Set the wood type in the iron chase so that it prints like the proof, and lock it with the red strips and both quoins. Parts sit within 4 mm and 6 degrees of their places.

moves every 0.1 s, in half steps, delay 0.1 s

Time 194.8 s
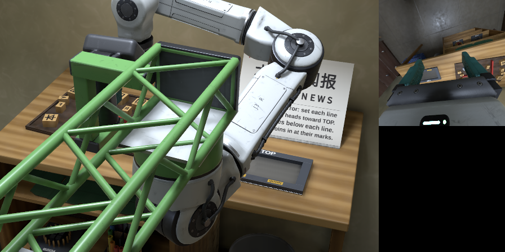C532 R473669537500600500408500538094e551630517

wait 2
Re502498501
Re503492503
R500502500e505488504
Re505486504
Re505486504
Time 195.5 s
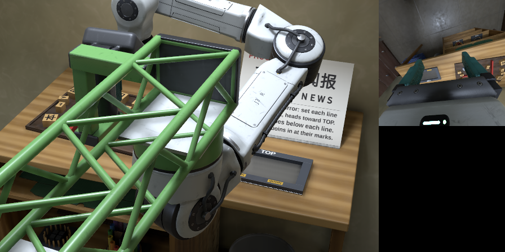C532 R473670537500600500408500538094e552629518

Re505482504
Re505480504
Re505480504
Re505482504
Re505482504
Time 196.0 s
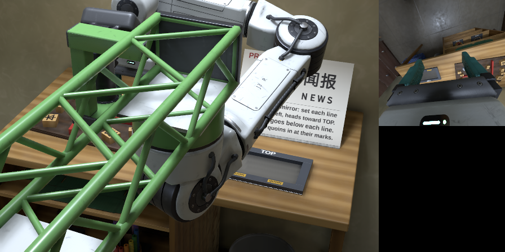C532 R473670537500600500408500538094e553624519

R501498498e505482504
Re503486503
Re501490503
R500498500
hold
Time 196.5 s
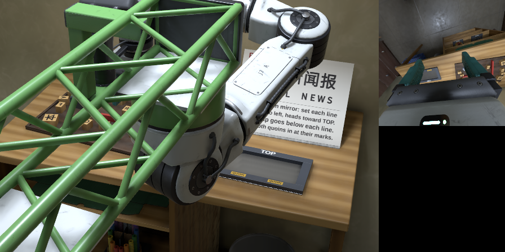C532 R473670537500600500408500538094e554620520

hold
R488498503500494500500
R476498509500488500500
R460498515500482500500
R452500520500476500500
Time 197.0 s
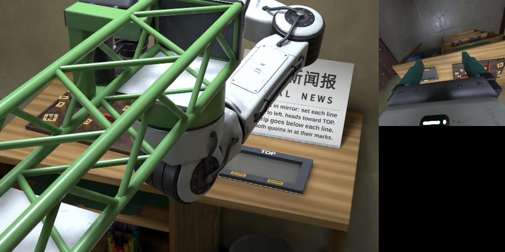C532 R470669539500600500406500533094e551620522

R444508523500474500500
R444524523500474500500
R450568519502476501500
R458614516502480501500
R468646512500484500500
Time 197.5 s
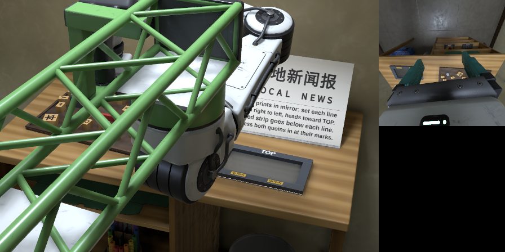C532 R456679544500600500401500511094e539624531

R478652510500488500500
R487628505
R493592501502498501500
R497548501
hold
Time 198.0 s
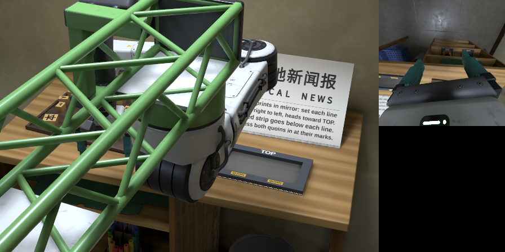C532 R452711546500600500400500504094e533643536

hold
R500498500
hold
B501501500
B504505500
B509512500
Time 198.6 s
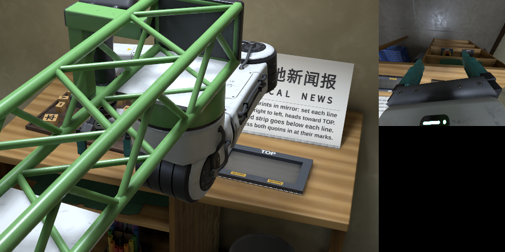C532 R452712546500600500400500504094e533644536

B514518500
B519523500
B523528500
B526533501
B530538501
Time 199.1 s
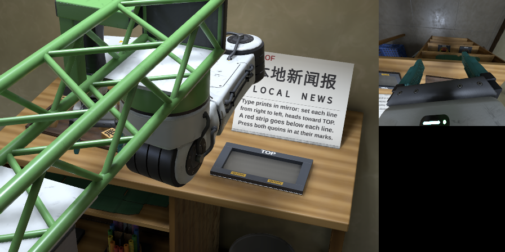C532 R447712556500600501400500504094e527644548

B533541500
B535544500
B537546501
B538548501
B539549500
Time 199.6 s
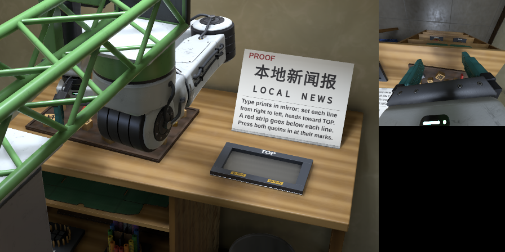C532 R431712584500600500400500504094e512644574

B539549500
B538548501
B537547501
B536544500
B533541500
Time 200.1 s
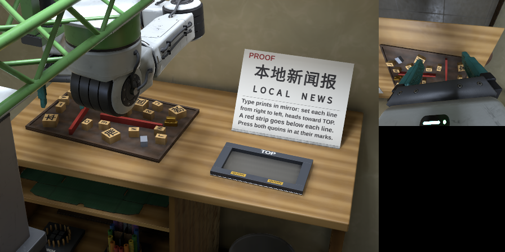C532 R414712613500600500400500503094e495644603

B530537501
B526533501
B523529500
B519524500
B514518500
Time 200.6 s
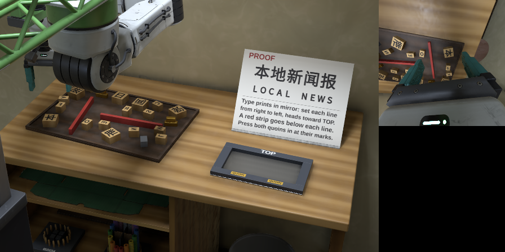C532 R401712636500600500400500503094e483644625

B509511500
R501498498 B504505500
hold
hold
hold
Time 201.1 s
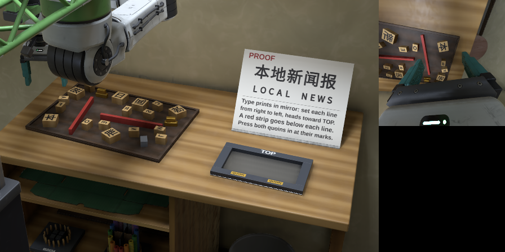C532 R398712642500600500400500503094e479644632

R498546504500500500460
R496592505500500500460
R496604505500498500460
R496586505
R497556503500500500461
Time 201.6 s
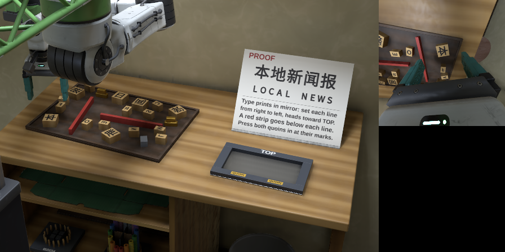C532 R397726642500600500400500503087e478652632

R497530501
R500510500
hold
hold
hold
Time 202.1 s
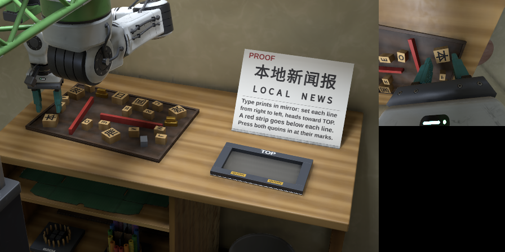C532 R397735643500600500400500503048e476657632

hold
R500514500
R499528502
R500536500
R500532500
R500522500
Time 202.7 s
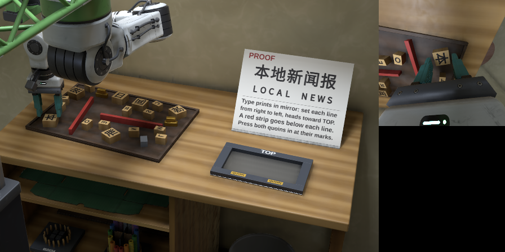C532 R397739643500600500400500503048e476660631

R500512500
hold
hold
R500500500500500500460
R500500500500500500460
R500500500500500500460
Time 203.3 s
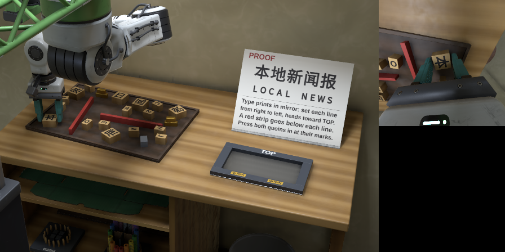C532 R397743643500600500400500503048e475661631

hold
R500498500500500500460
R500498500500500500490
R500498500500500500490
R501500498500500500490
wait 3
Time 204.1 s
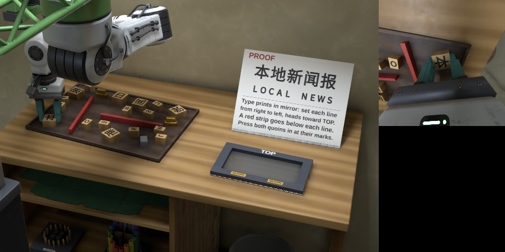C532 R397743643500600500400500503039e475661631

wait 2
R500468500
R503442499e513472501
R522440495500506500500
R548460486500514500500
R579474476500526500500
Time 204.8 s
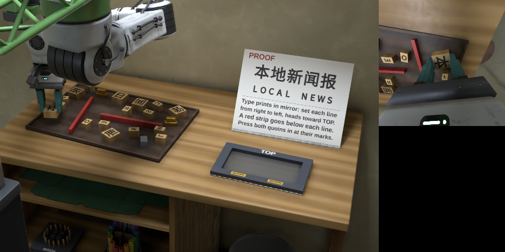C532 R400733642500600500400500506039e478657631

R605484466500534500500
R619492464500536500500
R625498462498538499500e612494417
R625500462498538499500e609496404
R625500462500538500500
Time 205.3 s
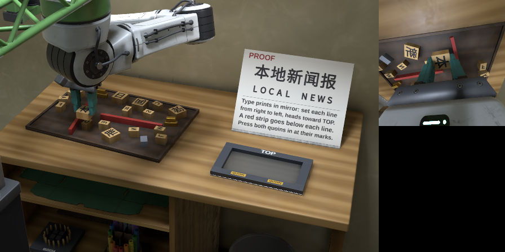C532 R425731635500600500405500533039e503653616

R624498464500538500500
R624500464498538499500
R624500464498538499500
R623500461500540500500e562486366
R625498462500540500500e550484365
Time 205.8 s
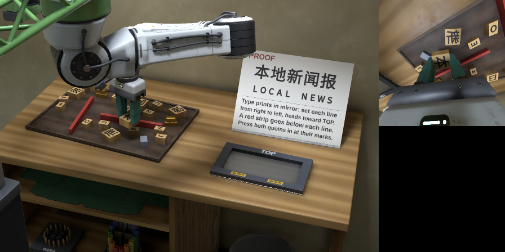C532 R458731625500600500422500563039e527649586

R624498464500538500500e537482368
R624500464498538499500e524482377
R625500462499538497500
R625500462501538498500
R624500464500538500500
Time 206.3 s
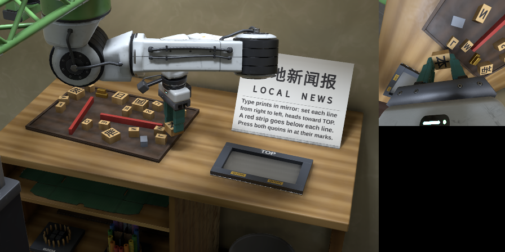C532 R493731614500600500452500588039e536645552

R624498464500538500500
R624498464500538500500e492498420
R625500462501540498500
R625500462501540498500
R624498464500538500500
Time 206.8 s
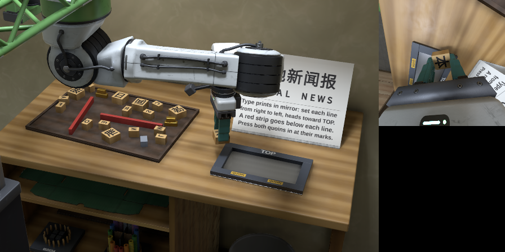C532 R526731604500600500486500599039e534643529

R624500464500538500500
R621500465499536497500
R615502464499536497500
R602506469500532500500
R587512473500528500500
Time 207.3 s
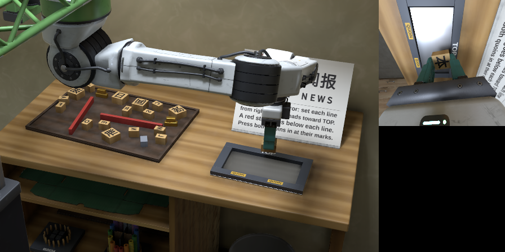C532 R557731594500600500519500598039e533644521

R565516481501520498500
R547516488501514498500
R527514493501508498500
R515508496498504499500
R505504498
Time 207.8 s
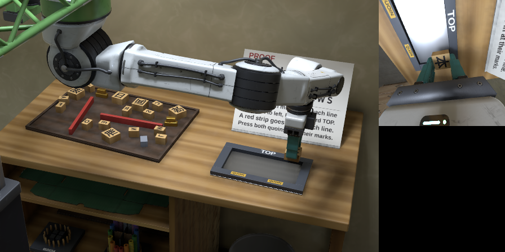C532 R571735591500600500533500594039e533648522

hold
hold
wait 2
R500510500
R501520503502502501500
R501526503
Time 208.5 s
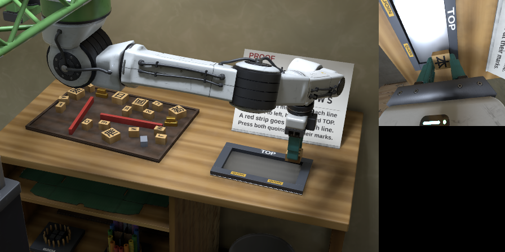C532 R571736590500600499533500594039e533649523

R502526501
R502526501
R504524502
R504518502
R502510501500500500510
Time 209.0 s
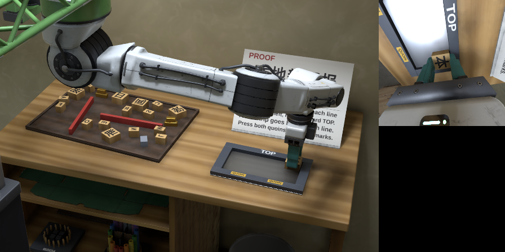C532 R572743591500600500534500594039e533653525

R502504501500500500506
hold
hold
hold
hold
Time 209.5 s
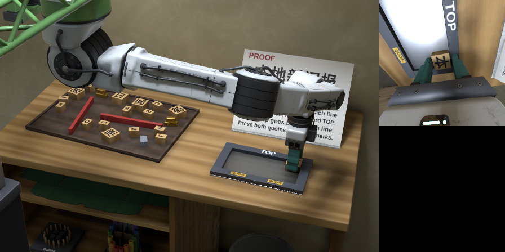C532 R572744591500600500534500594049e533654526

hold
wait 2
R498478499
R497458501500500500503
R484450512501502498500
R463460529500506500500
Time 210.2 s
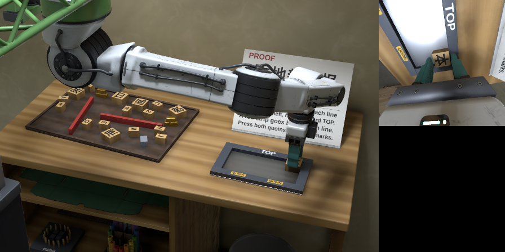C532 R572740591500600500534500594045e533652525

R440470550500512500500
R423480564500516500500e507490529
R412488570500518500500e507494534
R408496573500518500500
R408500573499518502500
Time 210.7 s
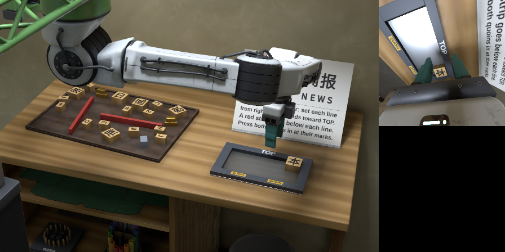C532 R559733602500600500543499590048e534647529

R407498575499518502500
R405500574500520500500
R407500575500520500500
R408500573500518500500
R408500573500518500500
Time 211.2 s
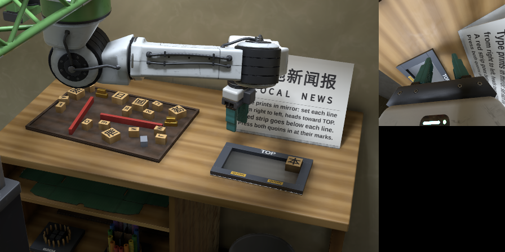C532 R534733622501600500557500582048e536646546

R407500575502520501500
R409498575502520501500
R411498572500518500500
R415500567500516500500
R425502560500516500500
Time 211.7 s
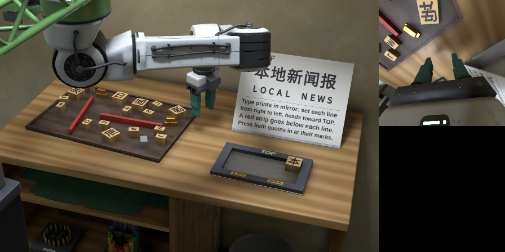C532 R508733643500600500572500570048e533648569

R435504552500514500500
R452506540500510500500
R464506527502506501500
R479504517502504501500
R490502508
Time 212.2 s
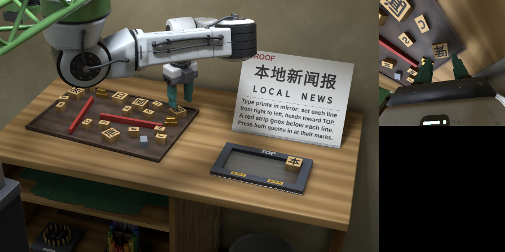C532 R494734655500600499578500562048e527650585

R497500503
hold
hold
hold
hold
R499514502
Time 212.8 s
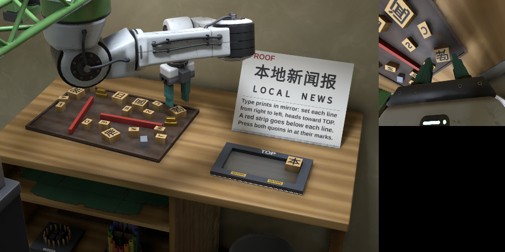C532 R491735656500600500579500561048e527650586

R499528502e497522503
R499536502e494532504
R500534500e495526502
R500524500
R498514499
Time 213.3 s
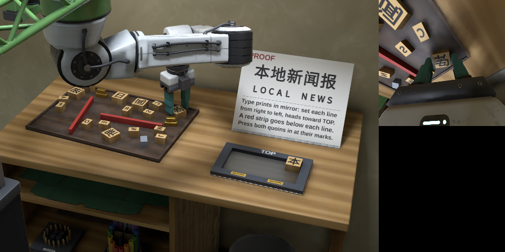C532 R491742657500600500579500561048e526655587

hold
R500500500
R500498500500500500460
R500498500500500500460
R500498500500500500460
hold
R500500500500500500460
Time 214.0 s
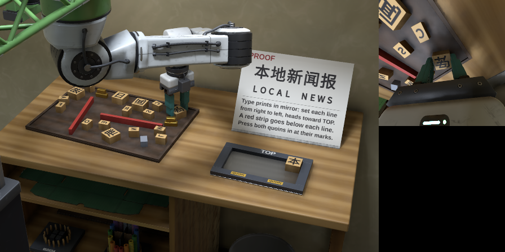C532 R491743657500600500579500561040e525656587

R500500500500500500490
R500500500500500500490
R500500500500500500490
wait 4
R500470500
R503442497500504500500
R517440486500518500500
R534462467500536500500
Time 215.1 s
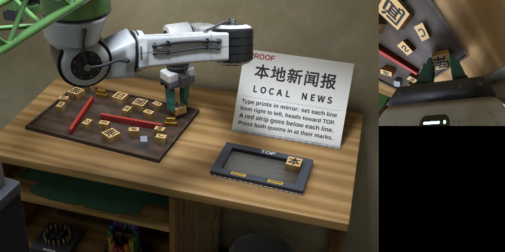C532 R492737657500600500580500560039e526653586

R559476447500560500500
R577484431500580500500
R588492421500592500500
R590498417499594502500
R591500418499596502500
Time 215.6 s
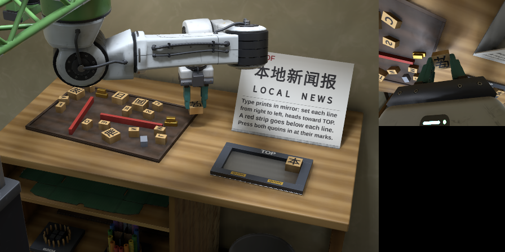C532 R505731645500600501599500516039e533648568

R591500420498596499500
R591498420498596499500
R591498420500596500500
R591500418500596500500
R591500418498594499500e493504418
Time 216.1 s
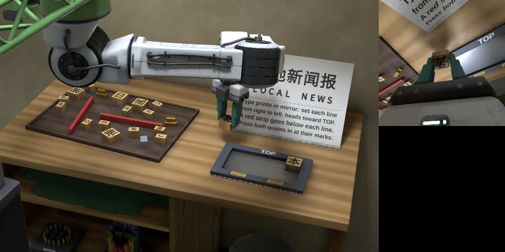C532 R529731624500600500576500435039e536646543

R590500422498592499500
R584502426500588500500
R574506432500578500500
R564512441500568500500
R549516459498552499500
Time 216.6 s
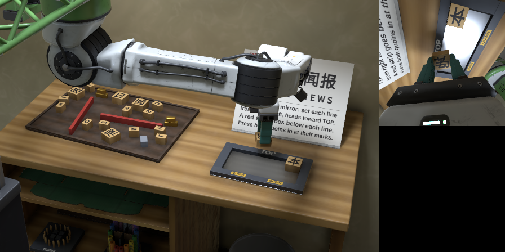C532 R554731601499600500497500400039e534648525

R535516470498536499500
R522512481500522500500
R511508490501512498500
R502504496
hold
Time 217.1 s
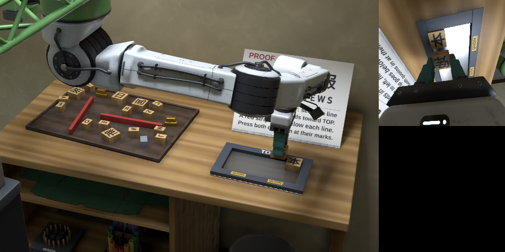C532 R562735594500600500466500406039e533650522

R500500500
hold
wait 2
R499508502
R500518504
R501526503
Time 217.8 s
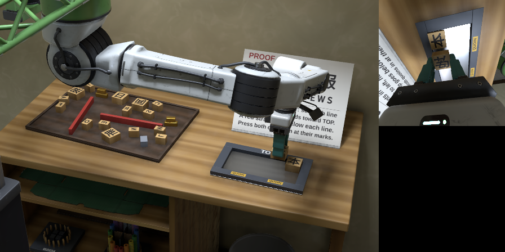C532 R562736594500600500466500406039e533650522

R502526501
R504526500
R504524502
R504518502
R502510501500500500510
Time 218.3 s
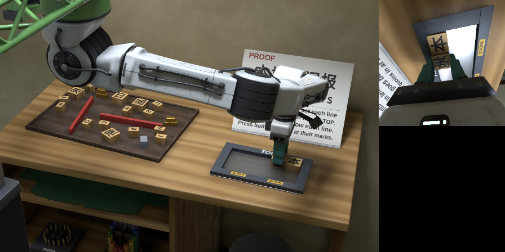C532 R563743595500600500466500406039e533654524

R500504500500500500506
hold
hold
hold
hold
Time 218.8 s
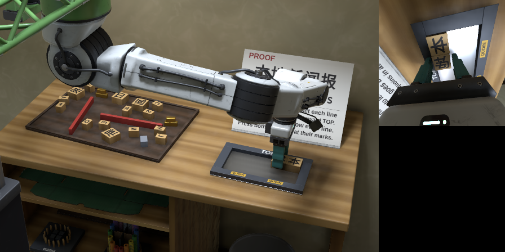C532 R563744595500600500466500406048e533655524

hold
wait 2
R500478500
R497458501500498500503
R478450505500486500500
R454458510500470500500
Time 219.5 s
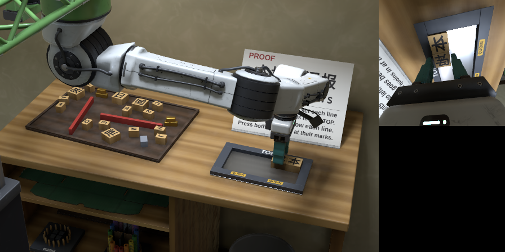C532 R563740595500600500467500406045e533653523

R422468518500450500500
R397480524499434502500
R382492528499424502500
R380496527500422500500
R380498527500422500500e506498525
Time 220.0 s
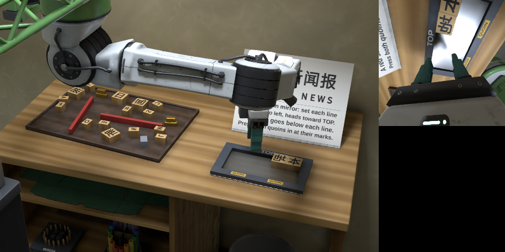C532 R542733600500600500514500401048e533646523

R380500527499422502500
R378500528499422502500
R378500528499422502500
R379500529500424500500
R380500527500424500500
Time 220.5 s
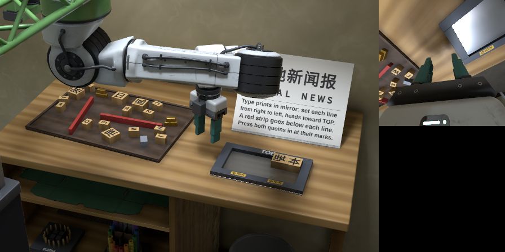C532 R510733607500600500575499434048e535645534

R380498527499422502500
R378498527499422502500
R378500528501422503500
R380500527502422501500
R383500526500426500500
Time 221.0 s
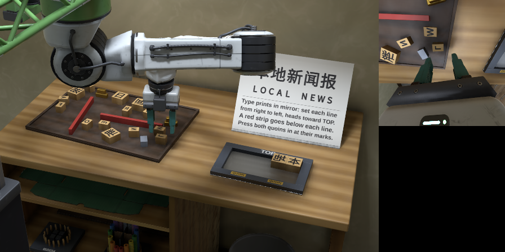C532 R479733615500600500600500499048e535646561

R387500526500428500500
R400502523499436502500
R415504519500446500500
R436504515500458500500
R453504512500470500500
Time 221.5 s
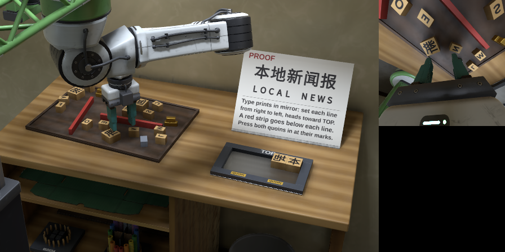C532 R451734621501600500583500556048e524649592

R473504506499482502500
R486504502
R496502500502498501500
hold
hold
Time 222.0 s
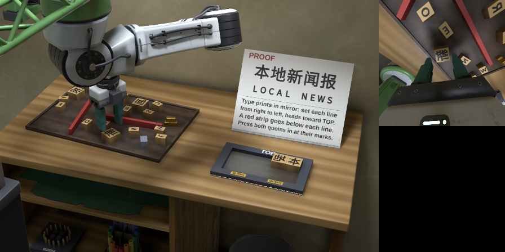C532 R444735622500600500573500569048e519650599

hold
hold
R501514503
R501528503
R499534502
R498532499e498526499
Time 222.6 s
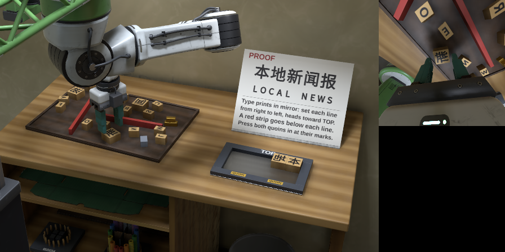C532 R444738623500600500573500569048e519652599

R500524500e499522497
R500512500
R500504500
hold
hold
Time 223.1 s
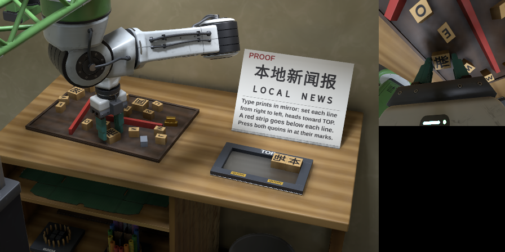C532 R444743623500600500573500569048e518656599

R500500500500500500460
R500500500500500500460
R501498498500500500460
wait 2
R498500499500500500460
R498500499500500500490
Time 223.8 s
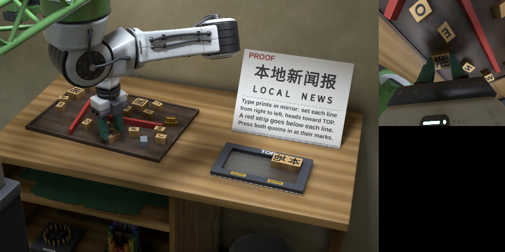C532 R444743623500600500573500569039e518656599

R500500500500500500490
R500500500500500500490
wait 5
R500470500
R503444499500502500500
R522442495500516500500
R549462489498534499500
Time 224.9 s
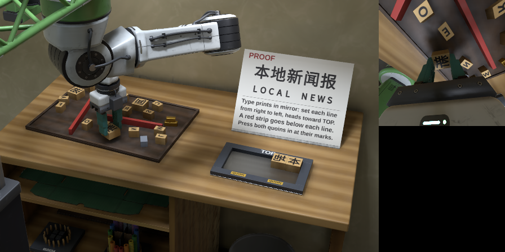C532 R445737623500600500573500568039e519652599

R580476483498556499500
R603484476500572500500
R618492472500584500500
R622498472500586500500
R624500472500588500500
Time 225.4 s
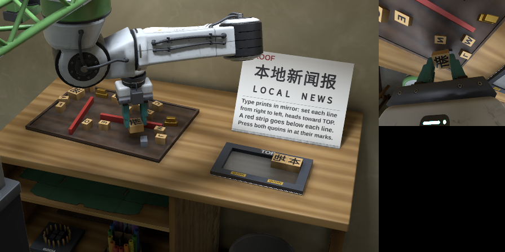C532 R466731618500600500597500522039e531646575

R622500472500588500500
R622500472500586500500
R624500472501586498500e500504393
R624498472499586497500e497504404
R622500472498588499500e493504418
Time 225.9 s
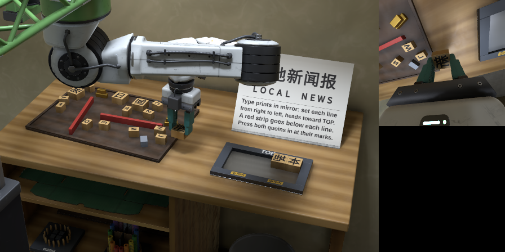C532 R498731611500600500584500446039e536645542

R622500472500586500500e490502434
R622498472500586500500
R620502473501584498500
R614502475501580498500
R602506478500572500500
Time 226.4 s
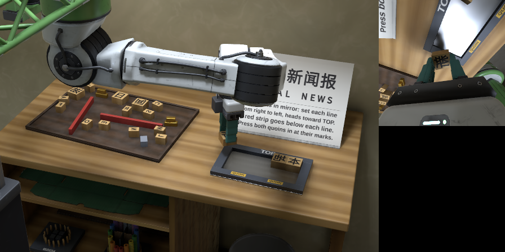C532 R530731603499600500521500402039e534646525

R588512480498562499500
R566516484498546499500
R547516488501532498500
R527512494501520498500
R512508497501510498500
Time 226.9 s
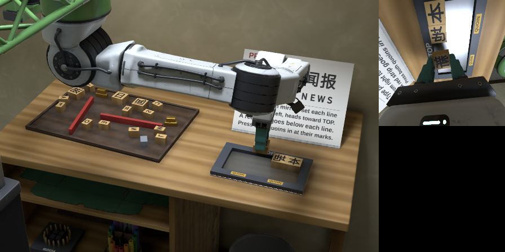C532 R550734599499600500473499404039e533649522

R504504500500504500500
hold
hold
hold
hold
R498508499
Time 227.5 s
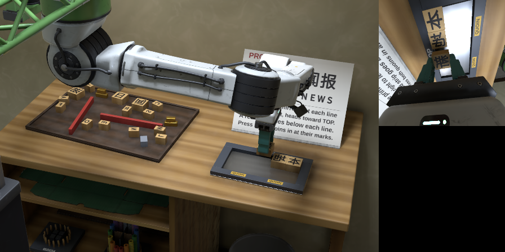C532 R553735598500600500466500406039e533650522

R498518499
R500526500
R503526499
R504526500
R504522502
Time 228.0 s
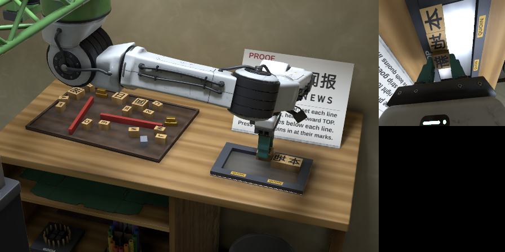C532 R553740598499600500466500406039e533653523

R501518503
R502510501500500500510
R502504501500500500506
hold
hold
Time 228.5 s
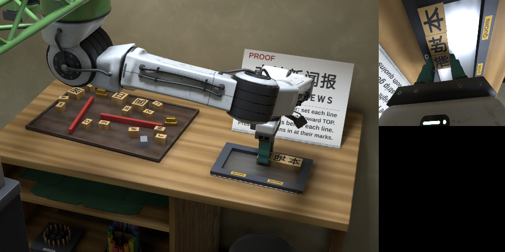C532 R553744598499600500466500406039e533655524

hold
hold
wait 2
R500478500
R497458503501500498503
R481452513
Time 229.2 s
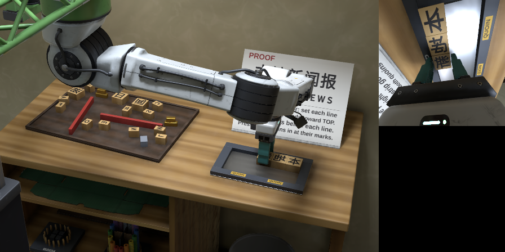C532 R553743598499600500466500406045e533655524

R458460529
R433470551
R411480567499502502500e510498551
R400490576
R397496579500502500500
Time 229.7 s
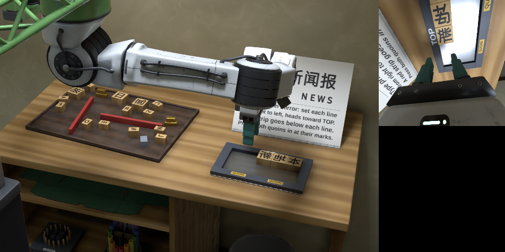C532 R541734608500600500466500406047e534649530

R397498579500502500500
R395500578500502500500
R395500578500502500500
R395500578500502500500
R395500578
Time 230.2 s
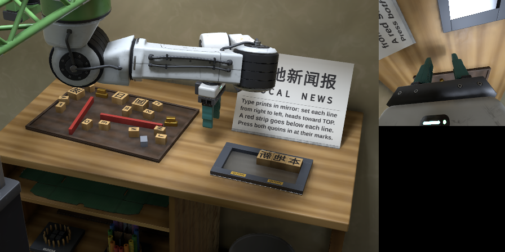C532 R514733629500600500464500407048e535651552

R397500579500502500500
R397498579
R397498579502502501500
R398500577502502501500
R404500573500504500500
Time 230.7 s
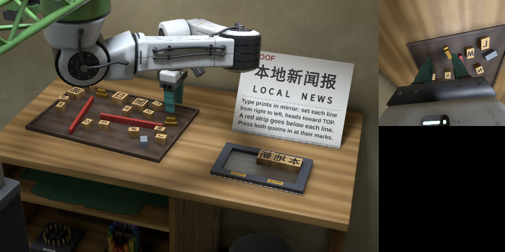C532 R486733649500600500463500407048e528654581

R414502564
R427504555
R444506541
R460504530
R477504518
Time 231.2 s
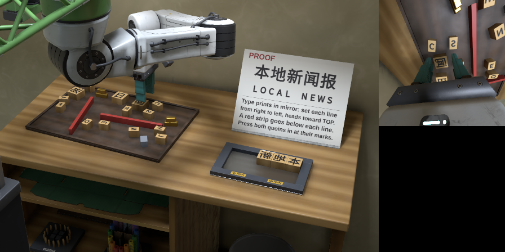C532 R466734665500600499461500408048e515657602

R489502510
hold
hold
R500500500
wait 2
R499514502
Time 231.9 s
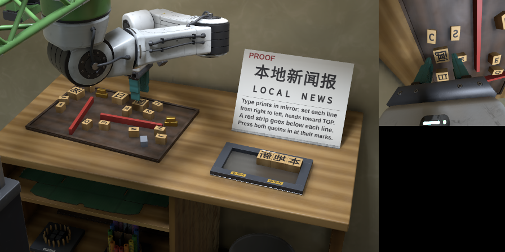C532 R462735668500600500461500408048e513657605

R499528502500502500500
R499534502
R500532500
R500524500
R500512500
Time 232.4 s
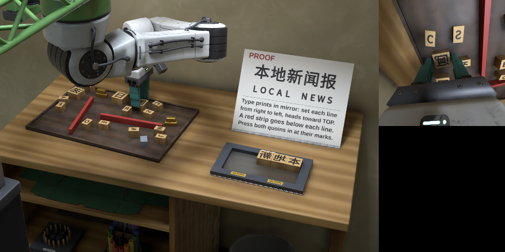C532 R462741668500600500460500408048e512661606

R500504500
hold
R500500500500500500460
R498498499500500500460
R498498499500500500460
hold
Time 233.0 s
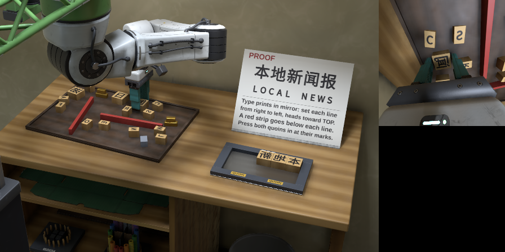C532 R462743668500600500460500408048e511662606

R500500500500500500460
R501500498500500500490
R501500498500500500490
R500500500500500500490
hold
R500500500
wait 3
R500470500
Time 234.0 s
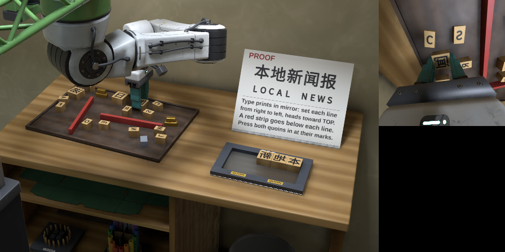C532 R462743668500600500460500408039e511662606

R503442497500496500500
R517440486500480500500
R535460470499460502500
R561476453500434500500e549484439
R577484436500412500500
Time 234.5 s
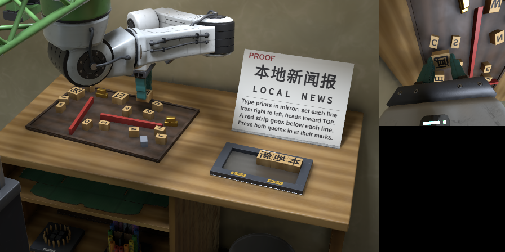C532 R467732664500600500479500402039e516655602

R588492426500400500500
R592496423500396500500
R592500423498394499500
R593500425498394499500
R591500425500396500500
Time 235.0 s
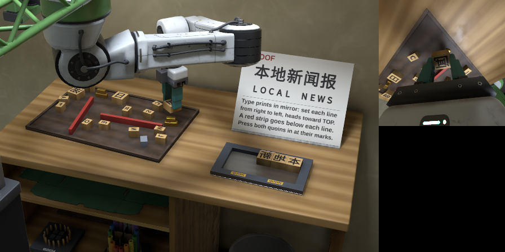C532 R490731645500600500565500424039e530650579

R590500426500398500500
R587500429500400500500
R584498430498402499500
R584498430498404499500
R583500432500404500500
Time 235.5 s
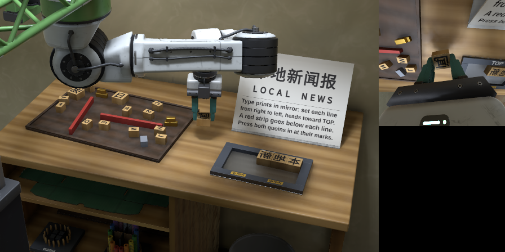C532 R513731626500600500600500503039e536645554

R583500432500404500500
R582500429500404500500
R580504435500408500500
R572510442500418500500e493506442
R559514452498432499500e494510456
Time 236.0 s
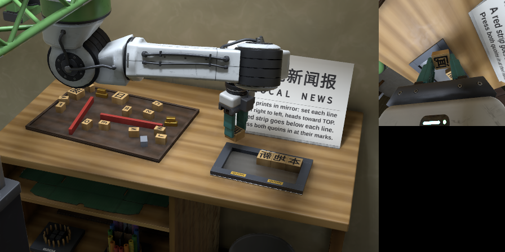C532 R534732609500600500565500576039e535642533

R543516462498448499500
R529514476500464500500
R515510487500480500500
R507508494500490500500
hold
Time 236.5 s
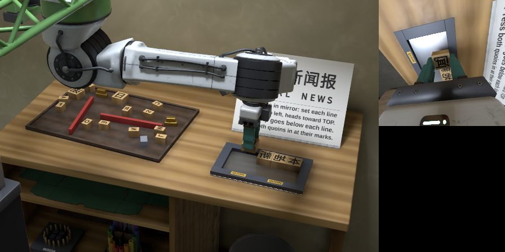C532 R543735601500600500535500594039e534644526

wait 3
R500498500
hold
hold
R500508500
R501516498
R501524498
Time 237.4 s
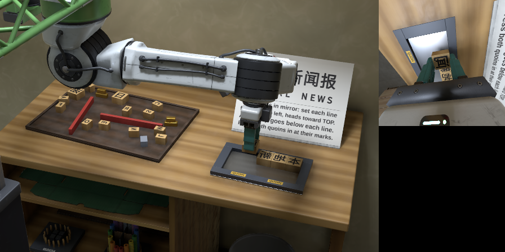C532 R543736601500600500534500594039e534645526

R503526497
R504526500
R504524500
R502518501
R502510501501500498510
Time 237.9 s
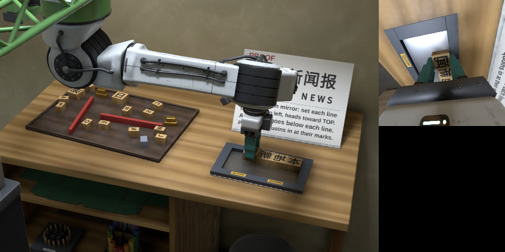C532 R544743601500600500534500594039e534649527

R502504501500500500506
R500500500500500500500
R500500500
hold
hold
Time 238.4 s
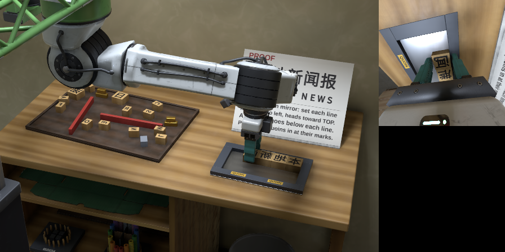C532 R544744601500600500534500594049e534650527

hold
hold
R500478500
R497458503500502500503
R479452513500508500500
R455460526500516500500
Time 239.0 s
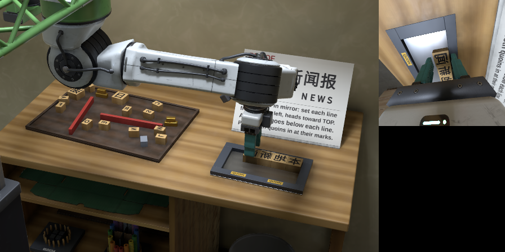C532 R544739602500600500535500594045e534647527

R428470544500526500500
R405480560500536500500
R390490569500542500500
R387496570500544500500
R386500567500544500500e501520590
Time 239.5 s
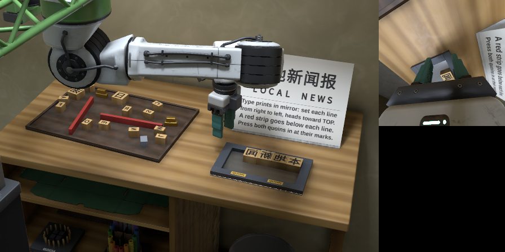C532 R522733615501600500560500580048e536643538

R386500569499544502500e496526597
R386500569501544503500e489524603
R387500570500544500500e481524610
R387500570500544500500
R387500572500544500500
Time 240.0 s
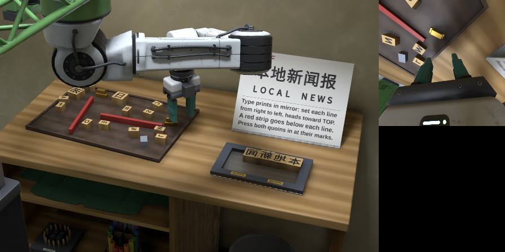C532 R492733634500600499586500551048e534648564

R387500570500544500500
R386498569502544501500
R387498570502544501500
R386498569500544500500
R386500569500544500500
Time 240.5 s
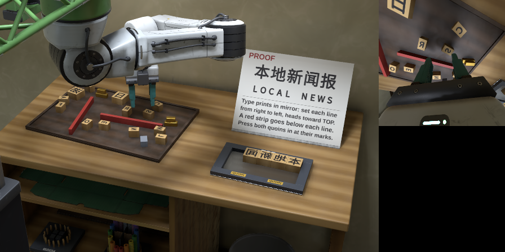C532 R462733652500600500599500514048e522654594

R387500570501544498500
R387498570502542501500
R386498569502542501500
R391500567500542500500
R394500564500540500500
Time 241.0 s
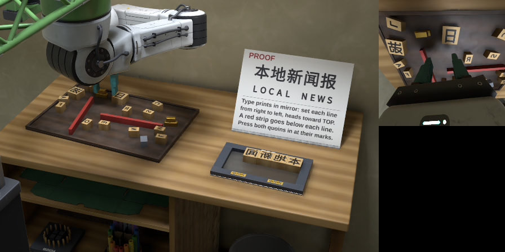C532 R433733670500600499597500475048e499658618

R406502559502536501500
R421504550503532499500
R441504539503524499500
R457504527502516501500
R476504515502510501500
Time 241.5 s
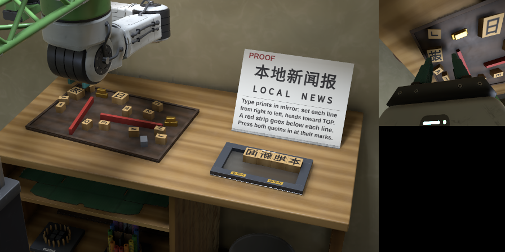C532 R413734683501600499587499450048e475660631

R488504508
R497500503500502500500
R499500502
hold
hold
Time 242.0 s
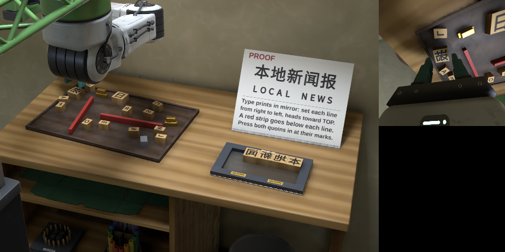C532 R409735685500600500584500446048e471660633

hold
R499514502
R498528504
R497534501
R500532500
R500524500
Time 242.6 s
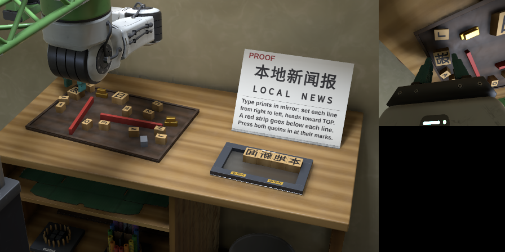C532 R409740686500600500584500446048e469663633

R500514500
hold
hold
R500498500500498500460
R500498500500498500460
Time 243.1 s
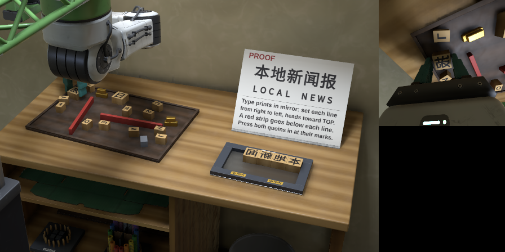C532 R409743686500600500584500446048e469665632

R500498500500500500460
R500500500500500500460
R500500500500500500460
hold
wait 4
R501470498
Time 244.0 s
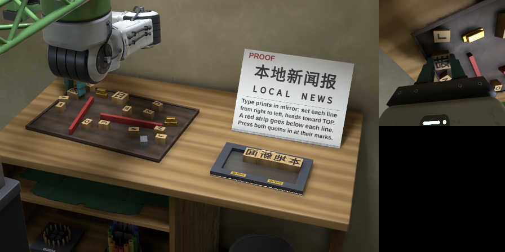C532 R409743686500600500585500447039e469664632

R503442497502502501500e519476502
R518440488502506501500e538478493
R541460472500512500500e552486486
R568474456498520499500
R590484442498528499500
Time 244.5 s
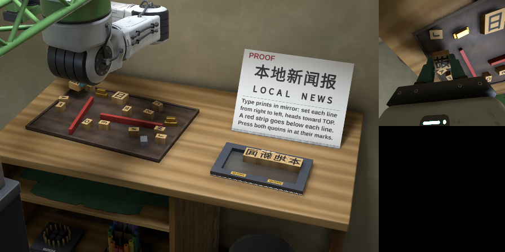C532 R413733683500600501582500443039e476660631

R602492434499532502500
R604496430499532502500
R605500431498532499500
R605500431498532499500
R605500431498534499500
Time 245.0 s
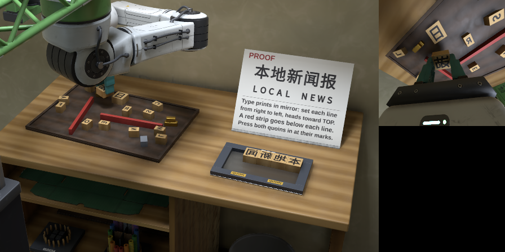C532 R438731667500600501564501423039e502659616

R605500431498534499500
R605500431498532499500
R605500431500532500500
R605500433500532500500
R603500432500532500500
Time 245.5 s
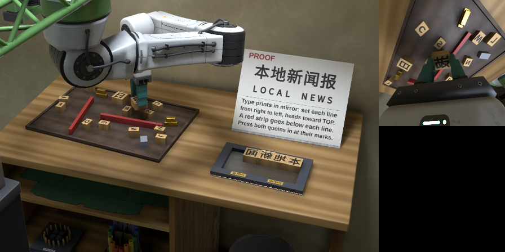C532 R463731650500600500541500409039e523657591

R605498433498532499500
R605498431498532499500e535498384
R605500431500532500500e526498383
R604500430500532500500
R603500432500532500500
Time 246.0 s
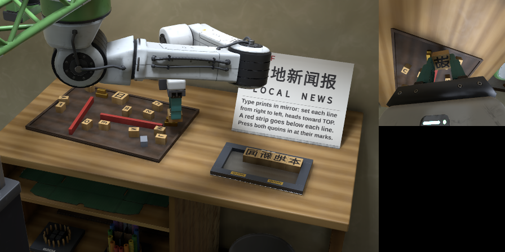C532 R493731631500600500510500401039e534656560

R605498433500532500500
R602500434498532499500
R599502437498530499500
R586508444500528500500
R574512452500524500500
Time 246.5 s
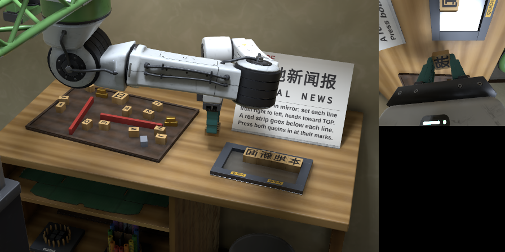C532 R520731613500600500481500402039e535653534

R556514464500518500500
R540516474500512500500
R523514484
R512510492501504498500
hold
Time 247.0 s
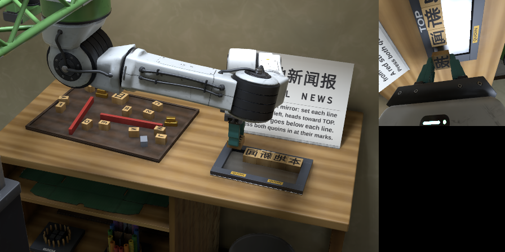C532 R533735604500600500467500405039e533655524

hold
hold
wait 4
R500508500
R502518501
R504526500
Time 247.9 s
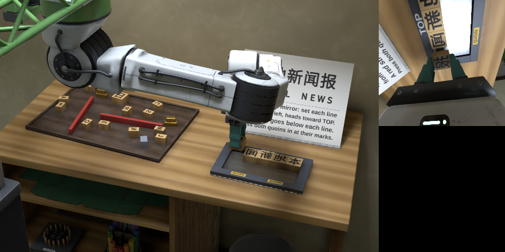C532 R534736604500600500466501406039e533655524

R504528500
R502526501
R501524503
R501516503
R502510501
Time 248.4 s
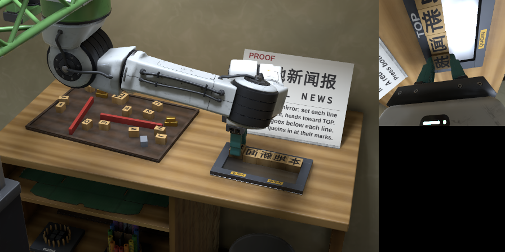C532 R535743605500600500466500406039e532659525

hold
R500502500
R500500500500500500500
hold
hold
R500500500500500500510
R500500500500500500506
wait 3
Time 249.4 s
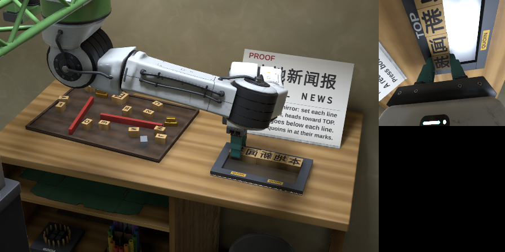C532 R535744605500600500467500406039e532660526

hold
hold
hold
R500478500
R495458502500500500473
R478452510
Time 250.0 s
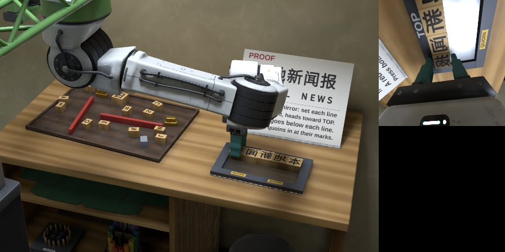C532 R535741605500600500467500406045e532659526

R454460523e505488518
R426472539500498500500
R402480552
R388490559
R384496562499498502500
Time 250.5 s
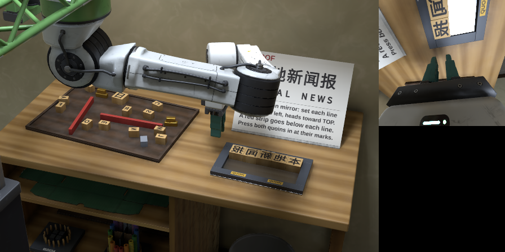C532 R518733614500600500467500405018e534656533

R383500561
R383500561500498500500
R386500558500496500500
R391500556
R403504551
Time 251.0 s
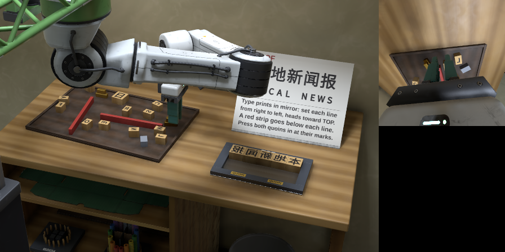C532 R488733630500600500470500405018e533660559

R417506544
R438508531500498500500
R454508523
R474506515
R488504508e494512508
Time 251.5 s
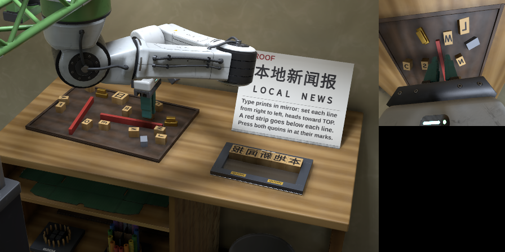C532 R470735639500600499471500404018e527664580

R497502503
hold
R498500499
hold
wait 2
R499514502
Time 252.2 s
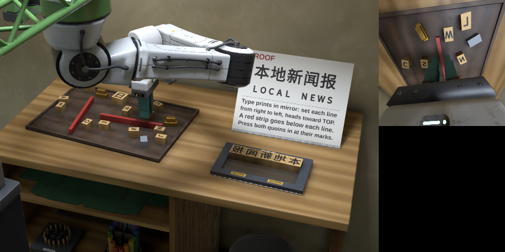C532 R469736640500600500471500404018e526665581

R499528502
R499536502
R502536501
R500526500
R500514500
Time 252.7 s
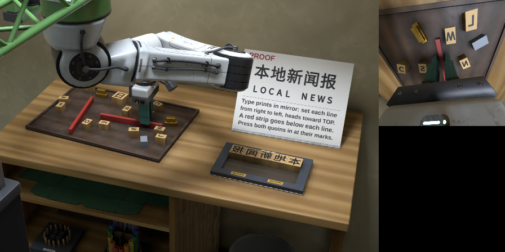C532 R469743640500600500471500404018e525669581

hold
hold
R500500500500500500482
hold
hold
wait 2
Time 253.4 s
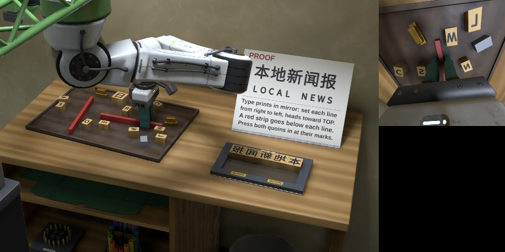C532 R469745640500600500471500404018e525670581

hold
hold
hold
R500468500
R503442497
R519442487
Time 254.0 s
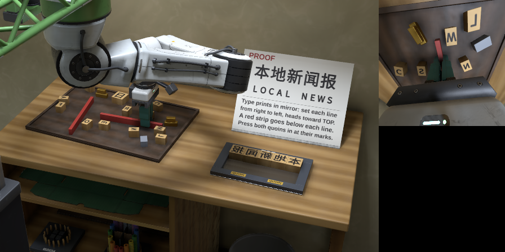C532 R469743640500600500471500404009e525669581

R540460474500502500500
R568474460
R589484448
R601492440
R605496437
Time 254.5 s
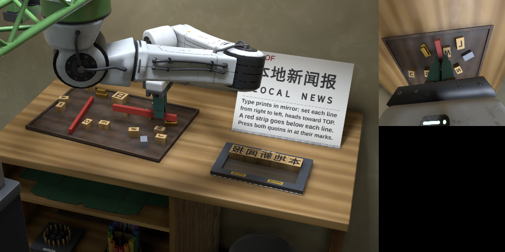C532 R482733632500600500470500405009e532661567

R606500436500502500500
R606500436
R605500437
R605500437498502499500
R605500437
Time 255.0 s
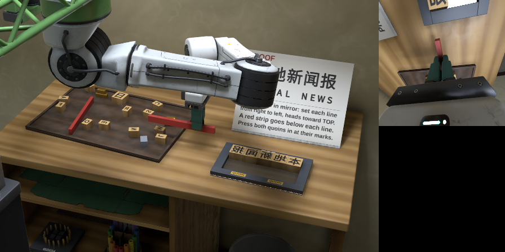C532 R509732616500600500469500405009e535656539

R607498438500502500500
R607500438e484496427
R605500437
R602500438501502498500
R599502441
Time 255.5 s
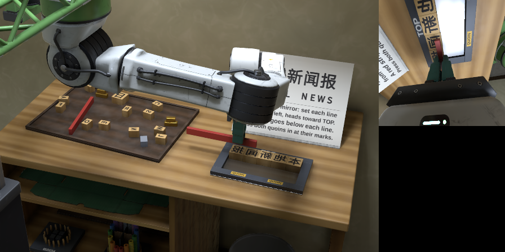C532 R537732599499600500468500405009e532653519

R587506447
R574512457
R557514466
R539516476
R524514486
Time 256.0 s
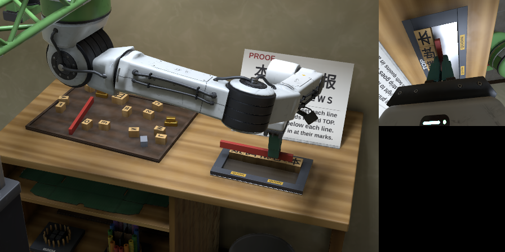C532 R557734587500600500467500406009e529654512

R512510492
hold
hold
hold
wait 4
R497524501502502505500
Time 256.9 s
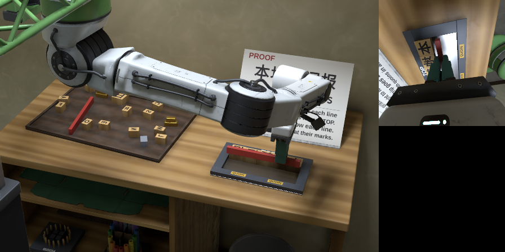C532 R562737585500600500467500406009e529655512

R497546501502502510500
R502540501
R505518498
R503508497500500496500
R501508498499500493500
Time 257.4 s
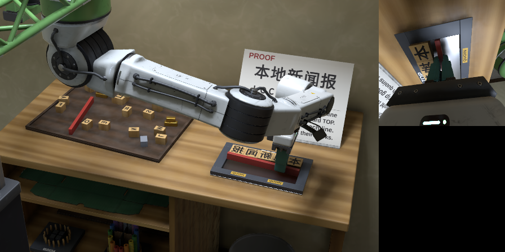C532 R562744585496600501466500406009e529660514

R500508500498500495500
R499506502497500497500
R497504501
hold
hold
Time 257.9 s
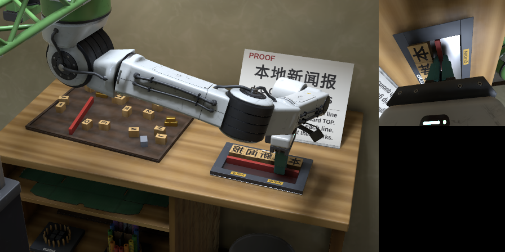C532 R562746585500600500466500406009e529660514

hold
hold
R500500500500500500510
R500500500500500500506
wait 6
R500482500
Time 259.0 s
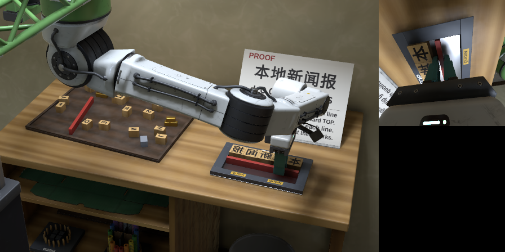C532 R562746585500600500466500406015e529660514

R495468498500500500497
R465474486
R436492478
R431514487e485510469
R447526505
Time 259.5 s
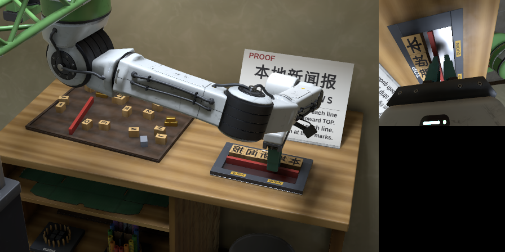C532 R555741582500600500466500406012e527656509

R471528511
R490520507
R504512511
R507504519
R508500521
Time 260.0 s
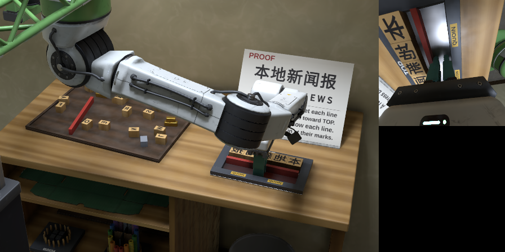C532 R548747584500600500466500406012e527660509

R505498518
R504500511
R501498503
R499494497
R499486493
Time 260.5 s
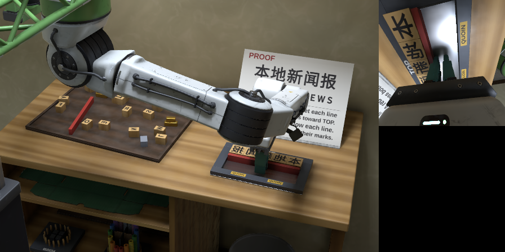C532 R549747587500600499466499406012e528661513

R497466492
R498454495
R499464497
hold
hold
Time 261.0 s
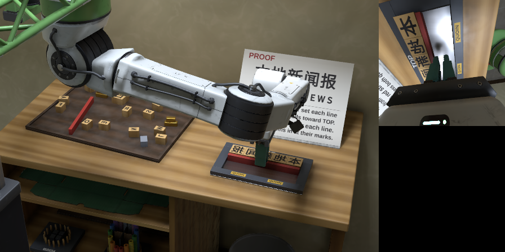C532 R549739586500600500466500406012e528656510

hold
R481482509500486500526
R460468521500472500500
R434466534500454500500
R415478543500440500500
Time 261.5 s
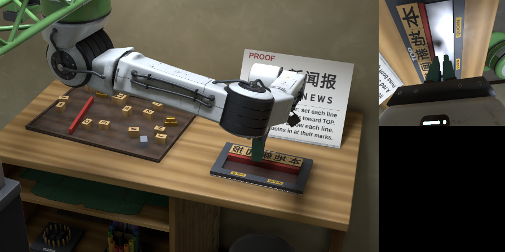C532 R546737587500600500472500404012e529654511

R402490548500430500500
R399496549500428500500
R396500550499428502500e518504558
R398500551499428502500e517506569
R398500551502428501500e515506575
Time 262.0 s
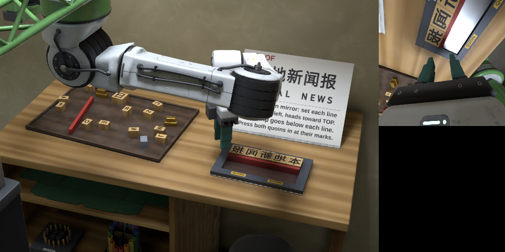C532 R521733600500600500535499406038e533651522

R398498551502430501500
R399500549500432500500
R404500547500434500500
R416502541500440500500
R429504536499450502500
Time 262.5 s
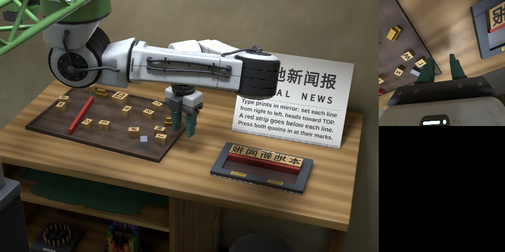C532 R495733613501600500584500445038e536652545

R446506528499462502500
R461506520500474500500
R477504512502484501500
R489502506502492501500
hold
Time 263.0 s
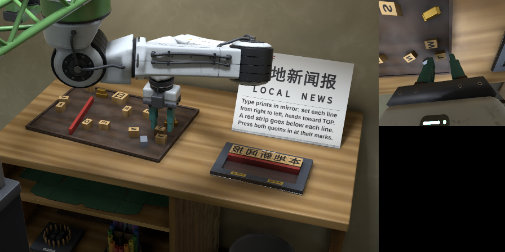C532 R482735620500600500596500474038e534653561

R498500499
R500500500500500500500
hold
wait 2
R499514502
R500528504
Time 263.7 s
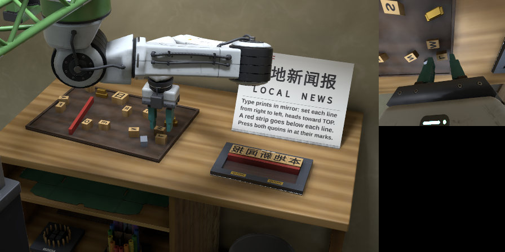C532 R481735620500600500597500476038e534653561

R499534502
R500532500
R500522500
R500514500
hold
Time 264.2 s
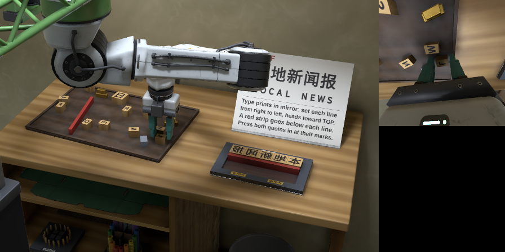C532 R481742621500600500597500476038e533658562

hold
hold
R500498500500500500462
hold
hold
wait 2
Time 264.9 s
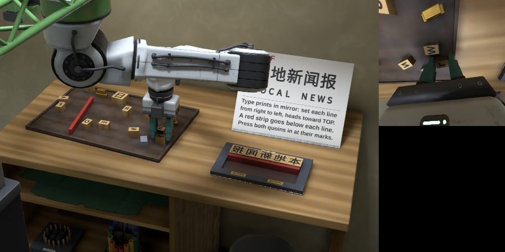C532 R481743621500600500597500476030e533658562

hold
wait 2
R500470500
R503442499500498500500
R520442489500490500500
R543462478500478500500e509468451
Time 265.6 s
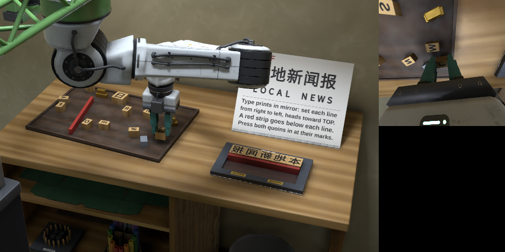C532 R481737621500600500597500476029e534655562

R574476463500464500500
R594484452500454500500
R608492445500450500500
R611498443498446499500
R611500443498444499500
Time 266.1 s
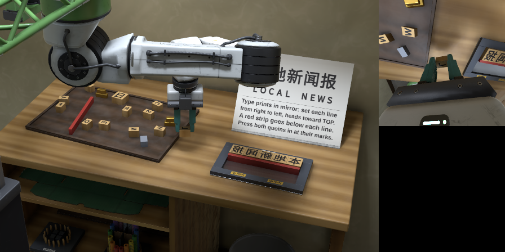C532 R498731612500600500600500504029e536644541

R610500444500444500500e487482413
R613500443500446500500e484488418
R613498443500444500500e483494431
R613498443501444498500
R610502444501444498500
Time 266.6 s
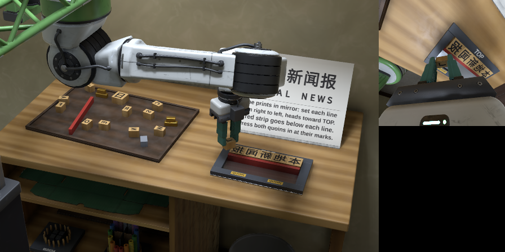C532 R530731596500600500584500555029e532640520

R608500445500446500500
R604502448500448500500
R593506454500454500500
R577512460499460497500
R560516470499468497500
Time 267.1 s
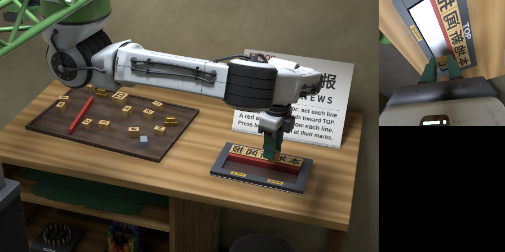C532 R555731583500600500554500584029e529641511

R543516478501478498500
R525512487500486500500
R511510494
R504504500
hold
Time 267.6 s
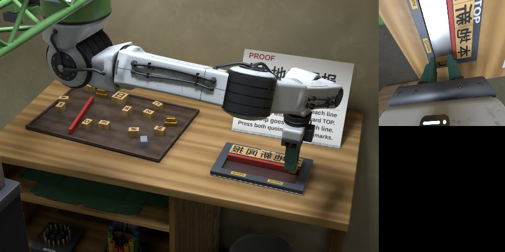C532 R567735577500600500534500594029e529645511

hold
hold
hold
R501508498500498500500
R499518497
R499526497
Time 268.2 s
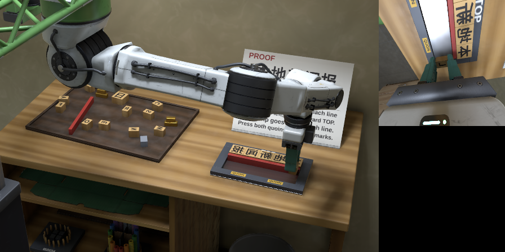C532 R568736577500600500533500594029e529646511

R500528500
R503528499
R503524499
R503516499
R503510499500500500510
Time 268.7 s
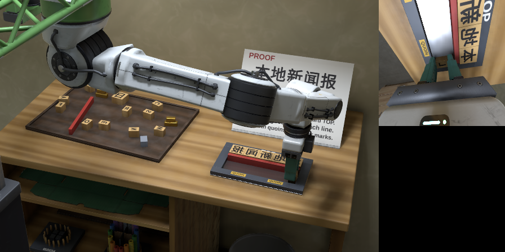C532 R568743576500600500533500594029e529650512

R503504499500500500506
hold
hold
hold
hold
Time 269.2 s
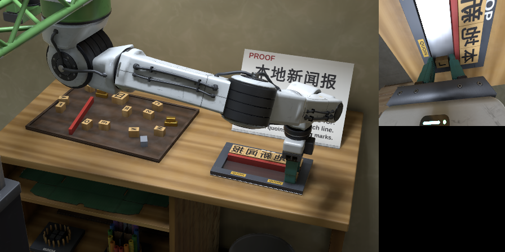C532 R569744576500600500533500594038e530651512

hold
hold
R498478499
R495458502500500500503
R478452510
R454460519500502500500
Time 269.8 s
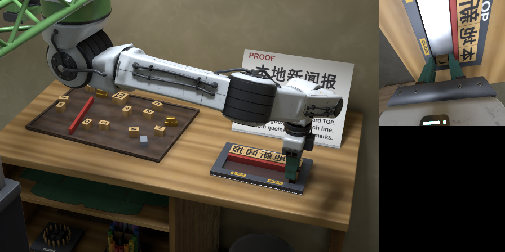C532 R568740577500600500533500594035e529648512

R422470533
R397480544500502500500
R383490551500502500500
R379496549499504502500e509496524
R379500551501504503500
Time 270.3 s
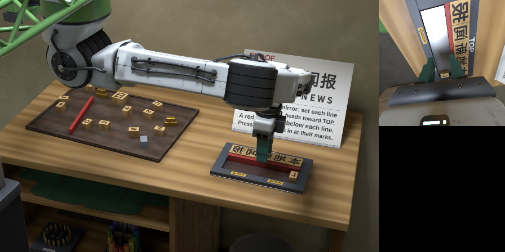C532 R550733584501600500535500594038e530640512

R378500553
R378500553500504500500
R379500551
R379500551500504500500
R379498551
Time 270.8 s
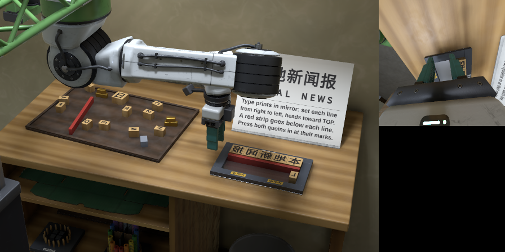C532 R516733599501600500538500593038e534641526

R378498553499504502500e511528603
R379500551e503538611
R379500551500504500500e495542618
R379498551e484538629
R378500553500504500500e475536634
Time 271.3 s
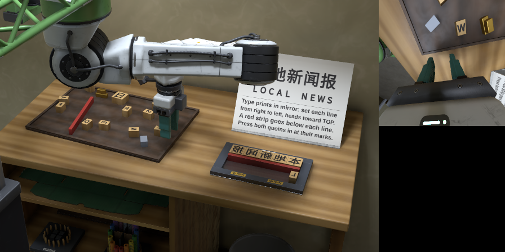C532 R484733613500600500540500591038e536649554

R380500553
R380500552500504500500
R379498551
R381500550502504501500
R387500548
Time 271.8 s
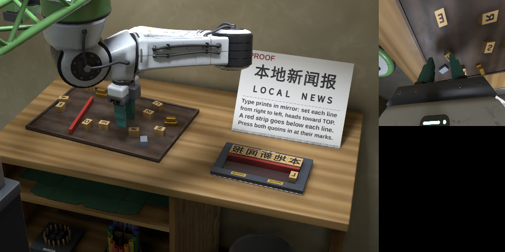C532 R452733626501600500543500590038e524657590

R401502541
R414504536499502502500e431524570
R435506528e446524548
R453504521
R473504512
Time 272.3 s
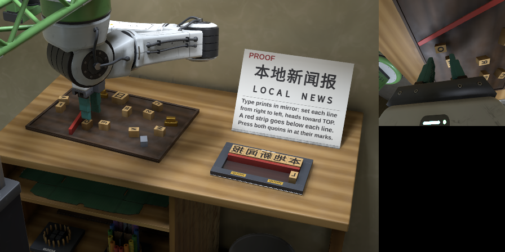C532 R428734636500600499545501589038e505663612

R487502505
R497502503
hold
R500500500
hold
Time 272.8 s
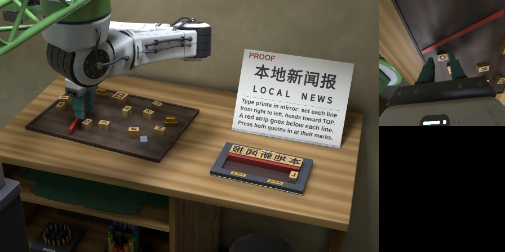C532 R424735638500600500545500589038e502664614

hold
R500514500501502498500
R499528502
R499534502
R500532500
R500522500
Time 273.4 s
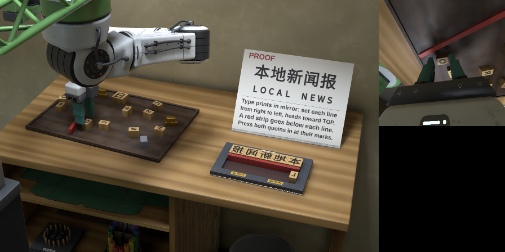C532 R424740639501600500546500589038e501667614

R500512500
R500504500
hold
hold
R499500497500500500462
hold
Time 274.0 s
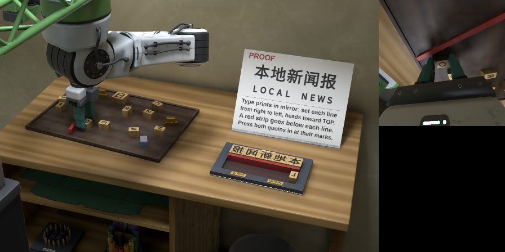C532 R424743639501600500546500589038e501668614

R500500500
hold
hold
hold
hold
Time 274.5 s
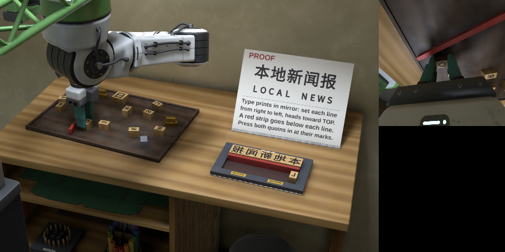C532 R424743639501600500546500589029e501668614

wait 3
R500468500
R503442497
R522442490
R546462481500498500500
R576476468
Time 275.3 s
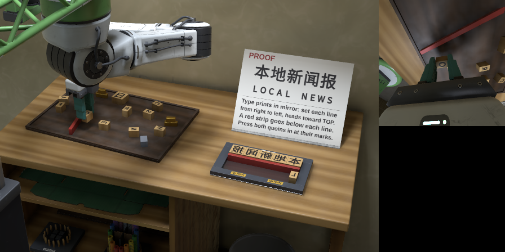C532 R424736638501600500546499589029e503663614

R598484457500498500500
R612492451500498500500e587480394
R615498449500496500500e582482381
R617500449e572478374
R617498449498496499500
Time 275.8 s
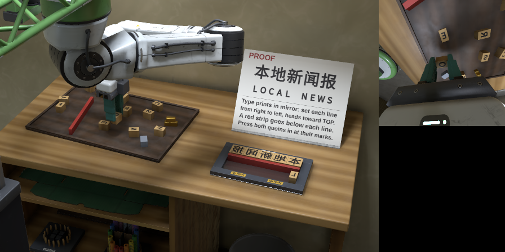C532 R450731627500600501543499590029e523657591

R617498449
R617500449500496500500
R617500449
R617500449500498500500
R617500449498498499500e506470380
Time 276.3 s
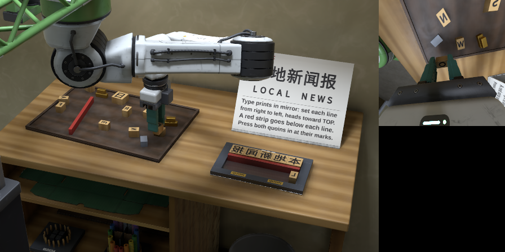C532 R481731614500600501541499591029e535649556

R617500449498496499500e498474387
R616498451e492480396
R617498449500496500500
R617500449
R617500449501496498500
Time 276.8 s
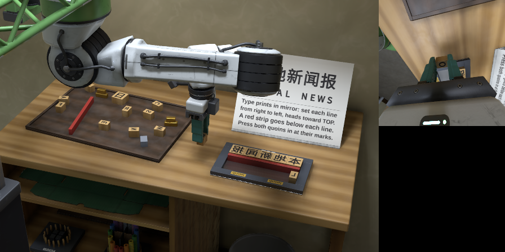C532 R511731601500600500538500592029e534642527

R616500451
R615500449500496500500
R614500450
R608502454501496498500
R597508460
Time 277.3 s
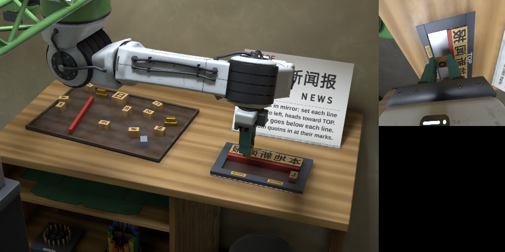C532 R542731587499600500536500593029e530640512

R582512464498498499500
R562514473498498499500
R543514482
R526514490
R513510495
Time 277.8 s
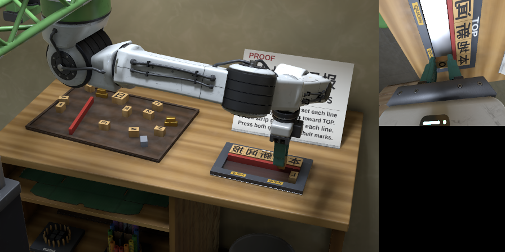C532 R560733579500600500534500594029e529644510

R505504498
hold
hold
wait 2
R500510500
R500520500
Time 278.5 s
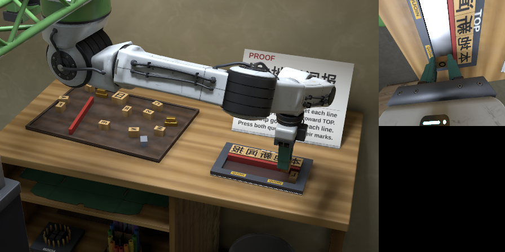C532 R563735578500600500534500594029e529645510

R500526500
R501526498
R503526499
R503524499
R502516501
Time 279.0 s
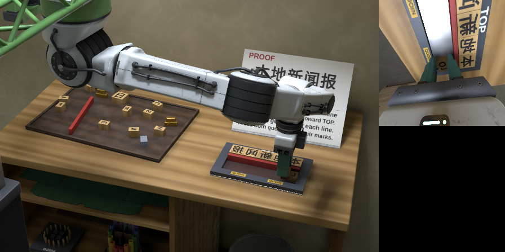C532 R563742578500600500534500594029e529649511

R500510500500498500510
R500504500500500500506
hold
R501500498500500500500
hold
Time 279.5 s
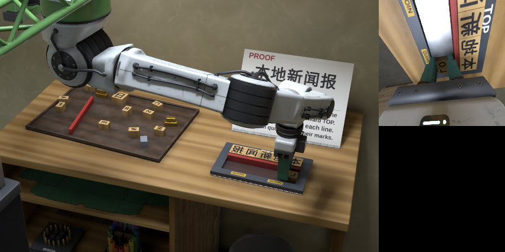C532 R564744578500600500534500594031e529650512

hold
hold
hold
R500478500
R497458503500500500503
R484452517500494500500
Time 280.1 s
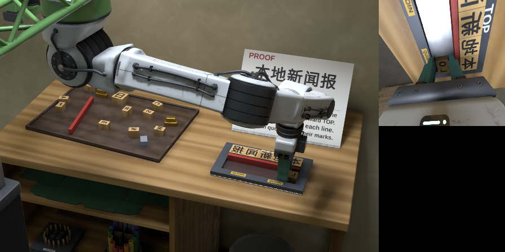C532 R564744578500600500533500594035e529649511

R465460535500486500500e506480505
R442470557500476500500
R423480573500470500500
R413488586500466500500
R411498587499466502500
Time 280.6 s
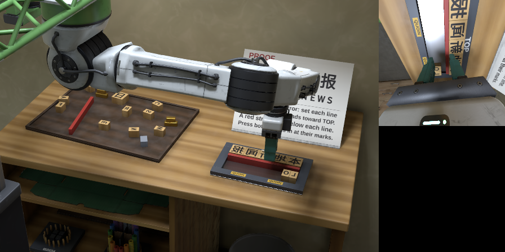C532 R553733589501600500519500598038e531644515

R408498588499466502500
R408500588502464501500
R410500589502464501500
R411500587500464500500
R408498588500464500500
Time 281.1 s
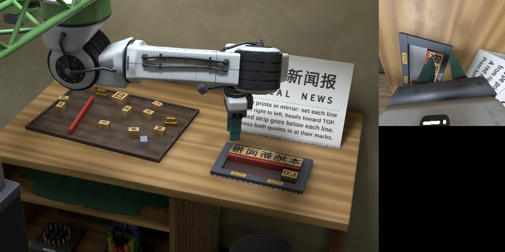C532 R529733612500600500487500599038e535644535

R411498587500466500500
R410500589500466500500e491516603
R410500589500466500500
R411500587500464500500
R411502587502464501500
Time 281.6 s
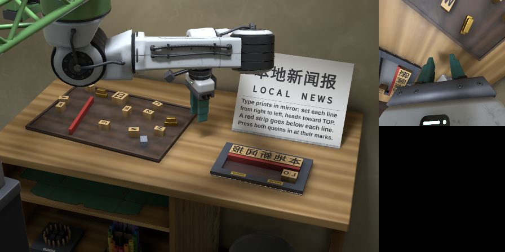C532 R505733635500600500457500590038e534646563

R411498585502466501500
R416500581500468500500
R426502572500470500500
R437504562500476500500
R450504548502482501500
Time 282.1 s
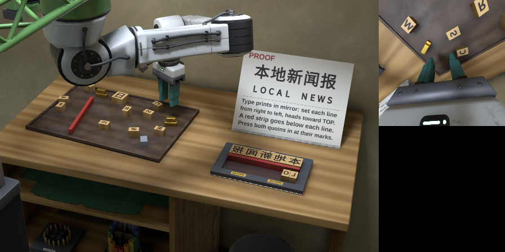C532 R483734657500600500431500573038e525649590

R465504535502486501500
R480504520
R489502510500496500500
hold
hold
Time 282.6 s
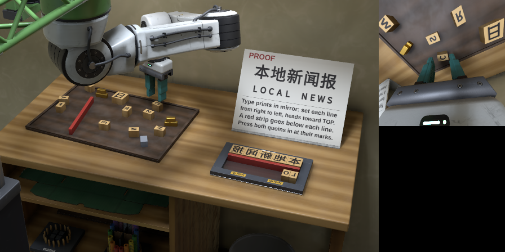C532 R475735665500600500424500565038e519651599

hold
hold
R500500500
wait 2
R500514500
R499528497
R499534497
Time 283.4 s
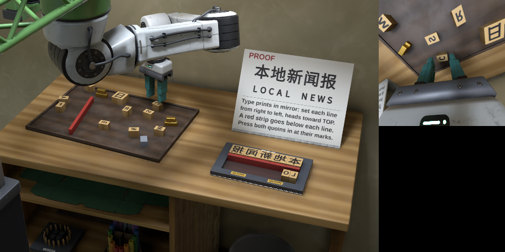C532 R475737665500600500424500565038e518651600

R501532498
R500524500
R500512500
R500504500
hold
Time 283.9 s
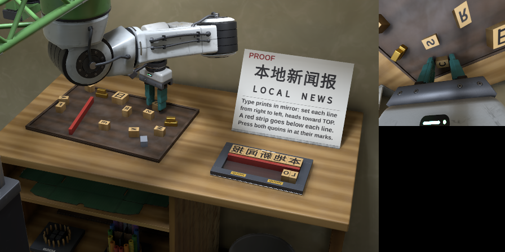C532 R475743665500600500424500565038e517655600

hold
R500498500500500500462
hold
hold
hold
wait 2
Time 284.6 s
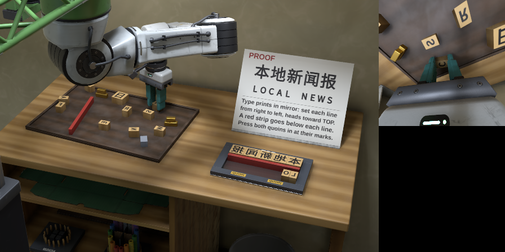C532 R475743665500600500424500565030e517655600

hold
hold
R500470500
R502442496
R516440483500506500500
R533462466500514500500
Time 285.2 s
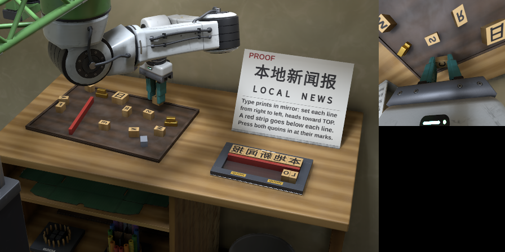C532 R475736664500600500424500565029e518652599

R555476446500524500500
R572484427500530500500
R582492416500534500500
R583498412500534500500
R585500413500534500500
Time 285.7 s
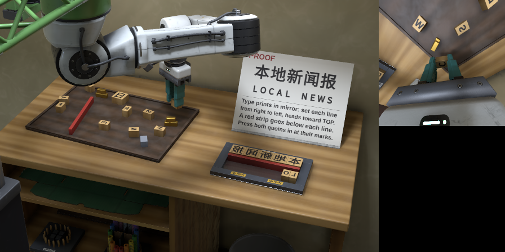C532 R492731648500600501442499581029e529646581

R584500415499536502500
R584500415497536501500e522494393
R585500413498534499500e514494395
R585500413498534499500e508496394
R585498413500536500500e501490400
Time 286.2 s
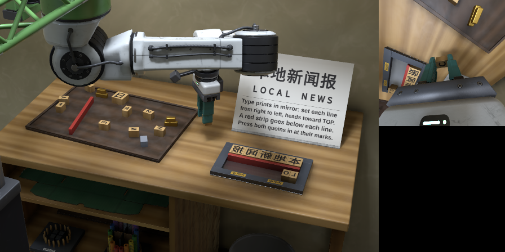C532 R512731627500600500467500595029e536643553

R584500415500536500500e496490402
R584500415500536500500e492492406
R584500415500534500500e487496411
R585500413498534499500
R583500417498534499500
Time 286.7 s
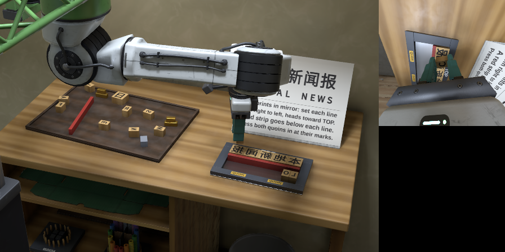C532 R536731602500600501502499600029e534642528

R580502420500534500500
R570506428501530498500
R558512438501524498500
R545516454498518499500
R534516467500514500500
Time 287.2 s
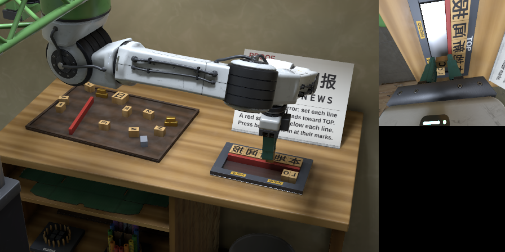C532 R555733584500600500528500596029e530642512

R519512482500508500500
R509508491
R503504497
hold
hold
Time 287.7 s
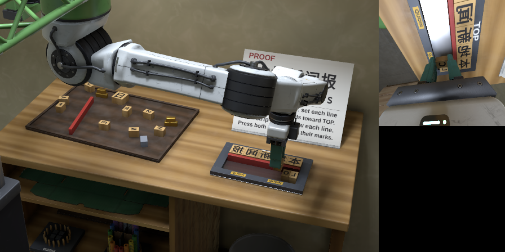C532 R558735580500600500533500594029e529644510

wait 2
R500508500500502500500
R500518500
R500526500
R501528498
R503526499
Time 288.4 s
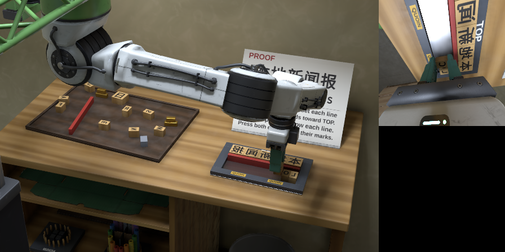C532 R559739580500600500534500594029e529646511

R503522499
R502516501
R501512498500500500510
R501506498500500500506
hold
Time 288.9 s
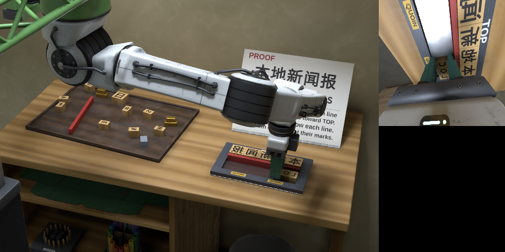C532 R559744580500600500534500594029e529649512

R500500500
hold
hold
hold
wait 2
R500478500
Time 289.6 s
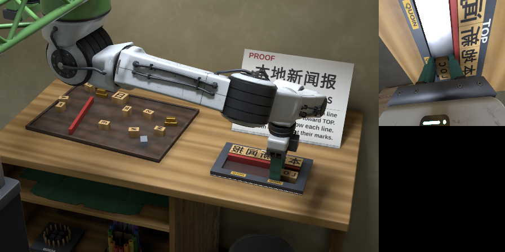C532 R559744580500600500534500594035e529650512

R495458502500500500503
R479452513500504500500
R457458527500510500500
R428470544500516500500
R405480556500522500500e510488526
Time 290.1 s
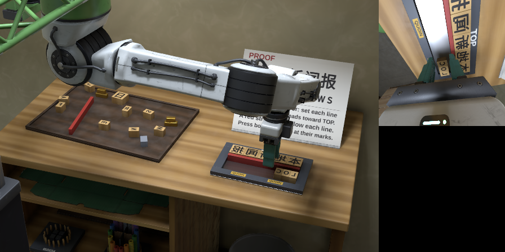C532 R553735584500600500538500592038e529644511

R390490565500524500500
R388496568500526500500
R388498568500526500500
R386500567499526502500
R386500569499526502500
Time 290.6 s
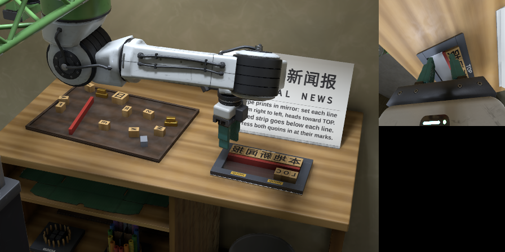C532 R528733599501600500556500583038e533642523

R386500567500526500500e512528591
R386498567502526501500e505532596
R386500567502526501500
R388500568500526500500
R386500567500526500500
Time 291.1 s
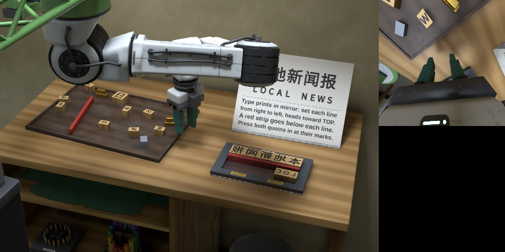C532 R495733619500600500575500567038e536647548

R388498568500526500500
R386500567500526500500
R388500568500526500500
R388498568500526500500
R386498567502526501500e437532612
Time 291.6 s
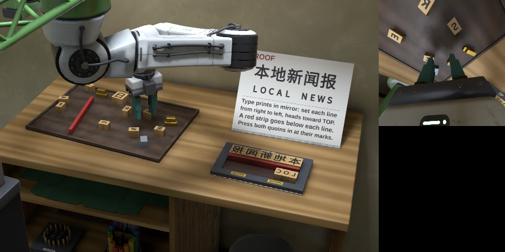C532 R466733637501600500588500547038e528655581

R386500567502526501500
R388500568500526500500
R388498568500526500500
R387500566502526501500
R387500566502524501500
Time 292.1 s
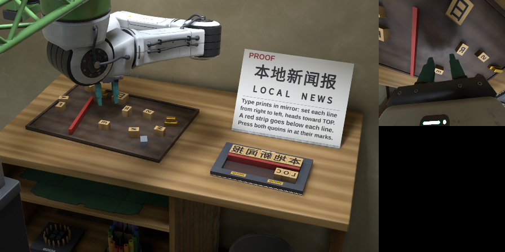C532 R436733654501600499597500525038e508661610

R392500565502524501500
R395500563502524501500
R407502557500522500500
R421502550500518500500
R442504537502514501500
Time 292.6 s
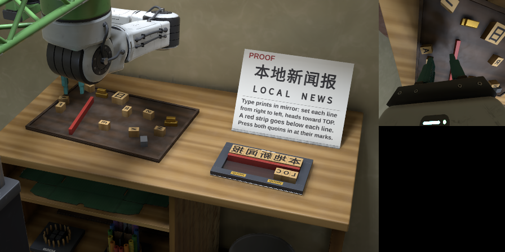C532 R409734670501600499600500505038e481663628

R460506526502510501500
R476504515
R487502509502502501500
hold
hold
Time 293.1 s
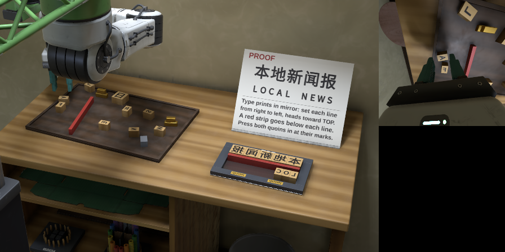C532 R401735675500600500600500498038e470664632

hold
hold
R500500500
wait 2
R501514498
R502528496
R501536498
R500532500
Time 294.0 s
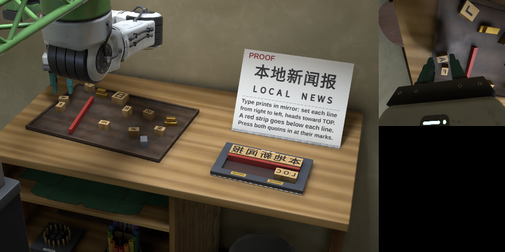C532 R401738675500600500600500498038e470665632

R500524500
R501512498
R500504500
hold
R500500500500500500462
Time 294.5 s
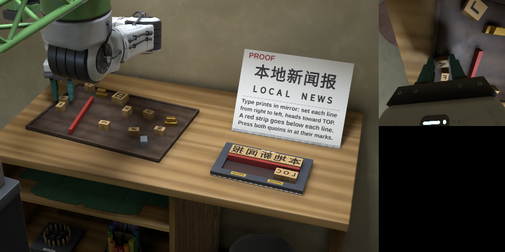C532 R401743675500600500600500498038e469668631

hold
hold
hold
hold
hold
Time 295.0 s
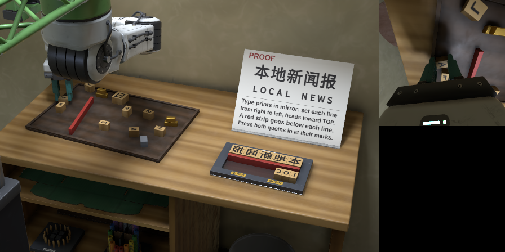C532 R401743675500600500600500498029e469668631

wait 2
R500468500
R503442497e512476503
R521442487500494500500e530476496
R540462474500490500500e550486485
R570476457500484500500
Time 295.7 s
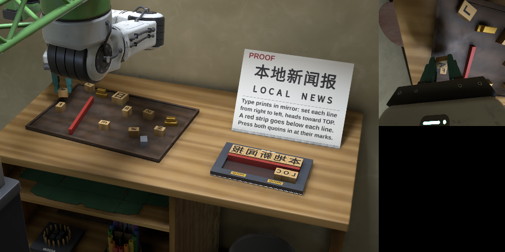C532 R403735674500600500600500500029e472664631

R592484442498478499500
R606492436498476499500
R608496435498474499500
R609500433498474499500
R610500431498474499500
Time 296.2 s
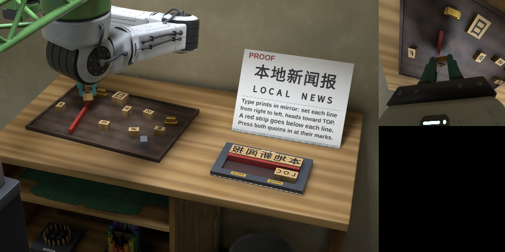C532 R426731660500600500598500519029e497662619

R610500431500474500500
R609500433500474500500
R608500435498474499500e579486397
R608500435498474499500
R609500433498476499500
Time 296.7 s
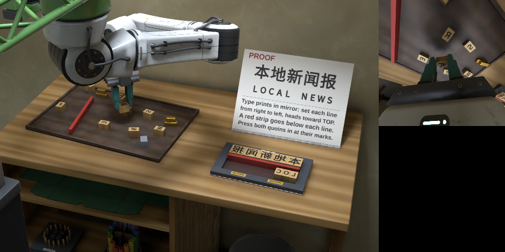C532 R454731643500600501591499541029e520658595

R609498433500476500500
R609500433500474500500
R609500433500474500500
R608500435498474499500
R608498435498474499500e516476380
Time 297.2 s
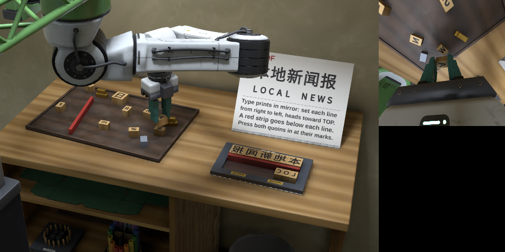C532 R483731625500600501579499561029e534651564

R608498435500474500500
R608500435500476500500
R609500433500476500500
R609500433498474499500
R608498435500474500500
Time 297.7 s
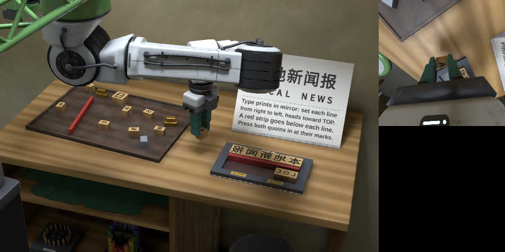C532 R511731608500600500564500577029e535644534

R608500435500474500500
R606502436501474498500
R600502438499476497500
R590506446500478500500e487508457
R578510454500480500500e490514469
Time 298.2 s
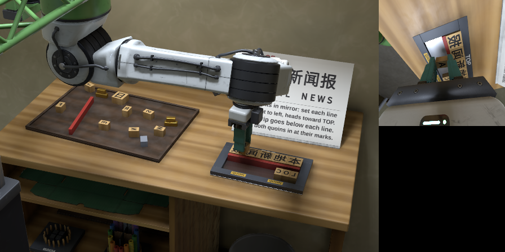C532 R539731591500600500545500589029e531640515

R558514464500486500500
R540516474499490497500
R524514485
R512510492500496500500
hold
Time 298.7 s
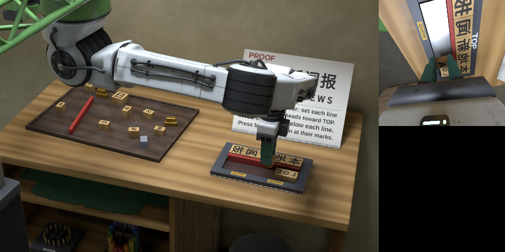C532 R553735582501600500534500594029e529644510

hold
R500500500
hold
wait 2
R499508502
R499518502
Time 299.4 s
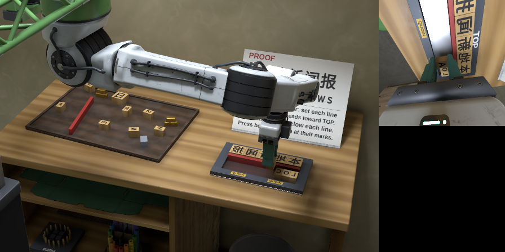C532 R554736582500600500533500594029e529644510

R500524500
R503526499
R503526499
R503524499
R503516499
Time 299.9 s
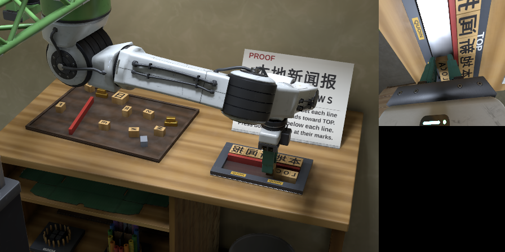C532 R554742582500600500533500594029e529648511

R501510498500500500510
R501506498500500500506
R500502500
hold
hold
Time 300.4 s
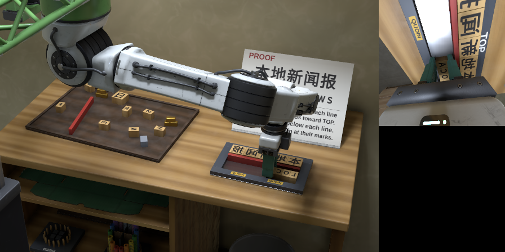C532 R554744582500600500533500594029e529650512

hold
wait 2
R498478499
R497458501500502500503
R483450514500508500500
R464458532500516500500
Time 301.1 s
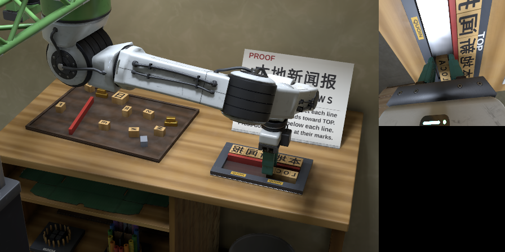C532 R554740582500600500534500594035e529647511

R436470555500524500500
R419480569500532500500e515496544
R407490581500538500500e519502559
R404496582500540500500e520506573
R402500581500540500500e519510581
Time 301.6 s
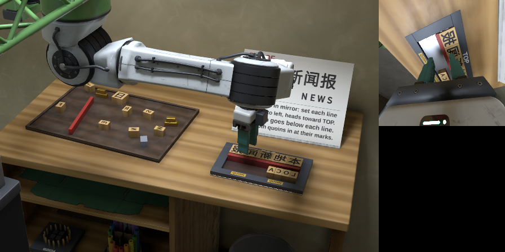C532 R537733596501600500555499584038e532643520

R404500582500540500500
R403500584502540501500
R403498584502540501500
R402498581499540502500
R404500582499540502500
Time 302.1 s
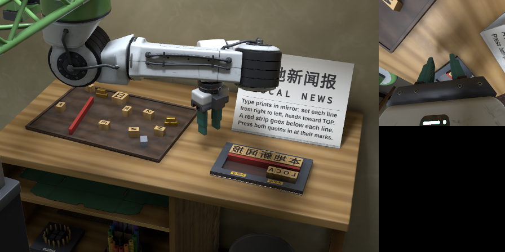C532 R512733618501600500581499559038e536647544

R404500582500540500500e485526612
R404498582501540498500e476528612
R404498582500542500500
R404500582502542501500
R404502582502540501500
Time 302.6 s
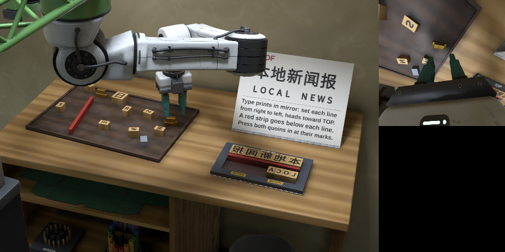C532 R487733639500600500596500527038e531653573

R404498582500540500500
R402498581500540500500
R401498583500540500500
R404500582501538498500
R404500582503538499500
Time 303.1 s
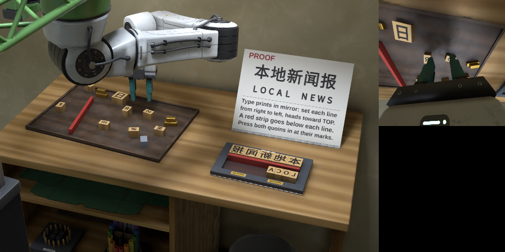C532 R462733661500600499600500490038e516657601

R404500582502540501500
R404498582502540501500
R408498579500538500500
R411500576500536500500
R421502568502534501500
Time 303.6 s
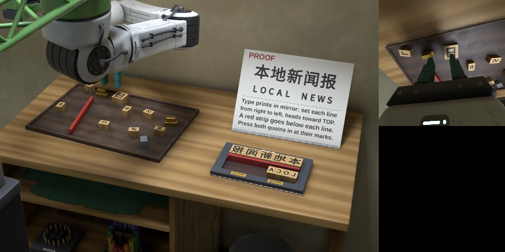C532 R437733682500600499590499457038e492660623

R432504559503528499500
R449504545503522499500
R464504532502516501500
R480504520
R489504510500504500500
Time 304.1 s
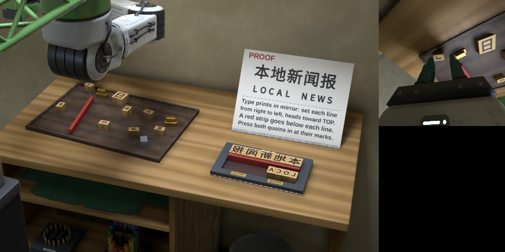C532 R420734696500600499577499437038e471660633

hold
hold
hold
hold
hold
R503512499
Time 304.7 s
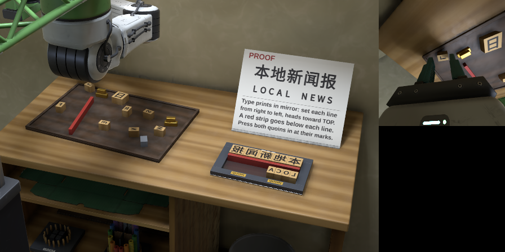C532 R419735697500600499576499435038e468661633

R503528499502500501500
R501536498
R501532498
R500522500
R500512500
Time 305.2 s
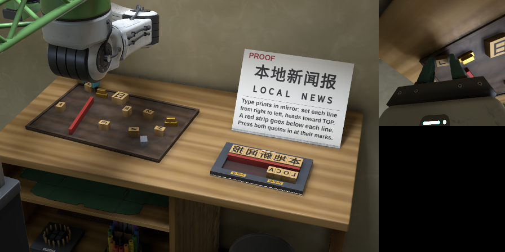C532 R419742697500600500576500435038e468664633

hold
R500502500
R500500500
R500500500500500500462
hold
hold
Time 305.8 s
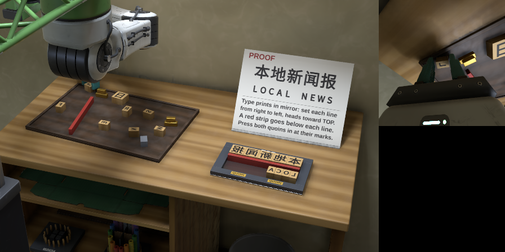C532 R419743697500600500576500435038e467665633

hold
hold
hold
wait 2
R501468498
R503442497500498500500
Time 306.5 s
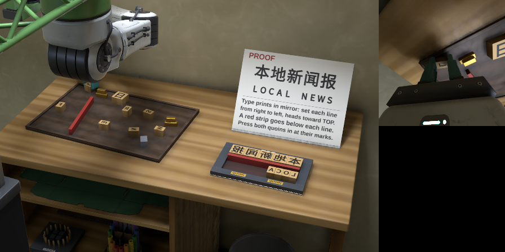C532 R419743697500600500576500435029e467665633

R518440484500492500500
R537462466498484499500
R565476444500472500500e593494465
R584486426500464500500e611500447
R598492414500460500500
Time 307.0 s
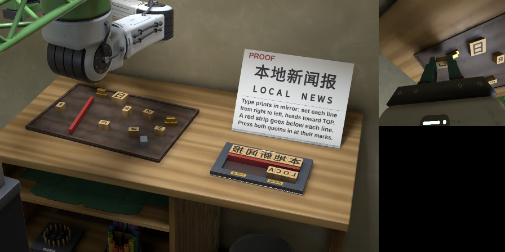C532 R425732693500600500581500442029e480659629

R599496411498458499500
R601500412498456499500
R601500412497456501500
R601500412497456501500
R601500412498456499500
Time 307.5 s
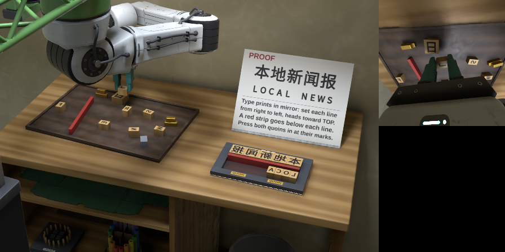C532 R452731668500600501598500479029e509658609

R601502412498456499500
R601500412500458500500
R601500412500458500500
R599500411498458499500e551484382
R600500413498456499500
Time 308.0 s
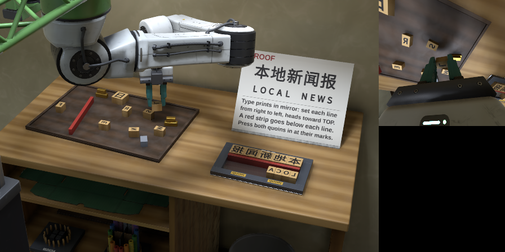C532 R479731645500600501598500518029e528653581

R600500413500456500500
R600498413500458500500
R599498411498458499500
R598498413498456499500
R598500413500456500500
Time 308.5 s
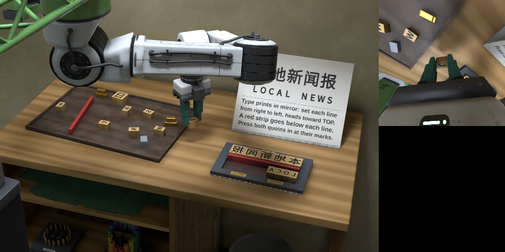C532 R505731622500600500584499554029e536647550

R600500413500458500500
R600500413500458500500e484490399
R598500414498458499500
R591502418500458500500
R583506428500462500500
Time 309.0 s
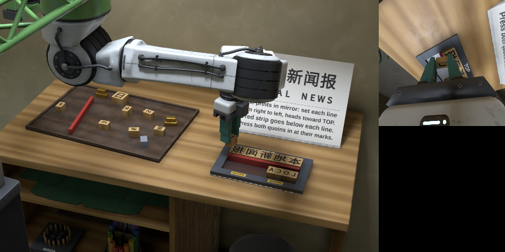C532 R531731599500600500558500581029e533643522

R572512438500470500500
R554516454498476499500
R537516466498482499500
R522514481500490500500
R513510491501496498500
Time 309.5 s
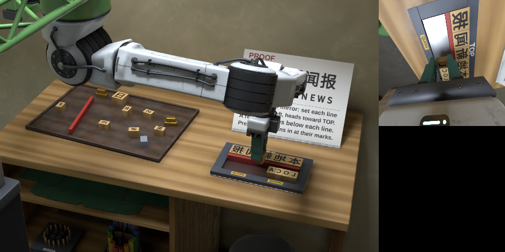C532 R547734586500600500537500593029e529643511

R503504497
R501500498
hold
hold
hold
R497508501
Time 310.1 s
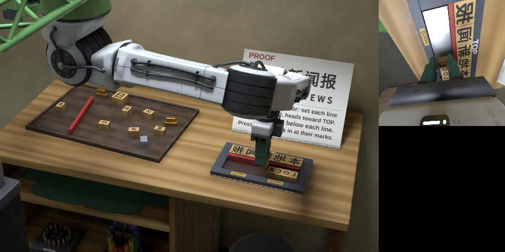C532 R549736583500600500534500594029e529644510

R497518501
R500524500
R503526499
R503526499
R502524501
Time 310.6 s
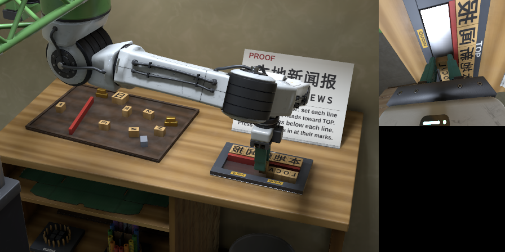C532 R549741583500600500534500594029e529647511

R500516500
R501510498499500502510
R501504498499500502506
hold
hold
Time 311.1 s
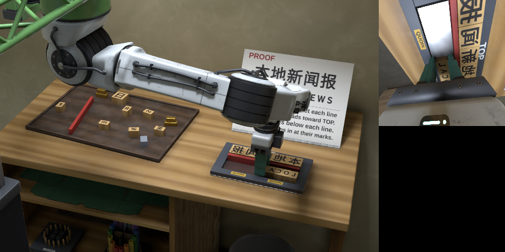C532 R549744583500600500534500594036e529649512

R500500500
hold
hold
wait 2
R500478500
R496458500500498500503
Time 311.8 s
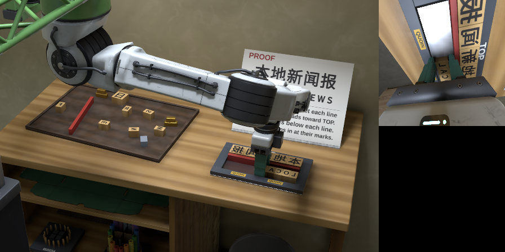C532 R549744583500600500534500594035e529650512

R476452509501496498500
R452458518500492500500
R422470533500488500500e505484509
R398480542500484500500
R381490550500482500500
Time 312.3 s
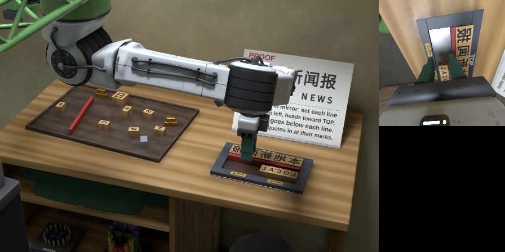C532 R537734588500600500527500596038e530643512

R377494550499480502500
R375500549499480502500
R377500550500480500500e519518581
R377500550502480501500
R377500550501480503500
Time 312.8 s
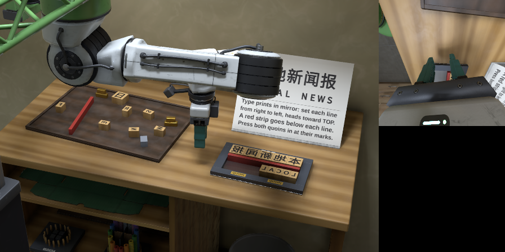C532 R505733601500600500510500600038e534644528

R380500547499482502500
R385500547500482500500
R399502540500484500500e490530610
R413506533500486500500e483536596
R434510525500490500500
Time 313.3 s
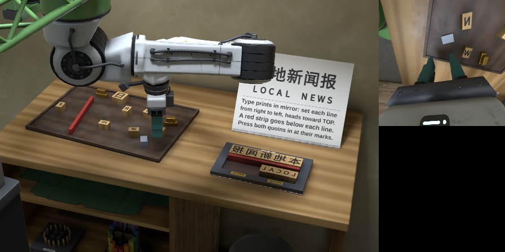C532 R476734613500600500494500600038e535650557

R452510520500492500500
R473508512
R486506507
R495502502
hold
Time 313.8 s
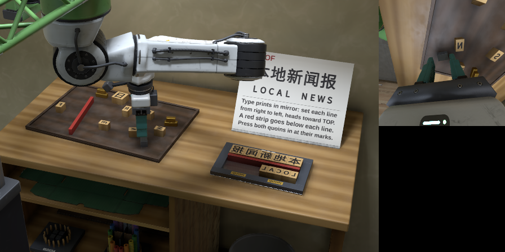C532 R467736617500600500489500599038e532655570

hold
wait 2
R502514501
R502528501
R500532500
R499526502
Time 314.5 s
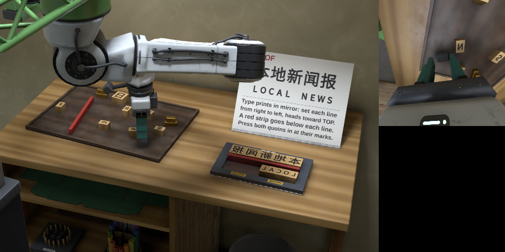C532 R467739617500600500489500599038e531657570

R500518500
R500512500
hold
hold
R500498500502500501462
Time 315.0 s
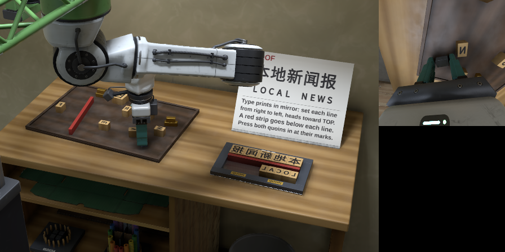C532 R467743617500600500489500599038e531660571

hold
R500500500500500500500
R500500500
hold
hold
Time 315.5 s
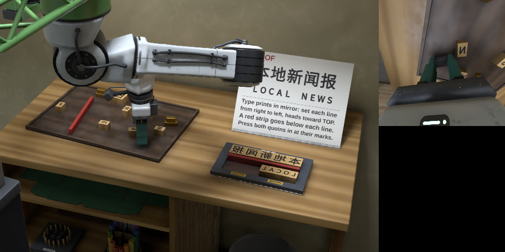C532 R467743617500600500489500599029e531660570

hold
hold
R500470500
R503442497
R522442490500504500500
R543462482500508500500e518468445
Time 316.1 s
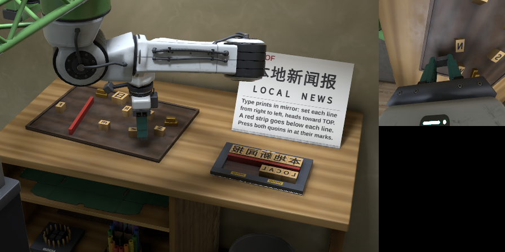C532 R468736617500600500489500599029e532656570

R573476469500512500500e520470411
R597484460500516500500e518466387
R611492453500518500500e510470375
R615498453500520500500e501472380
R616500451500520500500e492480387
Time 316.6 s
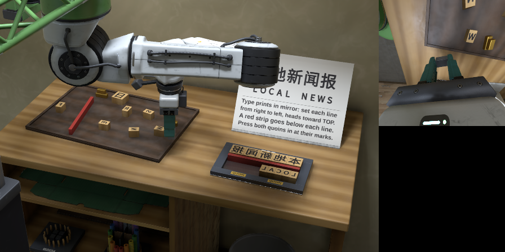C532 R490731607500600501502500600029e536647546

R615500453500520500500
R616500451498518499500
R615502453498518499500
R613500454501518498500
R607502456501518498500
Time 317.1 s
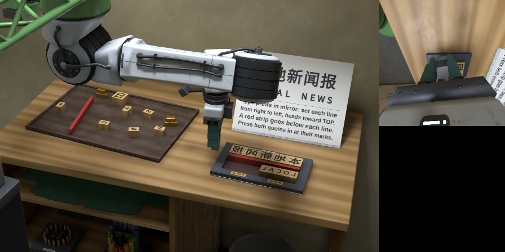C532 R521731595500600500520500598029e533642521

R595506459500516500500
R581512466500514500500e489512471
R562516475500512500500e493516481
R545516483501508498500e499516488
R526512490
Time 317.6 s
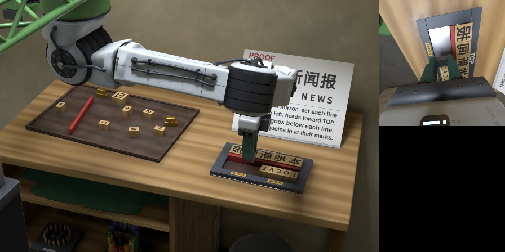C532 R541734587499600500531500595029e529643511

R513508495500502500500
hold
R500502500
R500500500
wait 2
R500508500
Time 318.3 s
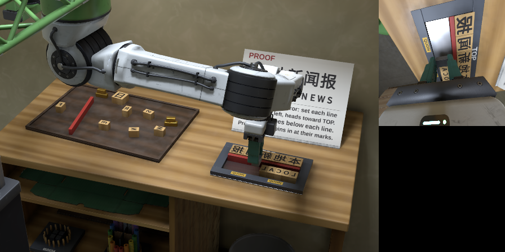C532 R544736585500600500533500594029e529645510

R498518499
R500526500
R503528499
R503526499
R503522499
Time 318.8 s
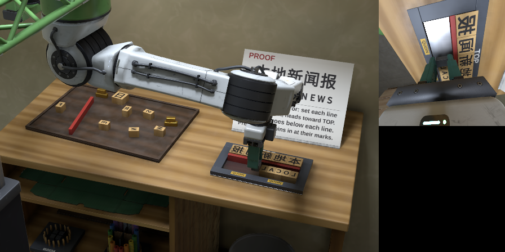C532 R545740585499600500533500594029e529648511

R501516498
R501512498
hold
R500502500
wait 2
R500502500500500500510
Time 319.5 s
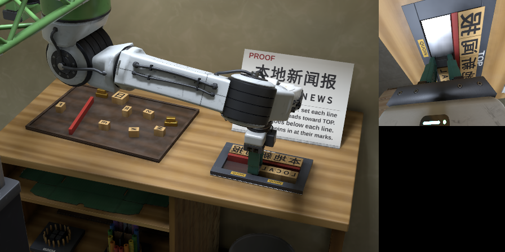C532 R545744585500600500534500594029e529650512

R500502500500500500506
hold
hold
hold
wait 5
R500478500
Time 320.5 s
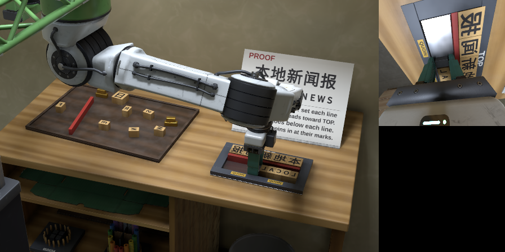C532 R545745585500600500533500594035e529650512

R497458501500502500503
R480450511500508500500
R457458522500516500500
R429468536500528500500
R408480549500538500500e513494534
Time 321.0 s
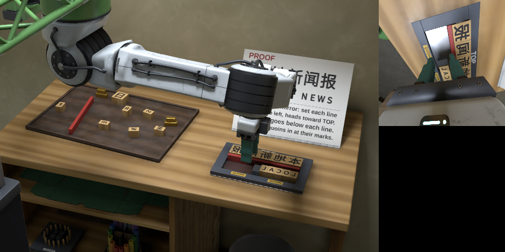C532 R539735588500600500541500591038e530644512

R396490556500542500500e516508551
R391496558500544500500e518518563
R389500557500544500500e517524574
R390500556499546502500e515526584
R391498556500546500500e512530591
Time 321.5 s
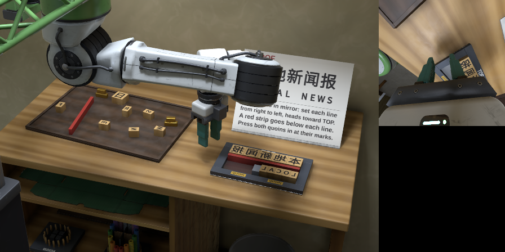C532 R514733601501600500569499572038e534646526

R391498558500546500500e506540599
R391500558500544500500
R391500556500544500500
R392500555500544500500
R397500553500542500500
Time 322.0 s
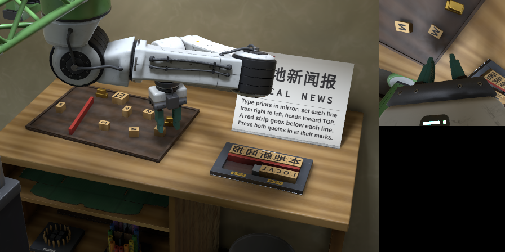C532 R483733618501600500593499536038e535656552

R411502548500538500500
R423504540502532501500
R440506530502526501500e475532557
R458506521500518500500e478530539
R476504514500510500500e486520522
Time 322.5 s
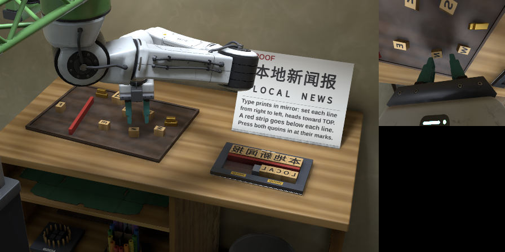C532 R463734628500600500600500507038e528665576

R488502508500504500500e492508514
R495502502e500498504
Re502496501
hold
hold
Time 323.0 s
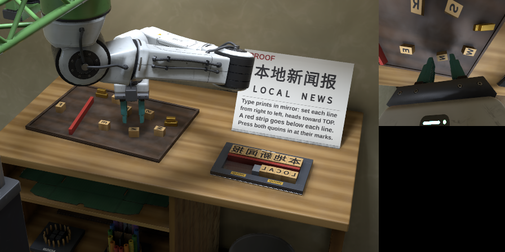C532 R460735630500600500600500504038e526667580

hold
R500514500
R500528500500502500500
R500534500
R500532500
R500524500
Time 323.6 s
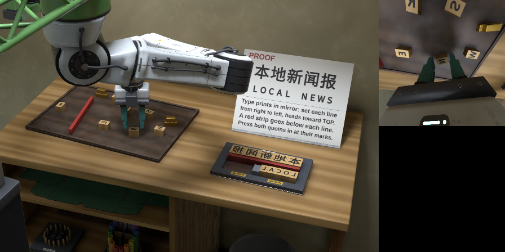C532 R460740630500600500600500503038e525669580

R500512500
R500504500
hold
hold
R500500500500500500462
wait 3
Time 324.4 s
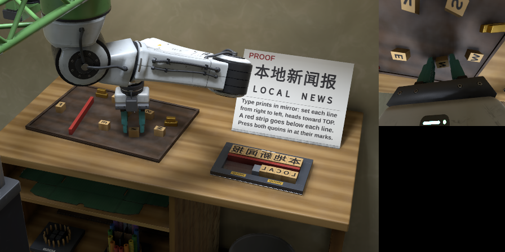C532 R460743630500600500600500503038e525671579

hold
hold
hold
hold
R500468500
R503442497500498500500
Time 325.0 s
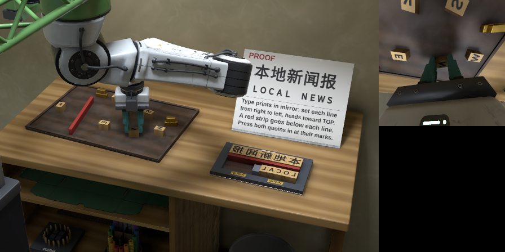C532 R460743630500600500600500503029e525671579

R518442488500492500500
R538462478500482500500
R566476466500472500500e534470425
R587486453500464500500e536464400
R599492446500458500500e533456388
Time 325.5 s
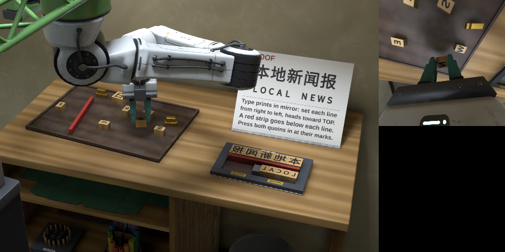C532 R468732625501600500599499515029e530662572

R602496445500456500500e525454386
R602500445499456502500e515458388
R603500446498456499500e508464390
R603500446498454499500e500466397
R602500445500454500500
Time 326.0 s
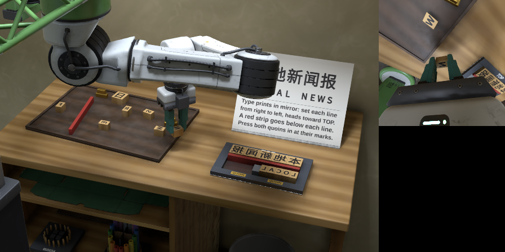C532 R492731613500600500588500548029e535652542

R602500445500456500500
R603498446500456500500
R601500447500456500500
R595502449501458498500
R584506454501462498500
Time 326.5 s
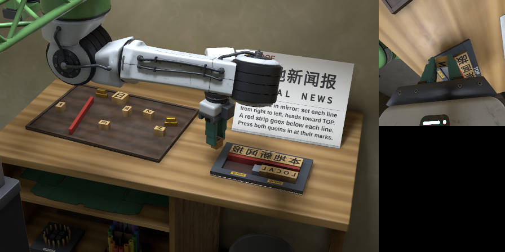C532 R521731597500600500559500581029e532644520

R572512462500466500500
R554516472500474500500
R538516478498482499500
R524512486498490499500
R511510494500494500500
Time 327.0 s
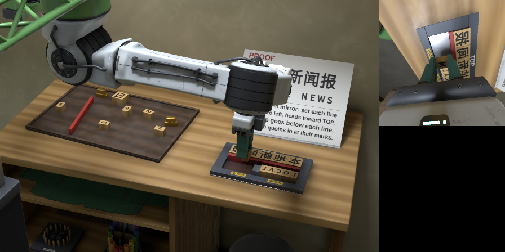C532 R538734588500600500536500593029e530643512

hold
hold
hold
hold
hold
R500508500e499512497
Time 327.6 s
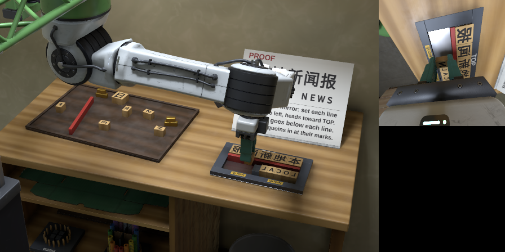C532 R540736587500600500533500594029e530644512

R500518500
R500524500
R503526499
R503526499
R503524499
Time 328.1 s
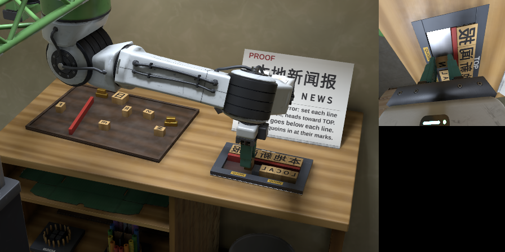C532 R540741587500600500533500594029e530648512

R500516500
R500510500500500500510
R500504500500500500506
hold
hold
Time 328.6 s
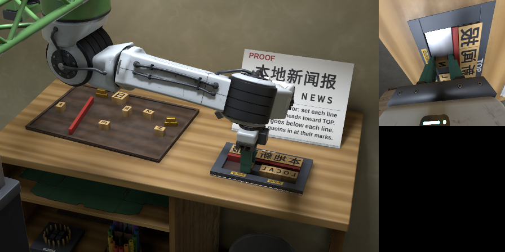C532 R540744587500600500533500594032e530650513

hold
hold
R500478500
R497458501500502500503
R481452509501510498500
R455460522500520500500
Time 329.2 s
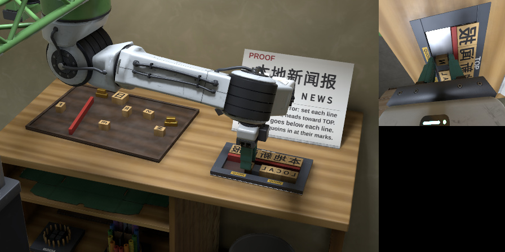C532 R540740587500600500534500594035e530647512

R425470536500532500500
R400480547500542500500e513504543
R387490552500548500500e517514556
R383496555500550500500e517528569
R382498557500550500500e517534580
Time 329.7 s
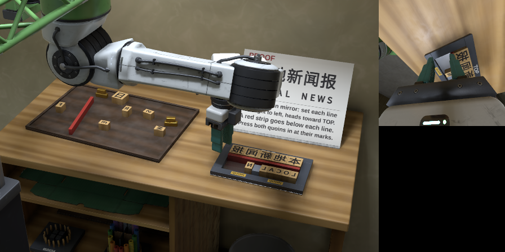C532 R520733596501600500560500580038e532645520

R382500557499550502500
R381500554499552502500
R381500554500552500500
R383498555500552500500
R383500555500552500500e480556623
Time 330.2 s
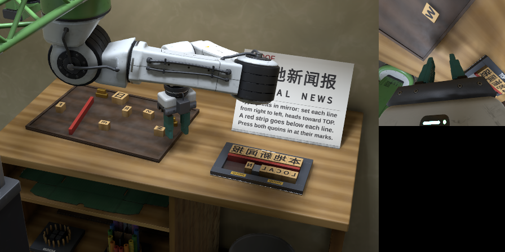C532 R492733610500600500587500549038e535655545

R382500557502552501500e469558622
R383500555502550501500e455556625
R386500554500550500500e448550621
R391500552500548500500e438548615
R403502546500542500500
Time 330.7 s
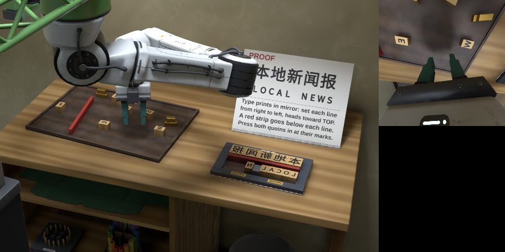C532 R459733626500600500600500502038e526669578

R417504537500536500500
R437506529500528500500
R453506521502520501500
R475504513502512501500
R486502507
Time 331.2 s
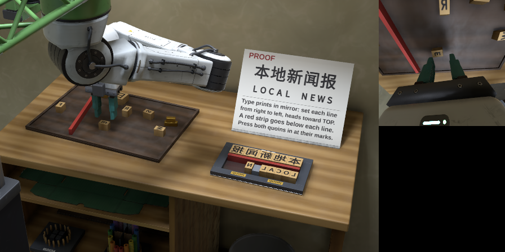C532 R439734635500600500596500472038e512677597

R497500503500502500500
hold
hold
R500500500
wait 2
R500514500
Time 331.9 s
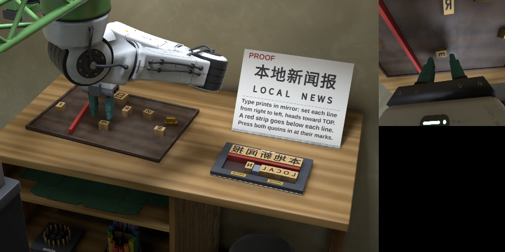C532 R437735636500600500595500470038e511678598

R500528500
R500534500
R500532500
R500524500
R501514498
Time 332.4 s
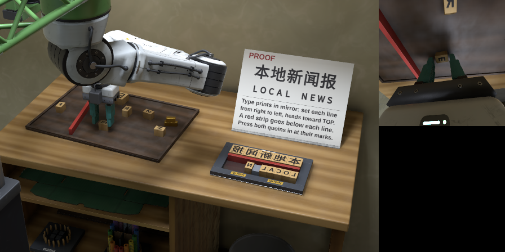C532 R437742636500600500595500470038e510680597

hold
R500500500
R500498500500500500462
hold
hold
R500500500
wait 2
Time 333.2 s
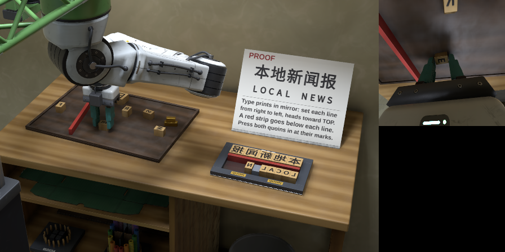C532 R437743636500600500595500470030e510681597

hold
hold
R500470500
R503442499500502500500
R520442489500510500500
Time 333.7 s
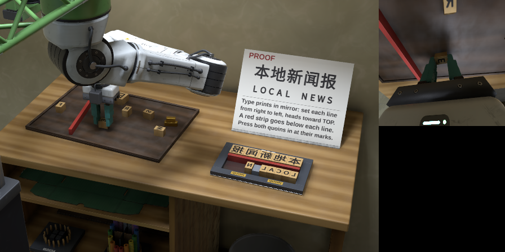C532 R437741636500600500595500470029e510680597

R542462479500520500500e531492461
R571476464500534500500
R593486454500544500500
R607492447500550500500
R610498446498552499500
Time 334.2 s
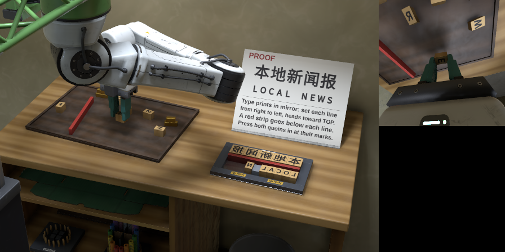C532 R451731629500600500586500449029e520677584

R610500446498552499500
R611500447498552499500e527498367
R612498445500552500500
R611500447500552500500
R610500446498552499500
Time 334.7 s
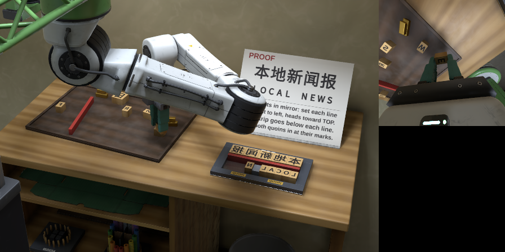C532 R483731614500600500549500413029e529676549

R610500446498552499500
R611498447501552498500e482496398
R611498447501552498500
R609500448500550500500
R604502450498548499500
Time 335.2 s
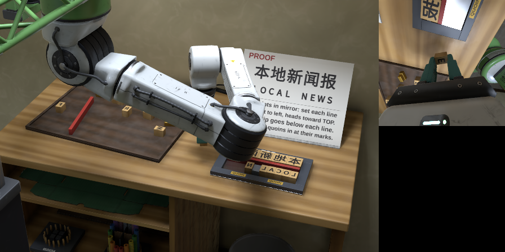C532 R509731601500600500508500400029e526674520

R592508456498544499500
R578512463500538500500
R559516472501528498500
R542516479501520498500
R524512486500512500500
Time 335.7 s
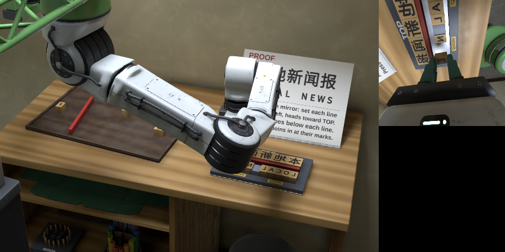C532 R532734590500600500471500404029e522673508

R512508492500506500500
R505504498
R502502501
hold
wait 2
R499510502
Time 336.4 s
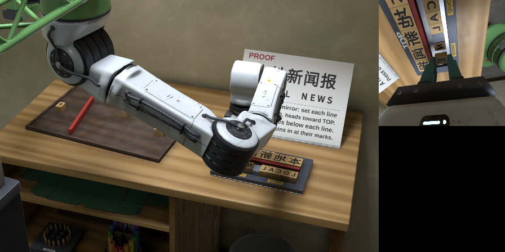C532 R535735588500600500467500406029e521674507

R499518502
R499526502
R503526499
R503526499
R503522499
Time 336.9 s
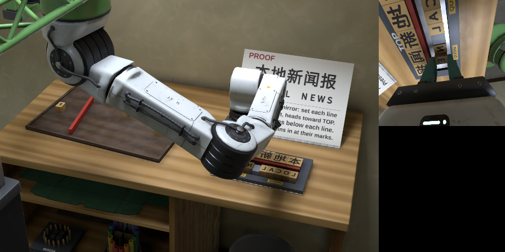C532 R535741589500600500467500406029e520676508

R503518499
R503510499500500500510
R500504500500500500506
hold
hold
hold
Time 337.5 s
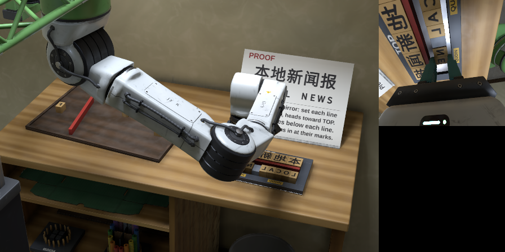C532 R536744589500600500467500406029e520678508

hold
hold
hold
R501478498
R497458501500498500503e505486498
R482450512500486500500
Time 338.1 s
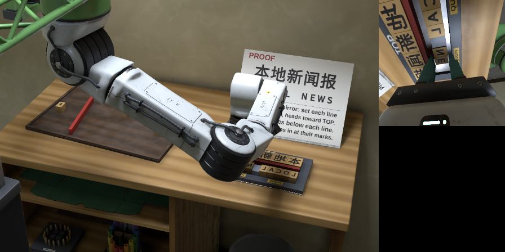C532 R536743589500600500467500406035e520677508

R459458528500470500500
R436470546500448500500
R416480561500432500500
R402490568500422500500
R399496569500420500500
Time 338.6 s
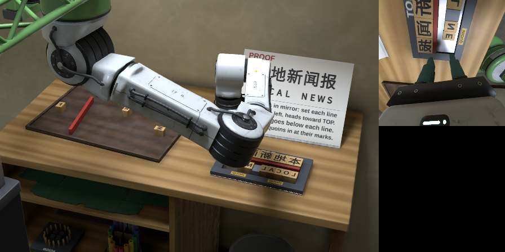C532 R523734597500600500500500400038e525673515

R398500570500418500500e524498598
R398500570500420500500e519502605
R399500569500422500500
R405500565500426500500
R417502557499432502500
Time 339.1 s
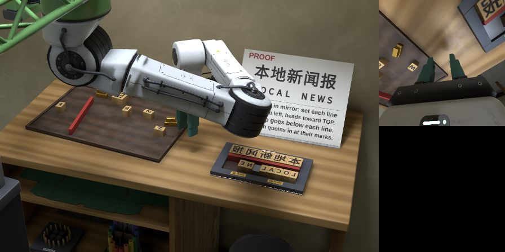C532 R500733614501600500562499421038e531671541

R430504549501442503500
R446506537502456501500
R462506527500470500500
R477504516500482500500
R488502508
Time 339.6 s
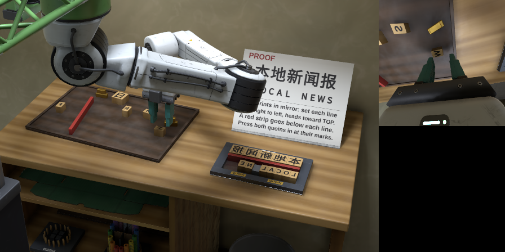C532 R480734627501600500594499465038e530670562

R497500503502498501500
hold
hold
R498500499500500500500
hold
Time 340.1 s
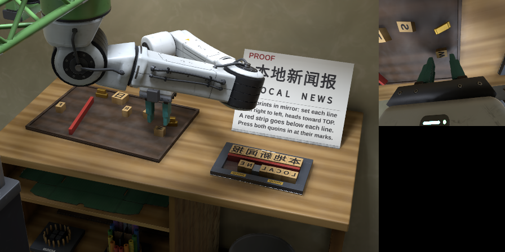C532 R479735629500600500595500468038e530670564

hold
hold
R500514500
R500528500
R500534500
R500532500
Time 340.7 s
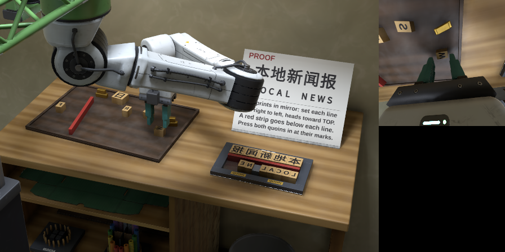C532 R478738629500600500595500468038e529672564

R500524500e493518497
R501514498
hold
hold
hold
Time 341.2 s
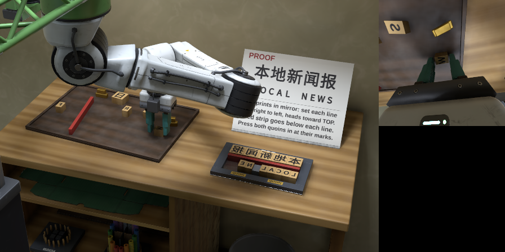C532 R479743628500600500595500468038e528675563

R500498500500500500462
hold
hold
hold
hold
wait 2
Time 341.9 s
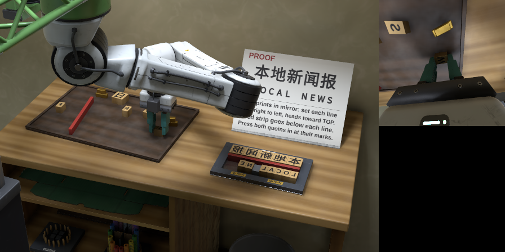C532 R479743628500600500595500468029e528675563

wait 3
R498470499
R501442498500502500500
R516442488500514500500
R536462474500530500500
R559478456500552500500
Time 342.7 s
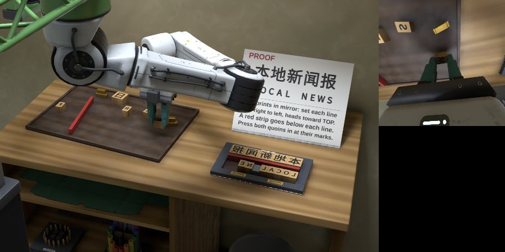C532 R480734627500600500594500465029e530671562

R577486445500568500500
R589492435500578500500e499510385
R591498434498580499500
R591500434498580499500
R591500434500580500500
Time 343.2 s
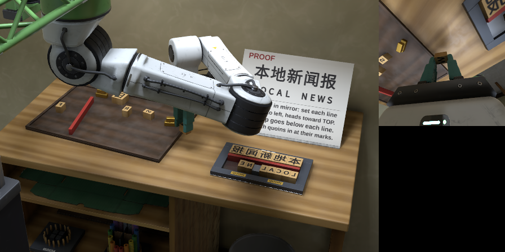C532 R499731613500600500557500418029e531671537

R589500433500580500500
R585502437500576500500
R576506444498566499500
R565512453498556499500e476516452
R549516465500544500500
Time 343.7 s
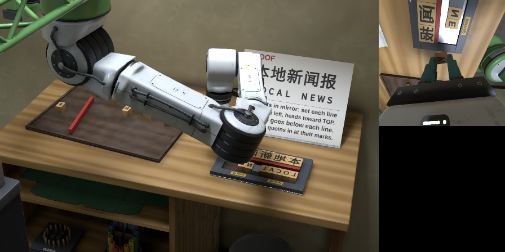C532 R522732597500600500492500400029e525672514

R536516474500532500500
R522512486500518500500
R510510492500508500500
hold
hold
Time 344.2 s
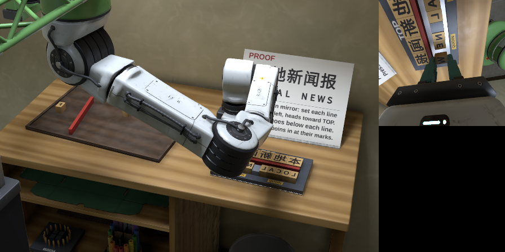C532 R530735591500600500467500406029e521676508

hold
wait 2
R500508500
R500518500
R500524500
R503526499
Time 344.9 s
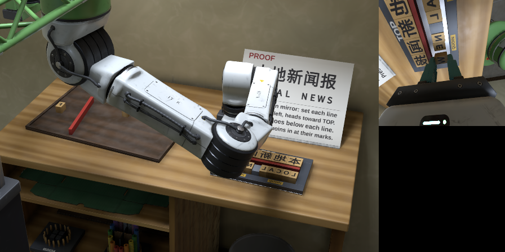C532 R530737590500600500467500406029e521677508

R504526500
R503524499
R501516498
R501510498501502498510
R502504501501500498506
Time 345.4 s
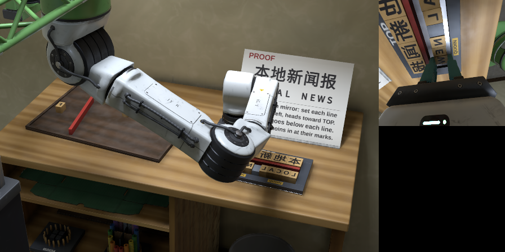C532 R531743590500600500467500406029e519679509

R500502500500500500500
hold
hold
hold
hold
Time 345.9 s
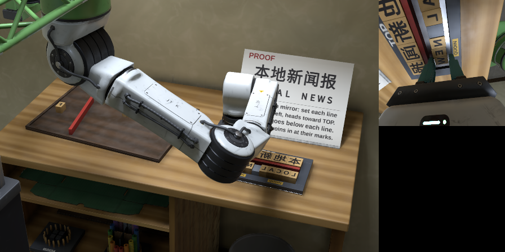C532 R531744590500600500466500406035e519680508

hold
R500478500
R497458503500498500503
R484452517500490500500
R466458537500478500500
R443470564500462500500
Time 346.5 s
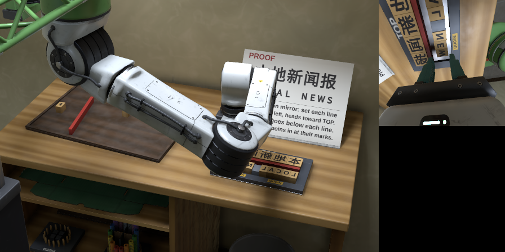C532 R529737592500600500471500404038e521676509

R424480582500450500500
R413490592500442500500e530500603
R410496593500440500500e524504614
R409500595500440500500
R409500595500440500500
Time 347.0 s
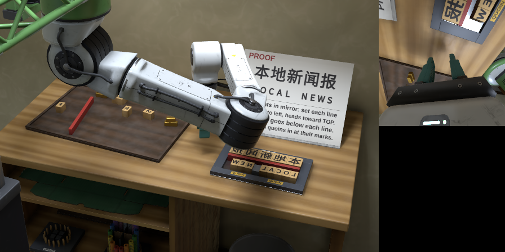C532 R508733615500600500518500402038e529675532

R409500595500440500500
R409500595502442501500
R412500594502442501500
R416500589500444500500
R425500578500452500500
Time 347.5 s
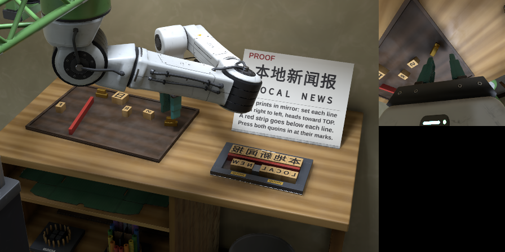C532 R485733639500600500566500425038e528673566

R437502568502460501500e467500584
R453504551502468501500
R464506536502476501500
R479504521502486501500
R491504511500494500500
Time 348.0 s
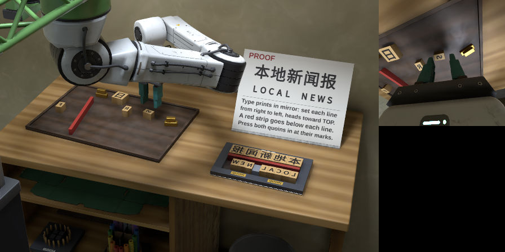C532 R471734654500600500586500449038e521672587

R498502504500498500500
hold
hold
hold
hold
R498514499
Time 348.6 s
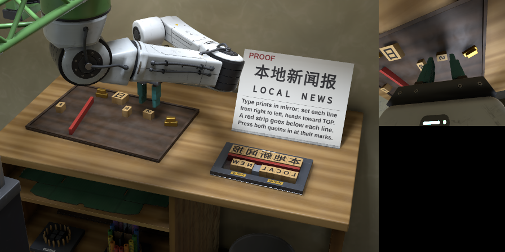C532 R470735655500600500587500450038e520672588

R498528499
R498536499
R498532499
R500522500
R500512500
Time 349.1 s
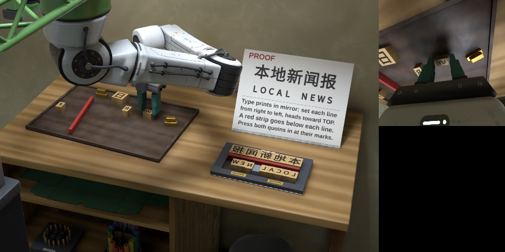C532 R470742655500600500587500450038e519675588

hold
R500502500
R500500500500500500462
hold
hold
hold
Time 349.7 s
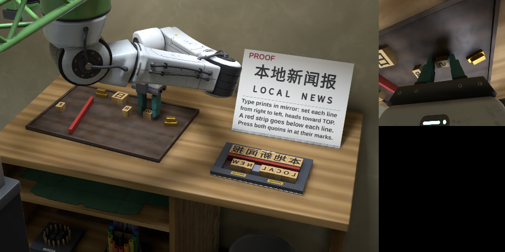C532 R470743655500600500587500450036e518676588

hold
hold
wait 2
R500468500
R503442497500498500500
R516442483500486500500
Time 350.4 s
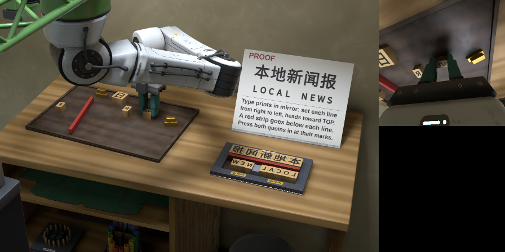C532 R470743655500600500587500450029e519675588

R532462464500472500500
R553476440500452500500
R568484421500436500500e546474407
R580492411500428500500e543478390
R581498407500426500500
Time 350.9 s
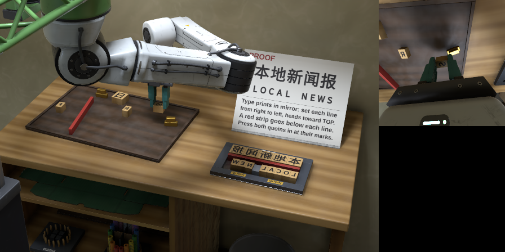C532 R480731643500600501598500480029e528667575

R582500405498426499500
R584500406498424499500
R583500408500424500500
R583500408499424502500
R580500409500426500500
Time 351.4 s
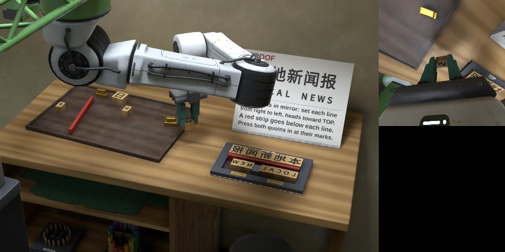C532 R502731619500600501589499546029e535658544

R576502414500430500500e488470396
R568506423498436499500e485480412
R560512435498446499500
R544514450500458500500
R532514464500470500500
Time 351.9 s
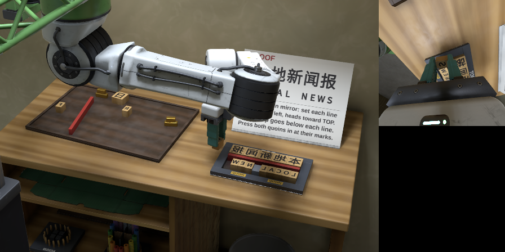C532 R521733598500600500548500588029e532651519

R518514480500482500500
R509510489498490499500
hold
hold
R500500500
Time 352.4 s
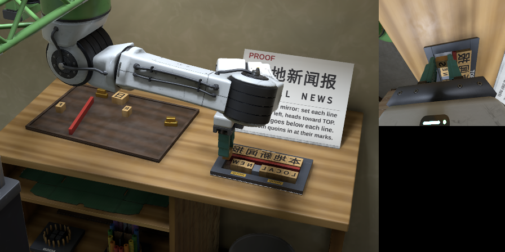C532 R525735592500600500534500594029e530650514

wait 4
R500508500502500501500
R501518498
R503524497
R505526498
R503526497
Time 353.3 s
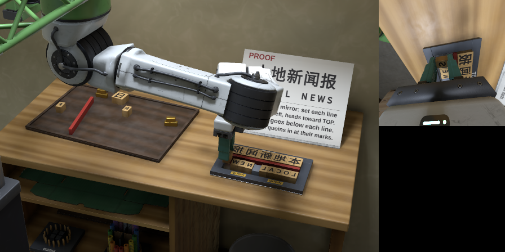C532 R526739592499600500534500594029e530652514

R500524500
R500518500
R500510500
hold
hold
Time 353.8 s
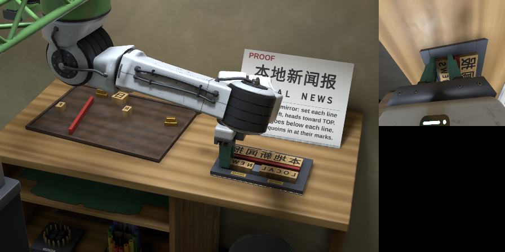C532 R526744592499600500534500594029e530655514

R500502500500500500510
R500502500500500500506
hold
hold
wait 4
R498476499
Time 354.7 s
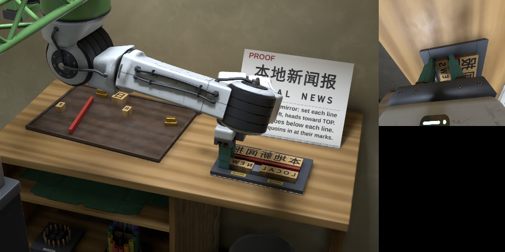C532 R526744592500600500534500594035e530656515

R496456500500498500483
R480452506500490500500
R456460515500480500500
R427470526500468500500e512488532
R404480534500458500500e516498553
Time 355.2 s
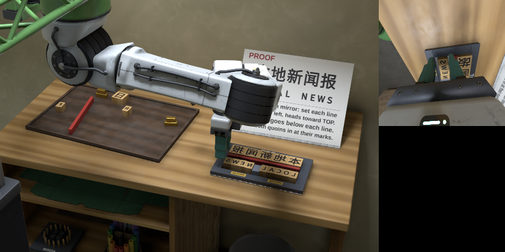C532 R523737593500600500529500596035e531650515

R391490539500452500500e518504572
R387496537500450500500e517510584
R386500539500450500500e515514599
R386500539500450500500e510518610
R386498539500448500500e503518620
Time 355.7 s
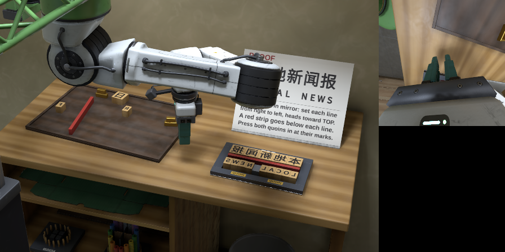C532 R497733601500600500490500599018e535651534

R386498539499448502500e493520628
R386500539499450502500e483520635
R386500539500450500500e473520639
R386500539500450500500e459522640
R386500539500450500500e447520638
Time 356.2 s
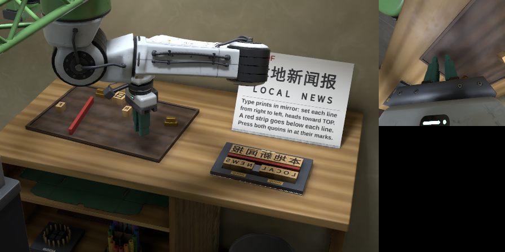C532 R465733613500600500442500582018e532656568

R386500539500450500500e436518633
R388498540500450500500
R389500538499450502500
R394502536501452503500
R406504533502458501500
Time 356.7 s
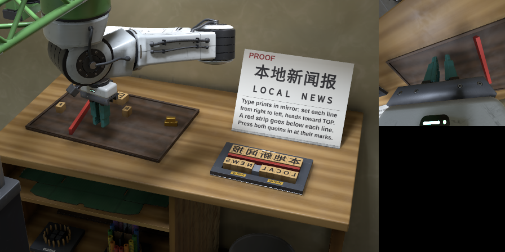C532 R435733623500600499412500548018e514660603

R420506528502464501500e427510564
R438506520500472500500e445514543
R456508515500482500500e461512528
R474508508500490500500e477502518
R488506503502494501500e490498508
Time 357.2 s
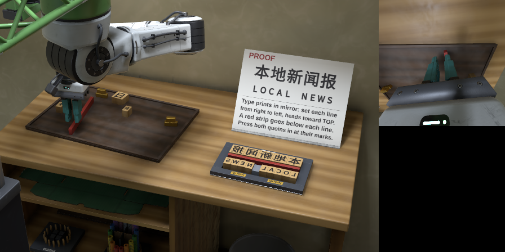C532 R416735630500600500402500520018e497662619

Re497500501
hold
hold
hold
hold
R501514503500502500500
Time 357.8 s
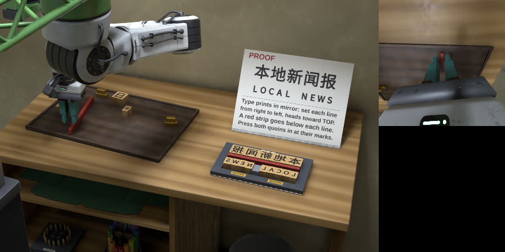C532 R415736630500600500402500517018e495662620

R500528504
R499532502
R500526500
R500520500500502500500
R500512500
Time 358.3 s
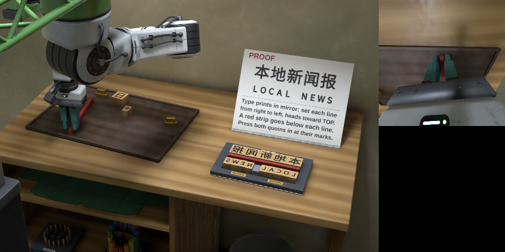C532 R415742631500600500402500518018e495665619

hold
hold
R500498500500500500482
hold
hold
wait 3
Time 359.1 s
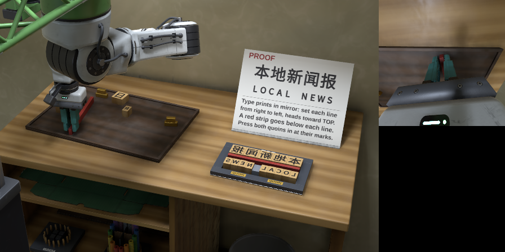C532 R415743631500600500402500519016e495666619

hold
hold
R500470500
R503442497
R519442491500508500500
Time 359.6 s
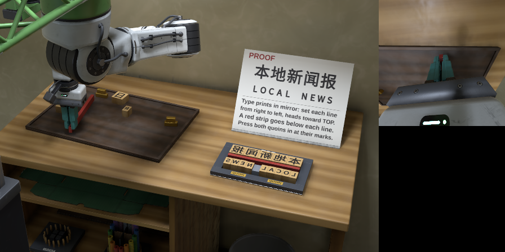C532 R415739631500600500402500519009e495665619

R543462482498520499500e544486471
R572476471500532500500e572494442
R594486461500542500500e591494418
R607492456500548500500e598490399
R613498454498550499500e593490386
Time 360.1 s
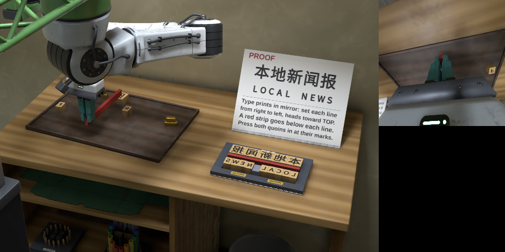C532 R431731624499600500410499543009e509660609

R613498454498550499500e584488376
R613500454500550500500e574486364
R613500454500550500500e561482359
R613500454500550500500e551478352
R613500454498550499500e539478351
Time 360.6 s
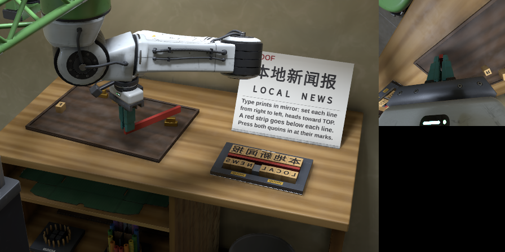C532 R461731612499600500438499579009e530657575

R613498454499550497500e523478357
R613498454499550497500
R613500454500550500500
R613500454500550500500
R611500453500550500500e481484386
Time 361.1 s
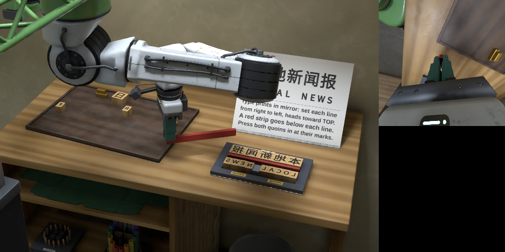C532 R490731600499600500480500598009e535651537

R609500457501548498500e477490400
R606502460501546498500e476494417
R593506463501542498500
R578512467500536500500
R560516474500528500500
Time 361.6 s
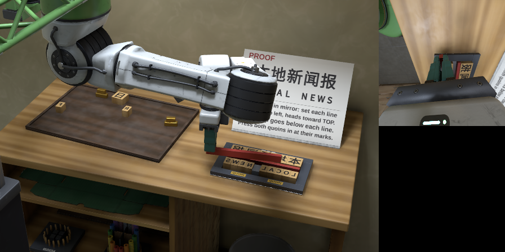C532 R517732589500600501521500598009e530648512

R543516482498520499500
R526512490499512497500
R513508495
R505504498500502500500
R500502500
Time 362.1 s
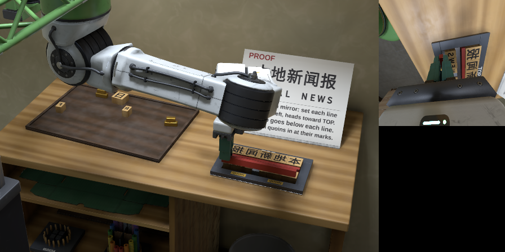C532 R525735586500600500533500594009e528649508

hold
hold
hold
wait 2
R500512500
R500526500
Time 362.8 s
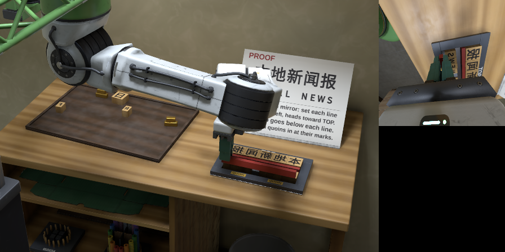C532 R525736586500600500534500594009e528649508

R499526502
R501518503
R505508509
R506502516
R505498518
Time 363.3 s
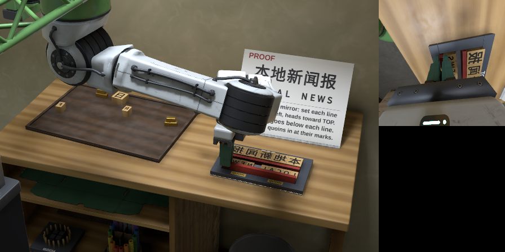C532 R526741587500600500534500594009e528652509

R506498516
R505498513501498498500
R502498510
hold
R500500500
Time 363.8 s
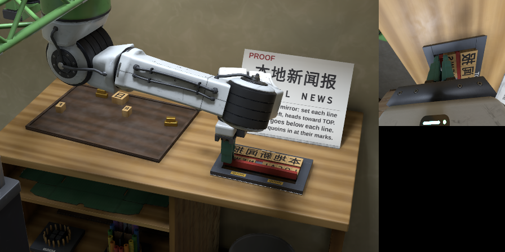C532 R527741590500600500533500594009e529653513

R499500493501496498500
R498500484499492497500
R497500481497492497500e495500487
R498502486498494495500e496502489
R497506492500496496500e498502499
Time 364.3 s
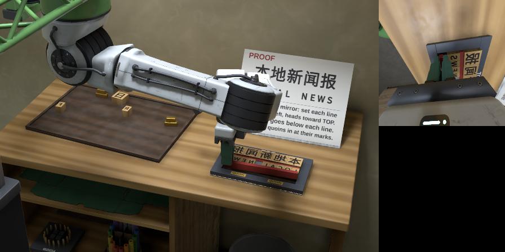C532 R526741587502600499529500596009e529652511

R497510497499498497500
R496510500
R492506503
R495504502501500503500
R497506501502498505500
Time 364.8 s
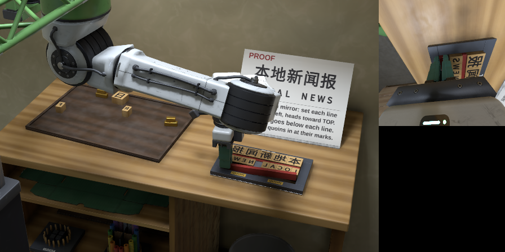C532 R526743587504600499528500596009e529653511

R500508500501498507500
R500506500502498505500
R500504500501500503500
hold
hold
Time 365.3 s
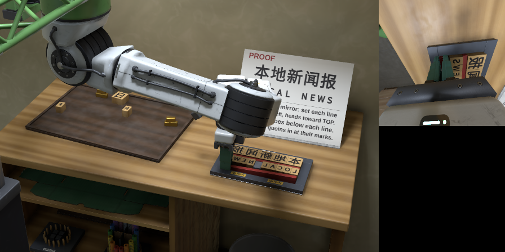C532 R526744587500600500527500596009e528654510

R500502500500500500510
R500502500500500500505
hold
hold
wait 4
R500478500
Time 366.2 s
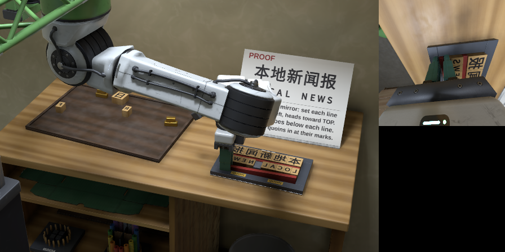C532 R526744587500600500527500596014e528655510

R497456503500500500506
R488450517500498500500
R475458537500494500500
R456470564500490500500
R443480584500488500500e526508588
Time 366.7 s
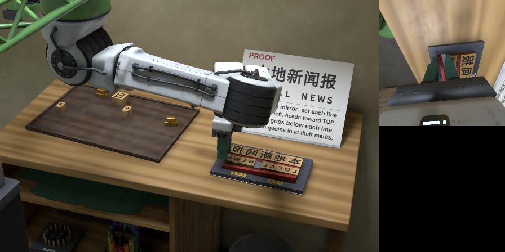C532 R523736591500600500525500597020e530649513

R433490595500488500500e524516607
R432496597500488500500e518518616
R432500599500486500500e512516619
R432502599500486500500e503522620
R433500595500486500500e496516617
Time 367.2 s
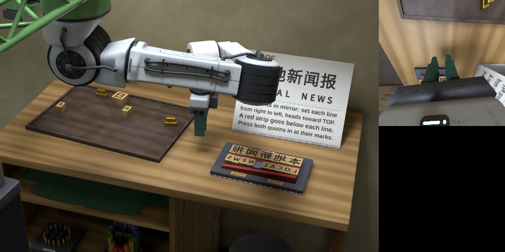C532 R509733612500600500515500599020e535652540

R435500591502488501500e488514611
R443500582502490501500e484508598
R451500570500490500500e482508584
R464500552500492500500e484508561
R473500536
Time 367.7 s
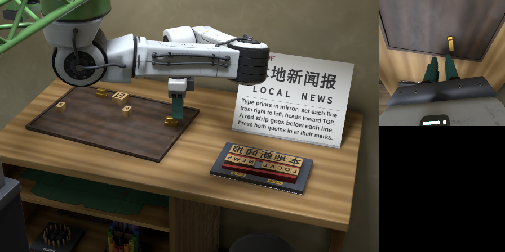C532 R491733637500600500503500600020e532656568

R486502522502498501500
R492500512
R498498504500498500500
hold
R500500500
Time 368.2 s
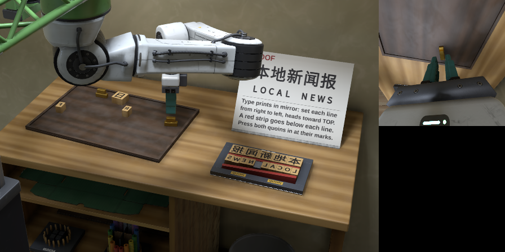C532 R487734643500600500501500600020e530657575

hold
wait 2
R500514500500506500500
R498528499500512500500
R498532499500510500500
R500526500
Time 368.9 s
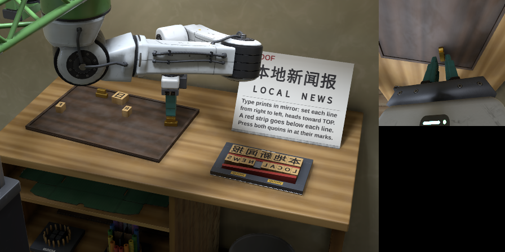C532 R487736643500600500503500600020e530658575

R500518500
R500512500
hold
hold
R500498500500500500480
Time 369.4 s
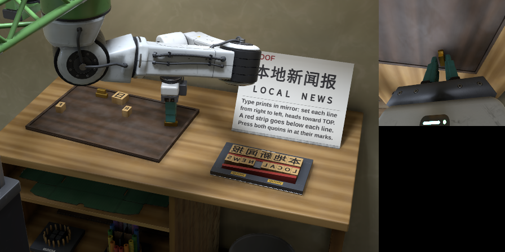C532 R487741643500600500506500600020e529661575

hold
hold
hold
hold
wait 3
R500470500
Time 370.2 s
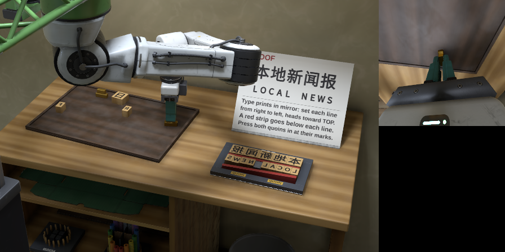C532 R487741643500600500506500600011e529661575

R502442496
R515442485501502498500
R532460468500504500500
R554474448500506500500
R574484432500508500500e523490401
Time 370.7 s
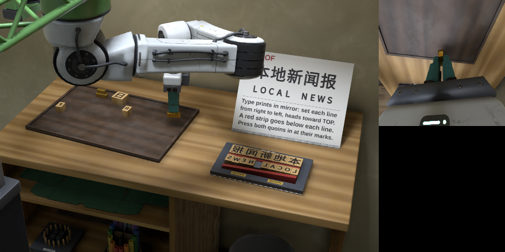C532 R490731640500600500508500600011e532654571

R583492423500508500500
R584498419500508500500
R587500418500510500500
R586500420500510500500
R586498420498508499500
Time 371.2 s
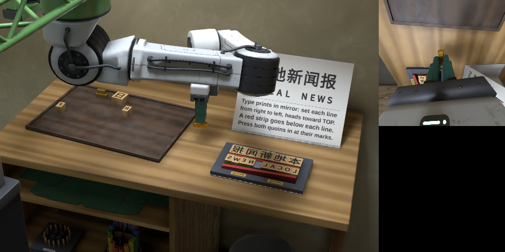C532 R511729620500600501515499599011e535651543

R586498420498508499500
R587498418500510500500e483494411
R587500418500510500500e479498414
R586498420500510500500
R586498420500508500500
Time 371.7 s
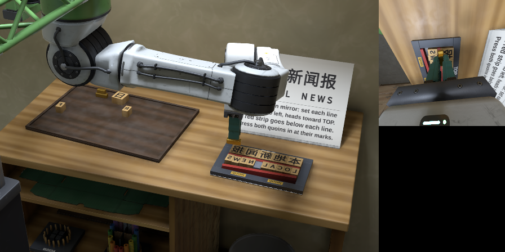C532 R534729599500600501523499597011e532649519

R585500422500508500500
R579502426498508499500
R571506435498508499500
R560512444500508500500
R546516457
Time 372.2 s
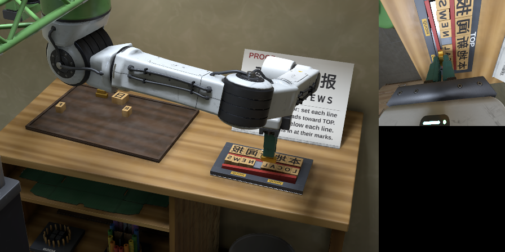C532 R555729580500600500530500595011e527647506

R532516468501504498500
R520512480
R511508490
hold
hold
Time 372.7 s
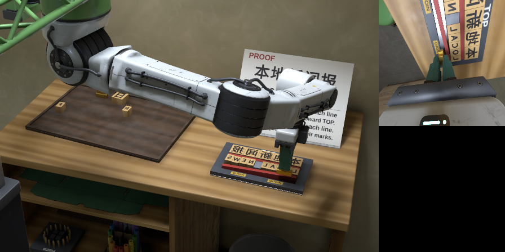C532 R563733572500600501534499594011e525650503

hold
hold
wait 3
R500514500
R500528500
R499528502
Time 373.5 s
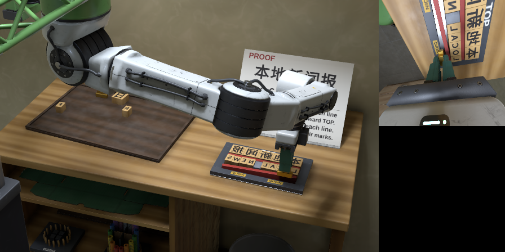C532 R563735572500600501534499594011e525650503

R501516503
R503508503
R502502505
R501498507
R501498507
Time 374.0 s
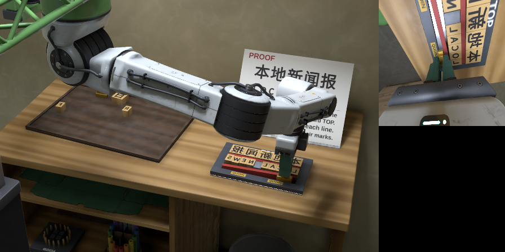C532 R563739573500600501534499594011e526653504

R499498506
R494498504
R484498506
R476500509500500500500
R479500508
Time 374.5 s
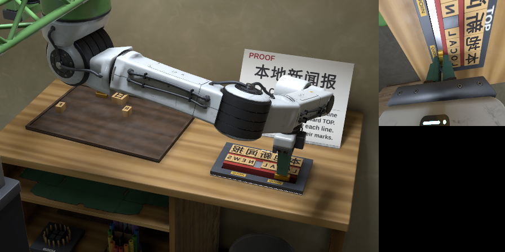C532 R561739575500600500534500594011e526653505

R487500505e498508499
R495504502
R497510501
R498516499
R499518497
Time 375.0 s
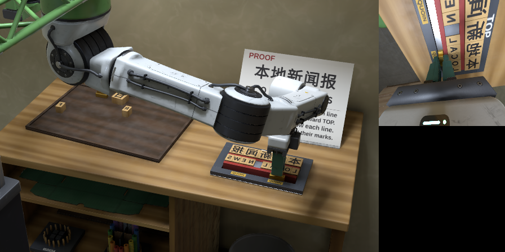C532 R559740576500600500534500594011e526654505

R499518497
R500522500
R500528500
R500532500
R500532500
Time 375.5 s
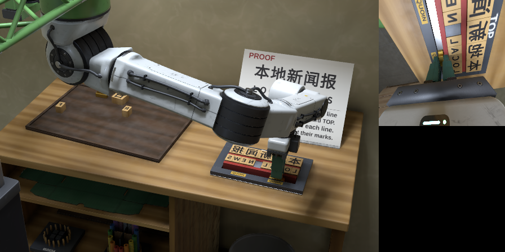C532 R559742575500600500534500594012e526655505

hold
hold
R498514499
R498504499
R500498500
R500496500
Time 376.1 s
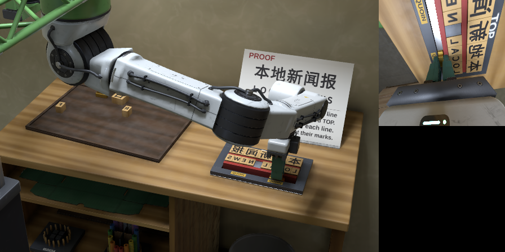C532 R559743575500600501534499594011e525656505

hold
hold
hold
hold
R500492500
R500488500
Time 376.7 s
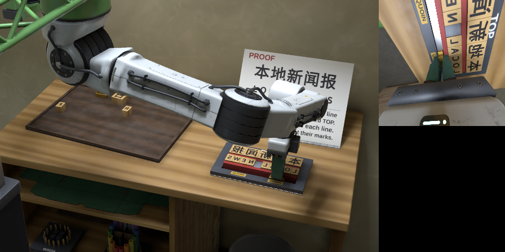C532 R559742575500600500534500594011e526655505

R500490500
hold
R500504500
R500510500500500500510
R498510499500500500504
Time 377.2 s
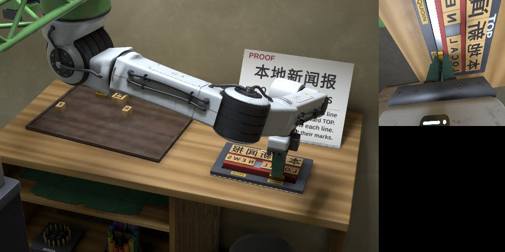C532 R559741575500600500534500594011e526654505

hold
hold
R500500500
hold
hold
hold
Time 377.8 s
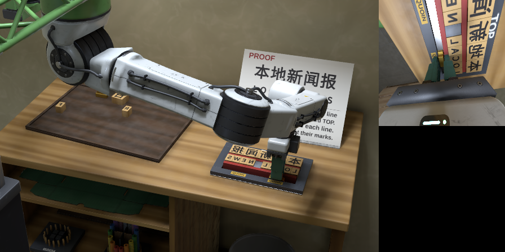C532 R559742575500600500534500594015e526655505

R500486500
R500476500500500500485
R500480500
hold
hold
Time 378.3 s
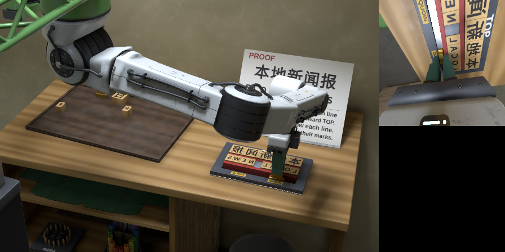C532 R559739575500600500534500594008e526653505

hold
hold
hold
R500506500
R500512500
R500520500
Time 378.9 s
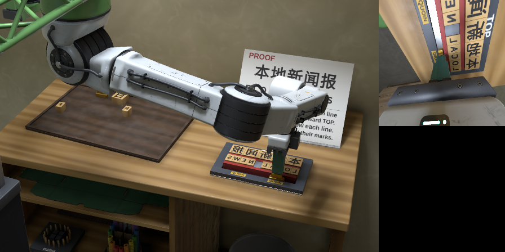C532 R559740575500600500534500594000e526653505

R500522500
R501532498
R500538500
R498538499
R498536499
R498520499
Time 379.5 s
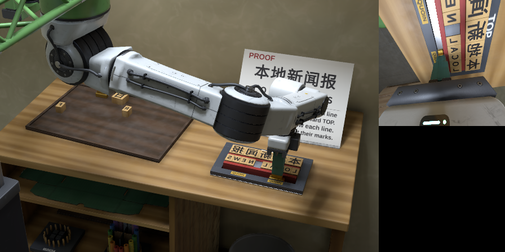C532 R559741575500600500534500594000e526654505

R498504499
R500496500
R500490500500500500516
R500490500
hold
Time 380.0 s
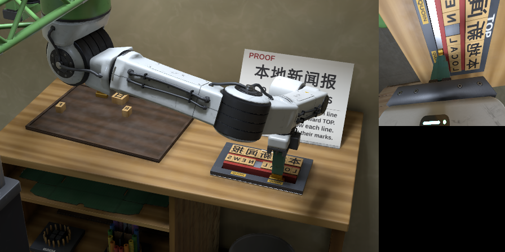C532 R559740576500600500534500594000e526653505

hold
hold
hold
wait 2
R500508500
R500516500
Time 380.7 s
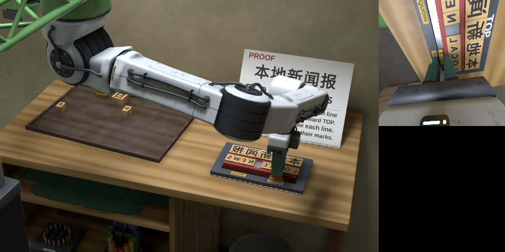C532 R559739575500600500534500594016e526653505

R500516500
R500508500
R500504500
R500502500500500500484
hold
hold
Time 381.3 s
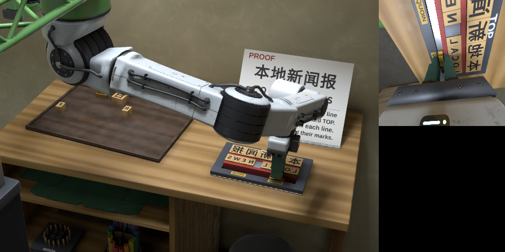C532 R559742576500600500534500594016e526654505

hold
R500502500
hold
hold
R500500500
R500498500
R500496500
hold
hold
R500498500
R500498500500500500510
R500500500500500500504
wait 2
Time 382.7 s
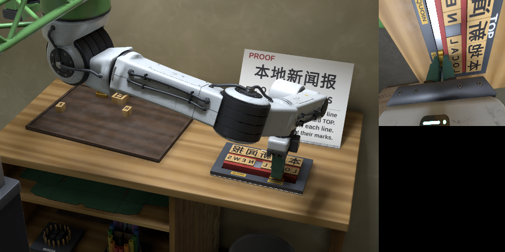C532 R559742575500600500534500594015e526654505

hold
hold
hold
hold
R500478500
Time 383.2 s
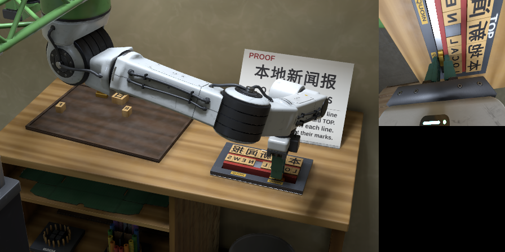C532 R559742575500600500534500594015e526654505

R497458503500500500505
R483458514e503480499
R462472531e504494506
R436482555e512494523
R414488573e519494541
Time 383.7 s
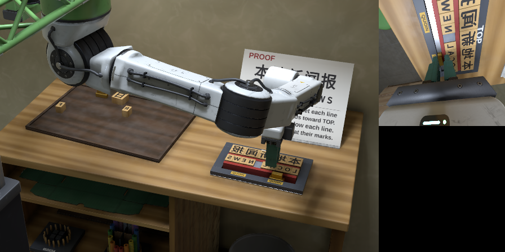C532 R554734580500600500534500594016e526651505

R402496581e522502554
R401498583e523508565
R401500585e524510574
R400498587e521516584
R401498585e518516591
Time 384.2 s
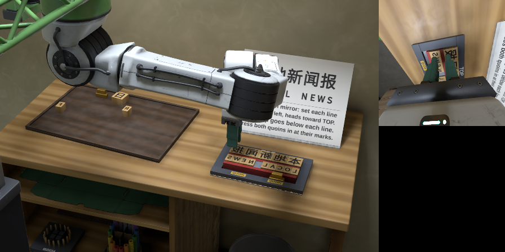C532 R528733601500600500534500594020e532651520

R401500585
R401500585
R401500585
R401500585
R401500585e484526618
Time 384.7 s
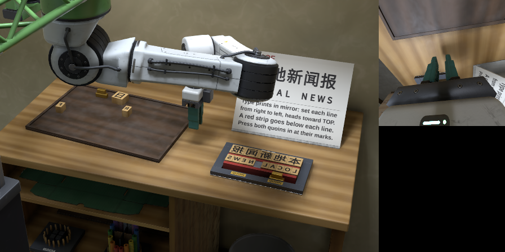C532 R503733624500600500534500594020e535655547

R401498585
R401498585500502500500
R401500585
R401500583
R401498585
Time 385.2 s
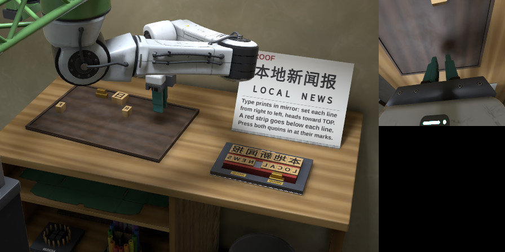C532 R477733646500600499535500594020e528660579

R401498585
R401500585
R401500583e421512594
R404500582
R408498577
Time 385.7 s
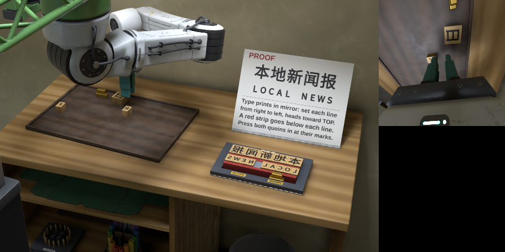C532 R451733668500600499535501594020e510662607

R418498571
R429500560
R446502546
R464502532
R480500520
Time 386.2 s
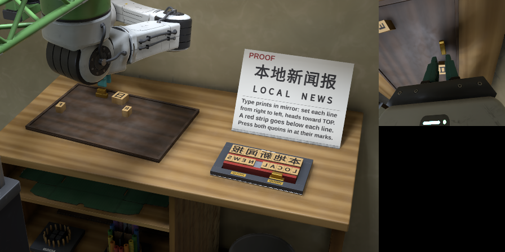C532 R432733684500600499534500594020e489662624

R489500510
hold
hold
hold
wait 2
R498514499
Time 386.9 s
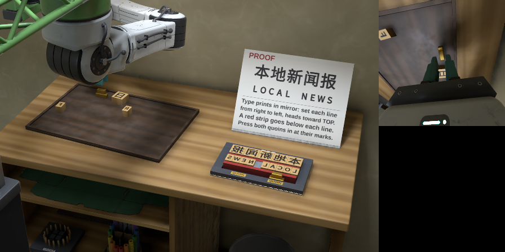C532 R430734686500600500534500594020e485662626

R498528499500498500500
R499532497
R500526500
R500518500
R500512500
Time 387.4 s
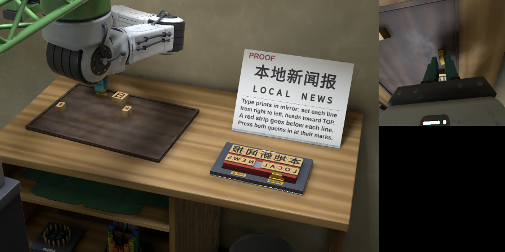C532 R430739686500600500534500594020e484665626

hold
hold
R498498499502500501480
hold
R500500500500500500500
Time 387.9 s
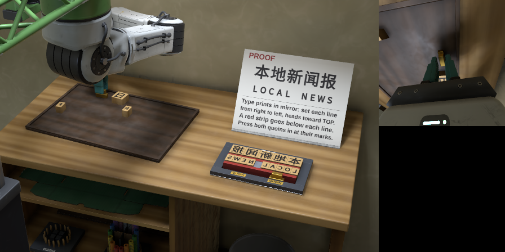C532 R430741686500600501534499594020e484666626

hold
hold
hold
hold
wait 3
R500468500
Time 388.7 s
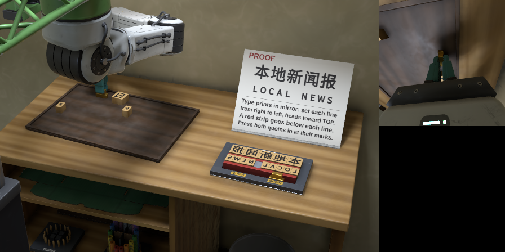C532 R430741686500600500534500594011e484666626

R503442497
R516440483
R533460466
R558474445e571498455
R577484427e587500438
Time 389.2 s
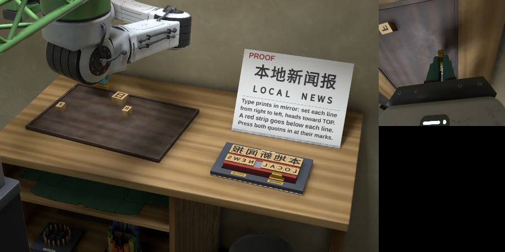C532 R433731682500600501534499594011e490661624

R585492418e593498425
R589496415e586498420
R589498413
R589500413
R589500413
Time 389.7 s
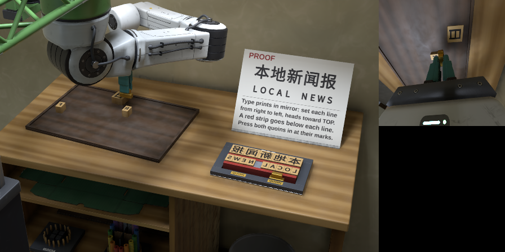C532 R454729662500600501534499594011e513661604

R589500413
R589500415
R589500415
R589498415e540494382
R588498412e534490375
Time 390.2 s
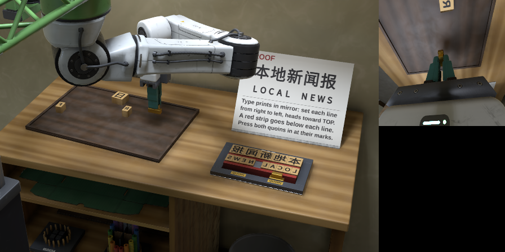C532 R478729639500600501534499594011e530658576

R587500414e524486377
R589500415
R589498415
R589498415
R589498415
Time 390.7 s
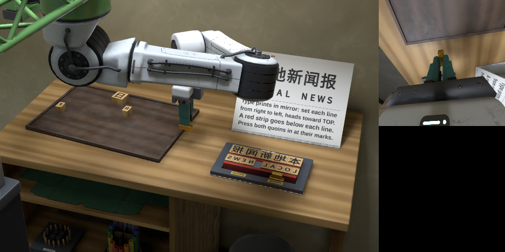C532 R498729619500600501534500594011e535654543

R587500414e482486389
R586500416
R582502420
R573506430
R562512440
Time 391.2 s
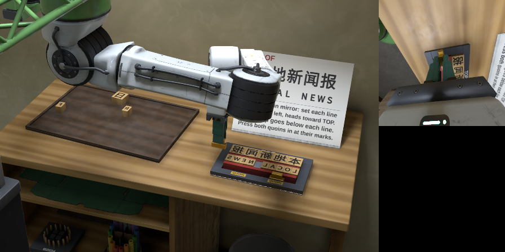C532 R523729595500600500534500594011e530649515

R547514453
R534514467
R520512480
R511510490
hold
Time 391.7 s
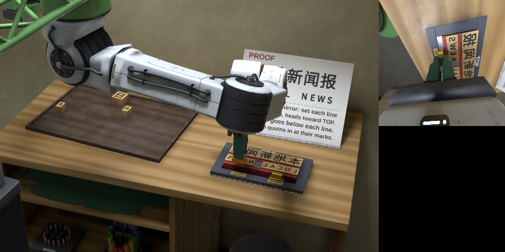C532 R535733584500600500534500594011e526649505

R500500500
hold
hold
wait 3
R500514500
R500526500
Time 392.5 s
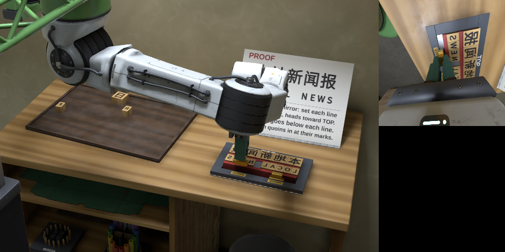C532 R535734583500600500534500594011e526649505

R499526502
R499516502
R501508503
R502504505
R500506504
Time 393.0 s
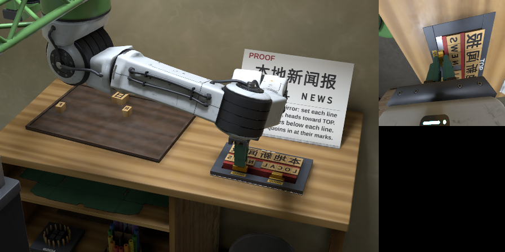C532 R535739584500600500534500594011e526653506

R500510500
R500514500e497514497
R501516498e496518498
R499518497
R500520500
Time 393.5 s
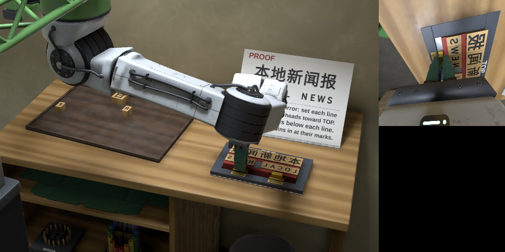C532 R535742584500600500534500594011e526655507

R500528500
R500536500
R500536500
hold
hold
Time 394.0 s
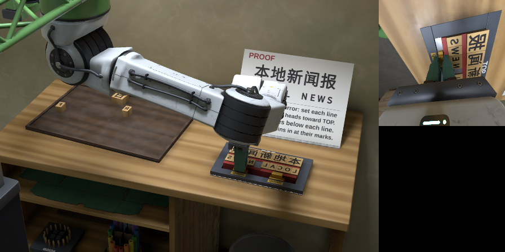C532 R535743584500600501534499594012e526656507

R500518500
R500504500
R500500500
R500496500
hold
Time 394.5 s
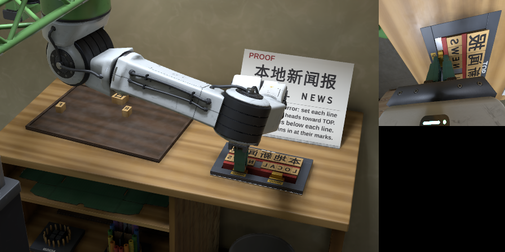C532 R535743584500600501534499594011e526656506

hold
hold
hold
R500492500
R500488500
R500490500
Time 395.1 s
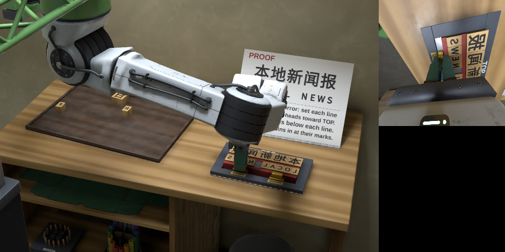C532 R535742584500600500534500594011e526655507

hold
R500504500
R500512500500500500510
R498510499500500500504
hold
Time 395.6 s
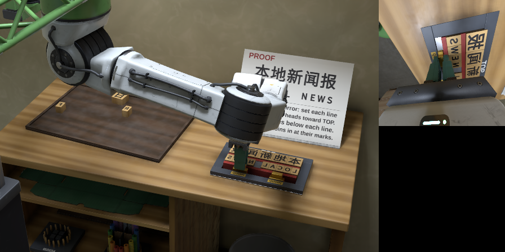C532 R535742584500600500534500594011e526655507

hold
R500500500
hold
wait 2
R500486500
R500476500500500500485
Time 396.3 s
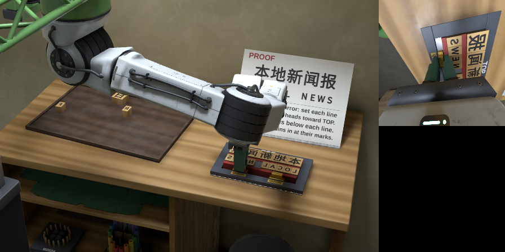C532 R535742584500600500534500594015e526655507

R500480500
hold
hold
hold
hold
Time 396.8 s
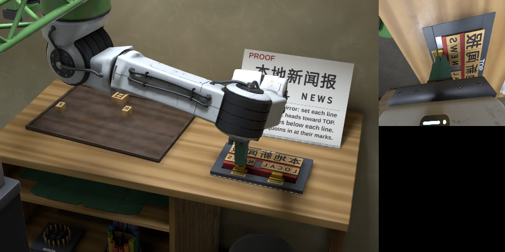C532 R535739584500600500534500594000e527653506

hold
R500506500
R500514500
R500520500
R500522500
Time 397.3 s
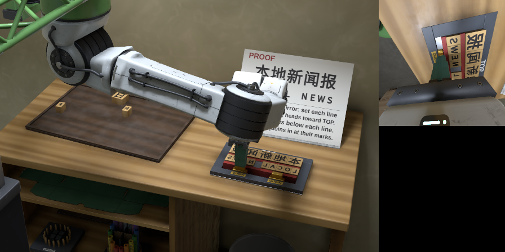C532 R535740584500600500534500594000e526654507

R500532500
R500536500
R500538500
R500536500
R500520500
R498504499e497508497
R498496499
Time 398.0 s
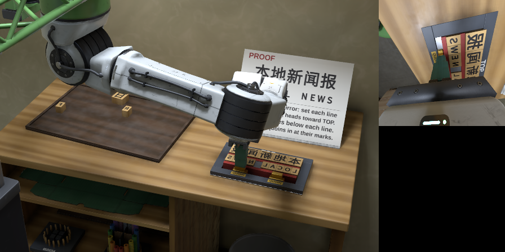C532 R535741584500600500534500594000e527654507

R500490500500500500516
hold
hold
hold
hold
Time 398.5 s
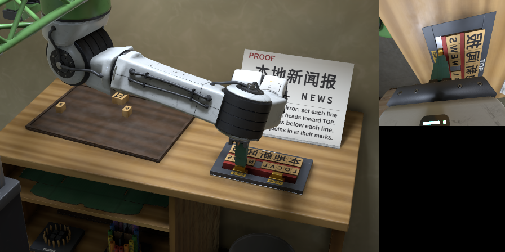C532 R535739584500600500534500594000e527654506

hold
hold
hold
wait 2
R498508499
R498516499
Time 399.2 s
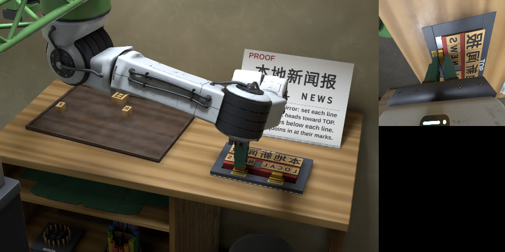C532 R535739584500600500534500594016e526654506

R500514500
R502508501
hold
hold
R500502500500500500484
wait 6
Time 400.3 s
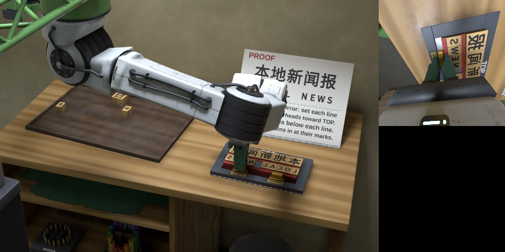C532 R535742584500600500534500594016e526655507

hold
R500502500
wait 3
R500500500
R500498500
hold
R500496500
hold
hold
R500498500
R500500500500500500510
R500500500500500500504
hold
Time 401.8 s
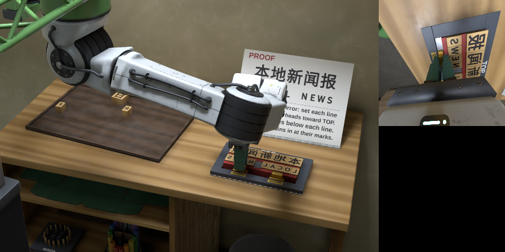C532 R535742584500600500534500594011e526655507

hold
hold
hold
hold
hold
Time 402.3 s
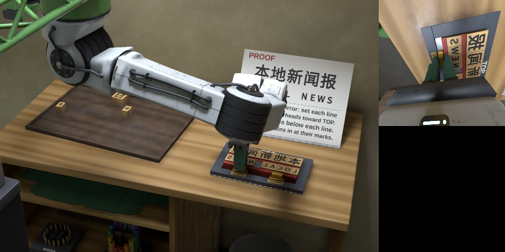C532 R535742584500600500534500594015e526655507

hold
R500478500
R500448500500500500540
R500394500500500500540
R500360500500500500540e497420481
R500382500500500500540
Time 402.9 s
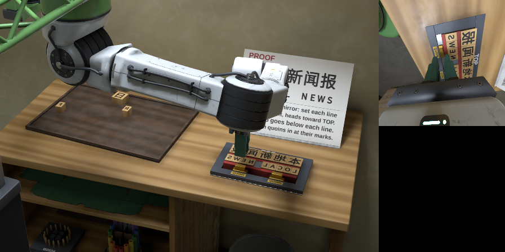C532 R535727584500600500534500594021e527648505

R498434499500500500540
R498474499499500502540
R500492500499500502540
R500500500500500500540
R500500500500500500533
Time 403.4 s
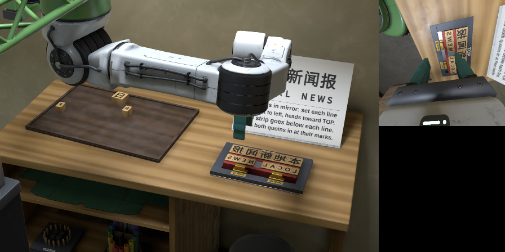C532 R535714584500600500534500594066e526638504

hold
hold
hold
hold
hold
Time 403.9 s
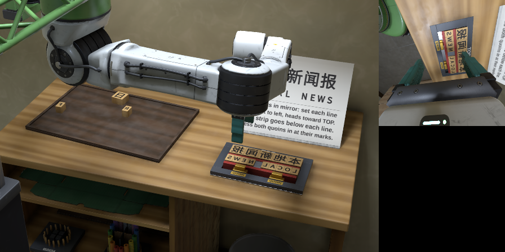C532 R535714584500600500534500594094e526638504

hold
hold
hold
hold
hold
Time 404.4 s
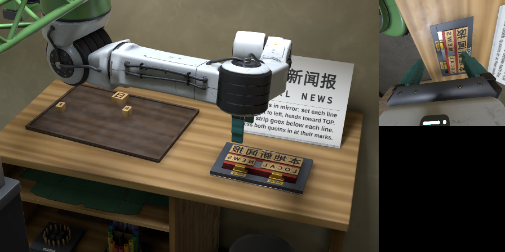C532 R535714584500600500534500594094e526638504

done
